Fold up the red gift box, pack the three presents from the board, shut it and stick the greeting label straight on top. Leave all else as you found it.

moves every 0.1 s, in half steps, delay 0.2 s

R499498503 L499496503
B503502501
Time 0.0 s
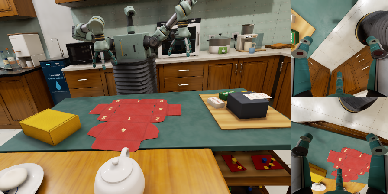C523 R429550500500600500595500468142t500418647i571541647m429541647e381498551 L554543506500600500405500532142t500582647i571459647m429459647e577466570

B510509505
B519518510
B528527514
L506506493 B536534518
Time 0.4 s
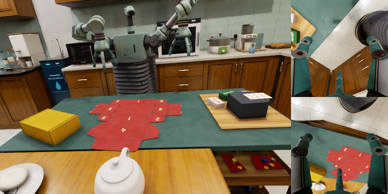C523 R430550499500600500595500468142t500418647i571541647m429541647e382498548 L555542505500600500405500532142t500582647i571459647m429459647e578466569

B542539521
B545543523
B546544523
B545543522
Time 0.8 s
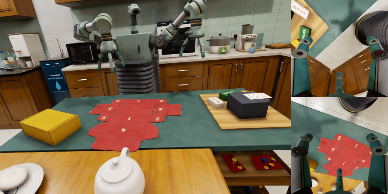C523 R446551478500600500596500473142t500418647i571541647m429541647e394499526 L569543491500600500404500527142t500582647i571459647m429459647e589466556

B542539521
B537535519
B530528515
B522520511
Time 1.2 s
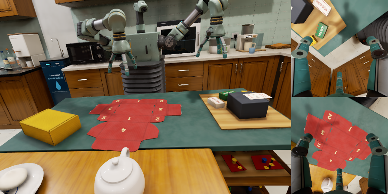C523 R470551450500600500598501480142t500418647i571541647m429541647e412498497 L592543472500600500402499520142t500582647i571459647m429459647e604466541

B512511506
hold
hold
hold
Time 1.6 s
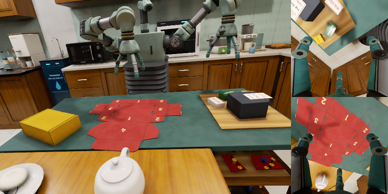C523 R479551440500600501599501483142t500418647i571541647m429541647e421498483 L601543465500600500401499517142t500582647i571459647m429459647e613465534

hold
hold
hold
hold
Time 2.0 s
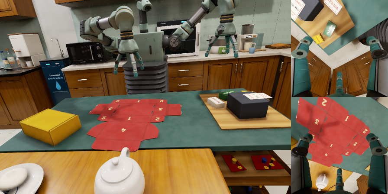C523 R478550441500600500599500483142t500418647i571541647m429541647e422498483 L600543466500600500401500517142t500582647i571459647m429459647e613465534

hold
hold
R499498503t500496498i504502498m496502498
Rt500487492i512507493m488507493 L500498500
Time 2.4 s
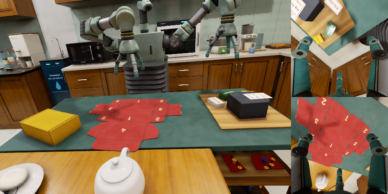C523 R478550441500600500599500483142t500418647i571541647m429541647e422498483 L600543466500600500401500517142t500582647i571459647m429459647e613466533

Rt500479486i520511487m481511487
Rt500476483i521512484m479512484
Rt500484487i515509487m485509487
hold
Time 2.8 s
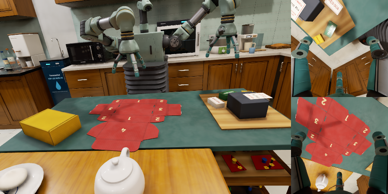C523 R478551441500600500599500483142t500403637i584549639m416548639e422498483 L600543466500600500401500517142t500582647i571459647m429459647e613466533

hold
hold
R476538506500472500500 L474506500502470506500t500497500i497502500m503502500
R454578509500442500500 L448514496506442513500t500488500i490506500m510506500
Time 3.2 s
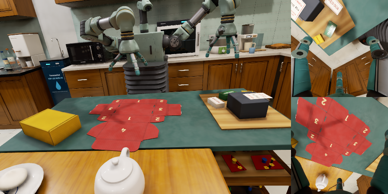C523 R478551441500600500599500483142t500391627i595555629m405555629e422498483 L600543466500600500401500517142t500582647i571459647m429459647e613466533

R433610511500420500500 L428520494507420517500t500488500i490506500m510506500
R428618509499414498500 L422520490510414518500t500490500i490505500m510505500
R429618511499412498500 L423522492512412519500t500493500i491505500m510505500e504516463
R429618513500412500500 L423522494514412518500t500494500i490506500m510506500e505520461
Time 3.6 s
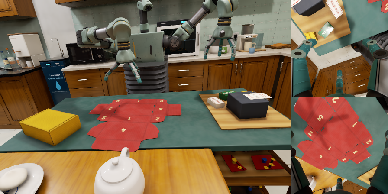C523 R473561442500600500600500509142t500391627i595555628m405555629e415508482 L594545465494600502401494491129t500572647i563464647m437464647e612466530

R432618514500412500500 L423522494517412519500t500495500i490506500m509506500
R434612513498416501500 L425522493520412517500t500494500i491506500m509506500
R452580510500440500500 L423522492522412517500t500493500i490506500m510506500
R472542506 L423522492526412515500t500492500i490506500m510505500e485506454
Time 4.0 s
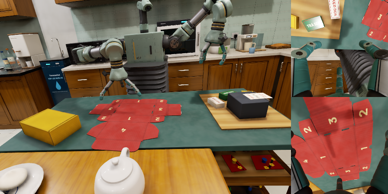C523 R460584444500600500578499562142t500391627i595555628m405555629e404530484 L579550463481598504423487438104t500563647i550471647m449471647e612468525

L423522492528414514500t500492500i491505500m509505500e491514454
L425522493530414515500t500492500i496502500m504502500e488512453
L425522493533416516500t500492500i497502500m504502500e481508451
L423522492535416516500t500492500i498501500e486514452
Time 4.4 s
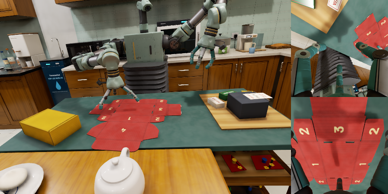C523 R455592444500600501565499576142t500391627i595555628m405555629e399541487 L565554461470595506464495407081t500554647i540477647m460477647e610468518

L423522492539418514500t500498499i495503499m505503499e483516451
L423522492540420513500t500489498i483509496m516510496e481516450
L423522492542420512500t500498500i498501500m502501500e482520449
L423522494544422512500t500497501i504498501m496498501e481520450
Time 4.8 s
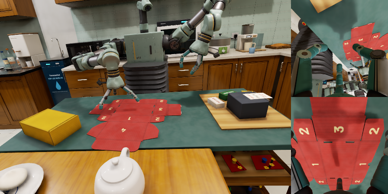C523 R455592444500600501565500576142t500391627i595555628m405555629e399541487 L552558460458590508512515402071t500547647i536479646m464479646e607470510

L423522494547422513500e484526448
L423522494549424514500e482528447
L423522492551426513500i502499500e475526446
L423522492555428511500e474530444
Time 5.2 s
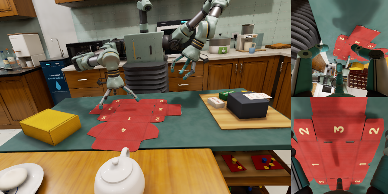C523 R455592444500600501565500576142t500391627i595555628m405555629e399541487 L539562458448585510551541424068t500543647i536479647m464479647e604473502

L423522492557428511500e474534444
L427522492554434509500e475534447
L450514495540454507500e480524463
L473506498521476504500
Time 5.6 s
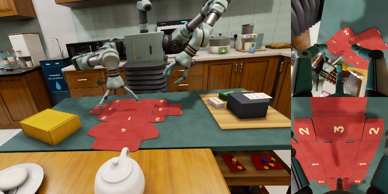C523 R455592444500600501565500576142t500391627i595555628m405555629e399541487 L526566456438577512571562468070t500543647i537479647m463479647e600477493

hold
hold
hold
hold
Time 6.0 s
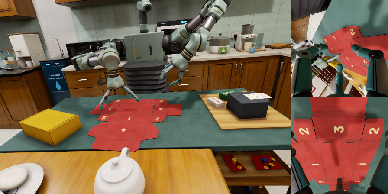C523 R455592444500600501565500576142t500391627i595555628m405555629e399541487 L521568455434574512573567488070t500543647i537479647m463479647e597480489

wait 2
R499496503 L500496504
L498494505
hold
R499496503
hold
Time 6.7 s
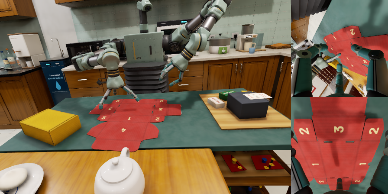C523 R455592444500600501565500576142t500391627i595555628m405555629e399541487 L521568456434574512573567488070t500543647i537479647m463479647e598480489

L499498503
hold
R500510504 L499504503
R500532504 L499516503
R502550504 L499528503
R502554504e509554507 L498534501
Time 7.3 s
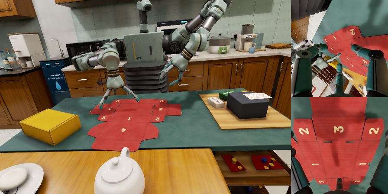C523 R455593444500600501565500576142t500391627i595555628m405555629e399541487 L521568456434574512573567487070t500543647i537479647m463479647e598480489

R503544503 L498536501
R502532504 L498536501
R501524502 L497536503
R499520503 L497536503
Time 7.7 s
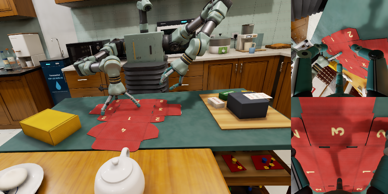C523 R455601445500600501565499576142t500391627i595555628m405555629e400548488 L521574456434574512573567488070t500543647i537479647m463479647e598483486

R499518503 L497536503500502500500
R499520503m499500499 L498536501
R499520503 L498530501
Rt500501500i499499501
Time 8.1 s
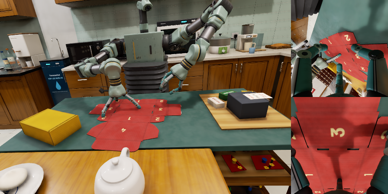C523 R455604445501600500565499576142t500391627i596556628m405555629e401551489 L520581456434574512573567487070t500543647i537479647m463479647e597488483

Rm499500499 L497506499
hold
Ri498498502m498499499
hold
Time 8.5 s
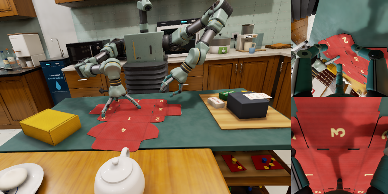C523 R455604444501600500565499576142t500391627i596556627m405556629e401551489 L520584456434574513573567487070t500543647i537479647m463479647e597491481

L498502501
L490522502
Ri498497503 L479542502
Rm499498500 L475544502
Rt500499500 L476530504
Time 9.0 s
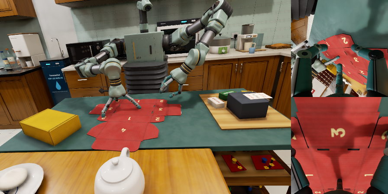C523 R455604444500600500565500576142t500391627i596556628m404556628e401551488 L520585456434574513573567487070t500543647i537479647m463479647e597492481

Ri497496503 L476514506
Ri496496504 L479502507
Ri496496504m499498500 L485492504
L486480504
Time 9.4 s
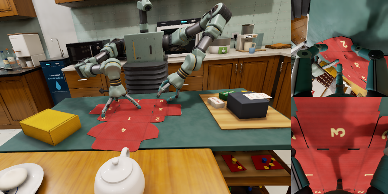C523 R456604444501600500565499576142t500390627i597556628m404555628e401551489 L515591456434574513573567487070t500543647i537479647m463479647e594496476

L484468503t500498499
Rt500501500 L480456504t500495499
Rt500501501 L466448506499500498500t500493499
Rt500502501i496497504 L452446510498500496500t500491499
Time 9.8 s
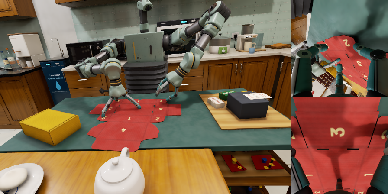C523 R456604445501600500565499576142t500390627i596555628m404555628e401551488 L514588457435575512573567487074t500549647i537479647m463479647e592494477

L436454512499502492500t500489499e448460496
L426468514497502488500t500487499e460486489
Ri495498504m500499501 L422488516497502488500t500488499e475522476
L426508516497502488500e489552463
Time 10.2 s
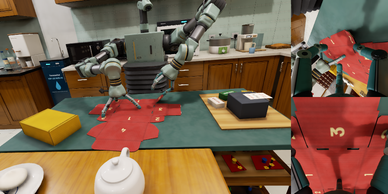C523 R455604444501600500565499576142t500391627i597555628m404555628e401551489 L508579458439578511577562486072t500545646i537479647m463479647e586484478

Ri495497504 L435518515499500487500t500502502e493570457
Ri495497504m502498502 L438528513498500486500t500507503e490588452
Rm503498503 L446534510496498486500t500510503e487596454
Ri495497504 L465528504t500513503e492576466
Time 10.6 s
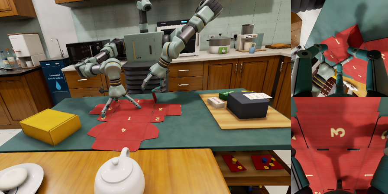C523 R455604444500600500564500576142t500391627i596556628m402556627e401551488 L496580460446583511582555484062t500531644i537479647m463479647e581488474

Rm504498503 L485518500498496494500t500516503e497546482
Lt500518503
Rm504498504 Lt500520503
Rm504498503 Lt500521503
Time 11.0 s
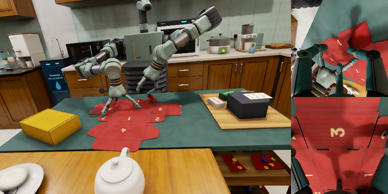C523 R455604444500600501564500576142t500391627i596555628m403555627e401551488 L489584461450586509585551484063t500532645i537479647m463479647e580500468

L506506499t500523503
Lt500524502
Rm504498503 Lt500525502
Rm504498503 Lt500527501
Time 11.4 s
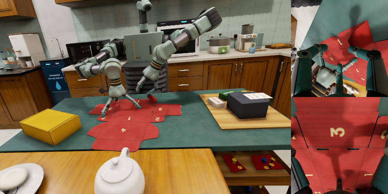C523 R455604444500600501565499576142t500391627i596555628m404555628e401551488 L489583461450586509585551484064t500535646i537479647m463479647e580500468

Ri494498504 Lt500528501
Rm505498503 L510510498503500501500t500529501e511508500
L507504497503502518500e519512505
L506506498506500530500t500501500e532516508
Rm504499503 L503518497505500533500t500494500e519512505
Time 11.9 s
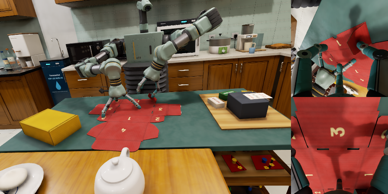C523 R455604444500600501565499576142t500391627i596555628m404555628e401551488 L490585461450586509585551485082t500561647i537479647m463479647e580501468

L505514496505498526500t500490500e512504503
L519476494t500488500e522482517
Rt500502501 L542434491t500487500
L570416492500500504500t500488500
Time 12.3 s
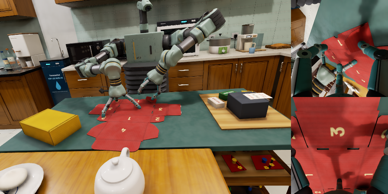C523 R456604444501600500565499576142t500391627i596555628m404555628e401551488 L491587461437577512575564486081t500559647i537479647m463479647e584502469

L592426491502500504500
L609442490502500506500
L618454486502500506500
L623460487501502506500e602534576
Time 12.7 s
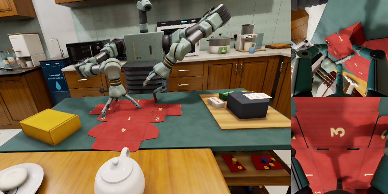C523 R455604444500600500565499576142t500391627i596555628m404555628e401551488 L500575459434574512573567487071t500544647i537479647m463479647e595497477

Ri493499504 L613466489501502506500
Rt500501501i493499505 L576478494
hold
Rm505498504 L506496499
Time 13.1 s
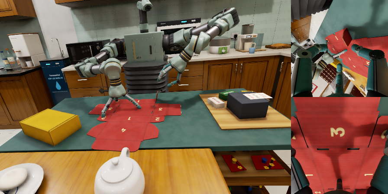C523 R455604444500600500565499576142t500391627i596555628m404555628e401551488 L521568457431571513570570487070t500543647i537479647m463479647e613502490

hold
hold
hold
hold
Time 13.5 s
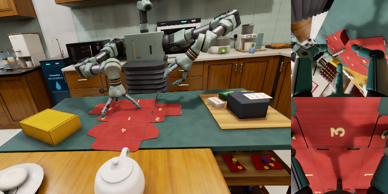C523 R455604444501600500565499576142t500391627i596555628m404555628e401551488 L525567456431571513570571487070t500543647i537479647m463479647e616503493

hold
L497498499
hold
Ri492498505
hold
Rm505497504
Ri492498505
Rm506498504
hold
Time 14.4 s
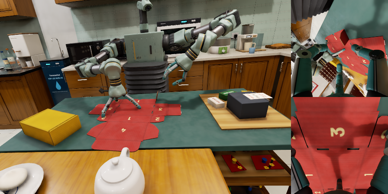C523 R455604444501600501565499576142t500391627i595555629m404555629e401551488 L525567456431571513570571487070t500543647i537479647m463479647e616503493

Rt500502502 L502498499499498498500
L507496497
Ri493499505 L515494496499496498500
Rt500503502 L521494493499494498500
L528492490497492497500
L535490490497490497500e515492524
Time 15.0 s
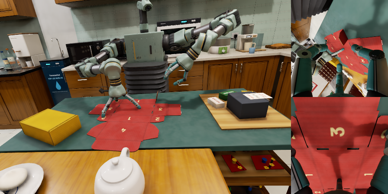C523 R456604444501600501565499576142t500390627i596555629m405555629e401551488 L527567456431572512570570488070t500543647i537479647m463479647e616503493

L541488489497488497500e516490528
L545486489497488497500e521490534
L552486489497486497500e522492536
L556486489497484497500e524496540
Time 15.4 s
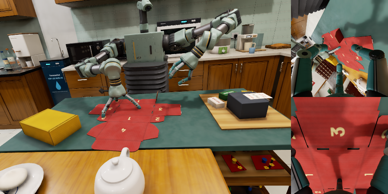C523 R456604444501600500565499576142t500391627i596555628m405555629e401551488 L533565453431573506572569491070t500543647i537479647m463479647e619502498

Ri492499506m504498503 L561486489497482497500e525498544
L563486490497482497500e529504546
Ri491498506 L565486494497482499500e529508548
Ri491498506 L566488496498480501500e531514552
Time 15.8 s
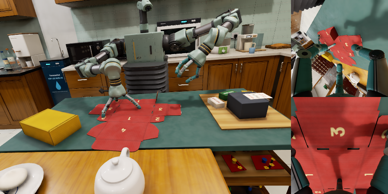C523 R456604444501600500565499576142t500391627i596555628m405555629e401551488 L543563451432574498574568497070t500543647i537479647m463479647e624501505

L563492499497480503500e528518551
L561496500498482505500e528524549
Rt500503502 L555498502501482506500e527530547
Rm504499503 L552502504501482508500e525536544
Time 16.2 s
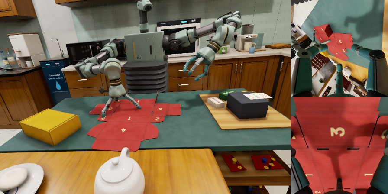C523 R456604444501600501565499576142t500391627i596555628m405555629e401551488 L554562450432573489573569504070t500543647i537479647m463479647e629503514

L545506504501484508500
L537510506502486510500
L528512505503488512500
L518516506503490512500e514556522
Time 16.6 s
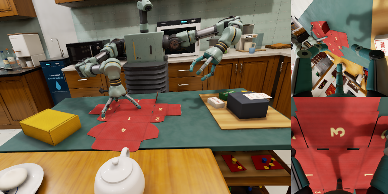C523 R455604444500600501565499576142t500391627i595555628m404555628e401551488 L563562450430569483568572511070t500543647i537479647m463479647e634509522

L508518503504494514500e512560517
L497520503504496514500e509568505
L485520500504500514500e506572499
L473520498504502514500e500570489
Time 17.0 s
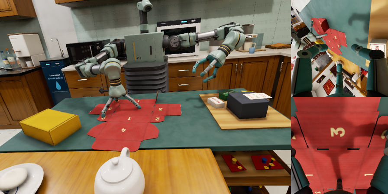C523 R455604444500600501565499576142t500391627i595555628m404555628e401551488 L566565451426564480562577516070t500543647i537479647m463479647e636519527

Rm505498504e502514504 L463522496504506514500e495568478
L456518495503508512500e491560469
L447514492502510510500e485558461
Rt500502502 L440510491504512509500e482550453
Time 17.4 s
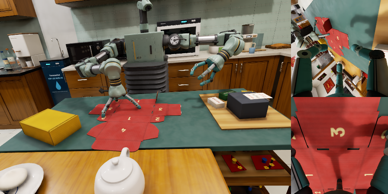C523 R455604444500600501565499576142t500391627i595555629m404555628e401551488 L562569450420558482555581517070t500543647i537479647m463479647e637530526

L435506491503514507500e477544447
L433502492502516504500e476532443
L431500492501518502500e472526440
L431498492499518498500e469520437
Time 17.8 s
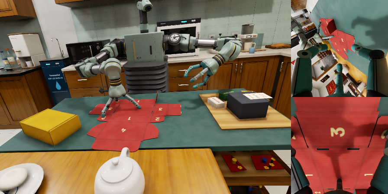C523 R455604444500600501565499576142t500391627i595555629m404555628e401551488 L552571449416554489552584515070t500543647i537479647m463479647e634538519

Rt500503502 L433494492499518498500e470508439
Ri493498505 L434492493498518494500e466502436
L439490494497518493500e468494440
L442488497496518491500e466488441
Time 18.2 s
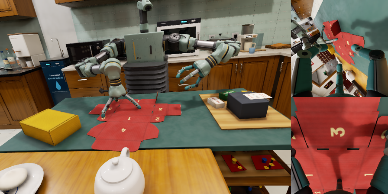C523 R455604444500600501565499576142t500391627i595555629m404555628e401551488 L542571448416554497554584510070t500543647i537479647m463479647e629542509

L446488497496518491500e467482444
L451488497496516491500e470476450
Rm506498504 L455488497495514489500e469478452
Rm506498505 L462486499495512489500e471474458
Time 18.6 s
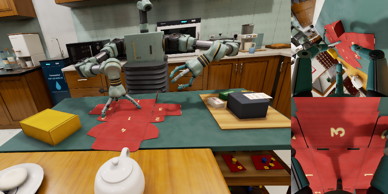C523 R455604444500600501565499576142t500391627i595555628m404555628e401551488 L532569447419558506559581501070t500543647i537479647m463479647e624540499

L467486499494512487500e473470462
L471488499495510489500e474470465
Ri493497506m506497505 L475490498495510489500e476474469
L480490498495508489500e477478473
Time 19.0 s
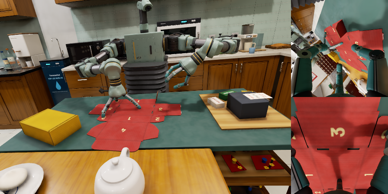C523 R455604444500600501565499576142t500391627i595555628m404556628e401551488 L526568447424564510564577494070t500543647i537479647m463479647e619536492

L484490498496506491500e482480479
L487492499497504493500e487480484
L491494499498504494500e487484486
L493494499498504494500e490486487
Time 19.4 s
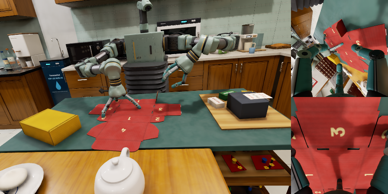C523 R455604444501600500565499576142t500391627i596555628m404555628e401551488 L523566446428569512568573489070t500543647i537479647m463479647e616531487

hold
hold
L496498502
hold
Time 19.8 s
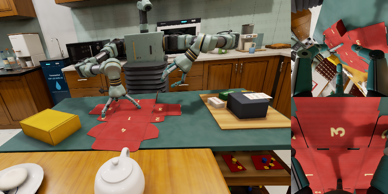C523 R455604444501600500565499576142t500391627i596555628m404556628e401551488 L522566446430571513569571487070t500543647i537479647m463479647e615529486

Ri492497507
Ri491497507
Rt500502502
Rm506496505 L494504485
L483518451499500498500
L472534420500500496500
L466542401
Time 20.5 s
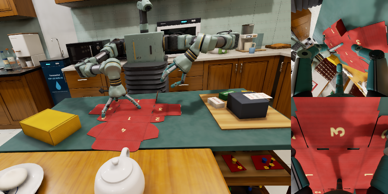C523 R456604444501600500565499576142t500391627i596555628m405555629e401551488 L521566445430571512569571487070t500543647i537479647m463479647e614529485

Ri491497507 L464546396499500494500
L466546395
L465546398498498494500
L468552405498498494500
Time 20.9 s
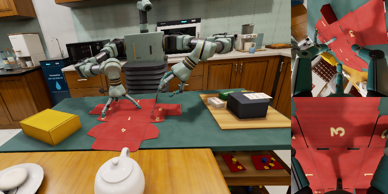C523 R456604444501600500565499576142t500390627i596555628m405555629e401551488 L516573428432572513571569487070t500543647i537479647m463479647e603531476

Rt500503502m505498504 L470560426
Ri490497507 L476572454
L481570480
L481554497
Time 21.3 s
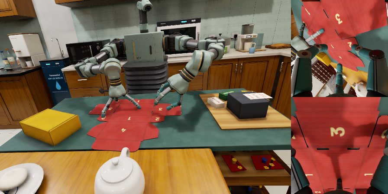C523 R456604444501600500565499576142t500391627i596555628m405555629e401551488 L511581414434574513573567487070t500543647i537479647m463479647e588534466

Rt500503503 L479530502
L478512505
L480500504
L485488504
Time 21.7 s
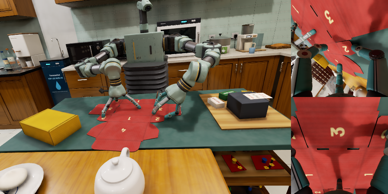C523 R455604444501600501565499576142t500391627i595555629m404555628e401551488 L508592411434574512573567487070t500543647i537479647m463479647e583540465

L483476505
L481464506
Rt500504503 L473452507500500500500
L458446509499500498500t500494500
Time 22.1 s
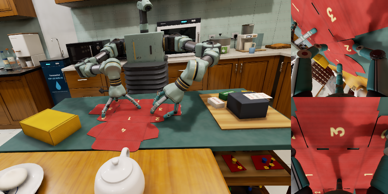C523 R456604444501600501565499576142t500390627i595555629m404555628e401551488 L506590412435575511574566487073t500547647i537479647m463479647e582539464

L442448512499502494500t500492500
L425458517500502489500t500489499
R500520504498500501500t500504503i491498507 L413476520498502486500t500487499
Ri491498506m506499504 L405502523497502484500t500487499
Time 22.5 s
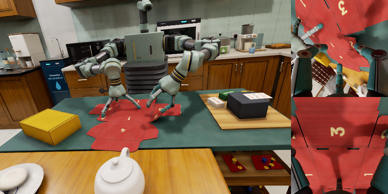C523 R455604444501600501565499576142t500391627i595555629m404555629e401551488 L502581412437577510576563487075t500551647i537479647m463479647e580534463

L409528521499502483500t500494500
L423542518499500483500t500504502
L439548515499498483500t500509503
L449550513498498486500t500513504
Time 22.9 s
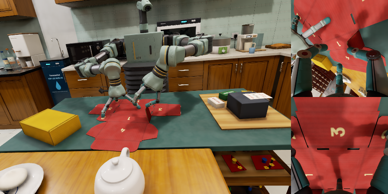C523 R455604444501600500565499576142t500391627i595556628m405555629e401551488 L487580415446584510582554484061t500529644i537479647m463479647e569528460

L465544510500498489500t500516504
Ri492497507 L478526505499500494500t500512502
Lt500508500
L496500502
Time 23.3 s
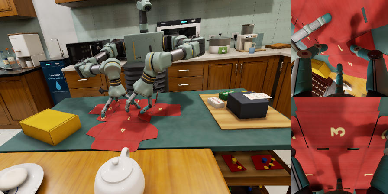C523 R455604444501600500565499576142t500391627i595556628m405555629e401551488 L479588417453588509587547485069t500542647i537479647m463479647e560530458

hold
Ri490496508 Lt500501500
Lt500499500
Rm505498504
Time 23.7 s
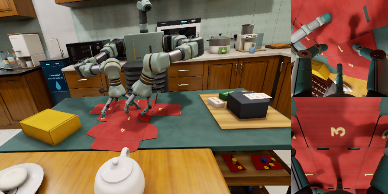C523 R455604444501600500565500576142t500391627i597556627m405555629e401551488 L478589417454588509587547484073t500547647i537479647m463479647e558530458

Ri490496508 Lt500498500
Rm504498504 L501500502t500497500
hold
Lt500497499
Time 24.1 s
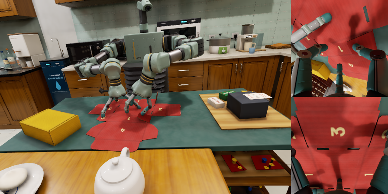C523 R455604444501600500565499576142t500391627i596556628m405555629e401551488 L478589417454588508587547484072t500546647i537479647m463479647e558530458

L501498502
Ri490495508 Lt500498499
Rm506498505
hold
hold
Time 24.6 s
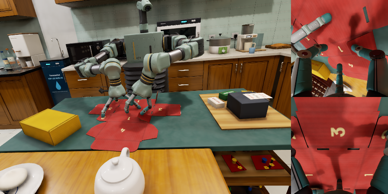C523 R455604444500600500565500576142t500391627i596556628m404556628e401551488 L478589417454588509587547484070t500543646i537479647m463479647e558530458

L514466522501500508500t500503501i503498500m497498500
Rm506498505 L529436542503500516500t500514501i510494500m490494500
L551422552502502521500t500525500i517490500m483490500
L570438551503502518500t500519500
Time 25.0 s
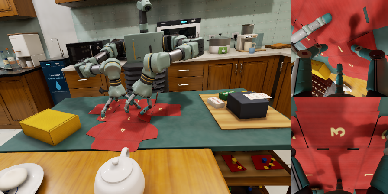C523 R455604444500600500565499576142t500391627i595556628m404555628e401550488 L479588418453588509587547485070t500543646i538478647m462478647e560530458

L591466539504502515500t500509499
Ri490495508m507498506 L608488530504500514500
L621506524504500514500t500499500
L625514523503500512500t500499500
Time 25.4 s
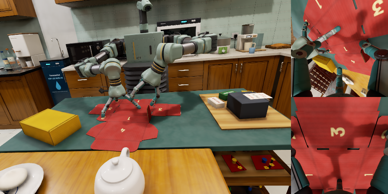C523 R455604444500600500565499576142t500391627i595555628m404555628e401551488 L489577426444582510581557485109t500564647i553469647m447469647e578527462

Rm507497506 L623524519503502512500
L618532512502502510500
L612540507501500508500
L597546502503500507500e550520540
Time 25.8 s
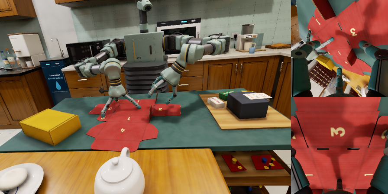C523 R455604444500600500565499576142t500391627i596555628m404556628e401551488 L510579430438578511576563486110t500563646i554469647m446469647e597531471

L561542500
Rm507497506 L522532501
Ri490495508 L491518504
L479508507
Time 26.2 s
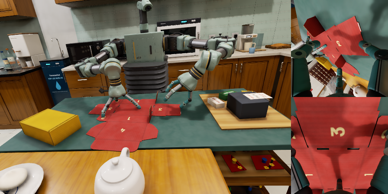C523 R455604444500600500565499576142t500391627i596555628m404555628e401551488 L527586430434574512573567486110t500563646i554469647m446469647e607535479

L481494506
L486484504
L486474504
L486466502
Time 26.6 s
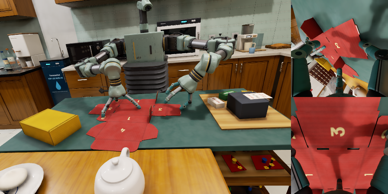C523 R455604444500600500565499576142t500391627i596555628m404555628e401551488 L525588431435575512573567486110t500563646i554469647m446469647e607536479

Rm508497506 L478456505t500497501
L468450507
L454450509t500493502
Rm507498505 L444456511t500490502
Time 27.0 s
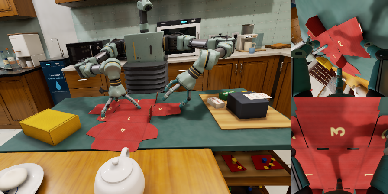C523 R455604444500600500565499576142t500391627i596555628m404555628e401551488 L524584431435575513574566487113t500568646i554469647m446469647e606534478

L436466512t500487502
L438476513t500483502
Rm506498505 L476486506501502506500t500479502
L524500496t500479502
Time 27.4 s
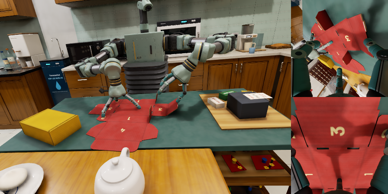C523 R456603444501600500565499576142t500391627i596554628m405555629e401551489 L518576432436576512575565487118t500575645i554469647m446469647e604530476

Ri489497508 L569530488t500488501
Rm506498505 L587554485t500501500
L570574490t500508500
L537576495t500510500
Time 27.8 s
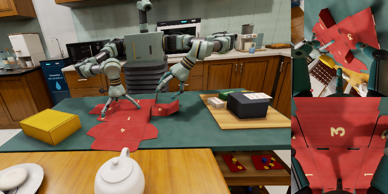C523 R455604444501600500565499576142t500391627i596555628m404555628e401551488 L519575432436575512574566486103t500553647i554469647m446469647e604530476

L493554503
L460528508
L437506512
L431498512t500501499
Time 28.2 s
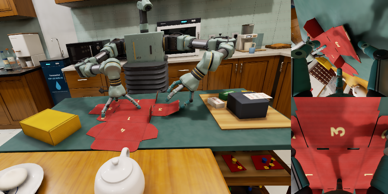C523 R455604444501600500565499576142t500391627i596555628m404555628e401551489 L527587430434574513573567486109t500562647i554469647m446469647e607536479

L429498513
L432496514
L436488514501500502500
Rt500503503 L442474512501500506500
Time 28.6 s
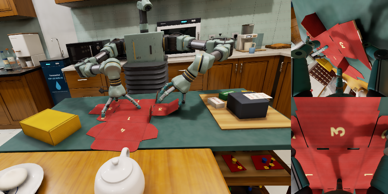C523 R455604444501600500565499576142t500391627i596555628m404555628e401551488 L517588432434574513573567486110t500563647i554469647m446469647e603537476

Ri490495508 L448456511501500508500
Rm507499505 L450444510501500508500t500496501
L446442510501500508500t500495501
L442448512501500508500t500494501
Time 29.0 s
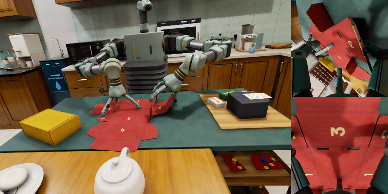C523 R455604444500600500565499576142t500391627i596555628m404555628e401551488 L507585434433573513572568487112t500567646i554469647m446469647e599537473

L434460513501500508500e467490479
Ri489496508 L430474515501500508500t500494501e462494477
Rt500503502 L430492515501500508500
L438498513
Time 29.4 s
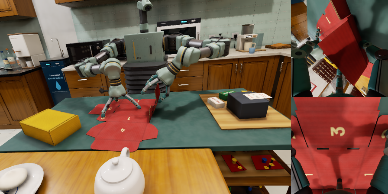C523 R455604444501600500565499576142t500391627i596555628m405555629e401551488 L498576436430570513569572487111t500565646i554469647m446469647e595534471

L472476506500500500500t500496500
L506444499498500490500
L524420496495500478500
L521414498494500470500t500499500
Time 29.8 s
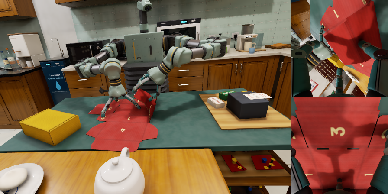C523 R455604444501600500565499576142t500391627i596555628m405555629e401551488 L488575438428568514567574487109t500561647i554469647m446469647e590534467

L500426500492500462500t500501500
L486442502493500457500t500502500
L484464503494500466500t500503500
Ri489496508m506498504
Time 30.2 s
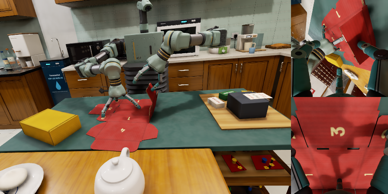C523 R455604444501600500565499576142t500391627i596555628m405555629e401551488 L491562437439578511577562485108t500560647i554469647m446469647e587520467

hold
hold
Rm505499504
hold
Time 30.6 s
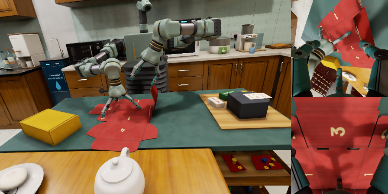C523 R455603444501600500565499576142t500391627i595555628m405555629e401551488 L490558437451587509585550484110t500563647i554469647m446469647e581511465

hold
hold
L498500501
hold
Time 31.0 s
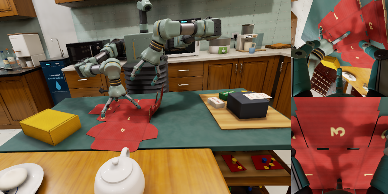C523 R455604444500600500565499576142t500391627i595555629m404555628e401551488 L490558437451587509585550484110t500563647i554469647m446469647e580511465

Ri490496508
L498500501
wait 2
R500492504t500510508i489494508m510495507 L498508501507486491500t500508500i507496500m493496500
R497464503499504498500t500513511i487493509m512493509 L498518501511470480500
R488444498499512492500i488493509 L498526501514460472500
R478436494497524484500t500513510i490494508m510494508 L500528504515456470500
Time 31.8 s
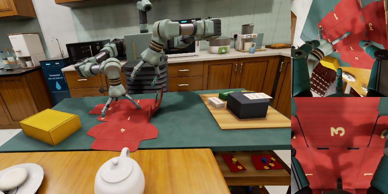C523 R455603444500600501565499576142t500394629i593554631m407554630e401550488 L490559437453588509587548488117t500567647i557467647m443467647e580511465

R467440488495538474500t500512508i489493508m510494507 L500528504513454470500
R460448482497548467500t500512507i490493508m511493508 L500532504511450469500
R454456478501552462500t500510506i490494507m511494508 L497538503510446467500
R454460478503552462500t500508503i491495504m509495505 L496544502510444467500
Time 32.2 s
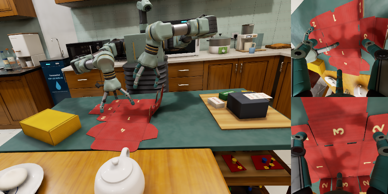C523 R452593443510599498575493565142t500410642i579546641m420546641e395545490 L490564437467594507593532515125t500571647i561465647m439465647e574508464

R465468484504540470500t500506502i489494502m510494503 L496540502506452473500
R476476491504526479500t500506501i491495501m511494501 L497530503503464481500
R487484495503516486500t500505500i490494500m510494500 L500522504501474487500
R489488496502514490500t500506500i490494500m509495500 L500518504501480491500
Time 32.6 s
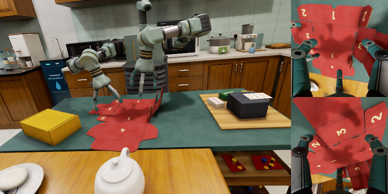C523 R445587439529595494587476542140t500421647i566538647m433539647e386545496 L490572437482598503588515544125t500571647i561465647m439465647e566506462

R489488496502514490500t500509500i490494500m509495500 L496518506500486489500e482560484
R489488496502512490500t500509500i490494500m509495500 L495518504501482491500e488620477
R489488496502512490500t500509500i490494500m509495500 L501518502501478491500e484626478
R489488496502512490500t500508500i490494500m509495500 L504520498501474491500e486596488
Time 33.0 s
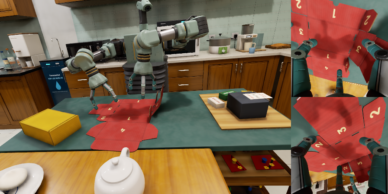C523 R443585438535593493589469534116t500430647i555531647m444532647e384545498 L489575438488599502584509554125t500571647i561465647m439465647e563508461

R481480491507522482500t500508500i490494500m509494500e496502502 L502538499499470487500e469598494
R468470487512534471500t500508500i490494500m510494500e484508518 L497562503499464483500e455622497
R460468482515542463500t500509500i496498500m509495500 L497588503500468485500e459632505
R456468479518544462500t500509500i496498500m504498500 L499598503500478489500e470616511
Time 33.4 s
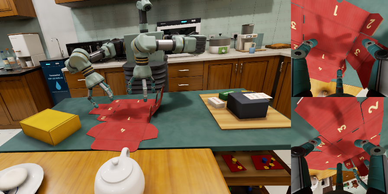C523 R442583437540591492589463527095t500439647i544525647m453527647e382545500 L490579437493600501576505565125t500571647i561465647m439465647e560526458

R463472479517538464500t500509500m504498500 L501584502
R469480478517532469500t500509500 L503568501
R479492481513524475500t500502499i494496499m507496499 L503548501
R485506480512518482500t500513497i480489494m520489494 L501536502498500501500
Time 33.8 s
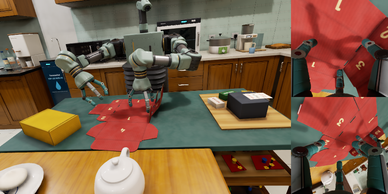C523 R435578433558580489581441499076t500451647i538522647m461522647e378547504 L489596437500600501566499575125t500571647i561465647m439465647e555546459

R494520481508512488500t500502499i498499499m502499499 L503530503m500499500
R499532478t500502500i505503501m495503501 L503530503
R502538480
R504540479 Li501499500m500498500
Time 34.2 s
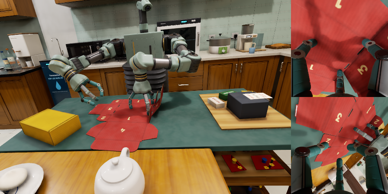C523 R432579429566574488573433487055t500459646i528516644m472516645e378548504 L489598437499600499565501576126t500571646i561465647m438466646e555549460

R504530485
hold
hold
Lm500497501
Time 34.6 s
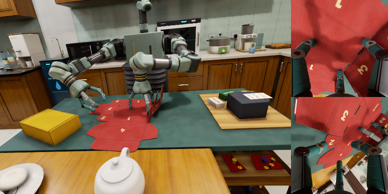C523 R432585426566574488573433486069t500457646i537521647m463521647e382552502 L489598437500600499565501576126t500572646i561465646m438466646e555549460

Li501498501
Lt500499501m501497501
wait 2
R501500497 Lm500496501
R503500497 Li501497500
Lt500499500
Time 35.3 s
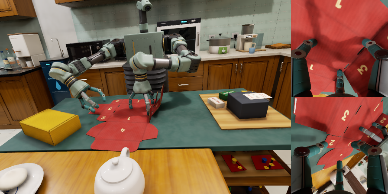C523 R432586426566574487573433486069t500457646i537521647m463521647e382552502 L489598437499600499565501576126t500571647i561465647m439465647e555549460

Lm500496500
Li501497499
hold
Lt500499501m500496499
R504506498
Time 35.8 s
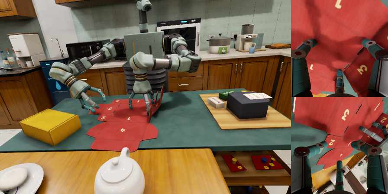C523 R433586426566574487573433486069t500457646i537521647m463521647e382552502 L489598437499600499565501576126t500571646i561465647m439465647e555549460

R509522496 Lm500495500
R514536496 Li501497500
R518532497
R520522496 Lt500499501
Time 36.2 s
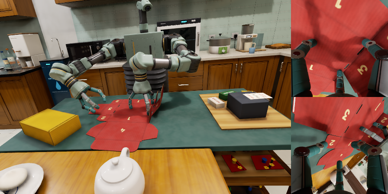C523 R433587426566574487573433486069t500457646i537521647m463521647e383553502 L489598437500600499565500576126t500571647i561465646m438465646e555549460

R522510495
R520500496 Li501497501
R514488498
R510476498
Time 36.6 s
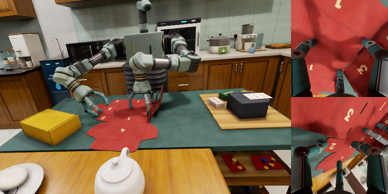C523 R436591425566574487573433486069t500457646i537521647m463521647e385555501 L489598437500600499565500576126t500571647i561465646m439465647e555549460

R514464498
R522456495t500503500 Li502497500
R536448493501500502500 Lt500499500
R553448491501500506500t500505500 Lm501497500
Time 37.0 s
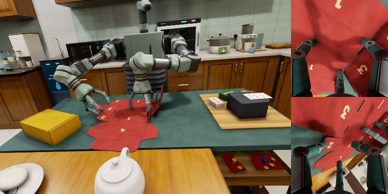C523 R438589425565575487573433486071t500454646i537521647m463521647e385554500 L489598437500600499565501576126t500571647i561465647m439465647e555549460

R571456487503498512500t500507500
R582474484503498516500 Lm502499500
R589500484503498518500t500507500
R584522483503500518500 Lm503500500
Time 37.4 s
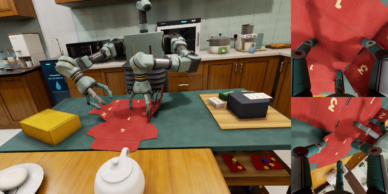C523 R443580424562578488576437485071t500454646i537521647m463521647e387548496 L489598437499600500566501575128t500571646i561465647m437462646e555550460

R574538486503500518500t500496502 Lm503501501
R564546488503500516500t500491502 Li502496499m503502501
R553552491504500515500t500488503 Lm503503501
R532538504t500485503 Li502496499
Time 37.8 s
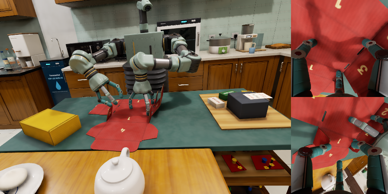C523 R457580421553584490583446485062t500468645i537521647m463521647e397544489 L489598437499600500565500576128t500571646i561465647m438461646e555550460

R502500534501500502500t500482503 Lm504504502
R475462563497500493500t500487501 Lt500498501i501498500m504504502
R450450580497500488500 Li500499500m504504502
R431464582498500490500t500498500 Lt500497502i499500501m504504503
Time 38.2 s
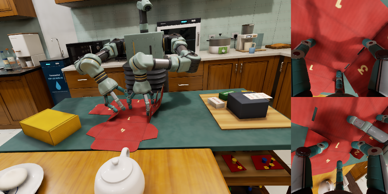C523 R464586421547588491586452484070t500456648i537521647m463521647e401546487 L489598437500600500565500576130t500572646i563463646m437462645e554549460

R414486578501500491500t500505499 Lm505505503
R403504574t500507499 Lt500496502i499501501
R397514570500500496500 Lt500497501i496503502
R396520566 Lt500493501i491506502m510507502
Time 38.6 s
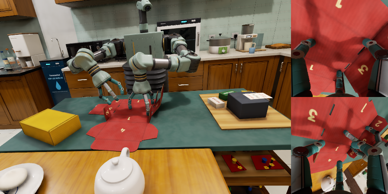C523 R453580435552585489583447485074t500451648i537521647m463521647e385546498 L489598437500600500566500575130t500572647i563462646m437463646e554549460

R394528558 Lt500488502i484510503m516510503
R398538546t500501500 Lt500485502i480512503m520512502
R408548533502498504500 Lt500486502i482511503m519511502
R426550521502500506500 Lt500487502i484510503m516510503
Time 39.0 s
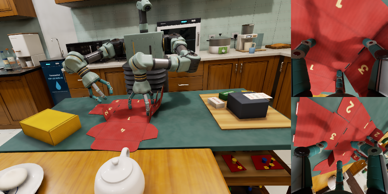C523 R435583446554583489582445485070t500456647i537521647m463521647e371548513 L489598437500600499566500575130t500573646i563463646m437463646e555549460

R460540508 Lt500490501i489507502m510507502
R494528501 Lt500493501i494504501m506504501
R517514495 Lt500495501i497503501m503502501
R524502494 Lt500496501i499501501m501501501
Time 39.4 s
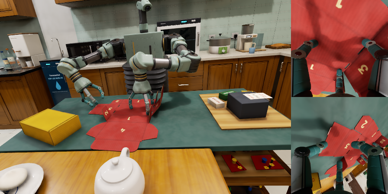C523 R422591451553584490583446484070t500457647i537521647m463521647e366551521 L489598437499600499566501576121t500571647i558466647m442466647e555549460

R518490497499500498500 Lt500497501i500501501m500500501
R512478497500500496500 Lt500498501i501500501m499500501
R508470499499500494500 Li501500500
R512462497499500492500 Lt500499500i502500500m498499500
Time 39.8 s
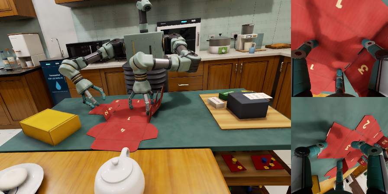C523 R424593450552585490583447484070t500457647i537521647m463521647e367552520 L489598437499600499566501576120t500570646i558466647m442466647e555549460

R518454497498500490500t500504500 Li502499500
R531450496498500486500t500505499
R543450493497498484500t500507499
R554454490497498482500t500509499 Lm497499501
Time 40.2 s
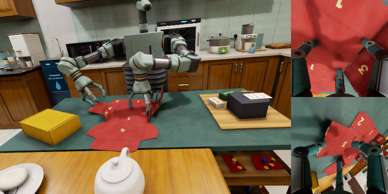C523 R425587450555583489581444484073t500452647i537521647m463521647e366550520 L489598437499600499566501575120t500571646i558466647m442467647e555550460

R564464488497498482500t500511499
R564474501497500482500t500512499 Li503499500
R548480536499500487500t500508500 Lt500500501
R527486573499500494500t500502501
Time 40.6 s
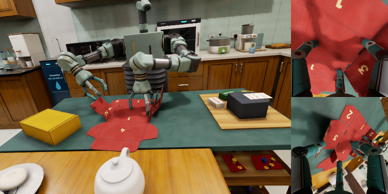C523 R431578449561578488577438485071t500455646i537521647m463521647e367548518 L489598437499600499566502575120t500570646i557466647m442467647e555550460

R518500597t500496501
R522526597499500498500t500495501
R526554580t500495500
R524568557
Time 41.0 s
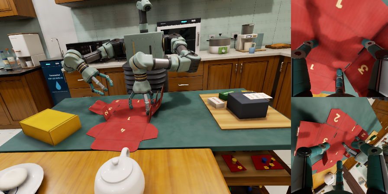C523 R438576458565575487574434486066t500462646i537521647m463521647e364549523 L489598437499600499566501576120t500571647i558466647m442467647e555549460

R522570532 Lm497499500
R520560511
R520540500
R523522497
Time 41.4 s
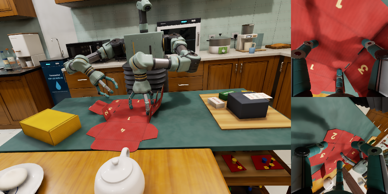C523 R441586469565575487573433486069t500457646i537521647m463521647e361554531 L489598437500600499566501575120t500570647i558466647m442466647e555549460

R524508494
R522498495
R515488496
R514476496
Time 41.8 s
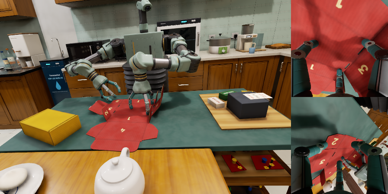C523 R445591469566574487573433486069t500457646i537521647m463521647e363557530 L489598437500600499566501575120t500570647i558466647m442467647e555549460

R516464497
R524454496t500505500
R538448492501498502500t500507500
R554448490502498504500t500509500
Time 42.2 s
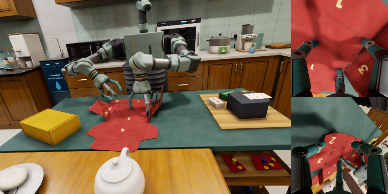C523 R446589469565575487574434486073t500452646i537521647m463521647e363556528 L489598437500600499566501575120t500571647i558466647m442467647e555549460

R572456486502500510500t500511500
R586474483504500514500t500512500
R592500482503498516500t500511500
R586522483503498516500
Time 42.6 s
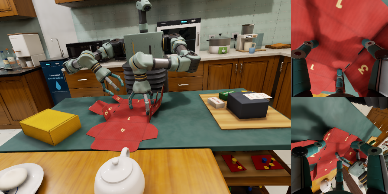C523 R452580468561578488577437485072t500453646i537521647m463521647e366550520 L489598437500600499566501575120t500571647i557466647m442467647e555549460

R574536486503500516500t500496502
R563542488503500516500t500492502
R553548491503500516500t500488502
R540542492501500513500t500485502
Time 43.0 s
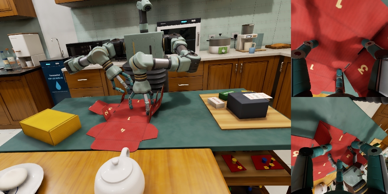C523 R465580465554583490582445485062t500469645i537521647m463521647e377548506 L489598437500600499565501576120t500570647i558466647m442466647e555549460

R524530494501500508500t500483502
R512512497t500489501
hold
hold
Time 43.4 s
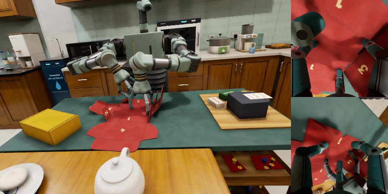C523 R473588464547588491587452484070t500457647i537521647m463521647e384549499 L489598437500600499565501576120t500570647i558466647m442466647e555549460

Rt500499500
R500498500t500499500i498499500m502499500
R490482502t500510500i491494500m510494500 L504518505
R475462507t500512500i490494500 L502502506
R463448511499502503500t500512499i490494500m511494500 L494490511502512499500
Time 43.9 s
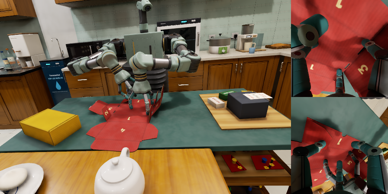C523 R474588464546588491587453484073t500452647i537521647m463521647e385550499 L489598437500600499566501576120t500570647i558466647m442466647e555549460

R460444517495502504500t500514499i489494500m511494500 L484482518502526499500
R459454522491502510500t500513500i491495500m505497500 L468480527502548499500
R459466526483504516500t500512500i495497500m505497500 L456486534500566500500i502499500m499499500
R459484531478506525500t500505500i497498500m503498500 L456498534500568500500
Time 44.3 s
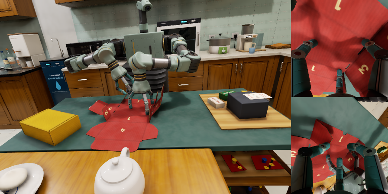C523 R468582465545589490587454483046t500465647i526515647m475515647e380544501 L488597438500600500570500572124t500570647i560465647m440466647e554548460

R456498534471508530500t500502499i497499499m503498499 L462510529501558502500
R457508538468510533500t500506498i491495497m509495497 L476518519501538502500
R459512537467510534500t500502499i498499499m503498499 L487524510500522500500
R471508528474508526500t500505499i495497498m506496498 L496530506500510500500
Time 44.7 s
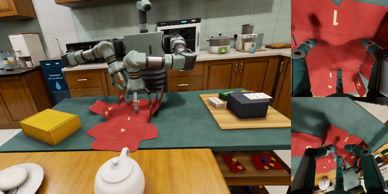C523 R461578469534592478592463486031t500476647i520511647m480512647e376537504 L481597443500600500591500542126t500571647i562464647m439465647e549545459

Rt500499501i504502501m496502501 L500536504m501498500
L503540503i501501500
Ri504502502 L503540503t500499500
Rm498501501 Lm502497500
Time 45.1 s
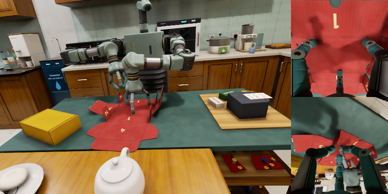C523 R455580474518591462596475486020t500480645i515509645m485508645e375533505 L479598444499600499594501533127t500572646i561464646m437466647e547546459

hold
R502500499 Lt500497501m503496500
hold
R500506500 Li502500501m503495501
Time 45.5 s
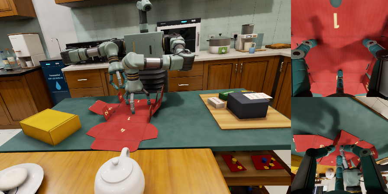C523 R454580474517591462596476486028t500478646i519511647m481511647e375533504 L478598444499600500594501534127t500573646i561465646m437467646e547546459

R498522501 Lt500496501
R494540502 Lt500496502
R494552502 Lt500496502m504495501
R494548502
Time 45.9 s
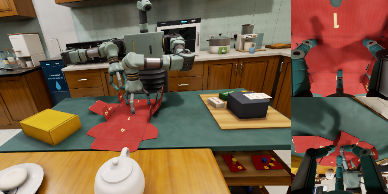C523 R454582474517591462596476486028t500478646i519511647m481511647e375534505 L479598444499600500594501534127t500572646i561465646m438466646e547546459

R496532502 Lt500495502m504495501
hold
Lm504494502
Li501499502
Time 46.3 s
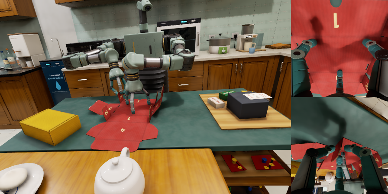C523 R453589474517591462596476486028t500478646i519511647m481511647e374541506 L479598444500600500594500534127t500572646i561465646m438466646e547546459

Lt500495501
Rt500502500i497499500m502499500
Rt500505500i495497500m504498500 Lt500495501m504494500
R499498498m504498500 Li502500500
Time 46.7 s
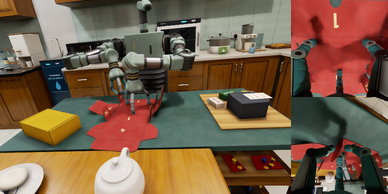C523 R453590474517591462596476486028t500478646i519511647m481511647e374541507 L479598444499600499594501534126t500572647i561464647m438465647e547546459

Rt500505500i495497500m504497500
Rt500505500i495497500m504497500
Ri495497500m505497500
Rt500505500i495497500m505498500 Lt500494501i501500499m504494500
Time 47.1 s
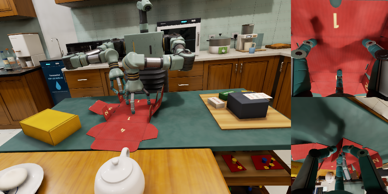C523 R453589474517591462596476486017t500484646i514508647m485508647e374541507 L479598444499600500594501534127t500571647i562464647m438465647e547546459

Rt500505500i495497499m505498500
Ri495497499m505497500
Rt500499500i499499499m505497500 Lt500494502
Rt500502499i497498499m502498499
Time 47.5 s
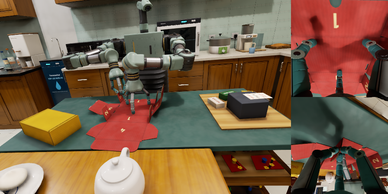C523 R453589474517591462596476486006t500489647i509506647m490506647e374541507 L479598444500600499594501534127t500571646i562464646m438465646e547546459

Rt500509495i490493493m509494493
Rt500517491i483489488m516491488 Li501500501
Rt500519489i480487485m519488485
Rm517489487
Rt500517490 Li501501502
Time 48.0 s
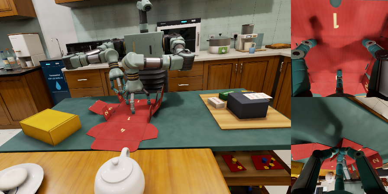C523 R453589474517591462596476486001t500490646i506504646m494504646e374541507 L479598444500600499594500534127t500571647i562464646m438465646e547546459

R501496497503500501500i483487487
R498492490506498499500m517488487
R497486482511498500500 Lt500493502
R496480469516498497500
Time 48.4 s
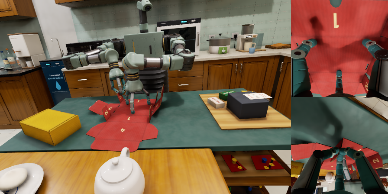C523 R453589474517591463596476486000t500491646i506504645m494504645e374541506 L479598444499600500594501534127t500572647i562465647m439462646e547546459

R495476457522498495500e507484491 Lm504498501
R494478446526498495500 Li501500500
R491482439526496495500 Lm504499502
R489490433528496494500i484486487m518489486
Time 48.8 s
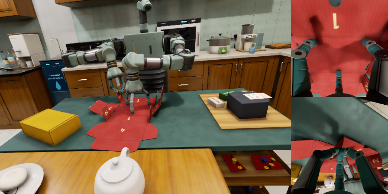C523 R453587470519594473596476485000t500491646i505505645m494504645e375538506 L479598444499600500594501534127t500572647i561464647m439462646e547546459

R489498433528496494500 Lt500492501m504500501
R487510434528496494500 Lm505500501
R488520436528496494500 Li502501500m505501501
R487530440528496494500
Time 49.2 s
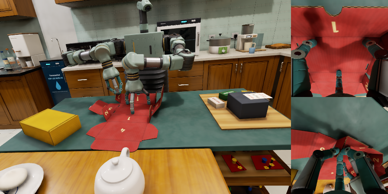C523 R452584461523597490595476483000t500491646i505505645m495504645e378536502 L479598444500600500594501534127t500572647i561464647m438462647e547546459

R488536446528496494500i485484487 Lm505502502
R491532463520498496500
Lt500491502m505502502
Lm505503502
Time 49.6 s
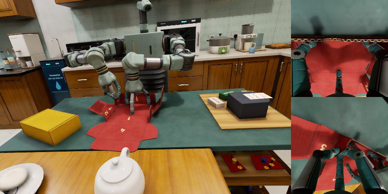C523 R450588452526596507595475481000t500492645i505506645m494505645e384537497 L479598444499600500594501534128t500572646i561464646m438462646e547546459

hold
R497508499i486482487
Lm505504502
R498508496t500510495i490491493m512493492 Lt500490503
R498506494t500502499i498498499m502499499
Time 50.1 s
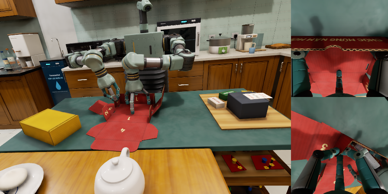C523 R450589450527596510595475480000t500492645i505506645m494505645e386538495 L479598444499600499594501534128t500572646i561464646m438463646e547546459

R495504483t500499500i501501500m499501500 Lm505504502
R491502458499500503500t500497500i502501500m498501500 Lt500489502i503501501m506505501
R487500434496500502500t500496499i503501499m497501499
R486500417494500502500t500494500i506502499m494503500
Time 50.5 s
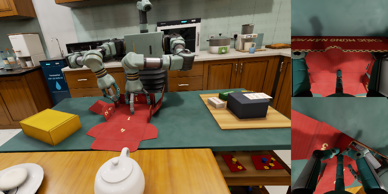C523 R450589449527596510595475480003t500491646i506507646m493506646e386538495 L478598444500600500594500534127t500572647i561465646m438463647e547546459

R486498410t500490501i510504501m490505501 Lt500488502m506505502
R485498409494500502500i510503501m491504501
R486498406494500501500 Lm506506503
R485498404494502501500t500498500m497501500 Lt500487502
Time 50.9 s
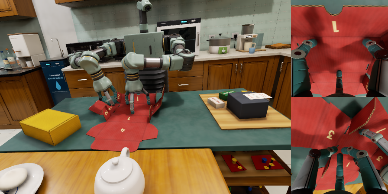C523 R447590437526596508595476481014t500484646i511509645m488509646e393537490 L478598444499600500594500534127t500572647i561465647m438463646e547546459

R486498417494502501500t500499500i502500500
R491498447m499500500 Li504500500m507507502
R494500476
hold
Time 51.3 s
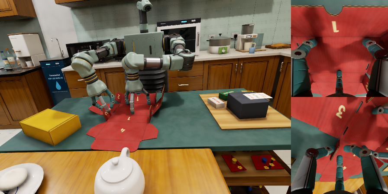C523 R445589421526596505595475481027t500479646i518511646m482511646e405537484 L478598444499600500594501534127t500572647i561465647m438463646e547546459

Lt500486501m507508502
hold
hold
hold
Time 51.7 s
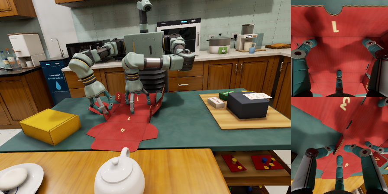C523 R444589418526597504595475481027t500478646i519511646m481511646e408536483 L479598444499600500594501534127t500572646i561465647m438463646e547546459

Lt500486502m507509502
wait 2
Rt500504500i496498500m504498500 Lt500486503
Li504500500m507510503
Rt500504500i496498500m504498500
Rt500504500i496498500m504497500
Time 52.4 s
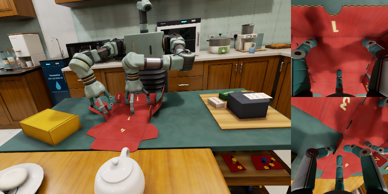C523 R444589418526597504595475481024t500480646i517510646m483510646e408536483 L479598444499600500594501533127t500571646i561465647m438463646e547546459

Rt500504500i496498500m504497500
Rt500504500i496498500m504497500 Li505500499
Rt500505500i496497500m504498500 Lm507510502
Rt500505500i496497500m504498500
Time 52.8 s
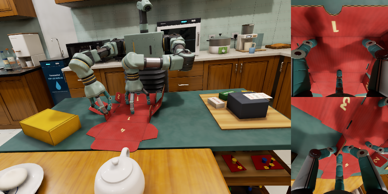C523 R444589418526597504595475481014t500485646i513508647m487507647e408536483 L478598444499600500594501533127t500571646i561465647m438464647e547546459

R500500500t500505500i496497500m505498500 Lm508511502
Rt500500499i496497500m505497500 Lt500485503
Rt500499500i500500499m505497500
Rt500503499i497498498m503498498
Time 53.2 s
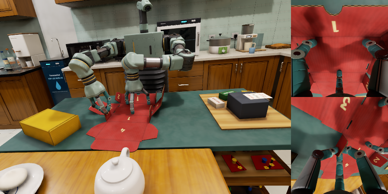C523 R444589418526597504595475481006t500489647i509505647m491506647e408536483 L478598444500600499594501533127t500572646i561465646m438464646e547546459

Rt500511496i489494493m510494493 Lt500485502i505500500
Rt500517492i482490488m517490487
Rt500518490i479488485m520487484
R501498502
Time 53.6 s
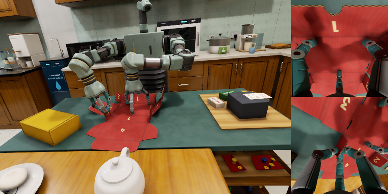C523 R444590418526597504595475481001t500490647i507505646m494504646e408536483 L478598444500600500594500533127t500571647i561465646m438464646e547546459

R500496504t500517490 Lm508512502
R499492509496500502500m519488485 Lt500484502
R498488516494500502500
R499482524490502502500
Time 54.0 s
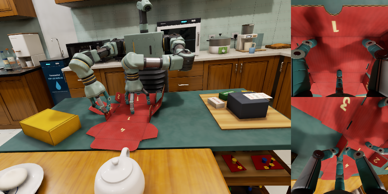C523 R444589418526597504595475481000t500491646i506504645m495504646e407536483 L478598444500600500594500533127t500571647i561465646m438464646e547546459

R502480534488502503500
R507480543486502502500 Li505500500
R510480548484502503500 Li504499500m507509503
R511484552484502503500 Lt500488502m506508503
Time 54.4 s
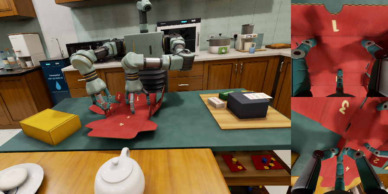C523 R444587422524597497595476482000t500491646i506504645m495504646e400536486 L478598444500600499594500533123t500569647i563466646m440467646e547546459

R513490555484502503500 Lm505508503
R513498555486502502500 Lt500489501i502498500m505507502
R513506555486502502500 Li501498500m504507502
R512514554486502502500 Lt500490501m504506502
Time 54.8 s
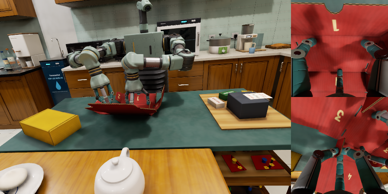C523 R445585430522597487596476483000t500491646i506504645m495505646e390536492 L478598444500600499595500533123t500568647i564466647m441467647e547546459

R511522552486502502500 Lt500491502i500498500
R510530548484502503500 Lm503505502
R507530541486502502500 Lt500492502i500498500
R506524528 Li499497500m503504501
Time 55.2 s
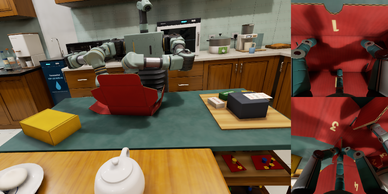C523 R447587438520595477596476484000t500491646i506504645m495505646e384538497 L478598444500600499595501532123t500568647i563465646m440467647e547546459

Lt500493502m502504501
Lm502503501
Lt500494502i498497501
Lt500495501m502502501
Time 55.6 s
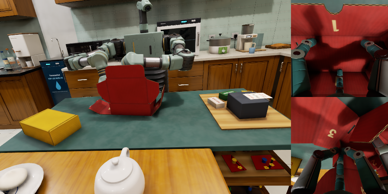C523 R448590442519594471596476485000t500491646i506504645m495505646e381542500 L478598444500600499595500532124t500568647i563465646m440467647e547546459

Rt500514492i483490488m516489488 Lm501501501
R502500504t500506497i493496496m507495496 Lt500496501i497497501
R500496504t500499500i501500500m499500500 Lt500497501
R495486504506498498500t500498500i502501500m499501500 Lt500498501m501500501
R489474505507498497500t500497499i503501499m498501499 Lm500499501
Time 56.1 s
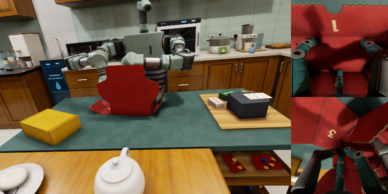C523 R448590442519594471596476485001t500490647i506505646m495506646e381542500 L478598444500600499595500532124t500568647i563465646m440467647e547546459

R480458504512500493500t500497500i503502500m498501499 Lt500499501i496497501
R472442506516502487500t500490500i509505500m490505500 Lt500500501m500498500
R460440508520512476500t500483501i516509501m482508501
R452444510523522466500t500476500i522512501m476511501 Lt500501501m500497500
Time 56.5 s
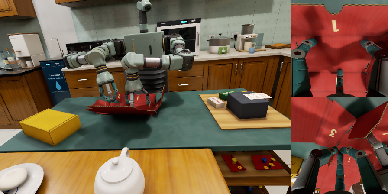C523 R446586443522594475595474484008t500486646i509506646m492507646e379539501 L478598444500600499595500532124t500568647i563465646m440467647e547546459

R445456513526534459500t500474500i525514501m474513501 Li495497501
R442464512527540451500t500473499i526514500m474514500 Lt500502500m499496500
R448474511532544447500t500473500i526515500m474515500 Lt500503500
R458482509533542445500t500473500i526515500m475515500 Li495496501m499495500
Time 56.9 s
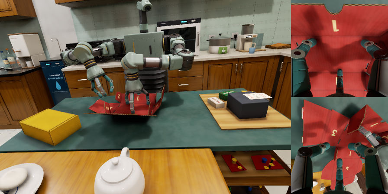C523 R438576446537591484585459468062t500459647i533519647m467519647e373535507 L478598444500600499595500532124t500568648i563465646m440467647e546546459

R474492505534540442500t500472500i525514500m475514499 Lt500504500i494496501m499494500
R487498499535536439500t500473495i525514495m476514495
R504510494537532439500t500475490i524514489m476514489 Lt500505499m499494500
R519518490536528437500t500477486i524514485m475514485 Lt500505499i494496501m499495500
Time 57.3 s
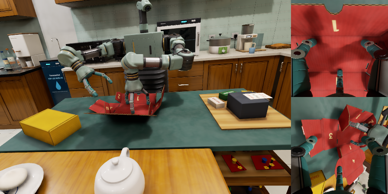C523 R432573447562578488558444440133t500424647i564537648m436537647e366538516 L478598444500600500595500532124t500569647i563465646m439466647e546546459

R533526486536524437500t500478485i521512485m478512485 Lt500506499
R539530483534522438500t500485488e526590500 Li494495501
R542536482531514445500i507504494e538596492 Lm501498500
R544540481525508457500e548594484
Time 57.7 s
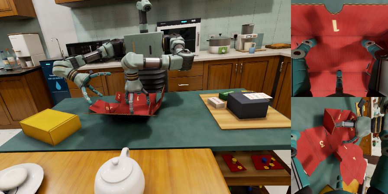C523 R436576446585552490525444421142t500395632i591553632m408553632e366547519 L478598444500600500595500531127t500570647i562465646m437462646e546546459

R546546480517500473500e554580475 Lt500505499i494497501m502500501
R546548480509494485500e558564467 Lm503500501
R535538485e546542470 Lt500505500
Re526522485 Li495501502m503501501
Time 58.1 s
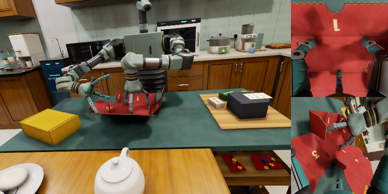C523 R442581443594533492509451413142t500391627i595555629m405555629e373562517 L478598444500600500595500532129t500571646i561462646m437462646e546546459

hold
Li495502502m504501501
Li495503503m504502502
Li495504503
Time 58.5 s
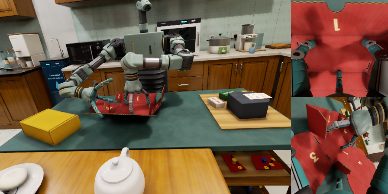C523 R446586441595530495510452413142t500391627i595555629m405555629e379568514 L478598444500600500595500532129t500572647i561461646m437463646e546546459

hold
Li495505502m504503502
R503498497 Li496506502
Li496506501
Li496507501m505503501
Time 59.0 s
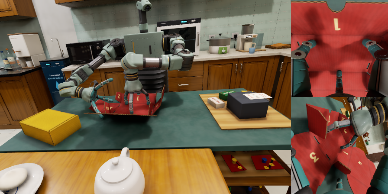C523 R446586441595531495510452413142t500391627i595555629m405555629e379568514 L478598444500600500595500532129t500572647i561461647m438463647e546546459

Lt500502500
Li496507502m505503501
Li496508502
Lt500501500m505504501
R509500501
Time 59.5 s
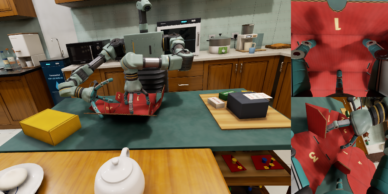C523 R446586441595531495510452413142t500391627i595555629m405555629e379568513 L477598444500600500594500533129t500573647i562462646m438463646e546546459

R523502499e514516496 Li495509502m505504502
R536504498500502500500e522526495 Lt500500501
R544502496e523524492 Lt500499500i495509502m505505502
R541498500496500502500e517518495 Li495510502m506505502
R534492509490500502500e504512505
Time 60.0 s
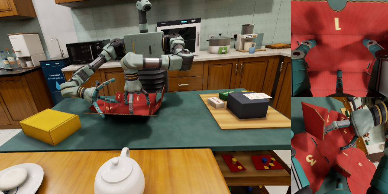C523 R449586441595531494510452413142t500391627i595555629m405555629e380570513 L477598444500600500594500533129t500573646i562463646m438464646e546546459

R527488521486500502500 Lt500498501i495511503
R520484533481502502500
R517484539481502502500m503500502 Lt500497502i495511503
R518486542483502501500m504500503 Li495511503
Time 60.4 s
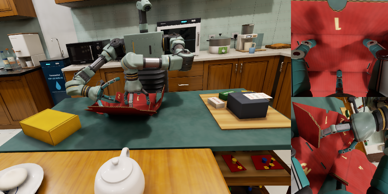C523 R455586442595531492510448415142t500391627i595555629m401556626e381572514 L477598444499600499594501533129t500573646i562463646m438464646e546546459

R520488537486504502500m505499503 Lt500496502i495512502m506506502
R524492527492510501500m505499503
R525492513496514500500m505499503 Lt500495501i495512502
R525492502499514498500 Li495512502
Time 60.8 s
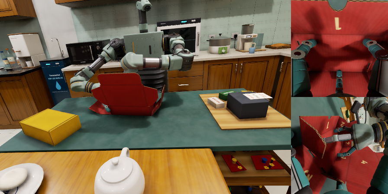C523 R457584448594531485508440420142t500391627i595555629m403555628e377574521 L477598444499600500594501533129t500573646i562463647m438464646e546546459

R522490495506512498500m503501501
R517488488514508496500 Lt500494502i495513502m506506502
R512484482517504495500m503502501 Lt500493502
R506484478521500493500
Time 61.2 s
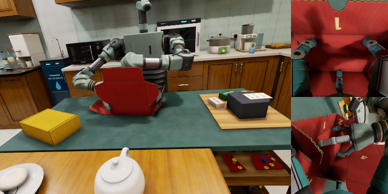C523 R459583448592531477500441419142t500391627i595555629m405554629e376575524 L477598444499600499594501533129t500573646i562463646m438464646e547546459

R504484479521498493500m502502500 Lt500492502i494513502
hold
Rm501502500 Lt500491502
hold
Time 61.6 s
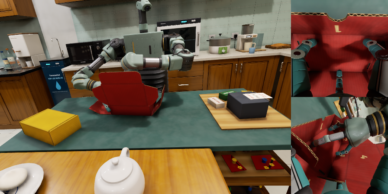C523 R459581445592531478496451413142t500391627i595555629m406555629e376573521 L477598444499600500594501533128t500573646i562465646m438464646e547546459

Lm507507503
Lt500491503i494508503
Ri497499502m501500501 Lm507508503
Ri489494508 Lt500491502
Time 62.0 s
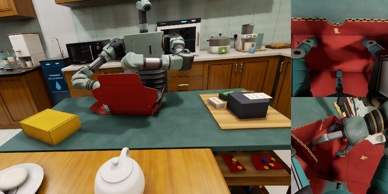C523 R459581445593531479496452412142t500391627i595555629m404556628e376573520 L478598444499600500595501532127t500572646i562469646m438463647e547546459

R508496499i489493508m501499501 Li495505502m508509502
Ri489494508 Li495504502
Ri491495507 Li495503502
R507498501i489494508 Lt500491502m508509502
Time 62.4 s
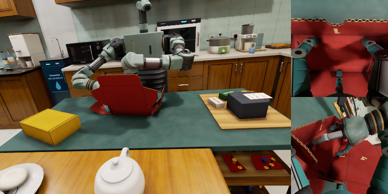C523 R459581445593531479497452412142t500391627i585549636m403556627e377573520 L478598444499600500595501532126t500572647i562470647m438463647e547546459

Ri490494507 Li495502502m508509502
Ri489494505 Li495501502
R505498502501498497500i490494503 Li495500502
R505500502i492495502 Li495499502
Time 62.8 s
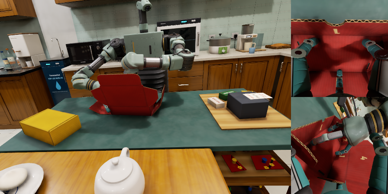C523 R459581445593531479497452412142t500391627i574543644m403556627e377573520 L478598444499600500595501532124t500571647i562469647m439466647e547546459

R503500503500498496500i488493501 Li495499501m506506501
R501502502i489493500 Lt500492501i495498501m505505501
R501502502500498496500i490494500 Li495497501m505503501
R499502503500498496500i490494500
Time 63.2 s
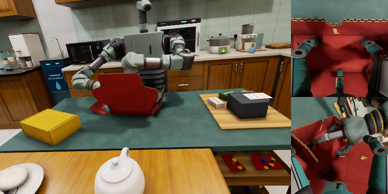C523 R459581445593530479496452413142t500391627i562536647m403556627e377573521 L478598444499600500595501532122t500570647i562468647m440468647e547546459

R499502503500498496500i489494500 Li494496501m504502502
R499504503502500495500i490494500 Lt500494501m504502502
R497504503502500495500i490494500 Li495496501m504502502
R497504503i490494500 Li495496501m503501502
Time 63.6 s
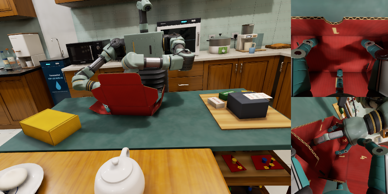C523 R458581445594528479495451413142t500391627i549528647m404557628e377574521 L478598444499600500595501532122t500569647i561467647m440467646e547546459

R497504503500498496500i490494500 Li495495501
R497504503i490494500 Lt500496502m503500502
R497506503i489494500 Li495495501
R497506503501500497500i489494500 Li495494501m502499502
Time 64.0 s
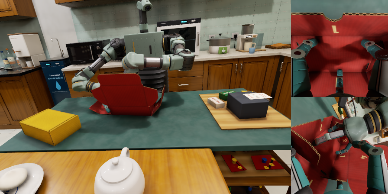C523 R457582446594526479494451413142t500391627i538522647m404557628e377575523 L478598444499600499595501532122t500569646i561466647m440467647e547546459

R498506505t500502502i497499500m502497503 Lt500497501m502499501
Rt500505503i496498498m506495506 Lm502498501
R501502502t500506504i497498498m508494507 Lt500498501i495493501m501498501
Lm501497501
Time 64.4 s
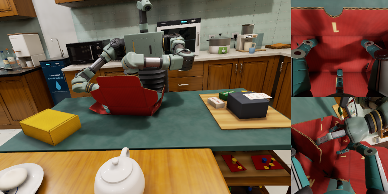C523 R457583447595525479494451413142t500391628i529517647m404557628e377576524 L478598444500600499595501532122t500569647i561466647m440467647e547546459

Lt500499501
Lm500496500
Rm504496504 Lt500499500
R506498498 Lt500499500i496497500m499495499
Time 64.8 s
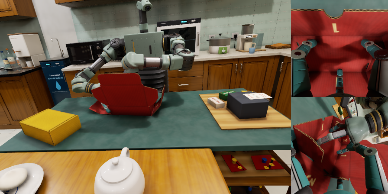C523 R456583447595525479494451413142t500396630i526515645m407555630e376576524 L478598444500600499595501532123t500569647i561463647m440467648e547546459

R506496498 Li497498501m499494499
R505492496 Lt500499500
R507490495 Lt500500501i496500501m498493499
R507488495501498502500 Li496501502m498493500
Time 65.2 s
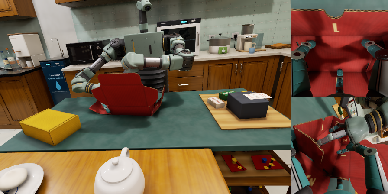C523 R456583447595525479494451413142t500396630i526515645m407555630e376576524 L478598444500600499595501532124t500570647i560460646m440467647e547546459

R507488495 Lt500500501i496502501m498493500
Li497502501
R506490498500500500500m506500504 Li497503501
R506492498 Lm500497500
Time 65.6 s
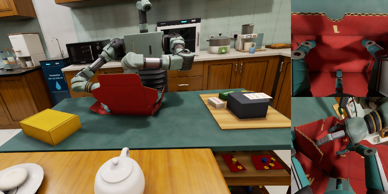C523 R456582446594526480495452413142t500396630i526515645m406552630e376575523 L478598444500600500595500532127t500571647i560461646m438463646e547546459

Li497504502
R504494498t500505504i497498500m509498506 Lt500499501i498505502m501500501
Lm501501501
Rm509497506 Li498506502
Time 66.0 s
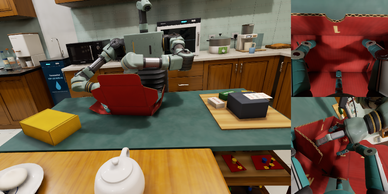C523 R456582446594526480494452413142t500396630i525515645m406553630e376575523 L478598444500600500595500533129t500571646i561461646m437461646e546546459

R506494498m509497506 Li498506502m501502501
Rt499503501i498499499m510497506 Lt500498501i498506502m501502501
Rt499509506i492495498m519492512 Li498507502m501503501
Rt499513509i489494498m520491513 Lt500497501m502503501
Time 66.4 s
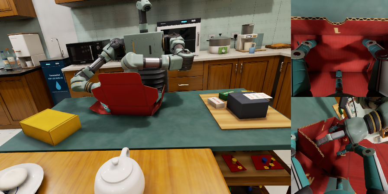C523 R456582446594526480495452412139t500399633i523513645m409553632e376575523 L478598444500600500595500533129t500572646i561462646m438462646e546546459

Rt499514509i489494497m520491512 Li498507502
Rt499513507i492496498m520491511 Lt500496501i498507502m502504501
Rt499519510i488493497m527487514 Li498507502
Rt499519509i489493497m529487514 Lm502504501
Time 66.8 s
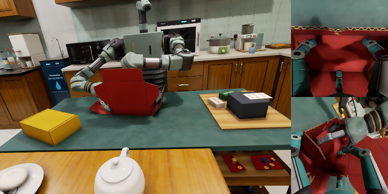C523 R455582446594527479494452412123t500405638i512507642m414549636e376574523 L478598444499600500594501533129t500573646i561463646m438462646e547546459

Rt499517508i490494497m530486514 Lt500495502i499508502m503505501
Rt499513505i494496497m531485513 Lt500494502
Rt499511504i496498497m533485512
Rt499511504i497498498m534485512 Lt500492502
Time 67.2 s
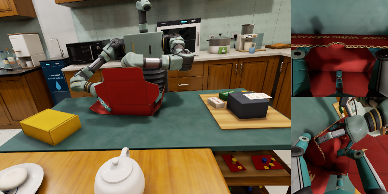C523 R455582446594528479494452412104t500416645i501500639m419548640e376574523 L478598444499600500595501533128t500574646i561464647m438464647e547546459

Rt499512504i497499498m535484512
Rt499513504i497499498m536483511 Lt500491502m502503501
Rt499513504i497499498m537482511
Rt499514505i497498498m538482511 Lt500490502i500508502
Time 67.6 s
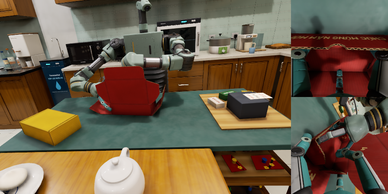C523 R455582446594528479494453412103t500417645i497498637m421547641e376574523 L478598444499600499595501533127t500574646i561464647m440466647e547546459

Rt499515505m539481511 Lt500489502m501502500
Rt499516505i497498498m541480511
R518492501t500523505m535477510 Lt500489502i500508501m500501500
R519494503t500523506i497498498m536477510 Lt500488502
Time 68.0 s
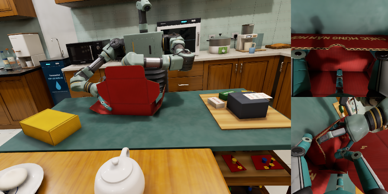C523 R455582446594528479494453412103t500418646i494497635m423547642e375574523 L478598444499600499595502533126t500574646i561464647m441466648e547546459

R519496503495496493500t500524506m537476510 Li501509501m498500499
R518496501t500523505i498499497m539475509 Lt500488502m497500499
R516498502i498499498m539474509 Lm497499499
R516500502498498494500 Lt500489502m497497499
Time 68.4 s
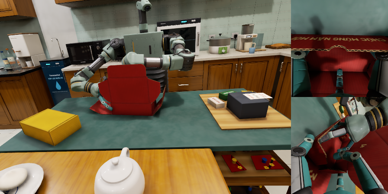C523 R455583446594527479494452412102t500422647i491495633m425547643e376575524 L478598444499600499594501533124t500572646i561465647m440467648e548546459

Ri500500501 Li502507501
Li502506501m497496499
Rt500518504m537470510 Lm496495499
Lt500491502i503505500m496494498
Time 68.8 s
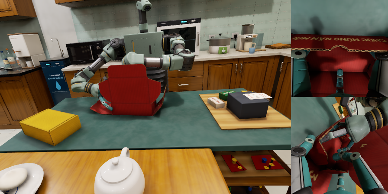C523 R455583447594526479493453412101t500424647i490494632m426549642e376575524 L478598444499600499594501534122t500570647i560466647m440468647e547546459

Lt500492502
Li502504500m496494498
L507530501i501503500m496494498
L512512502502504499500i500502501m496493499
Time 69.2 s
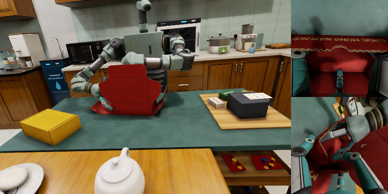C523 R455583447594526479493453412101t500424647i491495632m426549643e376576524 L478598444500600499594501533123t500569647i563468647m440467647e547546459

L513488501t500494501m496493498
R513496501 L515462500i500502501
L514434503501504502500t500498500i500503500
Rt500519504i500500499m534467508 L514408503499504503500t500505499i501501500m496494498
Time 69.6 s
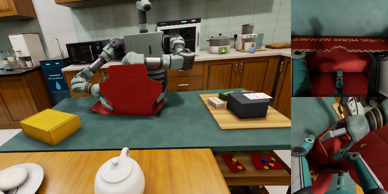C523 R456583446594525479493453412101t500424647i491495632m427550643e376576524 L480598444501600500595499533120t500564648i561466647m439466647e548545459

Rm530463508 L523398508497504508500t500507499m494495498
Rt500520504m527461508 L539396514496502515500i504500499
Rt500521504m526460507 L542416512496500515500m492497497e557478502
L533448510i505500498m491497497e540490502
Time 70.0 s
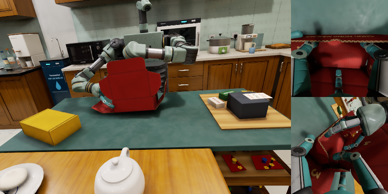C523 R457582446595524478493452413099t500424647i490494631m434553644e376576524 L482584445499600500595501531120t500568647i558467648m442463647e550538458

Li502498499m494499498
Rt501521504i500500501m526461507 Li500498499
Li499498500m497501500
Lt500501500m498501500
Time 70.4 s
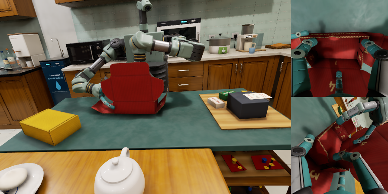C523 R457583446595525479493452413100t500423647i490494631m432550645e376576524 L487576446493600498595507531128t500570647i562467647m436461645e558534458

Lm499501500
Lm500501500
Rt501522505m526462507 L503498501m501502500
Rt501522505m525462507 L504496500
Rt502522505 Lm501502501
Rt502523505m525462507 Lm502501501
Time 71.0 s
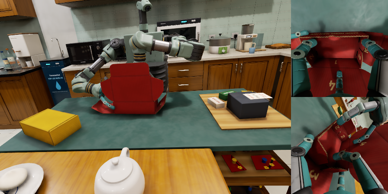C523 R457583446595525479493452413100t500422646i491495632m430549645e376576524 L487576446493600498595507531128t500571647i561465646m436463646e558534458

Rt502523505
Rt502523505
Rt502523505 Lm501500500
Rt502523505m525463507 Lt500492500i491505500m508504500
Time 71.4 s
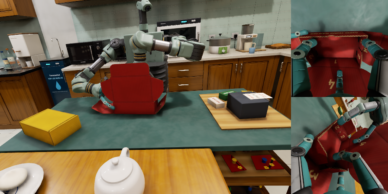C523 R457583446595525480494452413101t500421646i491495632m429547645e376576524 L487575446493600498595507531126t500571647i561465646m438465647e558534458

Rt502523505 Lt500475503i483510502m518510502
Rt502523505 Lt500474503i483510502m518510502
Rt502523505m525463507 Lt500475501i484509501m517510501
Rt502523505 Lt500479498i485508500m517510499
Rt502523505m524463507 Lt500484497i486508500m517509498
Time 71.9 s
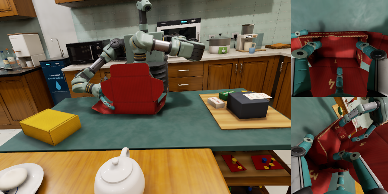C523 R457583446595525480494452413101t500421646i491495632m428547644e376576524 L487575446493600498595507531093t500551650i548472648m451472648e558534458

Rt502523505 Li488507500m517509497
Rt502523505 Li488507500m516509496
Rt502524505 Li488507499m516509494
Rt502524505 Li489507498m515509493
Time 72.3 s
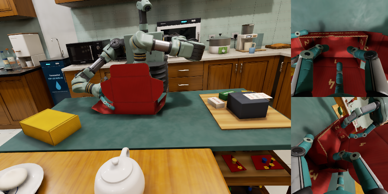C523 R457583446595525480494452413101t500421646i491495632m427547644e376576524 L487575446493600498595507531052t500530647i532481648m471483647e558534458

Rt502524505 Lt500499500m515509492
Rt502524505 Lm514508491
Rt502524505m525463507 Li498501500m513508490
Rt502524505 Lm513507489
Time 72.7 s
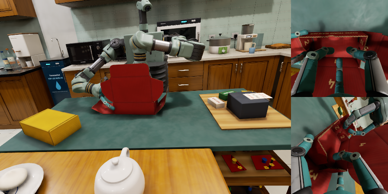C523 R457583446595525480494452413102t500421646i491495632m427546644e376576524 L487575446493600498595507531027t500529647i520489647m489493639e558534458

Rt502524505 Lm512507488
Rt502524505m525464507 L524480501499498509500m511506488
Rt502524505 L557452495502496519500m510506487
Rt502524505 L589434490503494527500m509505487
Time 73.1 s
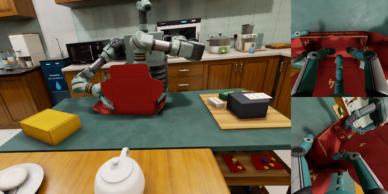C523 R457583446595525480494452413102t500421646i491495632m426546644e376576524 L487575446493600498595507531020t500528647i518490647m504502627e558534458

Rt502524505 L605436486504496531500m508505486
Rt502524505 L610454481505498533500m506504488
Rt502524505 L612472478508500534500t500500499m503502490
Rt502524505 L615486475508500534500t500497497m501501492
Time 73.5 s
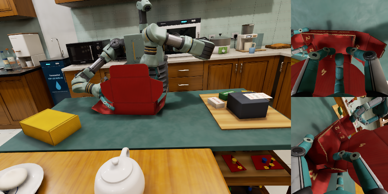C523 R457583446595525480494452413102t500421646i491495632m425546644e376576524 L498567445480598499592519534029t500528647i518490647m515509612e574534461

Rt502524505 L615494473508500534500m500500493
Rt502524505 L613500474509500535500m500500494
Rt502524505 L608506473509502535500t500497497m500499494
Rt502524505 L596522474509502537500t500497497
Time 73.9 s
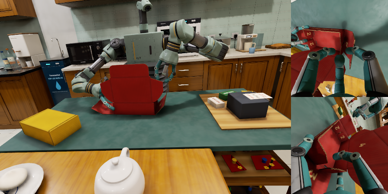C523 R457583446595525480494452413102t500421646i491495632m425546644e376576524 L517563441461592503587535535029t500526645i518490647m518511601e594540471

Rt502524505 L577544478509500542500t500497497m500500498
Rt502524505 L552570480509500546500t500497497
Rt502524505 L530586483509500551500
Rt502524505 L498584486507500547500t500499499
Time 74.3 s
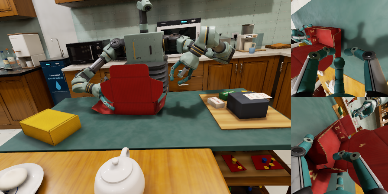C523 R457583447595525480494452413102t500421646i491495632m425546644e376576524 L533567436442581509577552537027t500522641i518490647m518510595e608547482

Rt502524505 L468566487507500541500
Rt502524505 L446542495505500526500
Rt502524505 L438518503502500514500
Rt502524505m526465507 L437502510
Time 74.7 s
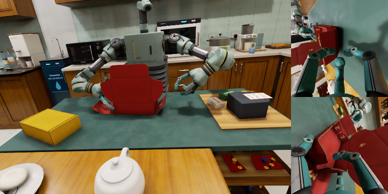C523 R457583447595525480494452413102t500421646i491495632m425546644e376576524 L534580433422561513561569539025t500520639i518490647m518510595e609560488

Rt502524505 L437492512
Rt502524505 L436490514e467520484
Rt502524505 L434488513e464520481
Rt502524505 L435488515i500499500
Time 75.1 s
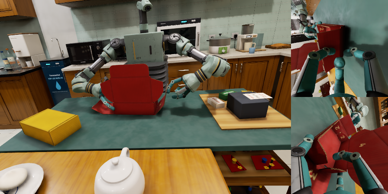C523 R457583447595525480494452413102t500421646i491495632m425546644e376576524 L524582434418556513556573540025t500520639i518490647m518510595e604566487

Rt502524505 L436488514500498496500i501499500
Rt502524505 L442492512497500484500i502498500
Rt502524505 L450500510494500472500i503497501
Rt502524505 L462506508492500460500i504496502
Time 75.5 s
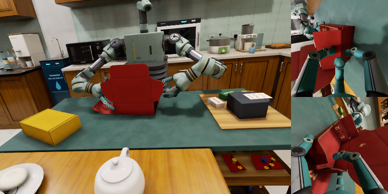C523 R457583447595525480494452413102t500421646i491495632m425546644e376576524 L513580436419556513556572540025t500520639i517490646m518510595e599568484

Rt502524505 L473514507491498454500i505496503
Rt502524505 L481520506492498451500i505495504
Rt502524505m527466508 L485526504493500453500i505496504
Rt502524505 L489532505493500459500t500499499
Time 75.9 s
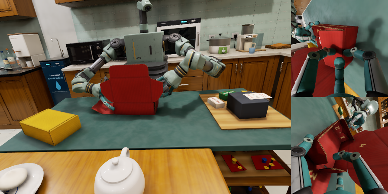C523 R457583447595525480494452413102t500421646i491495632m425546644e376576524 L507581437431572510569561538025t500520639i517490646m518510595e594563477

Rt502524505 L493536503495500467500i502503502
Rt502524505 L499534503495500474500i498509499
Rt502524505 L501530502496500476500t500499497i493516495
Rt502524505 L503526503494502472500t500499497
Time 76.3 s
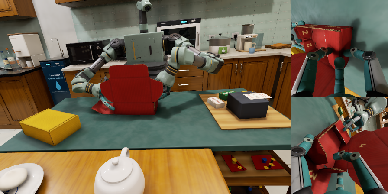C523 R457583447595525480494452413102t500421646i491495632m425546644e376576524 L505586437450586507582545536030t500519639i523483650m518510595e589557472

Rt502524505 L505522502490508467500t500501500
Rt502524505 L508518503489514463500t500501502
Rt502524505 L509514501486522462500i497507498
Rt502525505 L507512501487530464500m499499501
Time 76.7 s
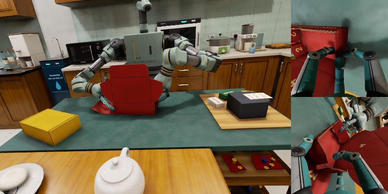C523 R457583447595525480494452413103t500421646i491495632m425546643e376576524 L505590437463593505588533534024t500518636i519491647m518511595e585553469

Rt502524505 L507514501488540472500t500500501m499498501
Rt502524505 L505516502490546481500m499497502
Rt502524505 L506516504491552489500m500496504
Rt502524505 L504518505491554493500m501495507
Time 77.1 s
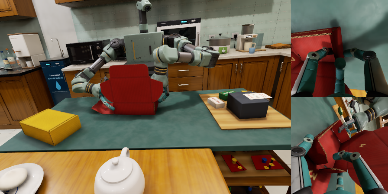C523 R457583447595524480494452413103t500421646i491495632m425546643e376576524 L505591437480598501596519520026t500519638i519488647m518511594e579545464

Rt502524505 L502520506491556495500m502494509
Rt502525505 L501522506493552494500
Rt502525505 L501524506495548493500m500498503
Rt502525505 L499530509496538491500m499497503
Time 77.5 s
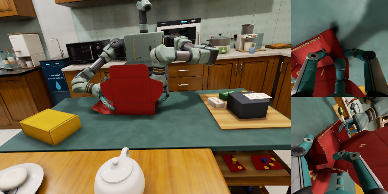C523 R457583447595525480494452413103t500421646i491495632m425546643e376576524 L506591436486599500598514487027t500519639i518484647m518512593e578542463

Rt502525505 L501534508497524488500m499495505
Rt502524505 L506538508498512486500m499492509
Rt502524505 L508544508499504483500m498491514
Rt502524505m528466508 L508548509500500480500
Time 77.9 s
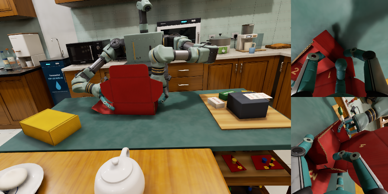C523 R457583447595525480494452413103t500421646i491495632m425546643e376576524 L505591436488599499593511466027t500519639i516484647m518513590e577540463

Rt502524505 L508552509500498480500
Rt502524505 L511554511501498478500
Rt502524505 L511560511501498478500
Rt502524505 L511562511502500480500m499498510
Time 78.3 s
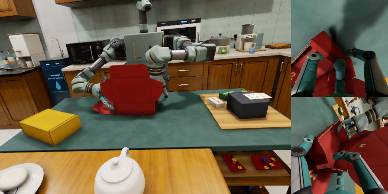C523 R457583447595525480494452413103t500421646i491495632m424546643e377576524 L505592436495600497594504465027t500519639i518486647m519512589e574538462

R502500499t502524505 Lm498495514
Rt502524505 L504500498502500504500m498493515
Rt502524505 Lm499493515
Rt502524505 Lm499493515
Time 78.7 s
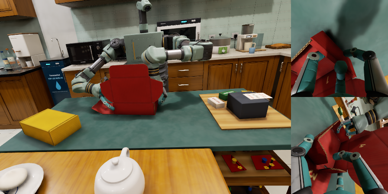C523 R457583447595524480494452413103t500421647i491495632m424546643e377577524 L505593435502600495594496466028t500519639i518487647m520514583e570536460

Rt502524505 Lm499492514
Rt502524505
Rt501504503m500500501
Rt500499501m500500501
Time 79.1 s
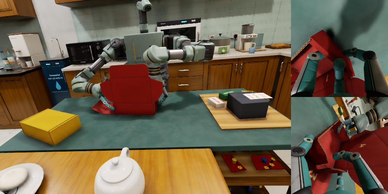C523 R457583447595525480494452412103t500421647i491495632m425546643e376576524 L505592435498600496594500467029t500519639i519486648m521511588e572536461

Rt500501502m501500500
Rt500498500
Rt500495499
R502498499t500492497m501498501
Rt500488494
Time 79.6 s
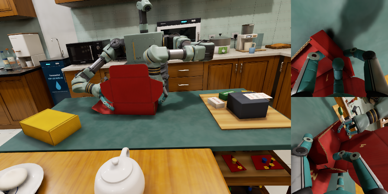C523 R457583447595525480494452413106t500417647i491495632m424548642e376576524 L505592435498600496594500467029t500519639i519485648m521510590e572536461

R503496501500500500500
Rt500491494
Rt500499500
R501498502t500503502
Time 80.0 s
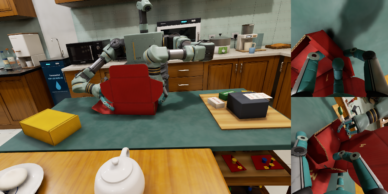C523 R457583446595525480494452413114t500406642i491495632m424548643e376576524 L505592435498600496594500467029t500519639i519485648m521510590e572536461

hold
Rt500504502
hold
hold
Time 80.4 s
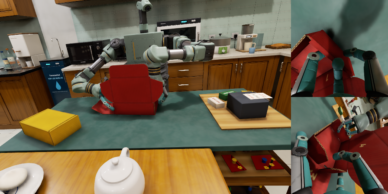C523 R457583446595525480494452413113t500408643i491495632m424548643e376576524 L505592435498600496594500467029t500519639i519485648m521510590e572536461

hold
hold
R502498504
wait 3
L502510504
L502516504502502499500
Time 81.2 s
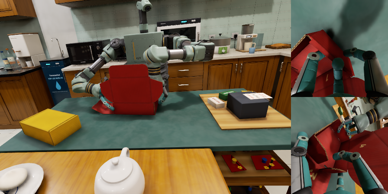C523 R457583447595525480494452413112t500408643i491495632m424548643e376576524 L505592435498600496594500467029t500519639i519486648m521510590e572536461

L501520506504504500500
L501524506
L501528506504504500500m493501509
L501530506504502500500m491502513
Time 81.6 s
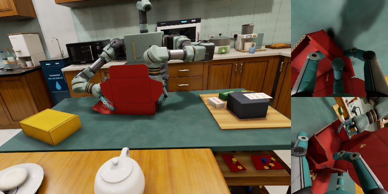C523 R457583447595525480494452413113t500408643i491495632m424548643e376576524 L505592435497600496594501466029t500519639i520486648m521510589e573537461

L502530506504502500500m492503515
Li497509497m492503514
Lm494500514
Lm495498515
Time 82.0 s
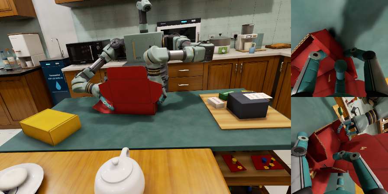C523 R457583447595525480494452413113t500408643i491495632m423548642e376576524 L504593436496600497594503465025t500519639i518493647m519513586e572538461

hold
hold
Rt500506503 L511526500
hold
Rt500507504
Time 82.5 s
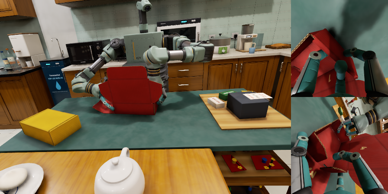C523 R457583447595525480494452413112t500409643i491495632m424548643e376576524 L504593436496600497594503465025t500520639i518493646m519513585e572538461

Rt500507504
Rt500508504
hold
Rt500508503
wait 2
Rt500503500
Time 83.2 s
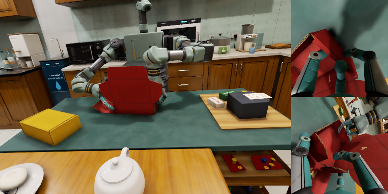C523 R457583447595525480495452412110t500411645i491495632m424549643e376576524 L504593436496600497594503465025t500520639i517493646m519513585e572538461

Rt500499497
Rt500497496
Rt500501497
Rt500510501 Lm498495514
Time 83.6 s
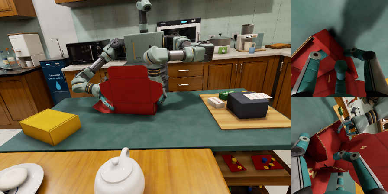C523 R457583447595525480494452413110t500412643i491495632m424547643e376576524 L504593436496600498594503465025t500520639i517493646m519513585e572538461

Rt500510504 Lm498493515
Rt500509506 Lm499492515
Rt500509506 Lm499492515
Rt500509506 Lm499492514
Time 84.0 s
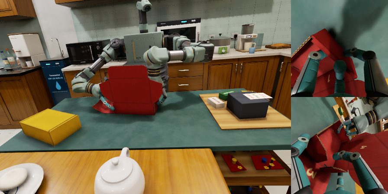C523 R457583447595525480494452413108t500415642i491495632m424547643e376576524 L504593435496600498594503465026t500520639i518492647m520512585e572538461

R504496498t500510506
Rt500511506
Rt500515506
hold
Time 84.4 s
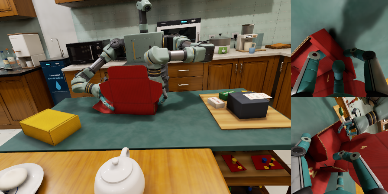C523 R456583447595525481495452412107t500415645i491495632m424547643e376576524 L504593435495600498594504465027t500520639i519490647m521511585e573538461

hold
R507496497 L507528506501502497500
R508496499 L507530506500506496500
R511496500 L507534506500508496500
R511496500 L509536507500508496500
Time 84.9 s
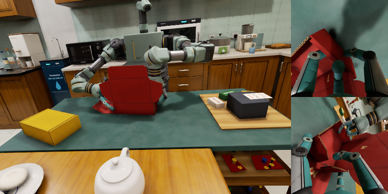C523 R456583447595526481496452412106t500417647i491495632m424548643e376576524 L504593435495600499594504465027t500520639i519490647m521510585e573538461

L509538507499506494500
Rt500500497 L511540506499504492500
Rt500497496 L511544506500502489500
Rt500497496 L511546506500500489500
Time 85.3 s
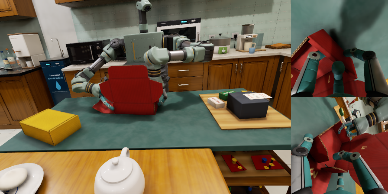C523 R457583448595526481496452412106t500419647i491495632m423549642e376576524 L504593435496600499592503462027t500520639i519490647m521510583e572538461

Rt500500497 L512548508499500487500
Rt500502500 L514550507497500488500m494502515
Rt500505503 Lm494502515
Rt500509506 L514548507499500494500m494503515
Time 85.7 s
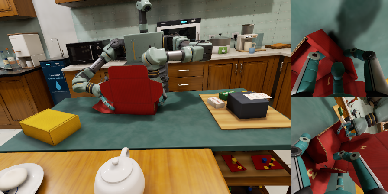C523 R457583448595525480494452413109t500416643i491495632m422548642e376576524 L504594434501600498592498461027t500520639i518489647m521510580e570537460

Rt500509506 Lm495502515
Rt500510505 Lm496500515
Rt500509505 Lt500498497m498498515
Rt500506503
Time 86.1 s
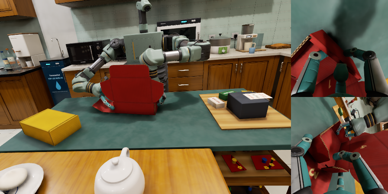C523 R457582448595525480494452413106t500419646i491495632m424549642e376576524 L504595435505600496592494461024t500520639i516494645m519513574e568536460

R507500497t500502501m501498501 L517536504503492503500
Rt500499499m501500500 L514528507504478505500
R510500498t500498499i501501500m499501499 L512520508503464507500
R510500498t500497499i503502501m497501498 L511514511503456507500
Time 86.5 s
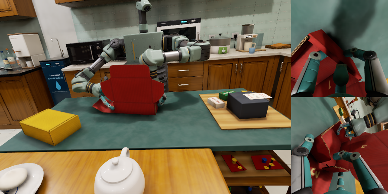C523 R457583448595525481495452412105t500420648i491495632m423550642e376576524 L504595435505600496592494462023t500520637i516493645m518512571e568536460

R508498499t500496499i504502501m496501497 L509500511502452510500t500498501m499498515
Rt500495499i515509506m493502495 L508484514504448509500t500495496m500497514
R503496503t500492496i530517511m487504490 L506462515504450509500t500498497m500495514
R505496502t500488492i545526513m484505489 L505440511504456509500t500502498m500495514
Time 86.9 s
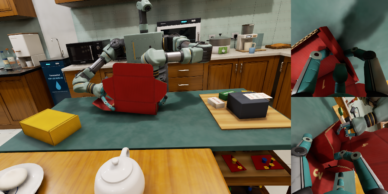C523 R458583447595525480494452412107t500417646i492496633m422551641e377577524 L505595435503600497598497480023t500520637i516496645m519512574e570538460

Rt500483486i554531511 L497426508503460512500t500503498m498496513
R505498502t500481484i561535499m494502495 L483430507503460512500t500501498m496499513
R503498501i557533485m499500499 L466450512506454513500t500498501m499503507
R499498503t500492493i543525479m500499500 L447470514509448516500t500498503m500504501
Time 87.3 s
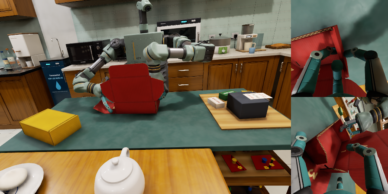C523 R459583447595525480494452413142t500404639i533519648m406556629e377577524 L505587437497600500599503511022t500521635i516499645m519506591e572537461

R486494504501500502500t500494494i525514483 L435486517512442517500m501503497
R469490509500500504500t500499498 L430494519512438519500t500500503
R451482512502500510500 L440496517511448515500
R437478516503500518500
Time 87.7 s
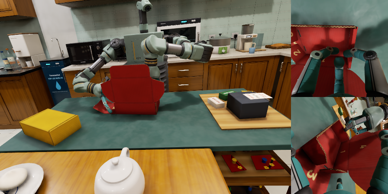C523 R458583447595525480494452412142t500390627i591553632m405555629e376577524 L497581439489599502592510539021t500519637i516499644m517509597e569538460

R429470517506500528500 L485498506503486503500
R427464518508500540500
R439466515508500540500
R463476509506502528500
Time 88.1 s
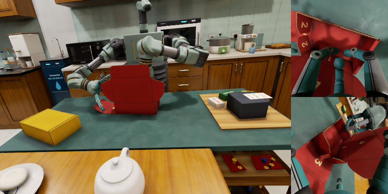C523 R448580449592534480498453412142t500391627i593554630m405555629e370570527 L489580441482598503580513559021t500519639i516499644m517510596e564543460

hold
hold
R501498502
hold
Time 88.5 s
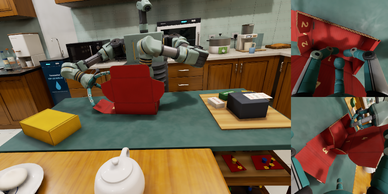C523 R440576451585550481506457410142t500391627i593554630m405555629e365559527 L489580441482598503579512560021t500519639i516499644m517510596e564543460

R502498504496496502500t500505503i496498503m504498503 L501502502
R494496507484486513500t500512510i489494509m512493509 L502522504
R484492509468474527500i489494508 L500548504500498500500
R477490512457464536500t500512510i490495507m510494508 L498566505
R473490514452460540500t500513509i493496505m508495506 L498570505498496501500
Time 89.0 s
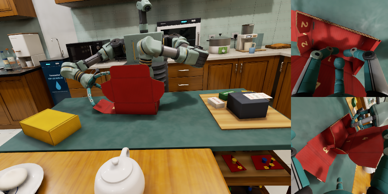C523 R440576451584551482509455411142t500395630i590552633m409553632e365559527 L489581441482598503579512560021t500519639i516499644m517510596e564544460

R471490514454456539500t500513508i489493508m512493508 L498564505
R471490514456454540500t500512507i489494508m512493508 L500556504
R473490514458452540500t500509504i489494506m510494506 L502544504500498500500
R475492513460450539500t500507502i488493503m509495503 L501536502
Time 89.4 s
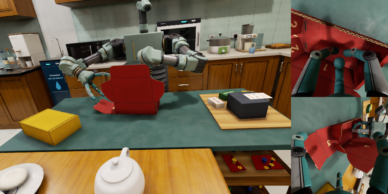C523 R435576453575564484538439431142t500411643i579546641m421546641e365555526 L488593441482598503578513561021t500519639i516499644m517510596e564552462

R476498510465452535500t500506501i489493501m509495501 L501530502
R478502509472458532500t500504500i491494500m511494500 L501526502
R481514506479466527500t500505500i492495499m510494500 L503532503
R484522503485472522500t500509499i491495499m510495499 L504538500t500499498
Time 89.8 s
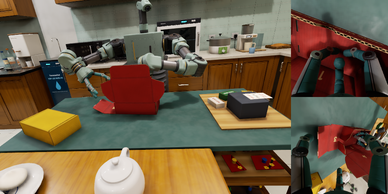C523 R430575455563576487568437461137t500422647i564537647m434538647e364552524 L488599441481598503578513561020t500519639i515500643m517510596e564556463

R488532497490480517500t500510500i491495500m510494500 L504538500t500500497
R489540494495488513500t500509500i490495500m510494500 L506538499t500502498
R492546492498494510500t500508500i489494500m511494500 Lt500503498
R495548493501498506500t500508500i490494500m510494500 Lt500501497
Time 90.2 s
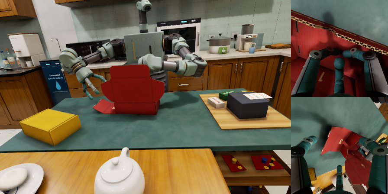C523 R426579456554583489581444481113t500431647i554531647m446531646e365552522 L487600442480598502578514561019t500518636i514501640m517510596e564557463

R497550493502500506500t500508500i490494500m510494500 Lt500499498
R497548493502500506500t500509500i490494500m510494500 Lt500499502
R498534494t500509500i491495500m509495500 Lt500499504
Rt500510500i496497500m504497500 Lt500500504
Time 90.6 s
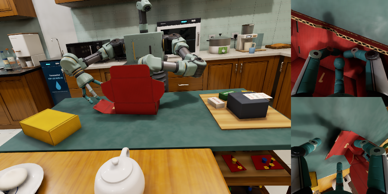C523 R424587455551586490584448484088t500441647i542524647m458524647e366555522 L487600442480598502578514561020t500519633i514501638m517510596e564557463

Rt500509500i497498500m504498500
Rt500512500i498499500
Rt500502499i495497499m505497499 Lt500501502
Rt500509498i485492496m514492496
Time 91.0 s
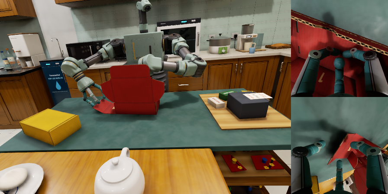C523 R424591455550586491585450484069t500452647i535520647m465520647e367557522 L487600442480598503578514561019t500517635i514500639m517510596e564557463

Rt500501500i499499500m501499500 Lt500501501
Rt500510499i492496498m508496498 Lt500501500
R503500497t500501501i507504502m493504502
hold
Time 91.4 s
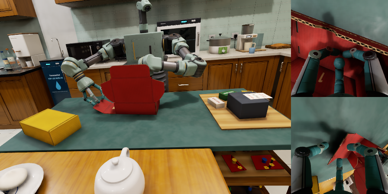C523 R424591455550586491585450484049t500461646i525515645m474515645e367557522 L487600442480598503578514561018t500517635i514500639m517510596e564557463

Lt500502503
R501498497
Ri502501500 Lt500501503
Lt500501502
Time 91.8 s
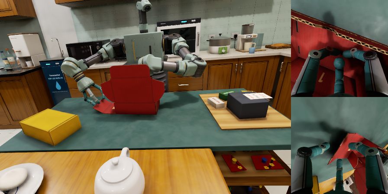C523 R424592454550586491585450484057t500462647i531518647m469518646e367557522 L487600442480598503578514561019t500518635i514501639m517510596e564557463

Lt500502501
R510502498499500498500
R522508495498500494500
R542510491496500486500 Lt500502503
R560504487496500476500
R572496486494500472500 Lt500502502
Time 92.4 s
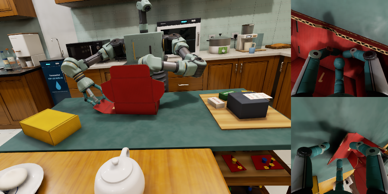C523 R425592454550586490584449484059t500462647i533519647m468519647e368558522 L487600442480598502578514561019t500517635i514501639m517510596e564557463

R579494486496500476500 Lt500502501
R579494486
R576496485 Lt500503500
R566490487
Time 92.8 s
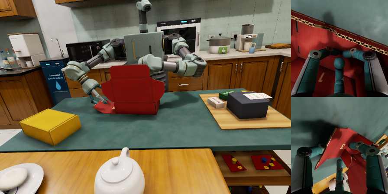C523 R436592452562578488576437486060t500462647i533519647m468519647e371564520 L487600442480598503578514561019t500517635i514501639m517510596e564557463

R550478490
R528464494499500492500t500503499 Lt500500503
R506452499496500480500t500504499 Lt500498503
R494440501494500470500t500504499e490510522 Lt500497503
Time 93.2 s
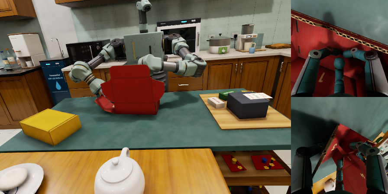C523 R447591450564576488575435486061t500459647i533519647m468519647e376565515 L487600441480598503578514561020t500519635i515502638m517510596e564557463

R489432500493500464500t500505499 Lt500498502
R504428498493500464500 Lt500501501
R524432494494500472500 Lt500504500
R544442492496500480500t500504500
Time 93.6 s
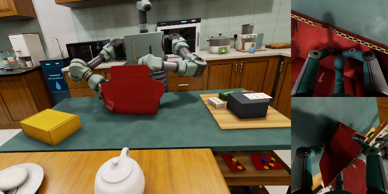C523 R447582450574566486565425488061t500460647i533519647m468519647e375566517 L487600442480598503578514561017t500515636i515500639m517510596e564557463

R558454488497500488500 Lt500505503
R536466493 Lt500505503
R490480502t500501500
R444488511504504500500 Lt500506502
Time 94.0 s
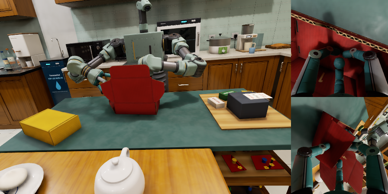C523 R453571449582554484553416490058t500464646i533519647m468519647e376566516 L487600441480598502578514561019t500517635i515501639m517510596e564557463

R419494515513508501500t500499500
R415498515523516499500 Lt500506501
R416502512534524498500t500499500
R420508510542530497500t500498500
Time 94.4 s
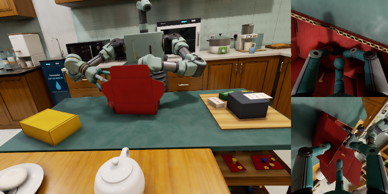C523 R447568450582554484553416487058t500464646i533519647m468519647e373563518 L487600441480598502578514561019t500518635i515502638m517510596e564557463

R421510510548532495500
R430520510543530495500
R445534508535526496500
R463554505524518496500
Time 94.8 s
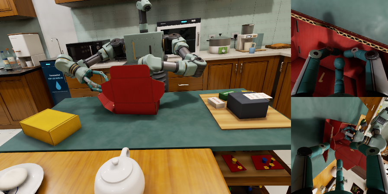C523 R433569452581556483547421461059t500462646i533519647m468519647e366558525 L487600441480598502578514561021t500520635i514502638m517510596e564557463

R481572502
R494568501506504498500
R500544500
R502518499
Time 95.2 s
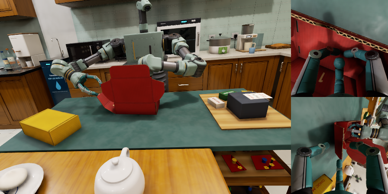C523 R425577453581557483539428443060t500462646i533519647m468519647e364559530 L487600441480598502578514561021t500520635i514502638m517510596e564557463

R502504499500500500500
hold
hold
Rt500510500i492495500m509495500
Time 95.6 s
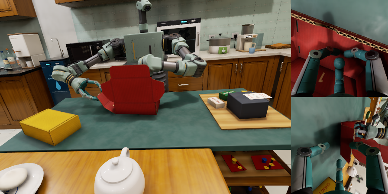C523 R424583453581556483538428442060t500462646i533519647m468519647e364561531 L487600441480598502578514561021t500520635i514502638m517510596e564557463

Ri491495501m507496502
Ri490495501m516491495
Ri490495500m516491494
Rm516491493
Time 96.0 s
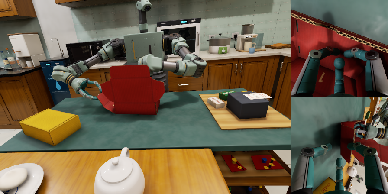C523 R424583453581556483538428442045t500470647i527515647m473515648e364562531 L487600441480598502578514561021t500520635i514502638m517510596e564557463

Ri495497499m515492492
Rm514492491
Rm513492490
Rm513493489
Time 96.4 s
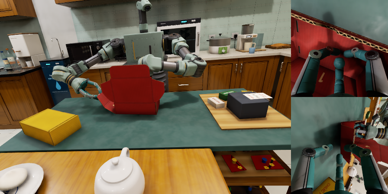C523 R424583453581556483538428442023t500472646i519511647m492505639e364561531 L487600441480598502578514561021t500520635i514502638m517510596e564557463

Rm512493488
Rm511494487
Rm510494487
Rm509495486
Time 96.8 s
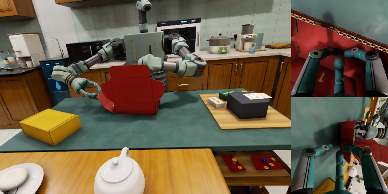C523 R424583453581556483538428442022t500472646i518511647m507496626e364561531 L487600441480598502578514561021t500520635i514502638m517510596e564557463

Rm507495487
R512502497m505497489
R527512493t500501500m502498491
R544514490t500504497m501500493
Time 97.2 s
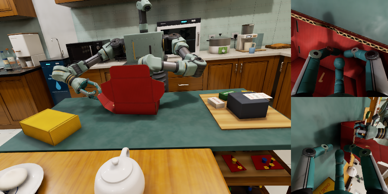C523 R424583453581556483538428442030t500472647i518511647m517490610e364561531 L487600441480598502578514561021t500520635i514502638m517510596e564557463

R555506487t500503498m500500494
R562494487t500502498m500500494
R564486488t500502498m499500494
R566480487t500502498m499501495
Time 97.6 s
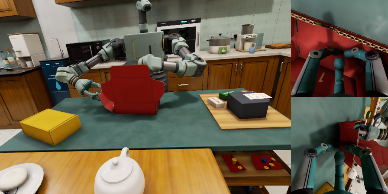C523 R431585451581556483538428442029t500475644i518511647m519489601e366564529 L487600441480598502578514561021t500521635i514502638m517510596e564557463

R566478487t500503497
R568478486t500503497
R567480489
R564484488501500508500i501501501
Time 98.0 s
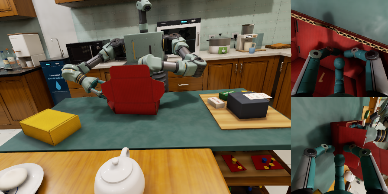C523 R442582449581556483538428442026t500478642i518510646m518490596e369564524 L487600441480598502578514561021t500521635i514502638m517510596e564557463

R556490489504500520500i502502501
R546500491505500533500i503503502
R534508494507500543500i503503502
R526516495509500546500i503503502
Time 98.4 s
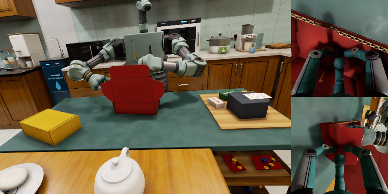C523 R451580448579559484541430442025t500480640i517510646m518490596e373563517 L487600441480598502578514561021t500521635i514502638m517510596e564557463

R520520496510500548500i504502501
R514526498508500544500i504501501
R510532498506500539500i503500500
R506536499505500533500i502498500
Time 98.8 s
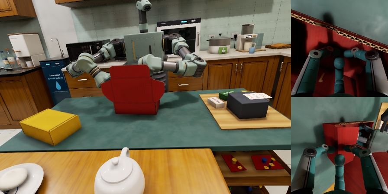C523 R455583447559580487559447439026t500480640i519512647m518490596e377554508 L487600441480598502578514561021t500521635i514502638m517510596e564557463

R504536498505500526500i500495499
R502530499505500526500i496492499
R500524500504496529500t500501499i493490498
R498518501504490535500t500501497i490491497
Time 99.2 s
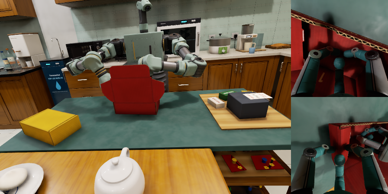C523 R456588447544589490567460437028t500479640i522512647m518490596e381550502 L487600441480598502578514561021t500521635i515501639m517510596e564557463

R496514502502482540500t500502498i490492497e540472461
R496512500500474541500t500500499i491495497
R496512500498466536500t500500501i493497497
R495512498497458528500i496498497
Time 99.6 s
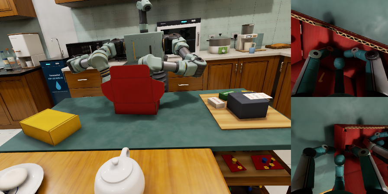C523 R456590447529596493575473440023t500481638i517508647m518490596e386545496 L487600441480598502578514561021t500521635i515501639m517510596e564557463

R496514500496452517500i498497497
R497514499496448511500i500494497m501499501
R499514498494446507500i503491498
R500514500494446507500i505488499m501500502
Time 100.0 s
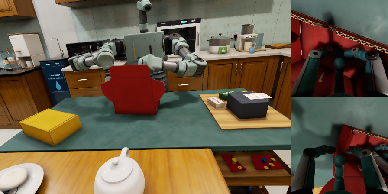C523 R455591447514599495590485459024t500481639i516514646m518490594e392542492 L487600441480598502578514561021t500521635i515501639m517510596e564557463

R501516502496448506500i505487501m500501503
R501520502497456508500i504487502m499503505
R499524503499470509500i502486502m498504507
R497528503502482510500i503486501m497506508
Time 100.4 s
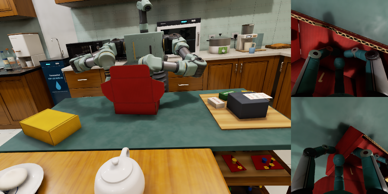C523 R456592446512599495599488492026t500481639i516513645m519488593e393544491 L487600441480598503578514561021t500521635i515501639m517510596e564557463

R495532504504494514500i505487501m496507510
R493536505504498515500
R493540505506502519500
R494544507506502519500i505498498m499501508
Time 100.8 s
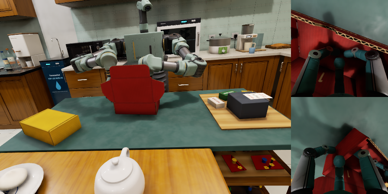C523 R455593446507600495600493501025t500481639i516512648m519489591e395544490 L487600442480598502578515561021t500521635i515501639m517510596e564557463

R492548508507502521500i510498499m499501510
R492550508506500519500i512496498m497502511
Ri511492498m496504515
Ri508489497m497505515
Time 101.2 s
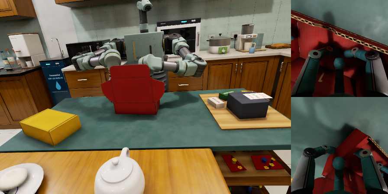C523 R455594446498600497600502499028t500481639i519514647m519488586e399541488 L487600442480598502578515561021t500521635i515500639m517510596e563557463

R492542512505500502500i503487498m498506515
hold
hold
R495528513503520497500e491522508 L509530501
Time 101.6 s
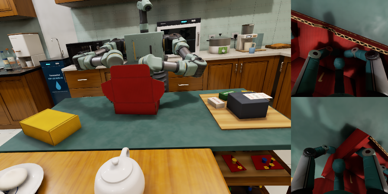C523 R455594446494600497600506499029t500481639i522514645m519488582e401540486 L487600442480598502578515561021t500521635i515500639m517510596e563557463

R497514512501540493500e486510508 L509528501
R498500512500556489500e481500510 L511524500
R500484511500560489500 L511522500t500495503
R501464508500556489500i492500502m495499513 L511518500t500491502
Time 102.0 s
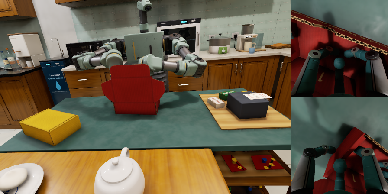C523 R455594446496600498599503484028t500481639i522511646m519490583e400540487 L487600442480598503578514561022t500521635i515500639m517510596e564557463

R502444506498546490500i489503502m493498514 L511512500t500488501
R496428511498532490500i486508501m494496510 L509494501
R486420523499516492500i494503499m501499501 L512472502t500502501
R468426546501496491500t500499501i502499499m504500496 L513436501499500498500t500508503
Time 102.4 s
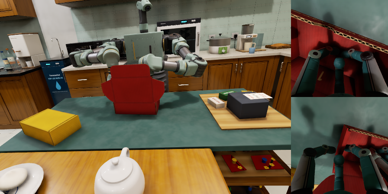C523 R455588447502600497589497455022t500481639i516511648m514490599e397535488 L488600441480598503578514561016t500511637i517500641m517510596e564556463

R449434570499478492500i506496500m504501494 L518400501t500509503
R433444587497464493500i506497500 L525382502498506501500t500506502
R424448598497458493500m501500497 L529384507498516501500
R423450600497456493500e410500584 L536402513494532501500
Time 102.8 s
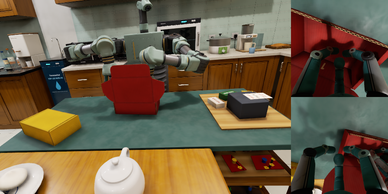C523 R450576455507600497590492458024t500480640i516511647m517489597e389526493 L491589441481598503578513562020t500518639i516499644m517510596e566551462

R423452600497454493500m501500499 L543424519492548501500t500501500
R423454600495454493500 L549444527490562502500
R422452598495454493500 L552456530488572503500
R423452600493454494500 L554462534486578502500
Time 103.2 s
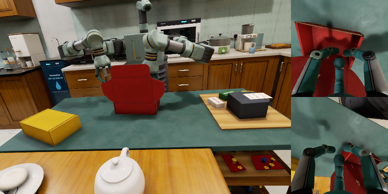C523 R437567471512599496598487482025t500480640i518510647m518489595e373525507 L497573443481598503588516545021t500520640i516499644m517510596e571539461

R423452600493454494500 L553466536484580503500
R425452600493454494500 L553466536485580504500
R429454593493458494500 L553466536486580504500
R450466567496470495500 L554466534486580504500
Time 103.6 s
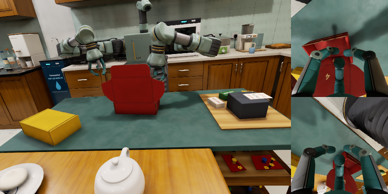C523 R423560488517598496598483510025t500480640i518510647m518490595e360523526 L506567448481598503598519500021t500520640i516499644m517510596e580532463

L551468533486576504500
R494494511 L538476523490554502500
hold
hold
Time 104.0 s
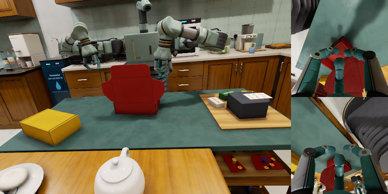C523 R415554498521598496595481526025t500480640i518510647m518490595e354523542 L514562454480598503588519456021t500520640i516499644m517510596e590526467

R501498502500500500500
hold
L501498502
Rt500473507i523514500m473516540 L527502491500494496500t500528507i527476502m474485539
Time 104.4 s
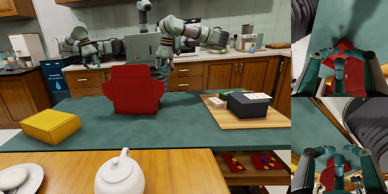C523 R415555498521598496595481526025t500480640i518510647m518490595e354523542 L516561455481598504584518449021t500520640i516499644m517510596e592525469

Rm446531551 L570510470501484487500m446469550
Rt500477505 L610516453499474478500t500524505
R503498501m461523518 L634520447498468475500
Rt500497500m479512504 L643520454499466477500m478488505
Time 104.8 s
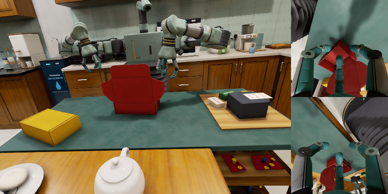C523 R415555498521598496595481526048t500457646i536521648m490506637e354523543 L522562452485599503587515453049t500544646i536481647m490494637e594524470

L647516463498466479500i501499500
L649514477497468484500
L651510492498468490500
L655508506499468494500
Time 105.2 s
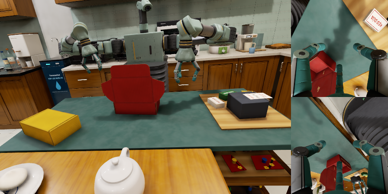C523 R415555498521598496595481526078t500452647i541524647m460523646e354523543 L546565444497600501596503471080t500549647i542476646m459477647e605521478

L656506514500468496500
L658506517501468497500
L656504518499468498500
L656504518499468498500
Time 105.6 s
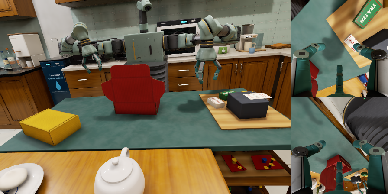C523 R416555498521598496595481526079t500452647i541524647m459524646e354523543 L573567444501600500599499490082t500549647i542476646m458476647e619522491

L654504519500468500500
L649510519500472500500
L643518519500476500500
L633528517499484498500
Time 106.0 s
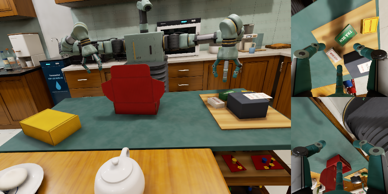C523 R416555498521598496595481526079t500452647i541524647m459524646e354523543 L599568447500600501600500508082t500549647i542476646m458476647e629524506

L624538516
L597536513
L559522510
hold
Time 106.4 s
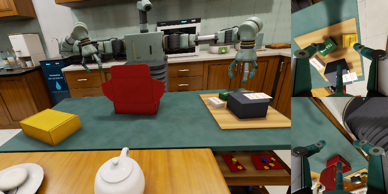C523 R416555498521598496595481526079t500452647i541524647m459524646e354523542 L622574449500600501598500517082t500549647i542476646m458476647e634526517

hold
hold
hold
hold
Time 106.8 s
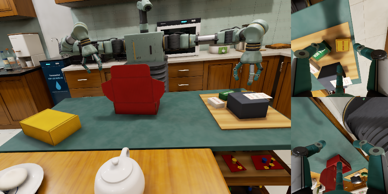C523 R416555498521598496595481526079t500452647i541524647m459524646e354523542 L627576450501600501598499517082t500549647i542476646m458476647e635527519

hold
R497498503 L496496502
R496498506 L494496502
hold
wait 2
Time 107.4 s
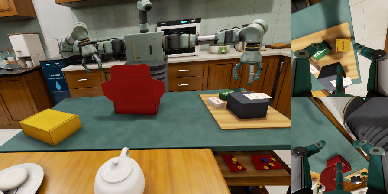C523 R416555498521598496595481526079t500452647i541524647m459524646e353523543 L627576450501600500598499517082t500549647i542476646m458476647e635527519

hold
L507528495500496500500
L513556490500494500500
L515576489
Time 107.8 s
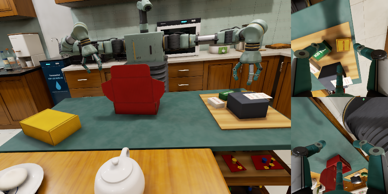C523 R415555499521598496595481526079t500452647i541524647m459524646e353523543 L626576450501600500598499517082t500549647i542476646m458476647e635527519

L511576491500496500500
L507570495
L502560499
L501540502
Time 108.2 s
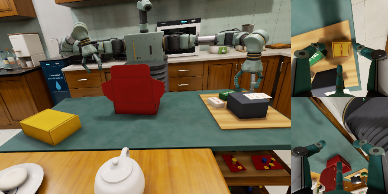C523 R415555499520598496595481526079t500452647i541524647m459524646e353523543 L629588448501600501598499520082t500549647i542476646m458476647e634529518

hold
hold
hold
hold
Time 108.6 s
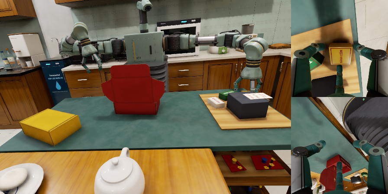C523 R415555499521598496595481526079t500452647i541524647m459524646e353523543 L629595448501600501598499521082t500549647i542476646m458476647e634530517

Lt500492500i493504500m507504499
Lt500488500i490506500m510506499
Lt500488500i490506500m511506500
Lt500499500i490506500m510506500
Lt500504500i500501500m510506500
Lt500496499i497503499m502501499
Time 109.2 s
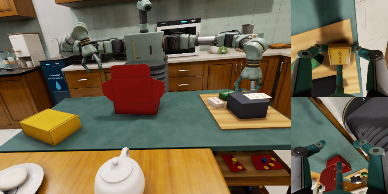C523 R415555499520598496595481526079t500452647i541524647m459524646e353523543 L629595448501600501598499521063t500539647i535480647m466481646e634530517

Lt500489498i494504498m503501498
Lt500486498i488506497m507503497
Lt500490498i489507497m508505497
Li489509497
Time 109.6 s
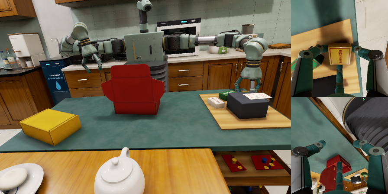C523 R415555499521598496595481526079t500452647i541524647m459524646e353523543 L629595448501600501598499521058t500539647i533480646m471484646e634530517

hold
hold
L498474501
L498450501
L498422501
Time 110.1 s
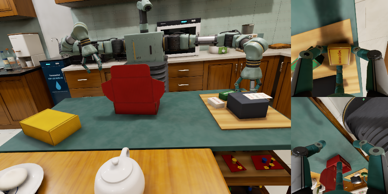C523 R415555499521598496595481526079t500452647i541524647m459524646e353523543 L629595448501600501598499521056t500538647i532479646m472484646e634530517

L497404503i490509497m508503498
L488396503500504500500
L474398500500508500500
L445416498500520500500
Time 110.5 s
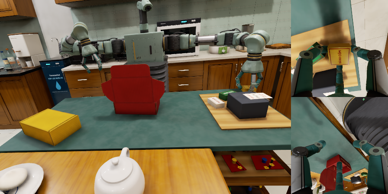C523 R415555499520598496595481526079t500452647i541524647m459524646e353523543 L629585448501600501598499521056t500538647i532480646m472484646e634528518

L413440496500534500500
L380466495500548500500
L358482493500556500500e477486451
L347492494500560500500e470484441
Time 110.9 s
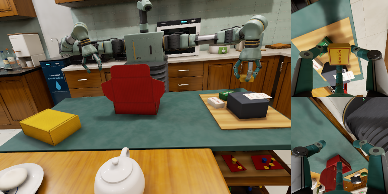C523 R415554499520598496595481526079t500452647i541524647m459524646e353523543 L621571447501600500599499511056t500538647i532480646m472483646e633526515

L343496493500562500500
L341498494500562500500
L341496494501562502500
L341496494501562502500
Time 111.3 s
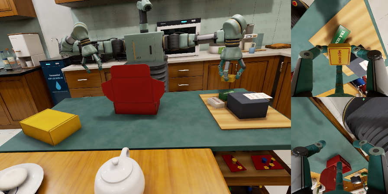C523 R415555499520598496595481526079t500452647i541524647m459524646e353523543 L597569445502600500597499477056t500538647i532480646m472483646e629524506

L343498493501562502500
R499498503 L343498493500562500500
L342500496501560502500
L341502500501556502500
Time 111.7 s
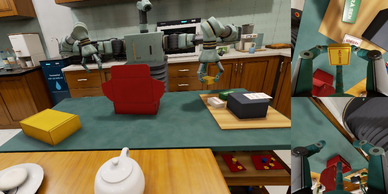C523 R415555499520598496595481526079t500452647i541524647m459524646e353523543 L570569444502600500582499443056t500538647i532480646m472483646e619522492

L342504502499550503500
L344506506498546501500i489508497m508502498
L345508510498542501500
L350512510500536500500
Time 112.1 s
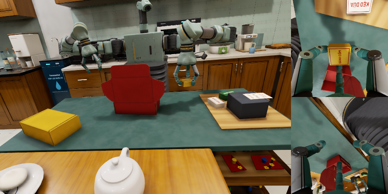C523 R415555499521598496595481526079t500452647i541524647m459524646e353523543 L543569443501600500559499419056t500538647i532480646m472483646e603521476

L355516508501532502500
L367520500501524502500
L379522493499516503500
L393526485
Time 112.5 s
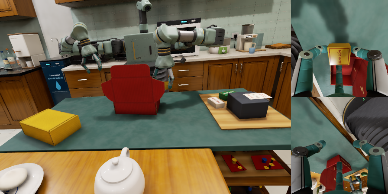C523 R415555499521598496595481526079t500452647i541524647m459524646e353523543 L517572444502600499539499408056t500538647i532480647m473483646e583521465

L408526483498504501500
L440520487
L471508493
hold
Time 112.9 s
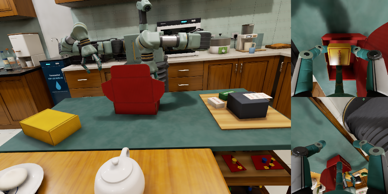C523 R415555499521598496595481526079t500452647i541524647m459524646e353523543 L497576442501600499532499405056t500537647i532480647m473483646e565524459

hold
hold
hold
L501498502
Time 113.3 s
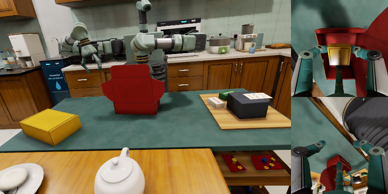C523 R415555499521598496595481526079t500452647i541524647m459524646e353523543 L494578441501600499532499405056t500537647i532480647m473483646e561524458

hold
L503498503
L505498502
hold
L503498501
Li488507496
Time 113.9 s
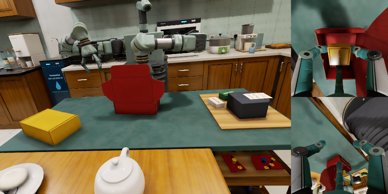C523 R415555499521598496595481526079t500452647i541524647m459524646e353523543 L494578441501600499532499405056t500537647i532480647m473483646e561524458

hold
hold
L503522501
L503546501
L503568501
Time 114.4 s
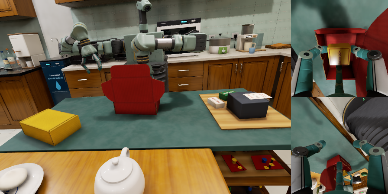C523 R415555499521598496595481526079t500452647i541524647m459524646e353523543 L494578441501600499532499405056t500537647i531479646m472483646e561524458

L500570500500498500500
L500564500
L501552502
L501540502
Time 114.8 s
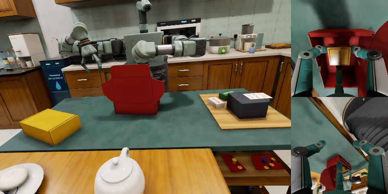C523 R415555499521598496595481526079t500452647i541524647m459524646e353523543 L494586441501600499532499405056t500537647i531479646m472483646e561531458

L503530501
L503516501
hold
hold
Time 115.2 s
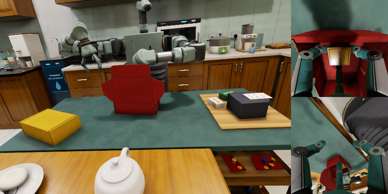C523 R415555499521598496595481526079t500452647i541524647m459524646e353523543 L493596440501600499533499406056t500537647i531479646m472483646e561536459

Lt500494498i492506498m506502499
Lt500498500i497502500m502501500
Lt500501500i501500500m499500500
Lt500502500i502499500m498499500
Lt500503500i503498500m497498500
Lt500504500i503498500m497498500
Lt500503500
Li503499500
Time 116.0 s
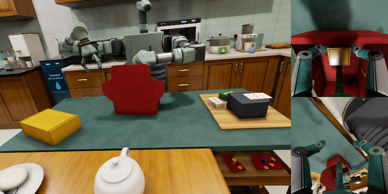C523 R415555499521598496595481526079t500452647i541524647m459524646e353523543 L493597440501600499533499406061t500540647i533478646m470482646e561537459

L501494502i502499500
L501482502i502499500
L501464502
L503438501i500501500m497498500
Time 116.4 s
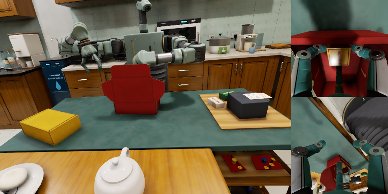C523 R415555499521598496595481526079t500452647i541524647m459524646e353523543 L494597440501600499533499406066t500542647i536476646m468480646e561537459

L506420504i499502500m496498500
L522410510
L542412521i500502500
L571420528501496502500
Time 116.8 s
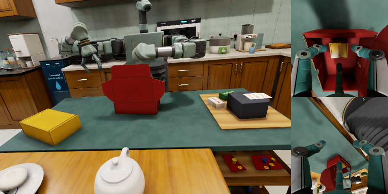C523 R415555499521598496595481526079t500452647i541524647m459524646e353523543 L494587441501600499533499406068t500542647i537477646m466479646e561531458

L597428534503490501500
L625442523500474500500m499500500
L643452508500458500500
L658464493500442500500
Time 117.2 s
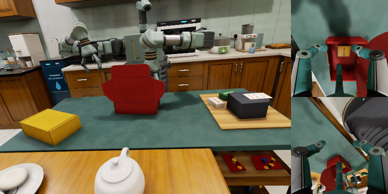C523 R415555499521598496595481526079t500452647i541524647m459524646e353523543 L503575444500600499535499406069t500542647i537479646m464478646e572523461

L667470487502432499500
L672478490502424499500m499500501
L672484496502418499500
L673490507499410498500
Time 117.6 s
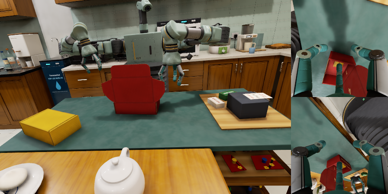C523 R415555499521598496595481526079t500452647i541524647m459524646e353523543 L532568444500600499565499424069t500542647i537479646m464479646e593520470

L671496514499404498500
L672500520499402498500
L671504523502402499500
L666510522502414499500
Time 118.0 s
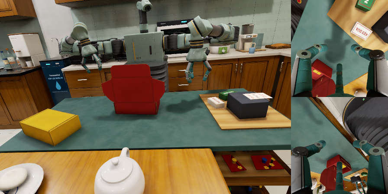C523 R415555499521598496595481526079t500452647i541524647m459524646e353523543 L558566444501600500592499461070t500542647i537479646m463478647e613521485

L657520522502428499500
L646532520499454498500
L628542519
L587532515499492498500
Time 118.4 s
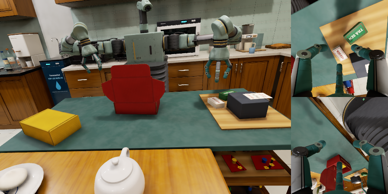C523 R415555499521598496595481526079t500452647i541524647m459524646e353523543 L589569448500600501599500516070t500543647i537479646m463478647e627524503

L545516509
hold
L501498502
hold
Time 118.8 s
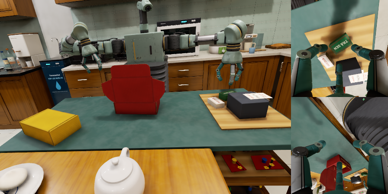C523 R415554499520598496595481526079t500452647i541524647m459524646e353523543 L603574450500600501597500523070t500543647i537479646m463478647e632527513

hold
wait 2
L496496502
hold
hold
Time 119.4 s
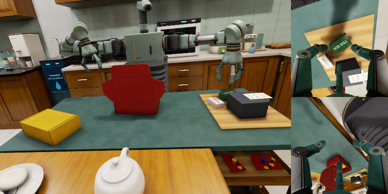C523 R415555499521598496595481526079t500452647i541524647m459524646e353523543 L604574450501600501597499522070t500543647i537479646m463478647e632527513

hold
hold
L512526503500492500500t500503500i503498500m497499500
L522556506500486500500
L527576508500484500500t500503500m498499500
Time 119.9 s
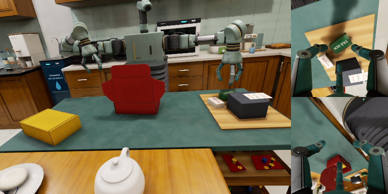C523 R415555499521598496595481526079t500452647i541524647m459524646e353523543 L603574450501600501597499522070t500543647i537479646m463478647e632527513

L525576507500486500500
L515570504
L506562504
L501542502
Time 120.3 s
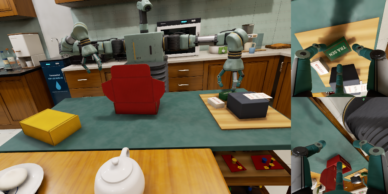C523 R415555499521598496595481526079t500452647i541524647m459524646e353523543 L607585451501600501595499530075t500545647i539477646m461478647e633529515

hold
hold
hold
hold
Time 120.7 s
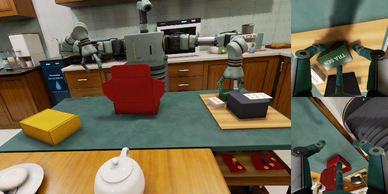C523 R415555499521598496595481526079t500452647i541524647m459524646e353523543 L608594451501600501595499532075t500546647i540477646m461478647e634531516

Lt500492500i493504500m508504500
Lt500488500i490506500m511506500
Lt500488500i490506500m511506500
Lt500488500i490506500m511506500
Lt500497500i499501500m502501499
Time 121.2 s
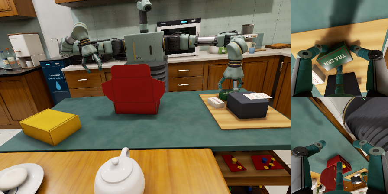C523 R415555499521598496595481526079t500452647i541524647m459524646e353523543 L608594451501600501595499532060t500537647i533481646m468481647e634531516

Lt500497499i495503499m506503498
Lt500494497i490505496m511506495
Lt500492497i488507496m513507496
Li488506496
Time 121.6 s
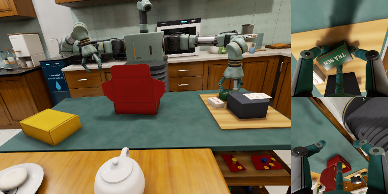C523 R415555499521598496595481526079t500452647i541524647m459524646e353523543 L608594451501600501595499532055t500534647i532482647m469482647e634531516

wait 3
L499474503
L499450503
L498422501
L498404501
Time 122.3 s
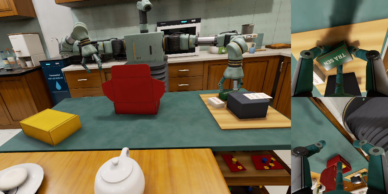C523 R415555499521598496595481526079t500452647i541524647m459524646e353523543 L608593451501600501595499532053t500533646i531483646m470483647e634531516

L489396500
L476398499500504500500
L446418495500510500500
L415440491500516500500
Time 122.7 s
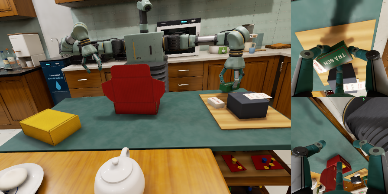C523 R415555499520598496595481526079t500452647i541524647m459524646e353523543 L608579451501600501595499532053t500533646i531483646m470483647e633528515

L383464487500522500500
L362482483500526500500i488504497m512505497e453488416
L349492482500528500500e442492405
L344496482500528500500e435490404
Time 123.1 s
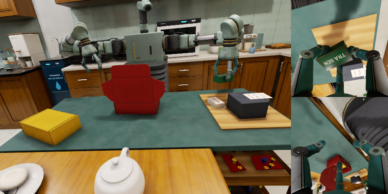C523 R415555499520598496595481526079t500452647i541524647m459524646e353523543 L596568449501600501597499524053t500533646i531483646m470483647e630526508

L343498484500528500500e425494401
L346498485500528500500e414498400
L345498488501526502500e406502403
L345500493501524502500
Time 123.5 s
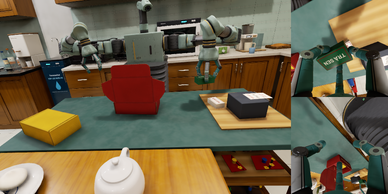C523 R415555499521598496595481526079t500452647i541524647m459524646e353523543 L570567446502600501600498508053t500533646i531482646m470483647e620524492

L345502499499520503500
L346504505498516501500
L346504511498514501500
L344506517501512502500
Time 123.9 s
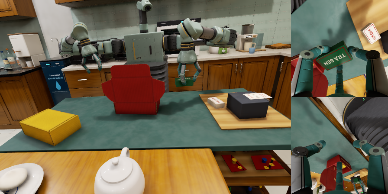C523 R415555499521598496595481526079t500452647i541524647m459524646e353523543 L544568444502600501600498493053t500533646i531482646m470483647e603524476

L345506519501510502500
L347508518501508502500
L350508516498508501500
L358512513498506501500
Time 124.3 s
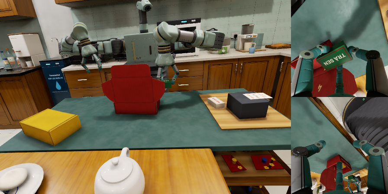C523 R415555499521598496595481526079t500452647i541524647m459524646e353523543 L517569445502600501599499486053t500533646i531482646m470483647e582525464

L370516506t500494498m513504496
L383520496501504502500
L396524486
L410526482
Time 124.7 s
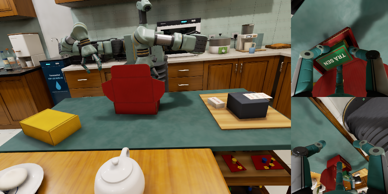C523 R415555499521598496595481526079t500452647i541524647m459524646e353523543 L495571447502600500598498482053t500533646i531482646m470483647e559526458

L440520487
L471510493498500501500
hold
hold
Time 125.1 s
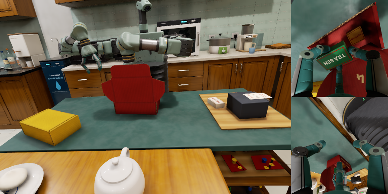C523 R415555499521598496595481526079t500452647i541524647m459524646e353523543 L476576445502600501598499481053t500533646i531482646m470482647e543528457

hold
hold
hold
hold
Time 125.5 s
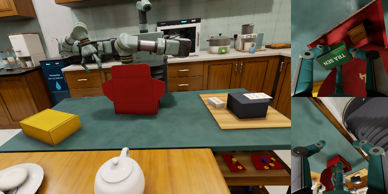C523 R415555499521598496595481526079t500452647i541524647m459524646e353523543 L475576444501600500598499481053t500533646i531482646m470482647e542529458

hold
L505496502
hold
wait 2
L501522502
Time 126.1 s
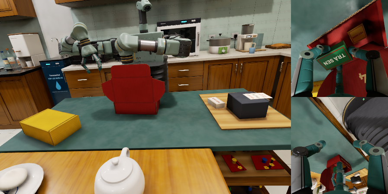C523 R415555499521598496595481526079t500452647i541524647m459524646e353523543 L475576444501600500598499481053t500533646i531482646m470482647e542529458

L501546502
L501568502
L501570502500498500500
L503564501
L503552501
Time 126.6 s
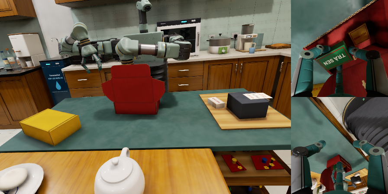C523 R415555499521598496595481526079t500452647i541524647m459524646e353523543 L475583444501600500598499481053t500533646i531482646m470482647e542533458

L503540501
L501530502
L501516502
L501506502i487505496
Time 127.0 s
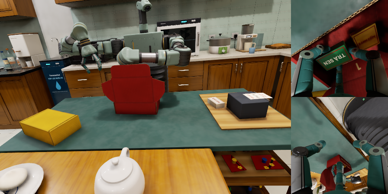C523 R415555499521598496595481526079t500452647i541524647m459524646e353523543 L475593444502600500598499482053t500533646i531482646m470482647e543540458

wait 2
Lt500497499i494502498m507502498
Lt500500501i500500501m501500500
Lt500502500i501499500m499499500
Lt500503500i502499500m498499500
Lt500504500i503498500m497498500
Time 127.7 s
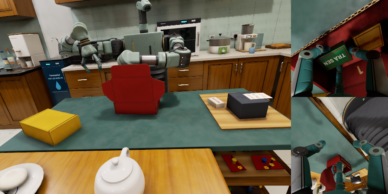C523 R415555499521598496595481526079t500452647i541524647m459524646e353523543 L475595444501600500598499482055t500534646i532482646m469482647e543542458

Lm497498500
Lt500502500
Lt500502500m498499500
L503490501t500502500
L503476501t500502500
L503456501
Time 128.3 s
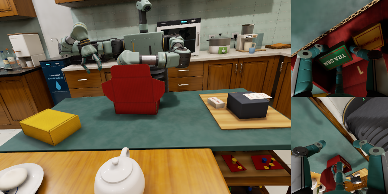C523 R415555499521598496595481526079t500452647i541524647m459524646e353523543 L475595444501600500598499482063t500538646i535480647m466480647e543542458

L503434503
L514420507e505460496
L529416516e524454496
L554420525500502500500e549456497
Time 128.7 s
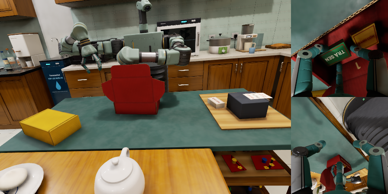C523 R415555499521598496595481526079t500452647i541524647m459524646e353523543 L475590444501600500598499482065t500540646i535480647m465480647e543538458

L581428533500506500500
L606440529500516500500
L627452517500530500500
L644464501502544499500
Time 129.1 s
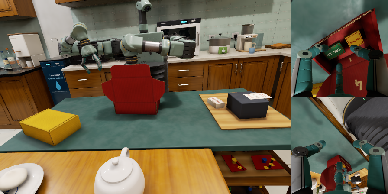C523 R415555499521598496595481526079t500452647i541524647m459524646e353523543 L482576447501600500598499481065t500540646i535480647m465480647e550530457

L656474488502556499500
L659480480502564499500
L660482477500568500500
L654484478500572500500
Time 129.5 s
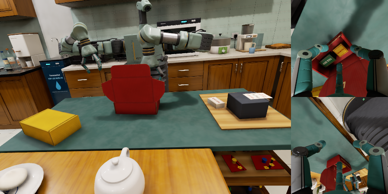C523 R415555499521598496595481526079t500452647i541524647m459524646e353523543 L505570448501600500591499459065t500540646i535480647m465480647e572524461

L645486479500576500500
L630490479500584500500
L616492481500590500500
L601496481500596500500
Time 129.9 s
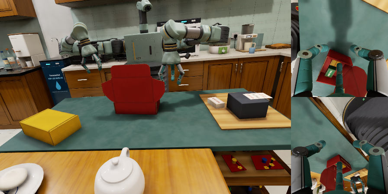C523 R415555499521598496595481526079t500452647i541524647m459524646e353523543 L531567444501600500567499426065t500540646i535480647m465480647e595519471

L585500485499602498500
L574504484499606498500
L566506487500610500500
L564506486500610500500
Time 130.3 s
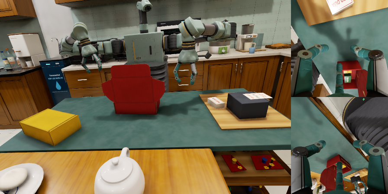C523 R415555499521598496595481526079t500452647i541524647m459524646e353523543 L549567441500600500519499402065t500540646i535480647m465480647e607516480

L564506486498612501500
L567510484498602501500
L575518483498586501500
L587528480500560500500
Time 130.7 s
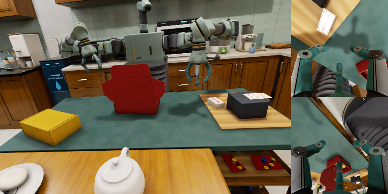C523 R415555499521598496595481526079t500452647i541524647m459524646e353523543 L560568438500600499457499410065t500540646i535480647m465480647e613515485

L601538476499534498500
L590538481499516498500
L558524488
hold
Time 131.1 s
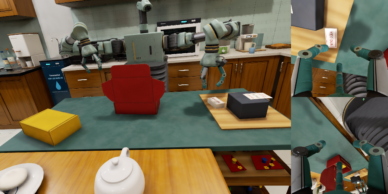C523 R415555499521598496595481526079t500452647i541524647m459524646e353523543 L574573434499600499425499434065t500540646i535480647m465480647e618516491

hold
L499498503
hold
hold
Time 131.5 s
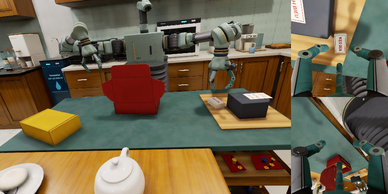C523 R415555499521598496595481526079t500452647i541524647m459524646e353523543 L581576433500600499423499436065t500540646i535480647m465480647e620518493

hold
L499498503
L497498503
hold
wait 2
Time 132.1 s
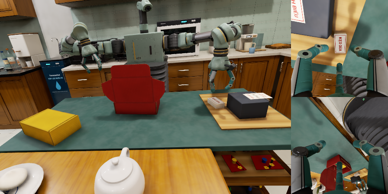C523 R415555499521598496595481526079t500452647i541524647m459524646e353523543 L581576433500600499423499436065t500540646i535480647m465480647e620518493

L496526511t500503500i502499500m498499500
L493554520
L492574523m498499500
L495574519
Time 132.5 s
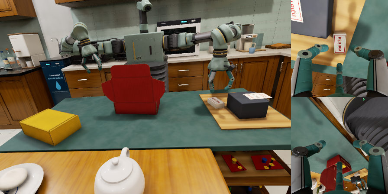C523 R415555499521598496595481526079t500452647i541524647m459524646e353523543 L581578434500600499423499436067t500541646i536479647m465479647e620518493

L497568512
L497560508
L499540503
hold
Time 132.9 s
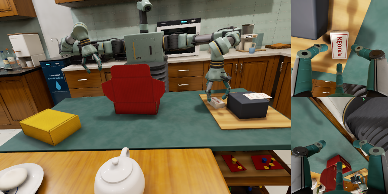C523 R415555499521598496595481526079t500452647i541524647m459524646e353523543 L580591436500600499423499436069t500543646i537479647m463479647e621524494

hold
L499498503
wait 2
Lt500492500i493504500m507504500
Lt500488500i490506500m510506500
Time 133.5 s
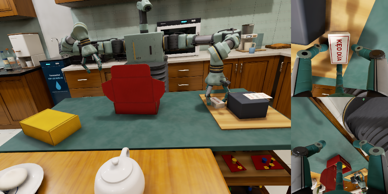C523 R415555499521598496595481526079t500452647i541524647m459524646e353523543 L580595436500600499423499436069t500543646i537479647m463479647e621526493

Lt500488500i490506500m510506500
Lt500488500i490506500m511506500
Lt500499500i499501500m505503500
Lt500497499i495504498m503502499
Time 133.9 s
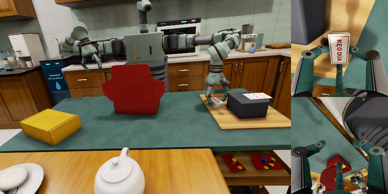C523 R415555499521598496595481526079t500452647i541524647m459524646e353523543 L580595436500600499423499436050t500533647i529483647m472484647e621526493

Lt500494497i491507495m506504496
Lt500491497i488509495m508505496
Li489508496
Lm507503497
hold
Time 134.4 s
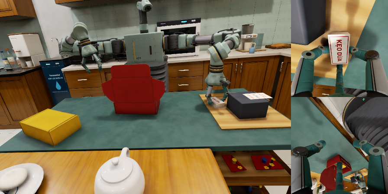C523 R415555499521598496595481526079t500452647i541524647m459524646e353523543 L580595436500600499423499436046t500532646i528483646m475486646e621526494

Li490508496
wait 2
L501476502i491509497m507503498
L501452502
L500422500
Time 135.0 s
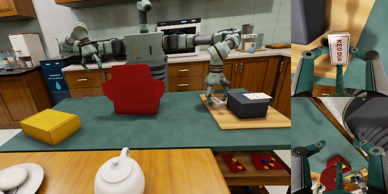C523 R415555499521598496595481526079t500452647i541524647m459524646e353523543 L580595436500600499423499436046t500532646i528483646m475486645e621526494

L498402501
L491394504500494500500
L477398508500484500500
L451418512500462500500
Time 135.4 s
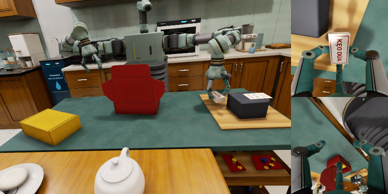C523 R415555499521598496595481526079t500452647i541524647m459524646e353523543 L580585436500600499423499436046t500532646i529484646m476486645e621522494

L422440516500440500500
L394464521500416500500
L374484526500402500500
L361496527500402500500
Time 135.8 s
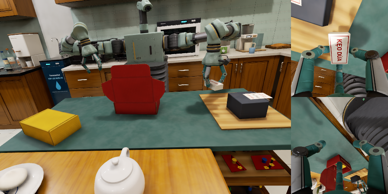C523 R415555499521598496595481526079t500452647i541524647m459524646e353523543 L575572437500600499432499427046t500532646i529484646m476486645e619517492

L357500526501408502500t500491497i490509496m505503499
L353502524501420502500
L351504523501432502500e397510422
L347508520500448500500e387508424
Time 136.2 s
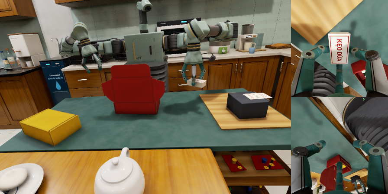C523 R415555499521598496595481526079t500452647i541524647m459524646e353523543 L551569441501600499486499401046t500532646i529484646m476486646e609517481

L347510518500460500500
L350512514500470500500
L354514510501474502500
L366516503501482502500
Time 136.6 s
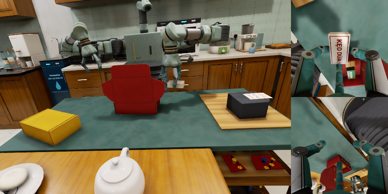C523 R415555499521598496595481526079t500452647i541524647m459524646e353523543 L525571444501600499519499402046t500532646i529484646m476486646e590519468

L380522495499488503500
L394526487498494501500
L409528480498496501500
L441520484
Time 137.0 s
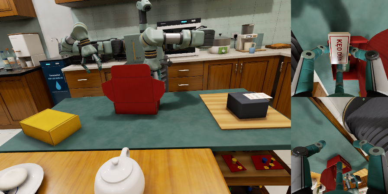C523 R415555499521598496595481526079t500452647i541524647m459524646e353523543 L501574445501600500531499405046t500532646i529484646m476486646e569521460

L471510493
hold
Li489510496m504503499
hold
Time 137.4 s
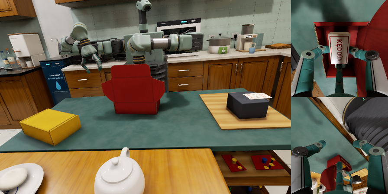C523 R415555499521598496595481526079t500452647i541524647m459524646e353523543 L489578442501600499533499406046t500532646i529484646m476486646e557524458

L503496501
hold
hold
L504496500
hold
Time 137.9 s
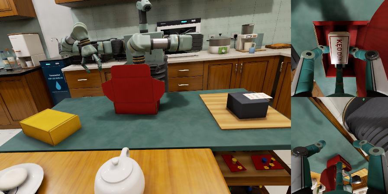C523 R415555499521598496595481526079t500452647i541524647m459524646e353523543 L489578442501600499533499406046t500532646i529484646m475486646e557524458

L504496500
hold
hold
L503520501
L500544500
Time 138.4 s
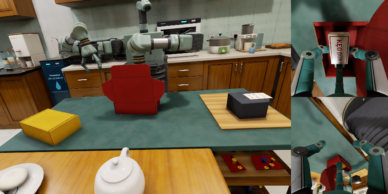C523 R415555499521598496595481526079t500452647i541524647m459524646e353523543 L489578442501600499533499406046t500532646i529484646m475486646e557524458

L500558500
L500554500
L501540502
L502530504
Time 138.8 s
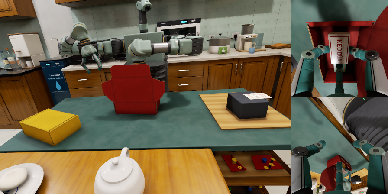C523 R415555499521598496595481526079t500452647i541524647m459524646e353523543 L489585441501600499533499406046t500532646i529484646m475486646e557527458

hold
L503506501
hold
Li491510496m503502499
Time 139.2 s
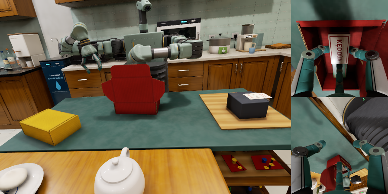C523 R415555499521598496595481526079t500452647i541524647m459524646e353523543 L489590442501600499533499406046t500532646i529484646m475486646e557532458

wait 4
L502500504
hold
hold
L503500501
hold
hold
Lt500496498i495505498m502501499
Lt500501500i499500500m500501500
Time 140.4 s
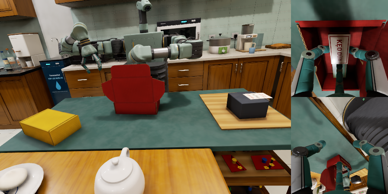C523 R415555499521598496595481526079t500452647i541524647m459524646e353523543 L489590441501600499533499406047t500532646i529484646m475486646e557532458

Lt500501500i501499500m499499500
Lt500502500i502499500m497498500
Lt500503500i504499500m496498500
Lt500504500i503499500m496498500
Lt500502500m495497501
Lm495497501
L501494502i499500500m495497501
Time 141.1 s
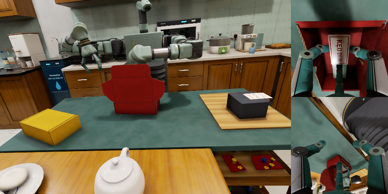C523 R415555499521598496595481526079t500452647i541524647m459524646e353523543 L489590441501600499533499406054t500537646i532482646m474485645e557532458

L501486502i499500500m495497501
L501468502
L502446504m498499501
L504428514m498499500
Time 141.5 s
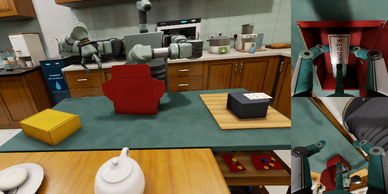C523 R415555499521598496595481526079t500452647i541524647m459524646e353523543 L489589441501600499533499406057t500537646i532482646m469482646e557532458

L507416527m499500500
L508408540500490500500
L509400546500476500500t500501500
L508396544500452500500
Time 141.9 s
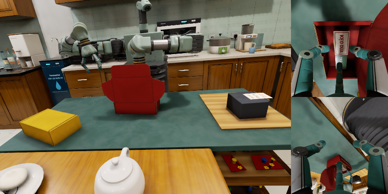C523 R415555499521598496595481526079t500452647i541524647m459524646e353523543 L489578444501600499533499406058t500537646i532482646m468482646e558525458

L508392538500430500500
L506410528502430499500
L505444517502454499500
L503476507
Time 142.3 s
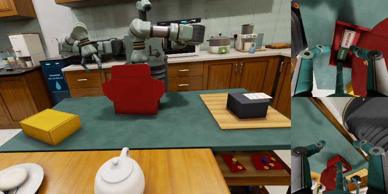C523 R415555499521598496595481526079t500452647i541524647m459524646e353523543 L490561451501600499559498419059t500538646i532482646m468482646e559515459

L503492503500494500500
hold
hold
R509504461498510481500t500496500i504502500m496502500 L483476492491470504500i501499500m500499500e480500498
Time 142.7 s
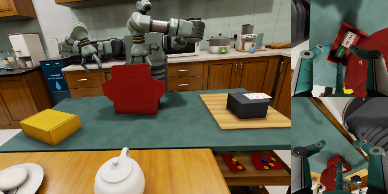C523 R415555499521598496595481526079t500452647i541524647m459524646e353523543 L491556452501600500570499429059t500538646i532482646m468482646e558511460

R517514419498518460500t500488500i511506500m489507500 L464452481483440507500
R523522386500526444500t500485500i514508500m486508500 L447436473476418510500
R524526374502526438500 L442430471475412513500
R526526373503526436500 L442430471475410517500
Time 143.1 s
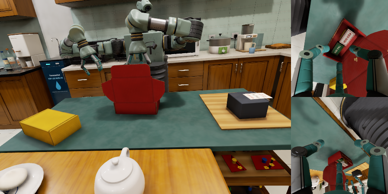C523 R417556491533594495593468521093t500445647i547527647m453527647e353526542 L487551450500600494583497444060t500538646i533481647m468481646e556511459

R526526373503526436500 L444430472476412521500
R529526374506526437500 L449434467477418523500e451464512
R528526373507524436500 L453442461480426524500e451466512
R529526374511520434500 L459452450483440520500e455476511
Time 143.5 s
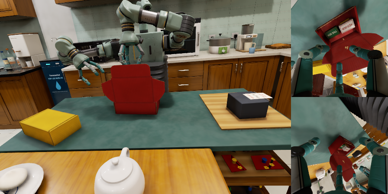C523 R422560469564576490577436506111t500436647i555532647m445532647e356537536 L477540444497598479600501493060t500538646i533481647m468481646e546505461

R528526373513518434500 L464464441486454517500
R530526372513516434500e576586413 L472476429488472512500
R533528375514514435500e596592404 L479486420491484508500
R541524387514512442500e609588403 L483492416
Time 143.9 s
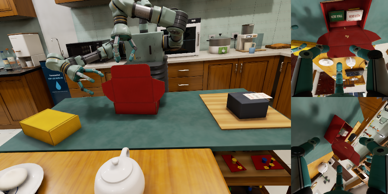C523 R427564447587548486547412493111t500436647i555532647m445532647e363549526 L469532435495595468595514527060t500538646i533481647m468481646e539500463

R549520407512508451500e612574411 L488496416494498502500
R566512435508504468500e599560431 L492498440
R572504460506502482500e582548454
R558498482
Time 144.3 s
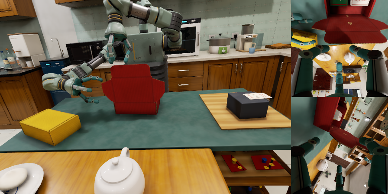C523 R434568428597519483516403484111t500436647i555532647m445532647e379564510 L466531420495593465594517531060t500538646i533481647m468481646e532500463

hold
R512496502
hold
hold
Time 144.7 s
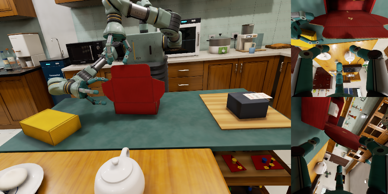C523 R442568425597514483511402482111t500436647i555532647m445532647e389570505 L466531418495593464594517530060t500538646i533481647m468481646e530500464

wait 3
R505496502 L503496503
hold
R505496502 L503496503
hold
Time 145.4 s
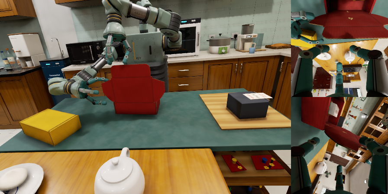C523 R442568425597514483511402482111t500436647i555532647m445532647e389570505 L465531418494593464594517530060t500538646i533481647m468481646e531500464

hold
R523496499502502499500 L502504504503500501500
R541496495504502498500 L502512504504500500500
R558498493508502499500 L502518504506500499500
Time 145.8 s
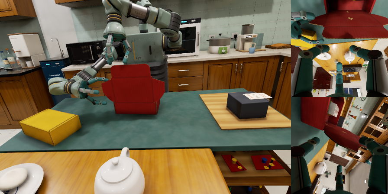C523 R443568425597514483511402482111t500436647i555532647m445532647e389570505 L466531418494593464594517530060t500538646i533481647m468481646e531500464

R560498492510502498500 L502520504508500499500
R551500493521504498500 L502520506508500499500
R543500495528504494500 L501518506508500499500
R527500497524504496500 L501516508508500499500
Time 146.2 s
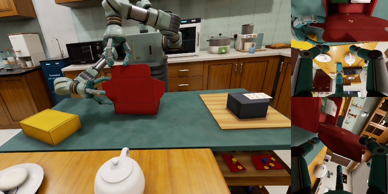C523 R451568423597514482510403477111t500436647i555532647m445532647e392572504 L465534418495595468594516531060t500538646i533481647m468481646e530502463

L503516512510500498500
L504514520510500498500
R503496503502500499500 L507510527510500498500
L509508537
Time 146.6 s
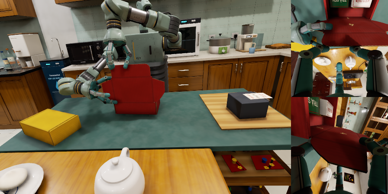C523 R455569422597514482507406465111t500436647i555532647m445532647e394572502 L465538420496596473594513532060t500538646i533481647m468481646e529503463

L512508543504500500500
R503498501 L512514547
Ri496501500 L511520545t500501501
Rt500499500 L509530542i501501500
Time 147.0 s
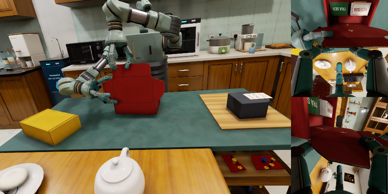C523 R456569422597514482507406465113t500436647i559531647m445532647e394572502 L466539426497597476594511532059t500537646i533480646m468481646e531504462

Ri493502500 L509538535
Ri491501501 L507542527i502502500
Ri489501501 L505542522t500504501i502502500
Ri488501501 L502544514t500505501
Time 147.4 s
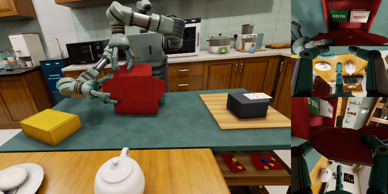C523 R456569423597514483508406466115t500436647i563529645m445532647e394572502 L468544432496597476594511532057t500535646i532480646m468481646e535507461

Ri487502501 L501538508t500506501i503502501
Rt500499499i487502501 L501510502i503502501
Ri487503501 L503476497t500506501
R502494499i487504501 L501450493498500501500i505501501
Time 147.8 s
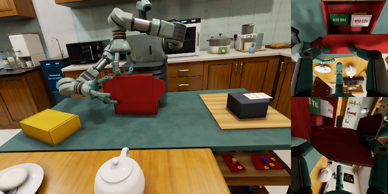C523 R456569423597514482507406466113t500436647i560528646m445532647e394572502 L468549434496597477594511532057t500537646i530481646m468481646e536511460

Ri489505501 L501434493496500500500t500503501i505501501
L501424493490500502500i503500501
Ri495503501 L501422493486500504500i501499501
Ri498503500 L500442496t500499500i498500500m501501500
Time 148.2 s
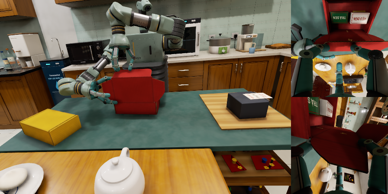C523 R455569422597514482507406465109t500435646i550532647m445532647e394572502 L468542432497597476594511532062t500541647i534483647m468481646e535507461

Rt500500501i500503500 Lt500497499i498499499m499500500
Rt500501501i501503500 L502488499
Ri504500500 Lm499500500
Ri505499500 Lt500499500
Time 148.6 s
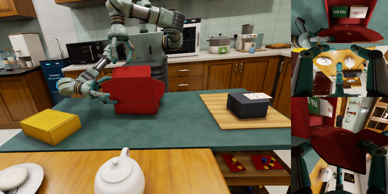C523 R455569422597514482507406465109t500435646i547535647m445532647e394572502 L467533431495596471594514531062t500541647i534482647m468481646e535500463

Ri505498499 Lt500499500
Ri505498499
Ri503498500
Rt500504500i499497500m502499500 L505498502t500498500i498501500m502501500
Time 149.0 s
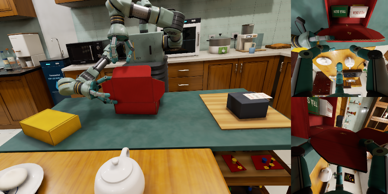C523 R455569422597514482507407465111t500436647i553534647m445532647e394572502 L467533431495595471594514531060t500538647i533481646m467481646e535500463

R495496509485498504500t500512500i491493500m510495500 L539500494499508503500t500495500i496502500m504502500
R487492514464496507500t500512500m511494500 L584504483499518509500
R473492523454494509500i490494500m511494500 L623508473501524513500t500496500i496502500m504502500
R463492527454494509500t500504500i490494500m510494500 L639510469502528514500t500496499i494503499m506503499
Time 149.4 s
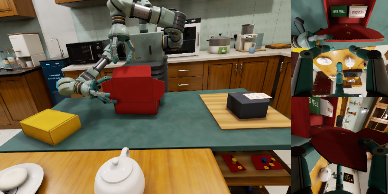C523 R455569423597514482508405469099t500443647i550529647m450529647e394572502 L470533430494595470595515529055t500535647i531482646m469482646e536500463

R457492527461496515500t500503500i490494500m510494500 L639514469500530515500t500499500i499500500m501501500
R458492524466498521500t500504500i490494500m510494500 L633518469496534515500t500496499i495503499m505503499e641566509
R469490520471500534500t500507500i490494500m510494500 L624528469490540517500t500500501i501499501m499499501
R484486513476504545500t500511500i490495500m509495500 L616538466486546517500
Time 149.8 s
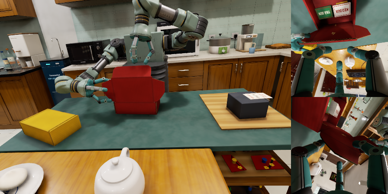C523 R449568426597515481514401492079t500449647i540523647m460523647e391574506 L489535426483595473596522515046t500532646i527485646m473485646e561507461

R495484509478506555500t500512500i495498500m504497500 L601552467480550515500i502499501
R501482508478508560500t500512500i496498500m504498500 L585564470476552515500t500501500
R501482508478508561500t500505499i492495498m508495498 L554576479473550509500
R501484508478508561500t500502500i499499500m501499500 L526586489472546506500
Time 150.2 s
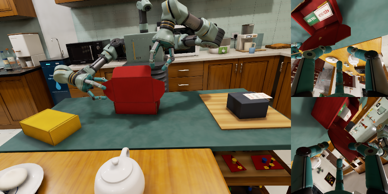C523 R445567428589538475541409508055t500462647i529517647m470517647e385570508 L510542419465589472593532485047t500532647i527484647m473484647e584521465

R501484506479506563500t500506498i494496498m506496498 L495590498473540498500
R501484506479506563500t500502500i503501501m497502501 L474588505477532497500
R503484507480504565500 L456568510483522496500
R503486507481504562500t500499501m497502501 L447540514490512498500
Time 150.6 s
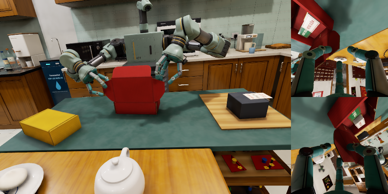C523 R445565429569563466571431516043t500468646i525514646m475514646e381561507 L514557417454584470584530456048t500532647i527484647m473484647e594535470

R509486505483504557500 L455516513495506498500
R516488502487504547500
R530490500492502532500
R540494498494500518500
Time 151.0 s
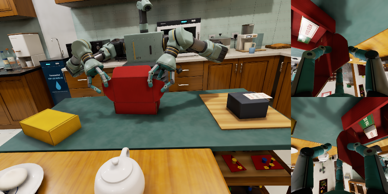C523 R445564429542579456591463520048t500468647i528515647m473516646e380551503 L506565418453583468581526447048t500532647i527484647m473484647e592541469

R533496497
R521496498499500503500
hold
hold
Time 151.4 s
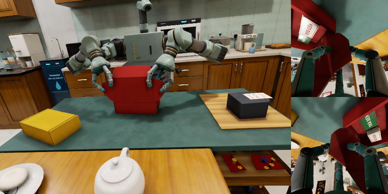C523 R451563428533582454594473521048t500468647i528516647m473516646e384547498 L506565418453583468581525447048t500532647i527484647m473484647e591541469

hold
L499498503
hold
R499500503 L496498502
L496498502
L496498502
hold
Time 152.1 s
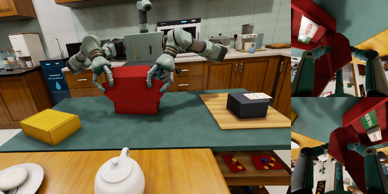C523 R451563428533582454594474520048t500468647i528516647m473516646e385547498 L506565418453583468581525447048t500532647i527484647m473484647e591541469

hold
hold
R497494503505516491500 L501496502507484506500
R495494504509532485500 L501494502515468511500
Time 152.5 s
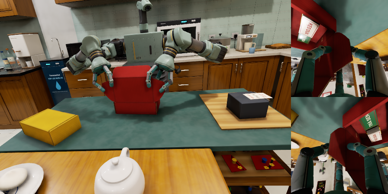C523 R451563428533582454594474520048t500468647i528516647m473516646e385547498 L505565418453583468581525447048t500532647i527484647m473484647e590541469

R493492505512544477500 L503492501520458516500
R495492504514548477500 L503492501522454517500
R493492505513548475500 L505494502523454518500
R494492507513548475500 L504494505521452519500
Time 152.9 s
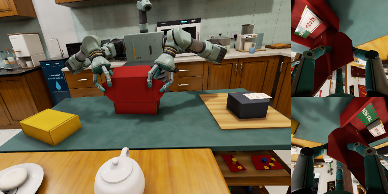C523 R450563429532582452594465502048t500468647i528516647m473516646e384546498 L506564418454582467587534464048t500532647i527484647m473484647e590542469

R495496509512548473500e495502504 L506496508521452519500
R497496512514546472500e497504503 L507496510521454519500
R497498514514546472500 L507498510524454520500
R497498514513546470500 L507498510525454522500
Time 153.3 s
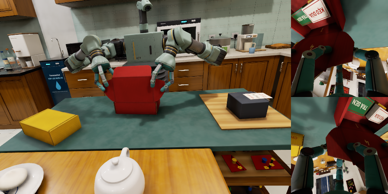C523 R449562429530581450584452473048t500468647i528515647m473516646e382544499 L506564418454582465588547494048t500532647i528485647m473484647e590545469

R499500513513546470500i499501500 L505500511523454523500
R502500514514544468500i498502500 L502502514525456524500i497498499
R506502513516540465500i497502499 L500502515526458526500
R510504513517536464500 L496504517527464528500
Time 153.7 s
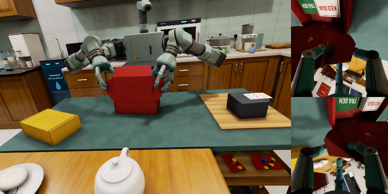C523 R449562431530580448564443449048t500468647i530515647m473516646e381544501 L508564420453581464579556524049t500532647i530485647m473484647e590548470

R514504513516528467500i497502499 L492504517525474524500i497497500
R519504514515516474500 L486504519523486518500
R526506511510498483500i499502500 L478506520516502513500
R530506509508486488500i501500501 L475506522510512509500
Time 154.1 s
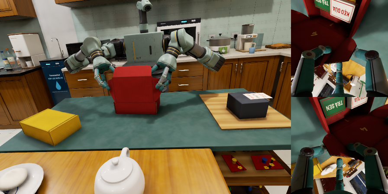C523 R450563433536579450541438433047t500468647i527516646m473516646e379545502 L507565423449579467564561547048t500532647i527484646m473484647e590553471

R525504507503484492500 L478504516507514506500i501500500
R516500506 Lt500499500i501501500
hold
Ri500499500 L497498503i501501500
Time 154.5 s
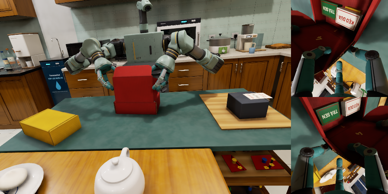C523 R454564435543578455540439432048t500468647i527517647m473516646e380547502 L504566425444579475563561549048t500532647i527483646m473484647e589556471

hold
hold
hold
R510498502496482502500t500492500i507504500m492504500 L492496508494520501500t500508500i507496500m492496500
R518496506491464504500t500486499i510506499m489506500 L485496511489538500500t500514500i511494500m489494500
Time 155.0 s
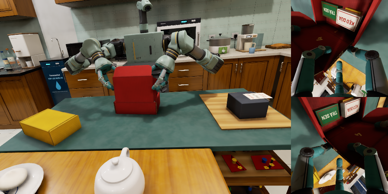C523 R455564435544578455541439432048t500468647i528516647m473516646e380548502 L503566426443579476563561549048t500532647i528484647m473484647e588556471

R522494506486450504500t500485499i510506500 L480494515485552500500t500515500
R523494508485444504500t500488499i508504499e521526489 L480494515484554503500t500512499i506497500
R521496508484444503500i505503500e520528491 L481494517482554503500
R522496510483446501500t500497500 L484498518483554505500
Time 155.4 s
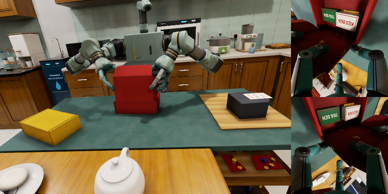C523 R457564435549577460552437442068t500456646i536521647m464520647e381549502 L502565427440578482570562535069t500544647i536479647m464479647e588555471

R519502514483448501500t500504500i494497499m505497499 L487500521483552505500t500500501
R517506519483450501500t500509501i490494499m509495499 L491506524483550507500t500498501
R512510523485450500500m508496499 L496510526485548506500t500496501
R509514527485452500500t500508500i494496499m506497499 L501516528487548506500t500495500
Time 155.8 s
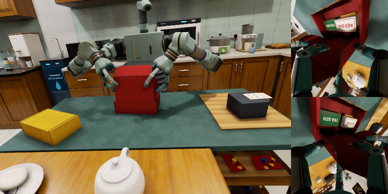C523 R460564437560575470567434468077t500449645i539523646m463521646e384553500 L499565430435575495575566505077t500551646i538478647m462478647e587554470

R508520529484456498500t500502501i506504501m493504501 L504520531487544506500t500495500
R507522532484460498500 L504522531486540508500t500495500
R505526533484466498500t500499501i507504501m492505501 L507526532484534509500t500495500
R504528529482470499500m496503500 L508528529484530509500
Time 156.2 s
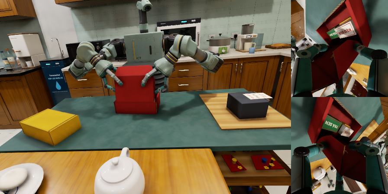C523 R462566441566573481573432494060t500457646i531518645m469518646e385556501 L499567434433574507571567478074t500547646i538478647m462478647e587555470

R500532526481476497500 L509532527484524509500t500498500i496502499m505503499
R499532522481480497500m500501500 L509532522484520509500t500496500i492505499m511506498
R495532519483484496500m501500500 L510534518486516508500
R494528516482486499500m501499500 L510530513485514506500t500496500m509504499
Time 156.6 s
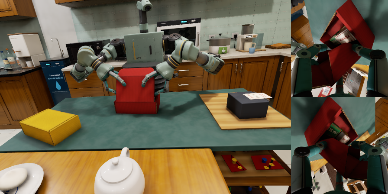C523 R463571446570571487572432515073t500456647i538522646m461523646e385562504 L500572439431571513562567459073t500544646i538478646m460477647e590558473

R493522514478482501500m501499500e505536517 L512524512481518506500i499500500m505503500
R496516515475476502500e508532514 L513520514476524506500t500501500i502499500m503502500
R496514517472472506500t500498500e509530511 L512520517472528506500t500504501i503498501m503502500
R497512519468468507500t500496500 L510518519469532504500t500506501m505501499
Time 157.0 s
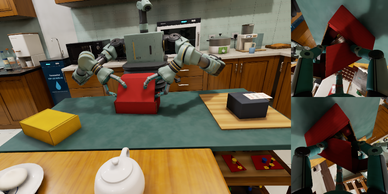C523 R462575449572568486569434529071t500458647i538522646m461522646e384568508 L501576441429569512554565447062t500539646i531483646m464478647e593561476

R498512520468468507500t500494500 L510518519467532505500i502499500m506500499
R497512519467468505500t500492501 L510518519470532506500
R499510513477478503500t500491501m503501500 L509516516480524504500i502502499m507499499
R499508507488488503500m504501500 Li501503500
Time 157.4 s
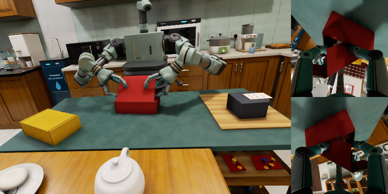C523 R461577451572568486564443552069t500461645i538522646m460521647e385572510 L503577443429569511542555428066t500537645i533478647m458481647e596561478

Rt500491502 Li501502500
R501506502501498502500t500490502m505501500 Lm508498500
Rt500489502m506502500
Rt500488502m507502500
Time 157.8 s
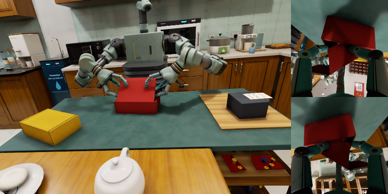C523 R460577453572568485559450563071t500460645i538522646m459521647e385574511 L504578444428568511533548419068t500537645i535478647m457482646e597562479

R493494503t500479501i507504500m500506500
R474474505t500467499i514508500m491512500
R460458493508504499500t500456496i520512500m481517499
R456450473518512492500t500471496m482511499 Lm508498500
R463450449532518484500t500498500m489503499
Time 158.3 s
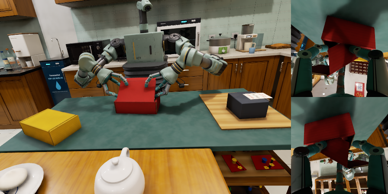C523 R459576453572568486559450563086t500446647i543525647m458526647e384572511 L504578444428568512532548418068t500537645i536479647m456482647e597562479

R470456426543526479500t500511503
R482462412550528479500t500512503
R493470412550528479500
R513480423545524483500t500503500
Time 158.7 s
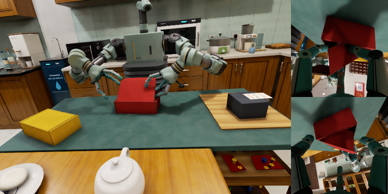C523 R453568446576565490560437549124t500425646i558534647m441535646e382564507 L504578444428568512532548418068t500537645i536479647m456482647e598562479

R532494438536518487500
R557508456523512492500
R580522474511508495500
R587532489
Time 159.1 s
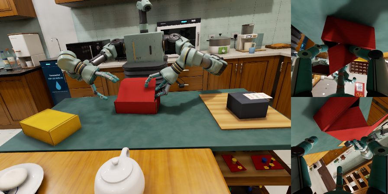C523 R454565432581558496558421521120t500432647i558534647m441534646e389557498 L504578444428568512532548418068t500537645i536479647m456482647e598562479

R581534500
R563532510 L502504506
R542530517500500500500 L505492507
R523524518 L516476506503500497500
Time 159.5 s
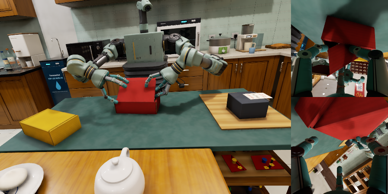C523 R467569429582557496557419515120t500432647i558534647m441534646e397560494 L504578444428568512532548418068t500537645i536479647m456482647e598562479

L530460504
R503504507 L538448512502496488500
R500500504 L535442526503490477500t500501500i502499500m500498500
Ri502499500 L521438543503484462500
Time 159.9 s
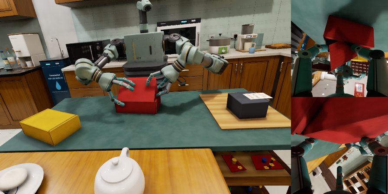C523 R473574431582557496556419515120t500432647i558535646m441534646e399564495 L506575444429569513533549419069t500543646i536479646m462480647e599560479

Ri502498500 L505438559505480450500m498499500
Ri503498500 L488442568502476445500
L471450569500476444500
L450464567495478448500
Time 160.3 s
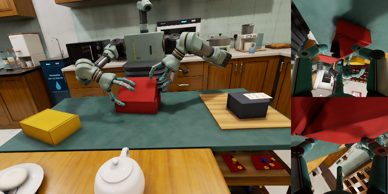C523 R473574431582557496556419515119t500432647i557535646m441534646e399564495 L511566450441581509547543423071t500544646i537478646m463478647e600549476

Ri504497500 L429478563492482451500
L406492560492486456500
Ri504497500 L387502557491490458500
Ri504497500 L376510555491492463500
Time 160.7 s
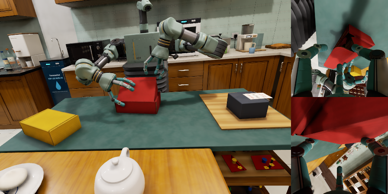C523 R473574431582556496556419514120t500432647i557535647m441534646e399564495 L505560461469595502568524430071t500544646i537478646m462478647e587533466

L371514553489494463500
Ri505496500 L393512546490496472500
L435506530
L473502514497500493500
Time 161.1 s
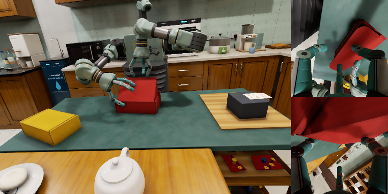C523 R473574431582556496556419514120t500432647i558535647m441534646e399564495 L486562470492600496575503434071t500544646i537478646m462478647e556522458

hold
Ri503496499
hold
hold
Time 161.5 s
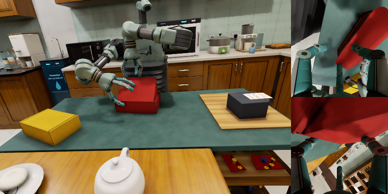C523 R472574431582556496556419514121t500432647i560534647m441534646e399564495 L477563473500600492575495434071t500544646i537478646m462478647e543519458

hold
R503498507500504500500 L507508506498504501500
R504498514500508500500i501497500 L512518508494506502500e512524497
R504498514 L511528506491506504500
R505498511500504500500i501499500 L508530503488504503500
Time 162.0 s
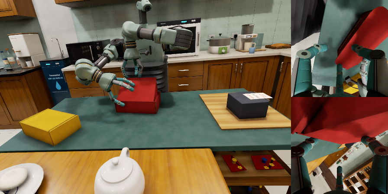C523 R472574431582556496556419514120t500432647i560533646m441534646e399564495 L478563473500600492575495434071t500544646i537478646m462478647e543519458

R504496505500502500500i502500500 L504532498486502502500
Ri502501500 L502532495484500503500
Ri501502500 L501532491482500503500
Ri499502500 L499532487478500505500
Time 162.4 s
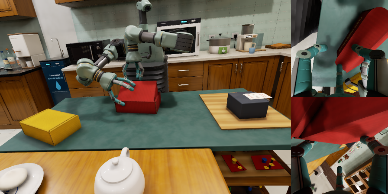C523 R473574433582556493557419512120t500432647i560531646m441534646e397566496 L479568473498599486573492432072t500544646i537478646m462478647e544523458

Ri498502500 L497530484476500506500m500501500
R502498504498498501500 L497528482476500506500
R502498506494496501500 L497528482478500505500
R502500510489494500500 L497530484480500504500t500502501m499502500e502504499
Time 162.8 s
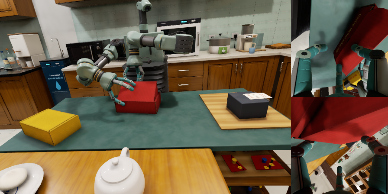C523 R473574432582556493557419512121t500432647i560533646m441534646e397566496 L478573471495597474573486433071t500543646i537478646m462477646e544525458

R502500514485490500500 L499532492485500504500e502502499
R501502517481486502500 L499534498486500504500m499502500e497508499
R500502520477482503500e507518510 L502532504489500505500e496508500
R500504520475482502500e504520509 L501532508491500504500t500503500e494508501
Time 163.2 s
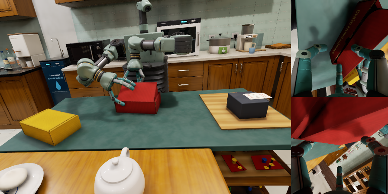C523 R473574433582556493557420518121t500431646i559534646m441534646e397567497 L478578468493593463574480436070t500542646i537478646m462478646e544525458

R500504515481488502500e503520507 L501524506
Rt500501500 L502512504496500502500
Ri502499500 L500502500
hold
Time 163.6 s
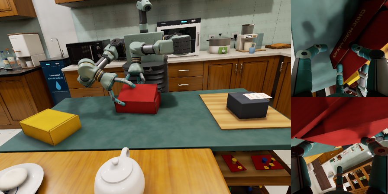C523 R473575436582556493555424534120t500432646i557535647m441534646e397570499 L478584469491590458574477437071t500544647i537478646m462479646e542526458

Rt500501501i503498500
Ri504498500 Lm499500501
R500500504498498501500 L504496509
R499500507494496502500t500502500i505498500 L508488525t500502501m499499501e494476502
R498502510488492503500i505497500 L522476536506500499500e509470501
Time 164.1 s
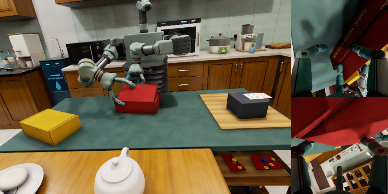C523 R473575436582556493555424536120t500432647i557535647m441534646e397570499 L478584469491590457574477437071t500544646i537478646m462479646e542526458

R495506513481488502500 L538460543513500501500t500501500e534472498
R494508516473482503500i505496499 L558446538520500502500t500499499e567480500
R492512521462476503500t500499500i506496499 L572440532526500504500t500498499i501500500m500500499
R491516524457470505500 L584438518530498504500
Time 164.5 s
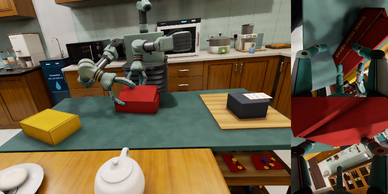C523 R472575438582556493553427543119t500433647i557535647m441534646e397571500 L482580474491591461574480436073t500546647i537478646m461478647e543522458

R489518524452468505500i506496499 L591436504531496506500t500499500
R485506515460472504500i506497499 L596440485531496506500
R480482500475484502500 L601444467529494507500
R473456494 L605448451527492508500
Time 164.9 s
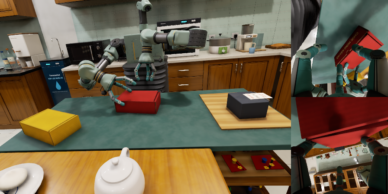C523 R470578441582556493545442567120t500432647i559533647m441534646e396575503 L496570478488596476576494435072t500544646i538478646m462478646e561520459

R463436501i503498500 L607450441527492508500
R455426517i497502500 L608450436527492508500
R446420532i495503501 L608450436525492509500
R443416540 L588458447520494507500
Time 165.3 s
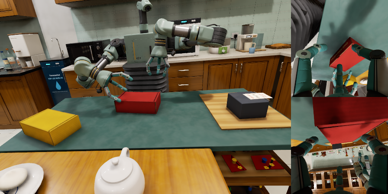C523 R466571441582556492543447574122t500432647i564531646m441534646e394572502 L514562470484598493578508438072t500544646i538478646m462478646e587521467

R439414541 L555474470512496503500
R450430535500498500500
R468456522 L504496498
hold
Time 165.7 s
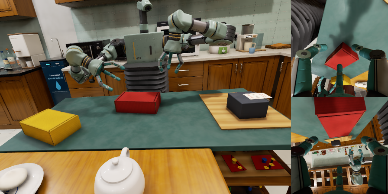C523 R456558447582556492543448574120t500432647i559534647m441534646e384564505 L527556462480598503580518442072t500544646i538478646m462478646e603520476

hold
hold
hold
hold
B499506498
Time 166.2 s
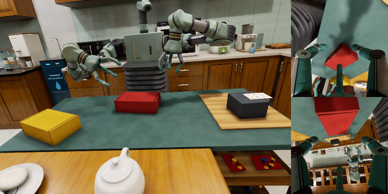C523 R453554449582556493542448574120t500432647i559534647m441534646e381560506 L527556461481598503580518443072t500544646i538478646m462478646e603520476

B497517496
B494529492
B491540489
B490549487
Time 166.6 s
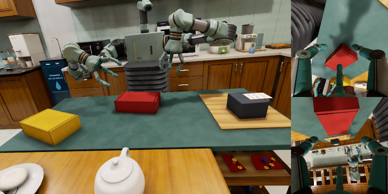C523 R455554449583556492542447574120t500432647i559534647m441534646e383560507 L529555461482598503580517442072t500544646i538478646m462478646e606519476

B489557486
B488562484
B487564483
B487564483
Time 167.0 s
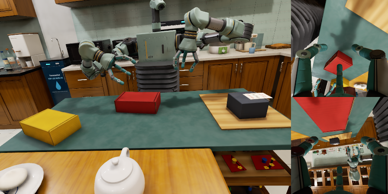C523 R475554451582556489546448572120t500432647i559534647m441534646e402560511 L549556461481598504577517439072t500544646i538478646m462478646e623520472

B487562483
B488558484
B490551487
B492543489
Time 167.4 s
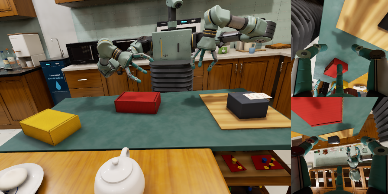C523 R497554453581556485549448569120t500432647i559534647m441534646e427560517 L571556459481598505574518435072t500544646i538478646m462478646e645519466

L494498502500500500500 B493533491
B495521494
B498509498
hold
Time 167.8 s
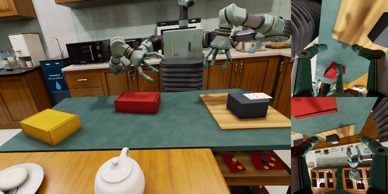C523 R511554453581556482552448568120t500432647i559534647m441534646e445560520 L586556456481598506572518433072t500544646i538478646m462478646e661519461

hold
hold
hold
hold
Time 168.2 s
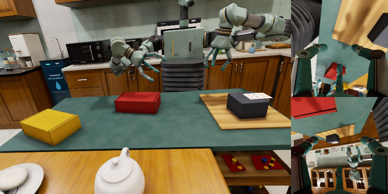C523 R510554453581556482551447568120t500432647i559534647m441534646e447560520 L585556456481598506572518432072t500544646i538478646m462478646e663520461

hold
hold
hold
R477504517501498522500 L528502479491532515500t500493500i494503500m507503500
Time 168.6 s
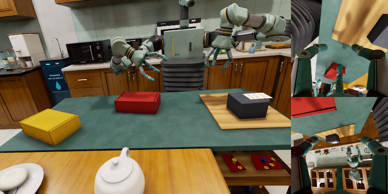C523 R511554453581556482552448568120t500432647i559534647m441534646e447560520 L586556457481598506572518433072t500544646i538478646m462478646e663520461

R456508530503498542500 L558508458481566528500t500488500i490506500m510506500
R439512541503496558500 L584512438471590539500t500488500i490506500m510506500
R438514544504496561500 L592514435463596542500t500488500i490506500m510506500
R436516543505496563500 L589516434459594541500t500489500i490506500m510506500
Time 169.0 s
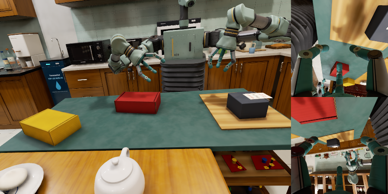C523 R506556456572567483558455568120t500432647i559534647m441534646e445556521 L591557452473596505553519418057t500536646i532482647m468481646e669521465

R437514540506496560500 L585514433454592539500t500496499i495503499m505503499
R452510529504496544500 L581514435449588539500t500499500i498501500m501501500
R473504518 L580514438447584538500t500498499i496502499m503502499
L579514440442580538500t500501501i500499501m500499501
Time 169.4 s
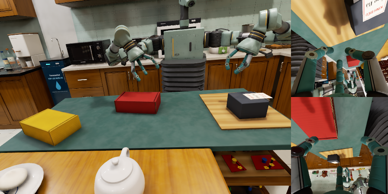C523 R495559463544589487569476568120t500432647i559534647m441534646e439543524 L605559441453588504498504400036t500525646i523487646m477487646e685527478

L577512441439574535500t500497499i495502498m505502498
L577512441436570534500t500487495i483509492m517509492
L575512442434566535500t500499500i498501500m502501500
L575514442432564534500t500492497i490506496m509506496
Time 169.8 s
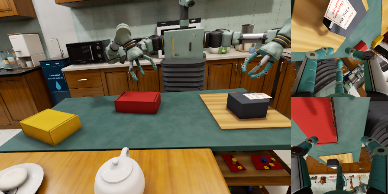C523 R493560464539591488569480569120t500432647i559534647m441534646e438540524 L618562430436577503458468415032t500524646i520488646m479488645e692531486

L573514443429560533500t500505503i506497504m494497504
L571514443426558531500t500504502i506497503m495497503
L565520448428552531500
L558530451432546529500
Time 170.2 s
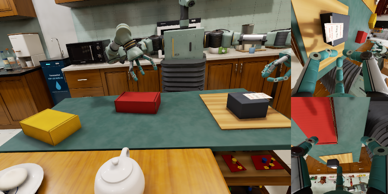C523 R493560464539591488569480569120t500432647i559534647m441534646e438540524 L631564419423563502443432454018t500519645i513492644m486492644e693533487

L534548464447532523500
L505566481466520512500
L478572494
L461564501
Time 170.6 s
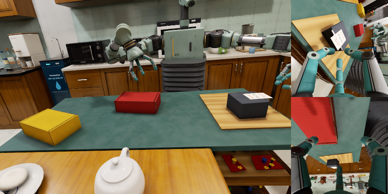C523 R493560464539591488569480569120t500432647i559534647m441534646e438540524 L639570411414550501450414496029t500523646i519489647m481489646e688538482

L467544503
hold
hold
L497498503
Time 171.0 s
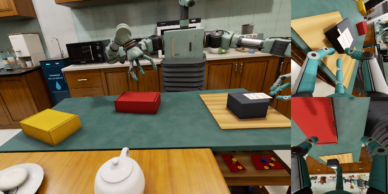C523 R493560464539591488569480569120t500432647i559534647m441534646e438540524 L634580411413550501450413501030t500523646i519489647m481489646e686543481

hold
L497496503
L494498502
L484502498
L474504496
L469506494
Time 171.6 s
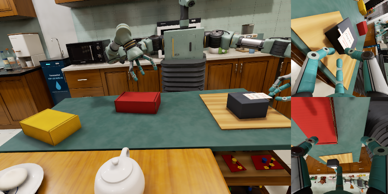C523 R493560464539591488569480569120t500432647i559534647m441534646e438540524 L634581411413550501450413501030t500523646i519489647m481489646e686544481

L470504496500498500500
L471500499
L473498503
L473496503
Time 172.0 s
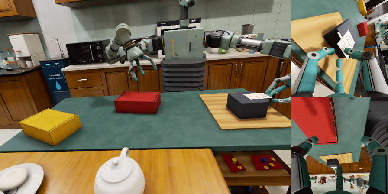C523 R493560464539591488569480569120t500432647i559534647m441534646e438540524 L629582409413550501450413500030t500523646i519489647m481489646e685545479

L476496504
Le494496492
L490496502
hold
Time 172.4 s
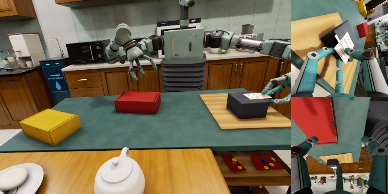C523 R493560464539591488569480569120t500432647i559534647m441534646e438540524 L625582409413550501450413500030t500523646i519489647m481489646e684546479

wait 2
L499496503t500495500i496503500m504502500
L499494503
L499492503t500495500i496503500m504503500
L499490503t500495500i495502500m504503500
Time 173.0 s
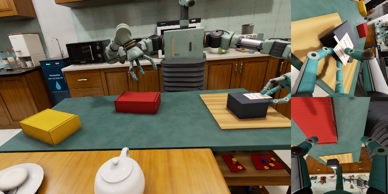C523 R493560464539591488569480569120t500432647i559534647m441534646e438540524 L624582409413550501450413500030t500523646i519489647m481489646e684545479

L499490503t500495500i495502500m504503500
L499490503t500495500i495502500m504502500
Lt500495500i495503500m505502500
Lt500495500i495503500m505502500
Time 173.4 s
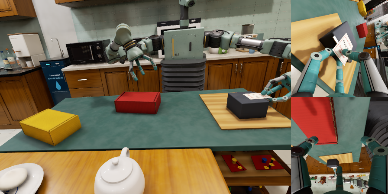C523 R493560464539591488569480569120t500432647i559534647m441534646e438540524 L624582409413550501450413500016t500516647i513492647m486492647e684545479

Lt500495500i495503500m504503500
Lt500500499i495503500m505503500
Lt500501500i499501500m505503500
Lt500499499i498502499m504503499
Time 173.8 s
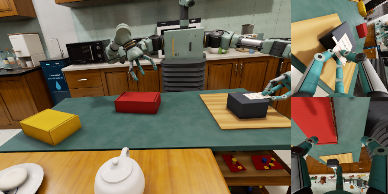C523 R493560464539591488569480569120t500432647i559534647m441534646e438540524 L624581409413550501450413500006t500511647i509494647m490494647e684544479

Lt500493497i493505495m506504495
Lt500488495i486508491m511507491
Lt500485493i482510488m516509488
Lm515509489
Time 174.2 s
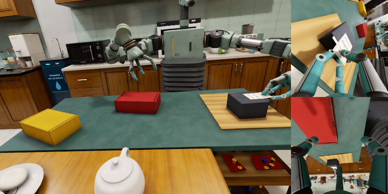C523 R493560464539591488569480569120t500432647i559534647m441534646e438540524 L624581409413550501450413500002t500511647i507496647m493496647e684544479

L502494504i484509489
L502490504
L502484504
L503478503
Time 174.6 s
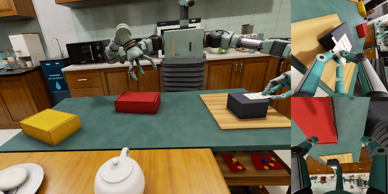C523 R493560464539591488569480569120t500432647i559534647m441534646e438540524 L624581409413550501450413500000t500509646i505497646m494497646e684544479

L505474502
L510470502
L510468502
L510466502
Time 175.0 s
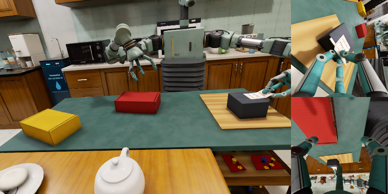C523 R493560464539591488569480569120t500432647i559534647m441534646e438540524 L624578409413550501450413500000t500509646i505497646m494497645e685543479

L514464503
L519460503
L525458502
L529452503
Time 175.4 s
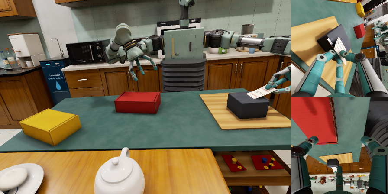C523 R493560464539591488569480569120t500432647i559534647m441534646e438540524 L626574409413550501450413500000t500509646i505497646m494497645e686541479

L536448502
L540442502
L536448502
L521466504
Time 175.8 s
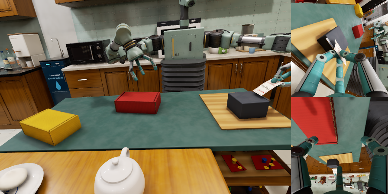C523 R493560464539591488569480569120t500432647i559534647m441534646e438540524 L632566409413550501450413500000t500509646i505497646m494497645e686538480

hold
hold
L499496503
hold
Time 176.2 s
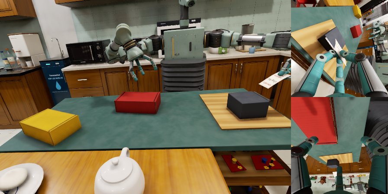C523 R493560464539591488569480569120t500432647i559534647m441534646e438540524 L636560409413550501450413500000t500509646i505497646m494497645e686535480

B500499500
B502493501
B504482504
B507469507
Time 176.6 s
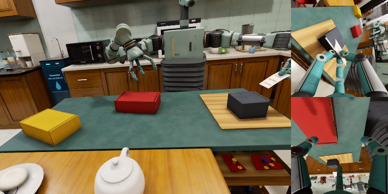C523 R493560464539591488569480569120t500432647i559534647m441534646e438540525 L636560409413550501450413500000t500509646i505497646m494497645e686535480

B510457509
B512447510
B513441511
B514439512
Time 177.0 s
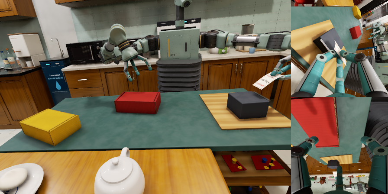C523 R483560464539591488568480570120t500432647i559534647m441534646e426540524 L627560411413550499450413499000t500509646i505497646m494497645e676535482

B514439512
B513442511
B512448510
B510457508
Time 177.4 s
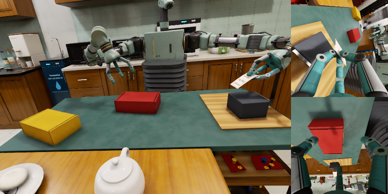C523 R459560463540591490566480573120t500432647i559534647m441534646e402540520 L605559415414550496450413498000t500509646i505497646m494497645e652535488

B507468506
B504481504
hold
hold
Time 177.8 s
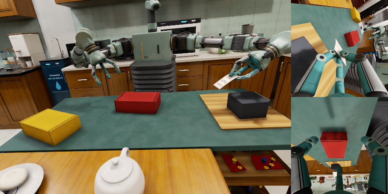C523 R442560462540591491564479574120t500432647i559534647m441534646e383540517 L589559418414550494450414496000t500509646i505497646m494497645e635535492

hold
hold
hold
hold
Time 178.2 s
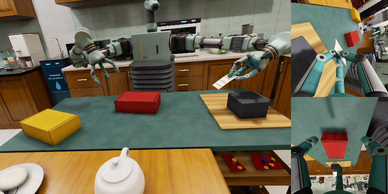C523 R442560461540591491564480575120t500432647i559534647m441534646e382540517 L590560418414550494450413496000t500509646i505497646m494497645e633535492

hold
hold
R538506482t500501500i499500500m502498501 L463500511500504500500
R572518460t500509500i492495500m509494501 L428500520499506498500
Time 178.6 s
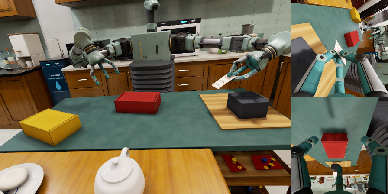C523 R441560461540591491564480574120t500432647i559534647m441534646e382540517 L589560418414550494450413496000t500509646i505497646m494497645e633535492

R602526443500502500500t500511500i490494500m511494500 L398502526499508498500
R604526443t500510500i490494500m510495500 L393502529499508498500
R575516461t500506500i490494500m509495500 L392502531500510500500
R540506481t500504500i490494500m510494500 L392502531500510500500
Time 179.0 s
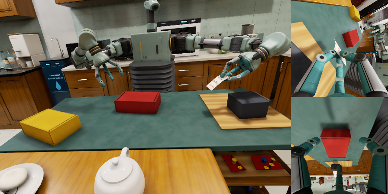C523 R448562457540591491564480574111t500437647i555532647m445531647e388541510 L582560420414551496450414497000t500509646i505497646m494497645e634536493

Rt500504500i490494500m509494500 L390502532500510500500
R501498502t500506500i496498500m504497500 L390502532499508498500
Rt500508500i496498500m503498500 L391504529499508498500
Rt500509500 L393504529499510498500
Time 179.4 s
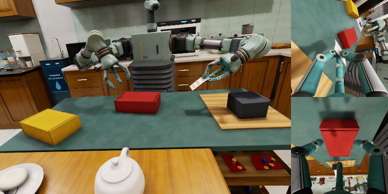C523 R461565450539591491564480574084t500446647i542524647m459524647e395543503 L562561425414551501449414500000t500509646i505497646m494497645e633539492

Rt500504499i489494498m511494498 L393502529500510500500
Rt500502500i499499500m501500500 L391502529500510500500e461512460
Rt500501500 L392502531500510500500e459510459
L392502531500510500500
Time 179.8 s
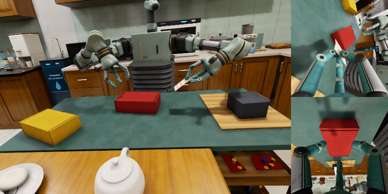C523 R461565450540591490564480574071t500455647i537521647m463521647e395543503 L543563430415552506448415503000t500509646i505497646m494497645e628541487

Rm498501500 L392504531500508500500
Ri501501500 L391504529500508500500
L393504529498508501500
L393502529498510501500
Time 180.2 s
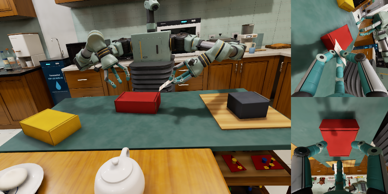C523 R461565451540591490564480574071t500456647i537521647m462522647e395543503 L527563434415552510448415506000t500509646i505497646m494497645e621543481

L393502529500510500500
L393502530500510500500
L395506530500508500500
L402510529499508503500
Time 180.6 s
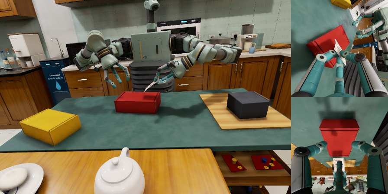C523 R461565451540591490564480574072t500456647i538522647m462522647e395543503 L507565439416552515449415509000t500509646i505497646m494497645e611545473

L426522521
L455532513
L482528508500502500500
L493514505
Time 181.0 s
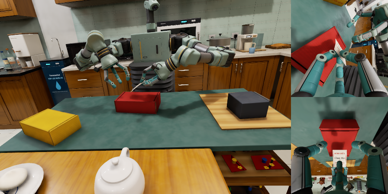C523 R460565451540591490564480574072t500456647i538522647m462522647e395543503 L490567443416551519450414512000t500509646i505497646m494497645e600548467

hold
hold
hold
R507504501491476508500t500509500i493496500m507496500 L501508502
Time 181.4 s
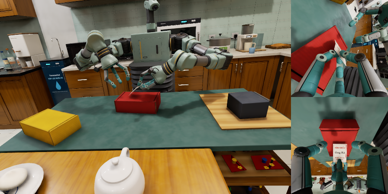C523 R460565451540591490564480574072t500456647i538522647m462522647e395543503 L488570444417551520450414512000t500509646i505497646m494497645e598550467

R515510500482452519500t500512500i489494500m510494500e535514474 L502518499500498500500
R523514497475432524500t500512500i489494500m510494500e545518468 L502528499
R526514495476424525500t500513500i489494500m511494500 L504530498
R526516495476422525500t500513500i489494500m511494500 L506528499
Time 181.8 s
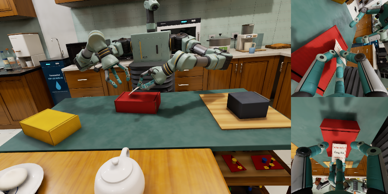C523 R461566450537592491557486581060t500462647i533519647m467519647e397543502 L488572444417552520450414512000t500509646i505497646m494497645e598551467

R525516498479422527500t500503499i496497499m504498499 L510526498
R525516498481424526500t500512495i485491493m515491493 L513526499
R527518497484430524500t500502499i498499499m502498499 L513524499
R533522495490442522500t500511497i487493495m512493495 L509516501
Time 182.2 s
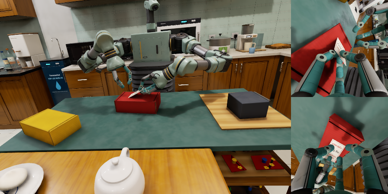C523 R465569449527596492516504599033t500476647i521513647m478513647e404545497 L489577443416551519450414512000t500509646i505497646m494497645e598554468

R536528493493456518500t500516493i481489489m518489490e546508476
R543532493497472514500t500498501i501500501m499501501e545510478
R543534493498486512500t500503499i495497499m505497499
R536534493501496508500t500489505i512508507m489507507
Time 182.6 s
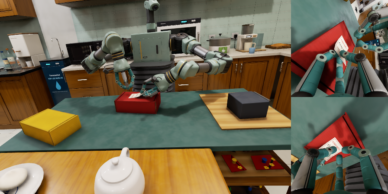C523 R470573448516598493479510597008t500487643i509505641m490506641e412546492 L490581443416551519450414512000t500509646i505497646m494497645e599555469

R526534495501500506500
R514528498501500506500
R507522501501500508500
R503514503503500512500t500499501
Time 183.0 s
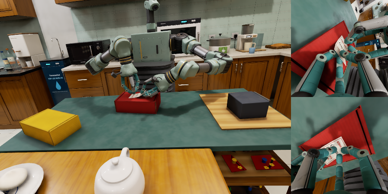C523 R477579447511599494472509596018t500482645i514508645m486508645e418548489 L490581443416551519450414512000t500509646i505497646m494497645e599555469

R503510503504500515500
R503508503505502517500m499501501
R501510502506502519500
Rm498501501
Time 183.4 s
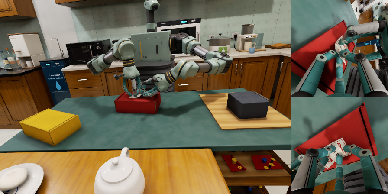C523 R478582447505600495471506596024t500480646i517511646m483510646e421547488 L490581443417552519450414512000t500509646i505497646m494497646e599556469

Rt500498501
R497510503502500504500
Rt500497502
Rm497501501
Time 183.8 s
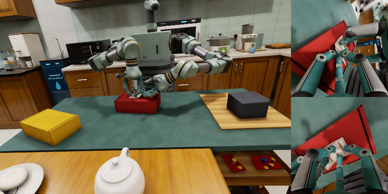C523 R478582446497600497472502596024t500480646i518511646m483510646e424543486 L490581443417552519450414512000t500508646i505497646m494496646e599556469

hold
Rt500496502 Lt500505499
hold
Lt500505499
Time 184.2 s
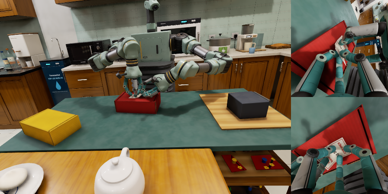C523 R478582446497600496471503596024t500481646i518511646m483511646e424543486 L490581443417552519450414512000t500508646i505497646m494496646e599556469

Rt500495502m497501502 Lt500505499
Lt500505499
Rt500494503 Lt500505499
Lt500505499
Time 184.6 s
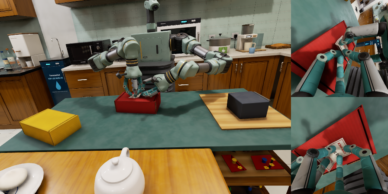C523 R478582446497600496471503596024t500481646i518511646m482511646e424543486 L490581443417552519450414512003t500517646i505500645m494499645e599556469

Rm496501502 Lt500505499m515505491
Lt500506499
Rt500494502
Rm496502502 Lt500501500
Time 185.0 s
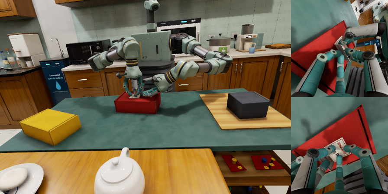C523 R478582446497600496471503596025t500480646i518511646m482510646e424543486 L490581443417552519450414512007t500524645i505501645m494500645e599555469

Rt500494502 Lt500499501
Lt500499502
Rt500494502m496503502
hold
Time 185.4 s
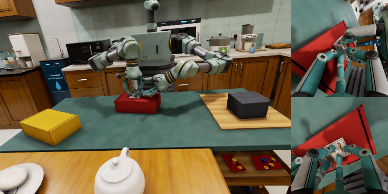C523 R478582447496600497471502596025t500479647i518511646m482509646e424543486 L490581443416551519450414512010t500527645i505502645m494501644e599555469

hold
Rm495504502 L509500501
Rt500494502 L518500497
L526498495
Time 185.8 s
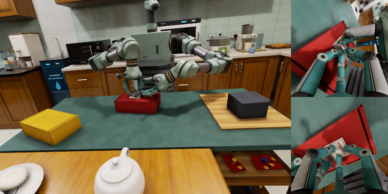C523 R478582447496600497471502596025t500479647i518511646m482509646e424543486 L490580443416551519450414512010t500527647i505503644m494503644e599555469

Rm495505502 L528498494
L530498494
L528498494
L520498496
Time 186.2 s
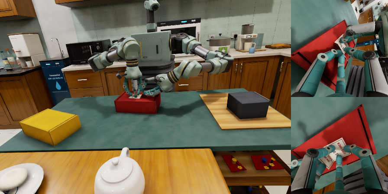C523 R478582447496600497471502596026t500479647i518511646m482510646e424543486 L494581442416551519450414512010t500527647i505503644m494503644e602555470

hold
hold
Rm496505502 L499498503
hold
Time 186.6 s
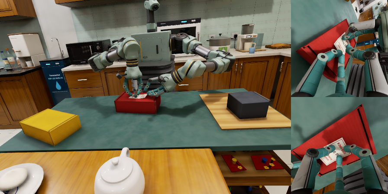C523 R478582447496600497471502596026t500479647i518511646m481510647e424543486 L498581441416551519450414512010t500527647i505503644m494503644e604555471

Rm497505502
R497500503501500502500t500495502 L513494499t500498500i517487502m483487503
R497490503502500506500 L536486493t500507500i526482503m475483503
R494480502 L558478488t500511500i525482503m475482503
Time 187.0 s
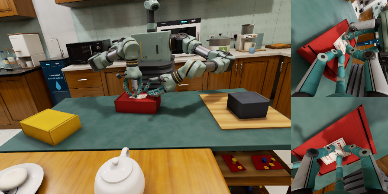C523 R478582446496600497471502596027t500478647i518511646m481511647e424543486 L498581441416551519450414512010t500527647i505503644m494503644e604555471

R489476505502500506500e497464497 L571474487i520486501m481486501
R481476506t500503499m502498499e486468502 L565482490
R473484509t500504498m503496498 L551500493i505495500
R469494509t500505498 L530524498i501498500m499499500
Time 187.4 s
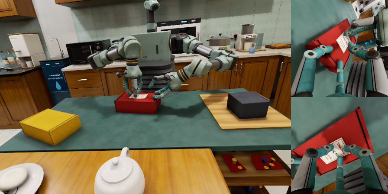C523 R477580446494600498471500596033t500474649i518511646m479515648e424539486 L506578439416551519450414511051t500536647i529486647m471485647e609553474

R471500508 L507544501
R476506506 L493548503
R485512506 L481536506
R492518506 L482520508
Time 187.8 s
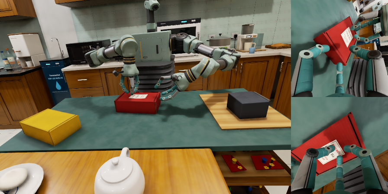C523 R473579448493600498471500596027t500479647i518511646m481511647e420536487 L513581438416551519450414512060t500537647i533481647m467481647e613553476

R495522504
R504518500
R518510497
R529508496501500502500
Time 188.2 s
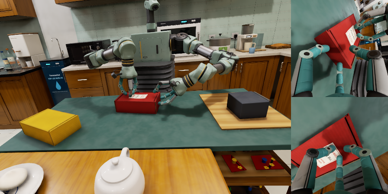C523 R471582448493600498471500596026t500479646i518511646m481511646e418539488 L510586439416551519450414512060t500537647i533481647m467481647e611556476

R537508495t500498501m498499501 L498498501
R541506493t500496502m497499502
R541506493t500495502m496499502
R541506493t500494503m495499503 Lm500499500
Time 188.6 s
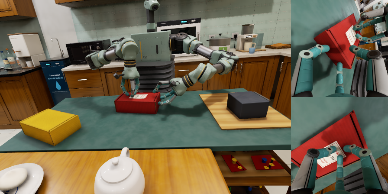C523 R474582447493600498471500596022t500483645i518511646m485511645e422539486 L510586439416551519450414512060t500537647i533481647m467481647e611556476

R541506493t500493503m494500503
R541506493t500493503m493500503
R541508493t500493503
R539508494t500493503m492501503
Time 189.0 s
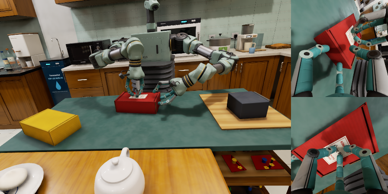C523 R481582446492600498471500596022t500482645i518511646m485510646e428538484 L510586439416551519450414512060t500537647i533481647m467481647e611556476

R541508495t500492503 Lm500501500
R533508497m492502503e540514492
R523508499m491502502 Le495494493
Rt500493502
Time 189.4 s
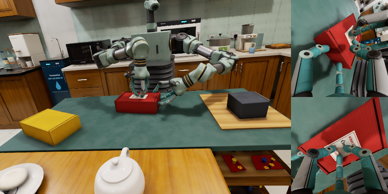C523 R487582444492600498472500596023t500480646i518511646m484509646e434538483 L510586439416551519450414512060t500537647i533481647m467480647e611556476

Rm491502502
hold
hold
R499488503t500493503 L516486497
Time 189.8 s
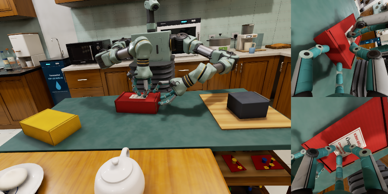C523 R490582443492600498471500596026t500479646i518511646m481510646e437538482 L510586439417551520450414512060t500537647i533481647m467480647e611555476

R495468504500502500500 L536472493m500502499
R482450510498514496500t500495502m496502502 L555444487
R468440516498528490500t500503499m504500499 L564420488m500500499
R449440524497548482500t500506498m506499499 L568398486m500499501
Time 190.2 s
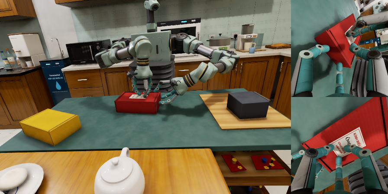C523 R490581443493600498471500596031t500475648i518511646m477511648e437537482 L512585438416551519450414512060t500537647i533481647m467481647e612554476

R436444528497564477500m506499498 L564394488m500499501
R426446531498574475500 L544420492
R425446532502576473500e397474544 L523456497
R423446533503576472500e401482549 L507484501
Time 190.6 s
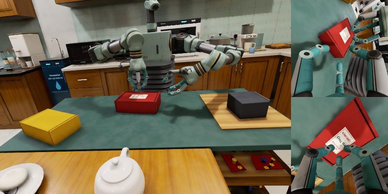C523 R483571446500600497495503600028t500477647i518511646m480511647e425530485 L524570435416551519450414512060t500537647i533481647m467481647e618546478

R423446533508576473500
R423448533510578472500
R427450533512572473500
R449464524509552481500
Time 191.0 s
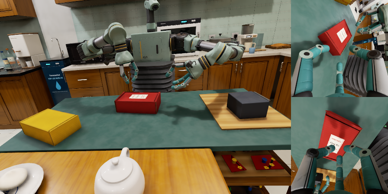C523 R471563451514599495539499592027t500478647i518511646m481511647e407525493 L527565435416551519450414512060t500537647i533481647m467481647e619543479

R473480514
hold
hold
hold
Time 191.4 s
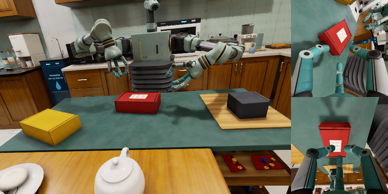C523 R462556455524597494566488574027t500478647i518511646m481511647e396522501 L527565435416551519450414512060t500537647i533481647m467481647e619543479

hold
hold
R497498503
R497498503
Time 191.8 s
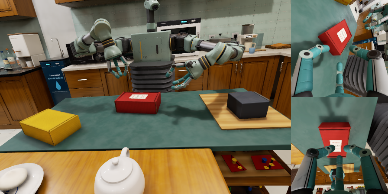C523 R462556455525597494567487573027t500478647i518511646m481511647e396522502 L527565435416551519450414512060t500537647i533481647m467481647e619543479

L497496503
R497498503
hold
hold
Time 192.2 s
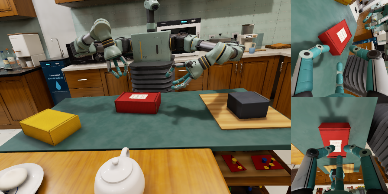C523 R461556455525597494567488573027t500478647i518511646m481511647e396522502 L527565435416551519450414512060t500537647i533481647m467481647e619543479

hold
hold
hold
hold
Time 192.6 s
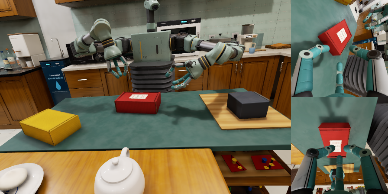C523 R461556455525597494567488573027t500478647i518511646m481511647e396522502 L527565435416551519450414512060t500537647i533481647m467481647e619543479

done
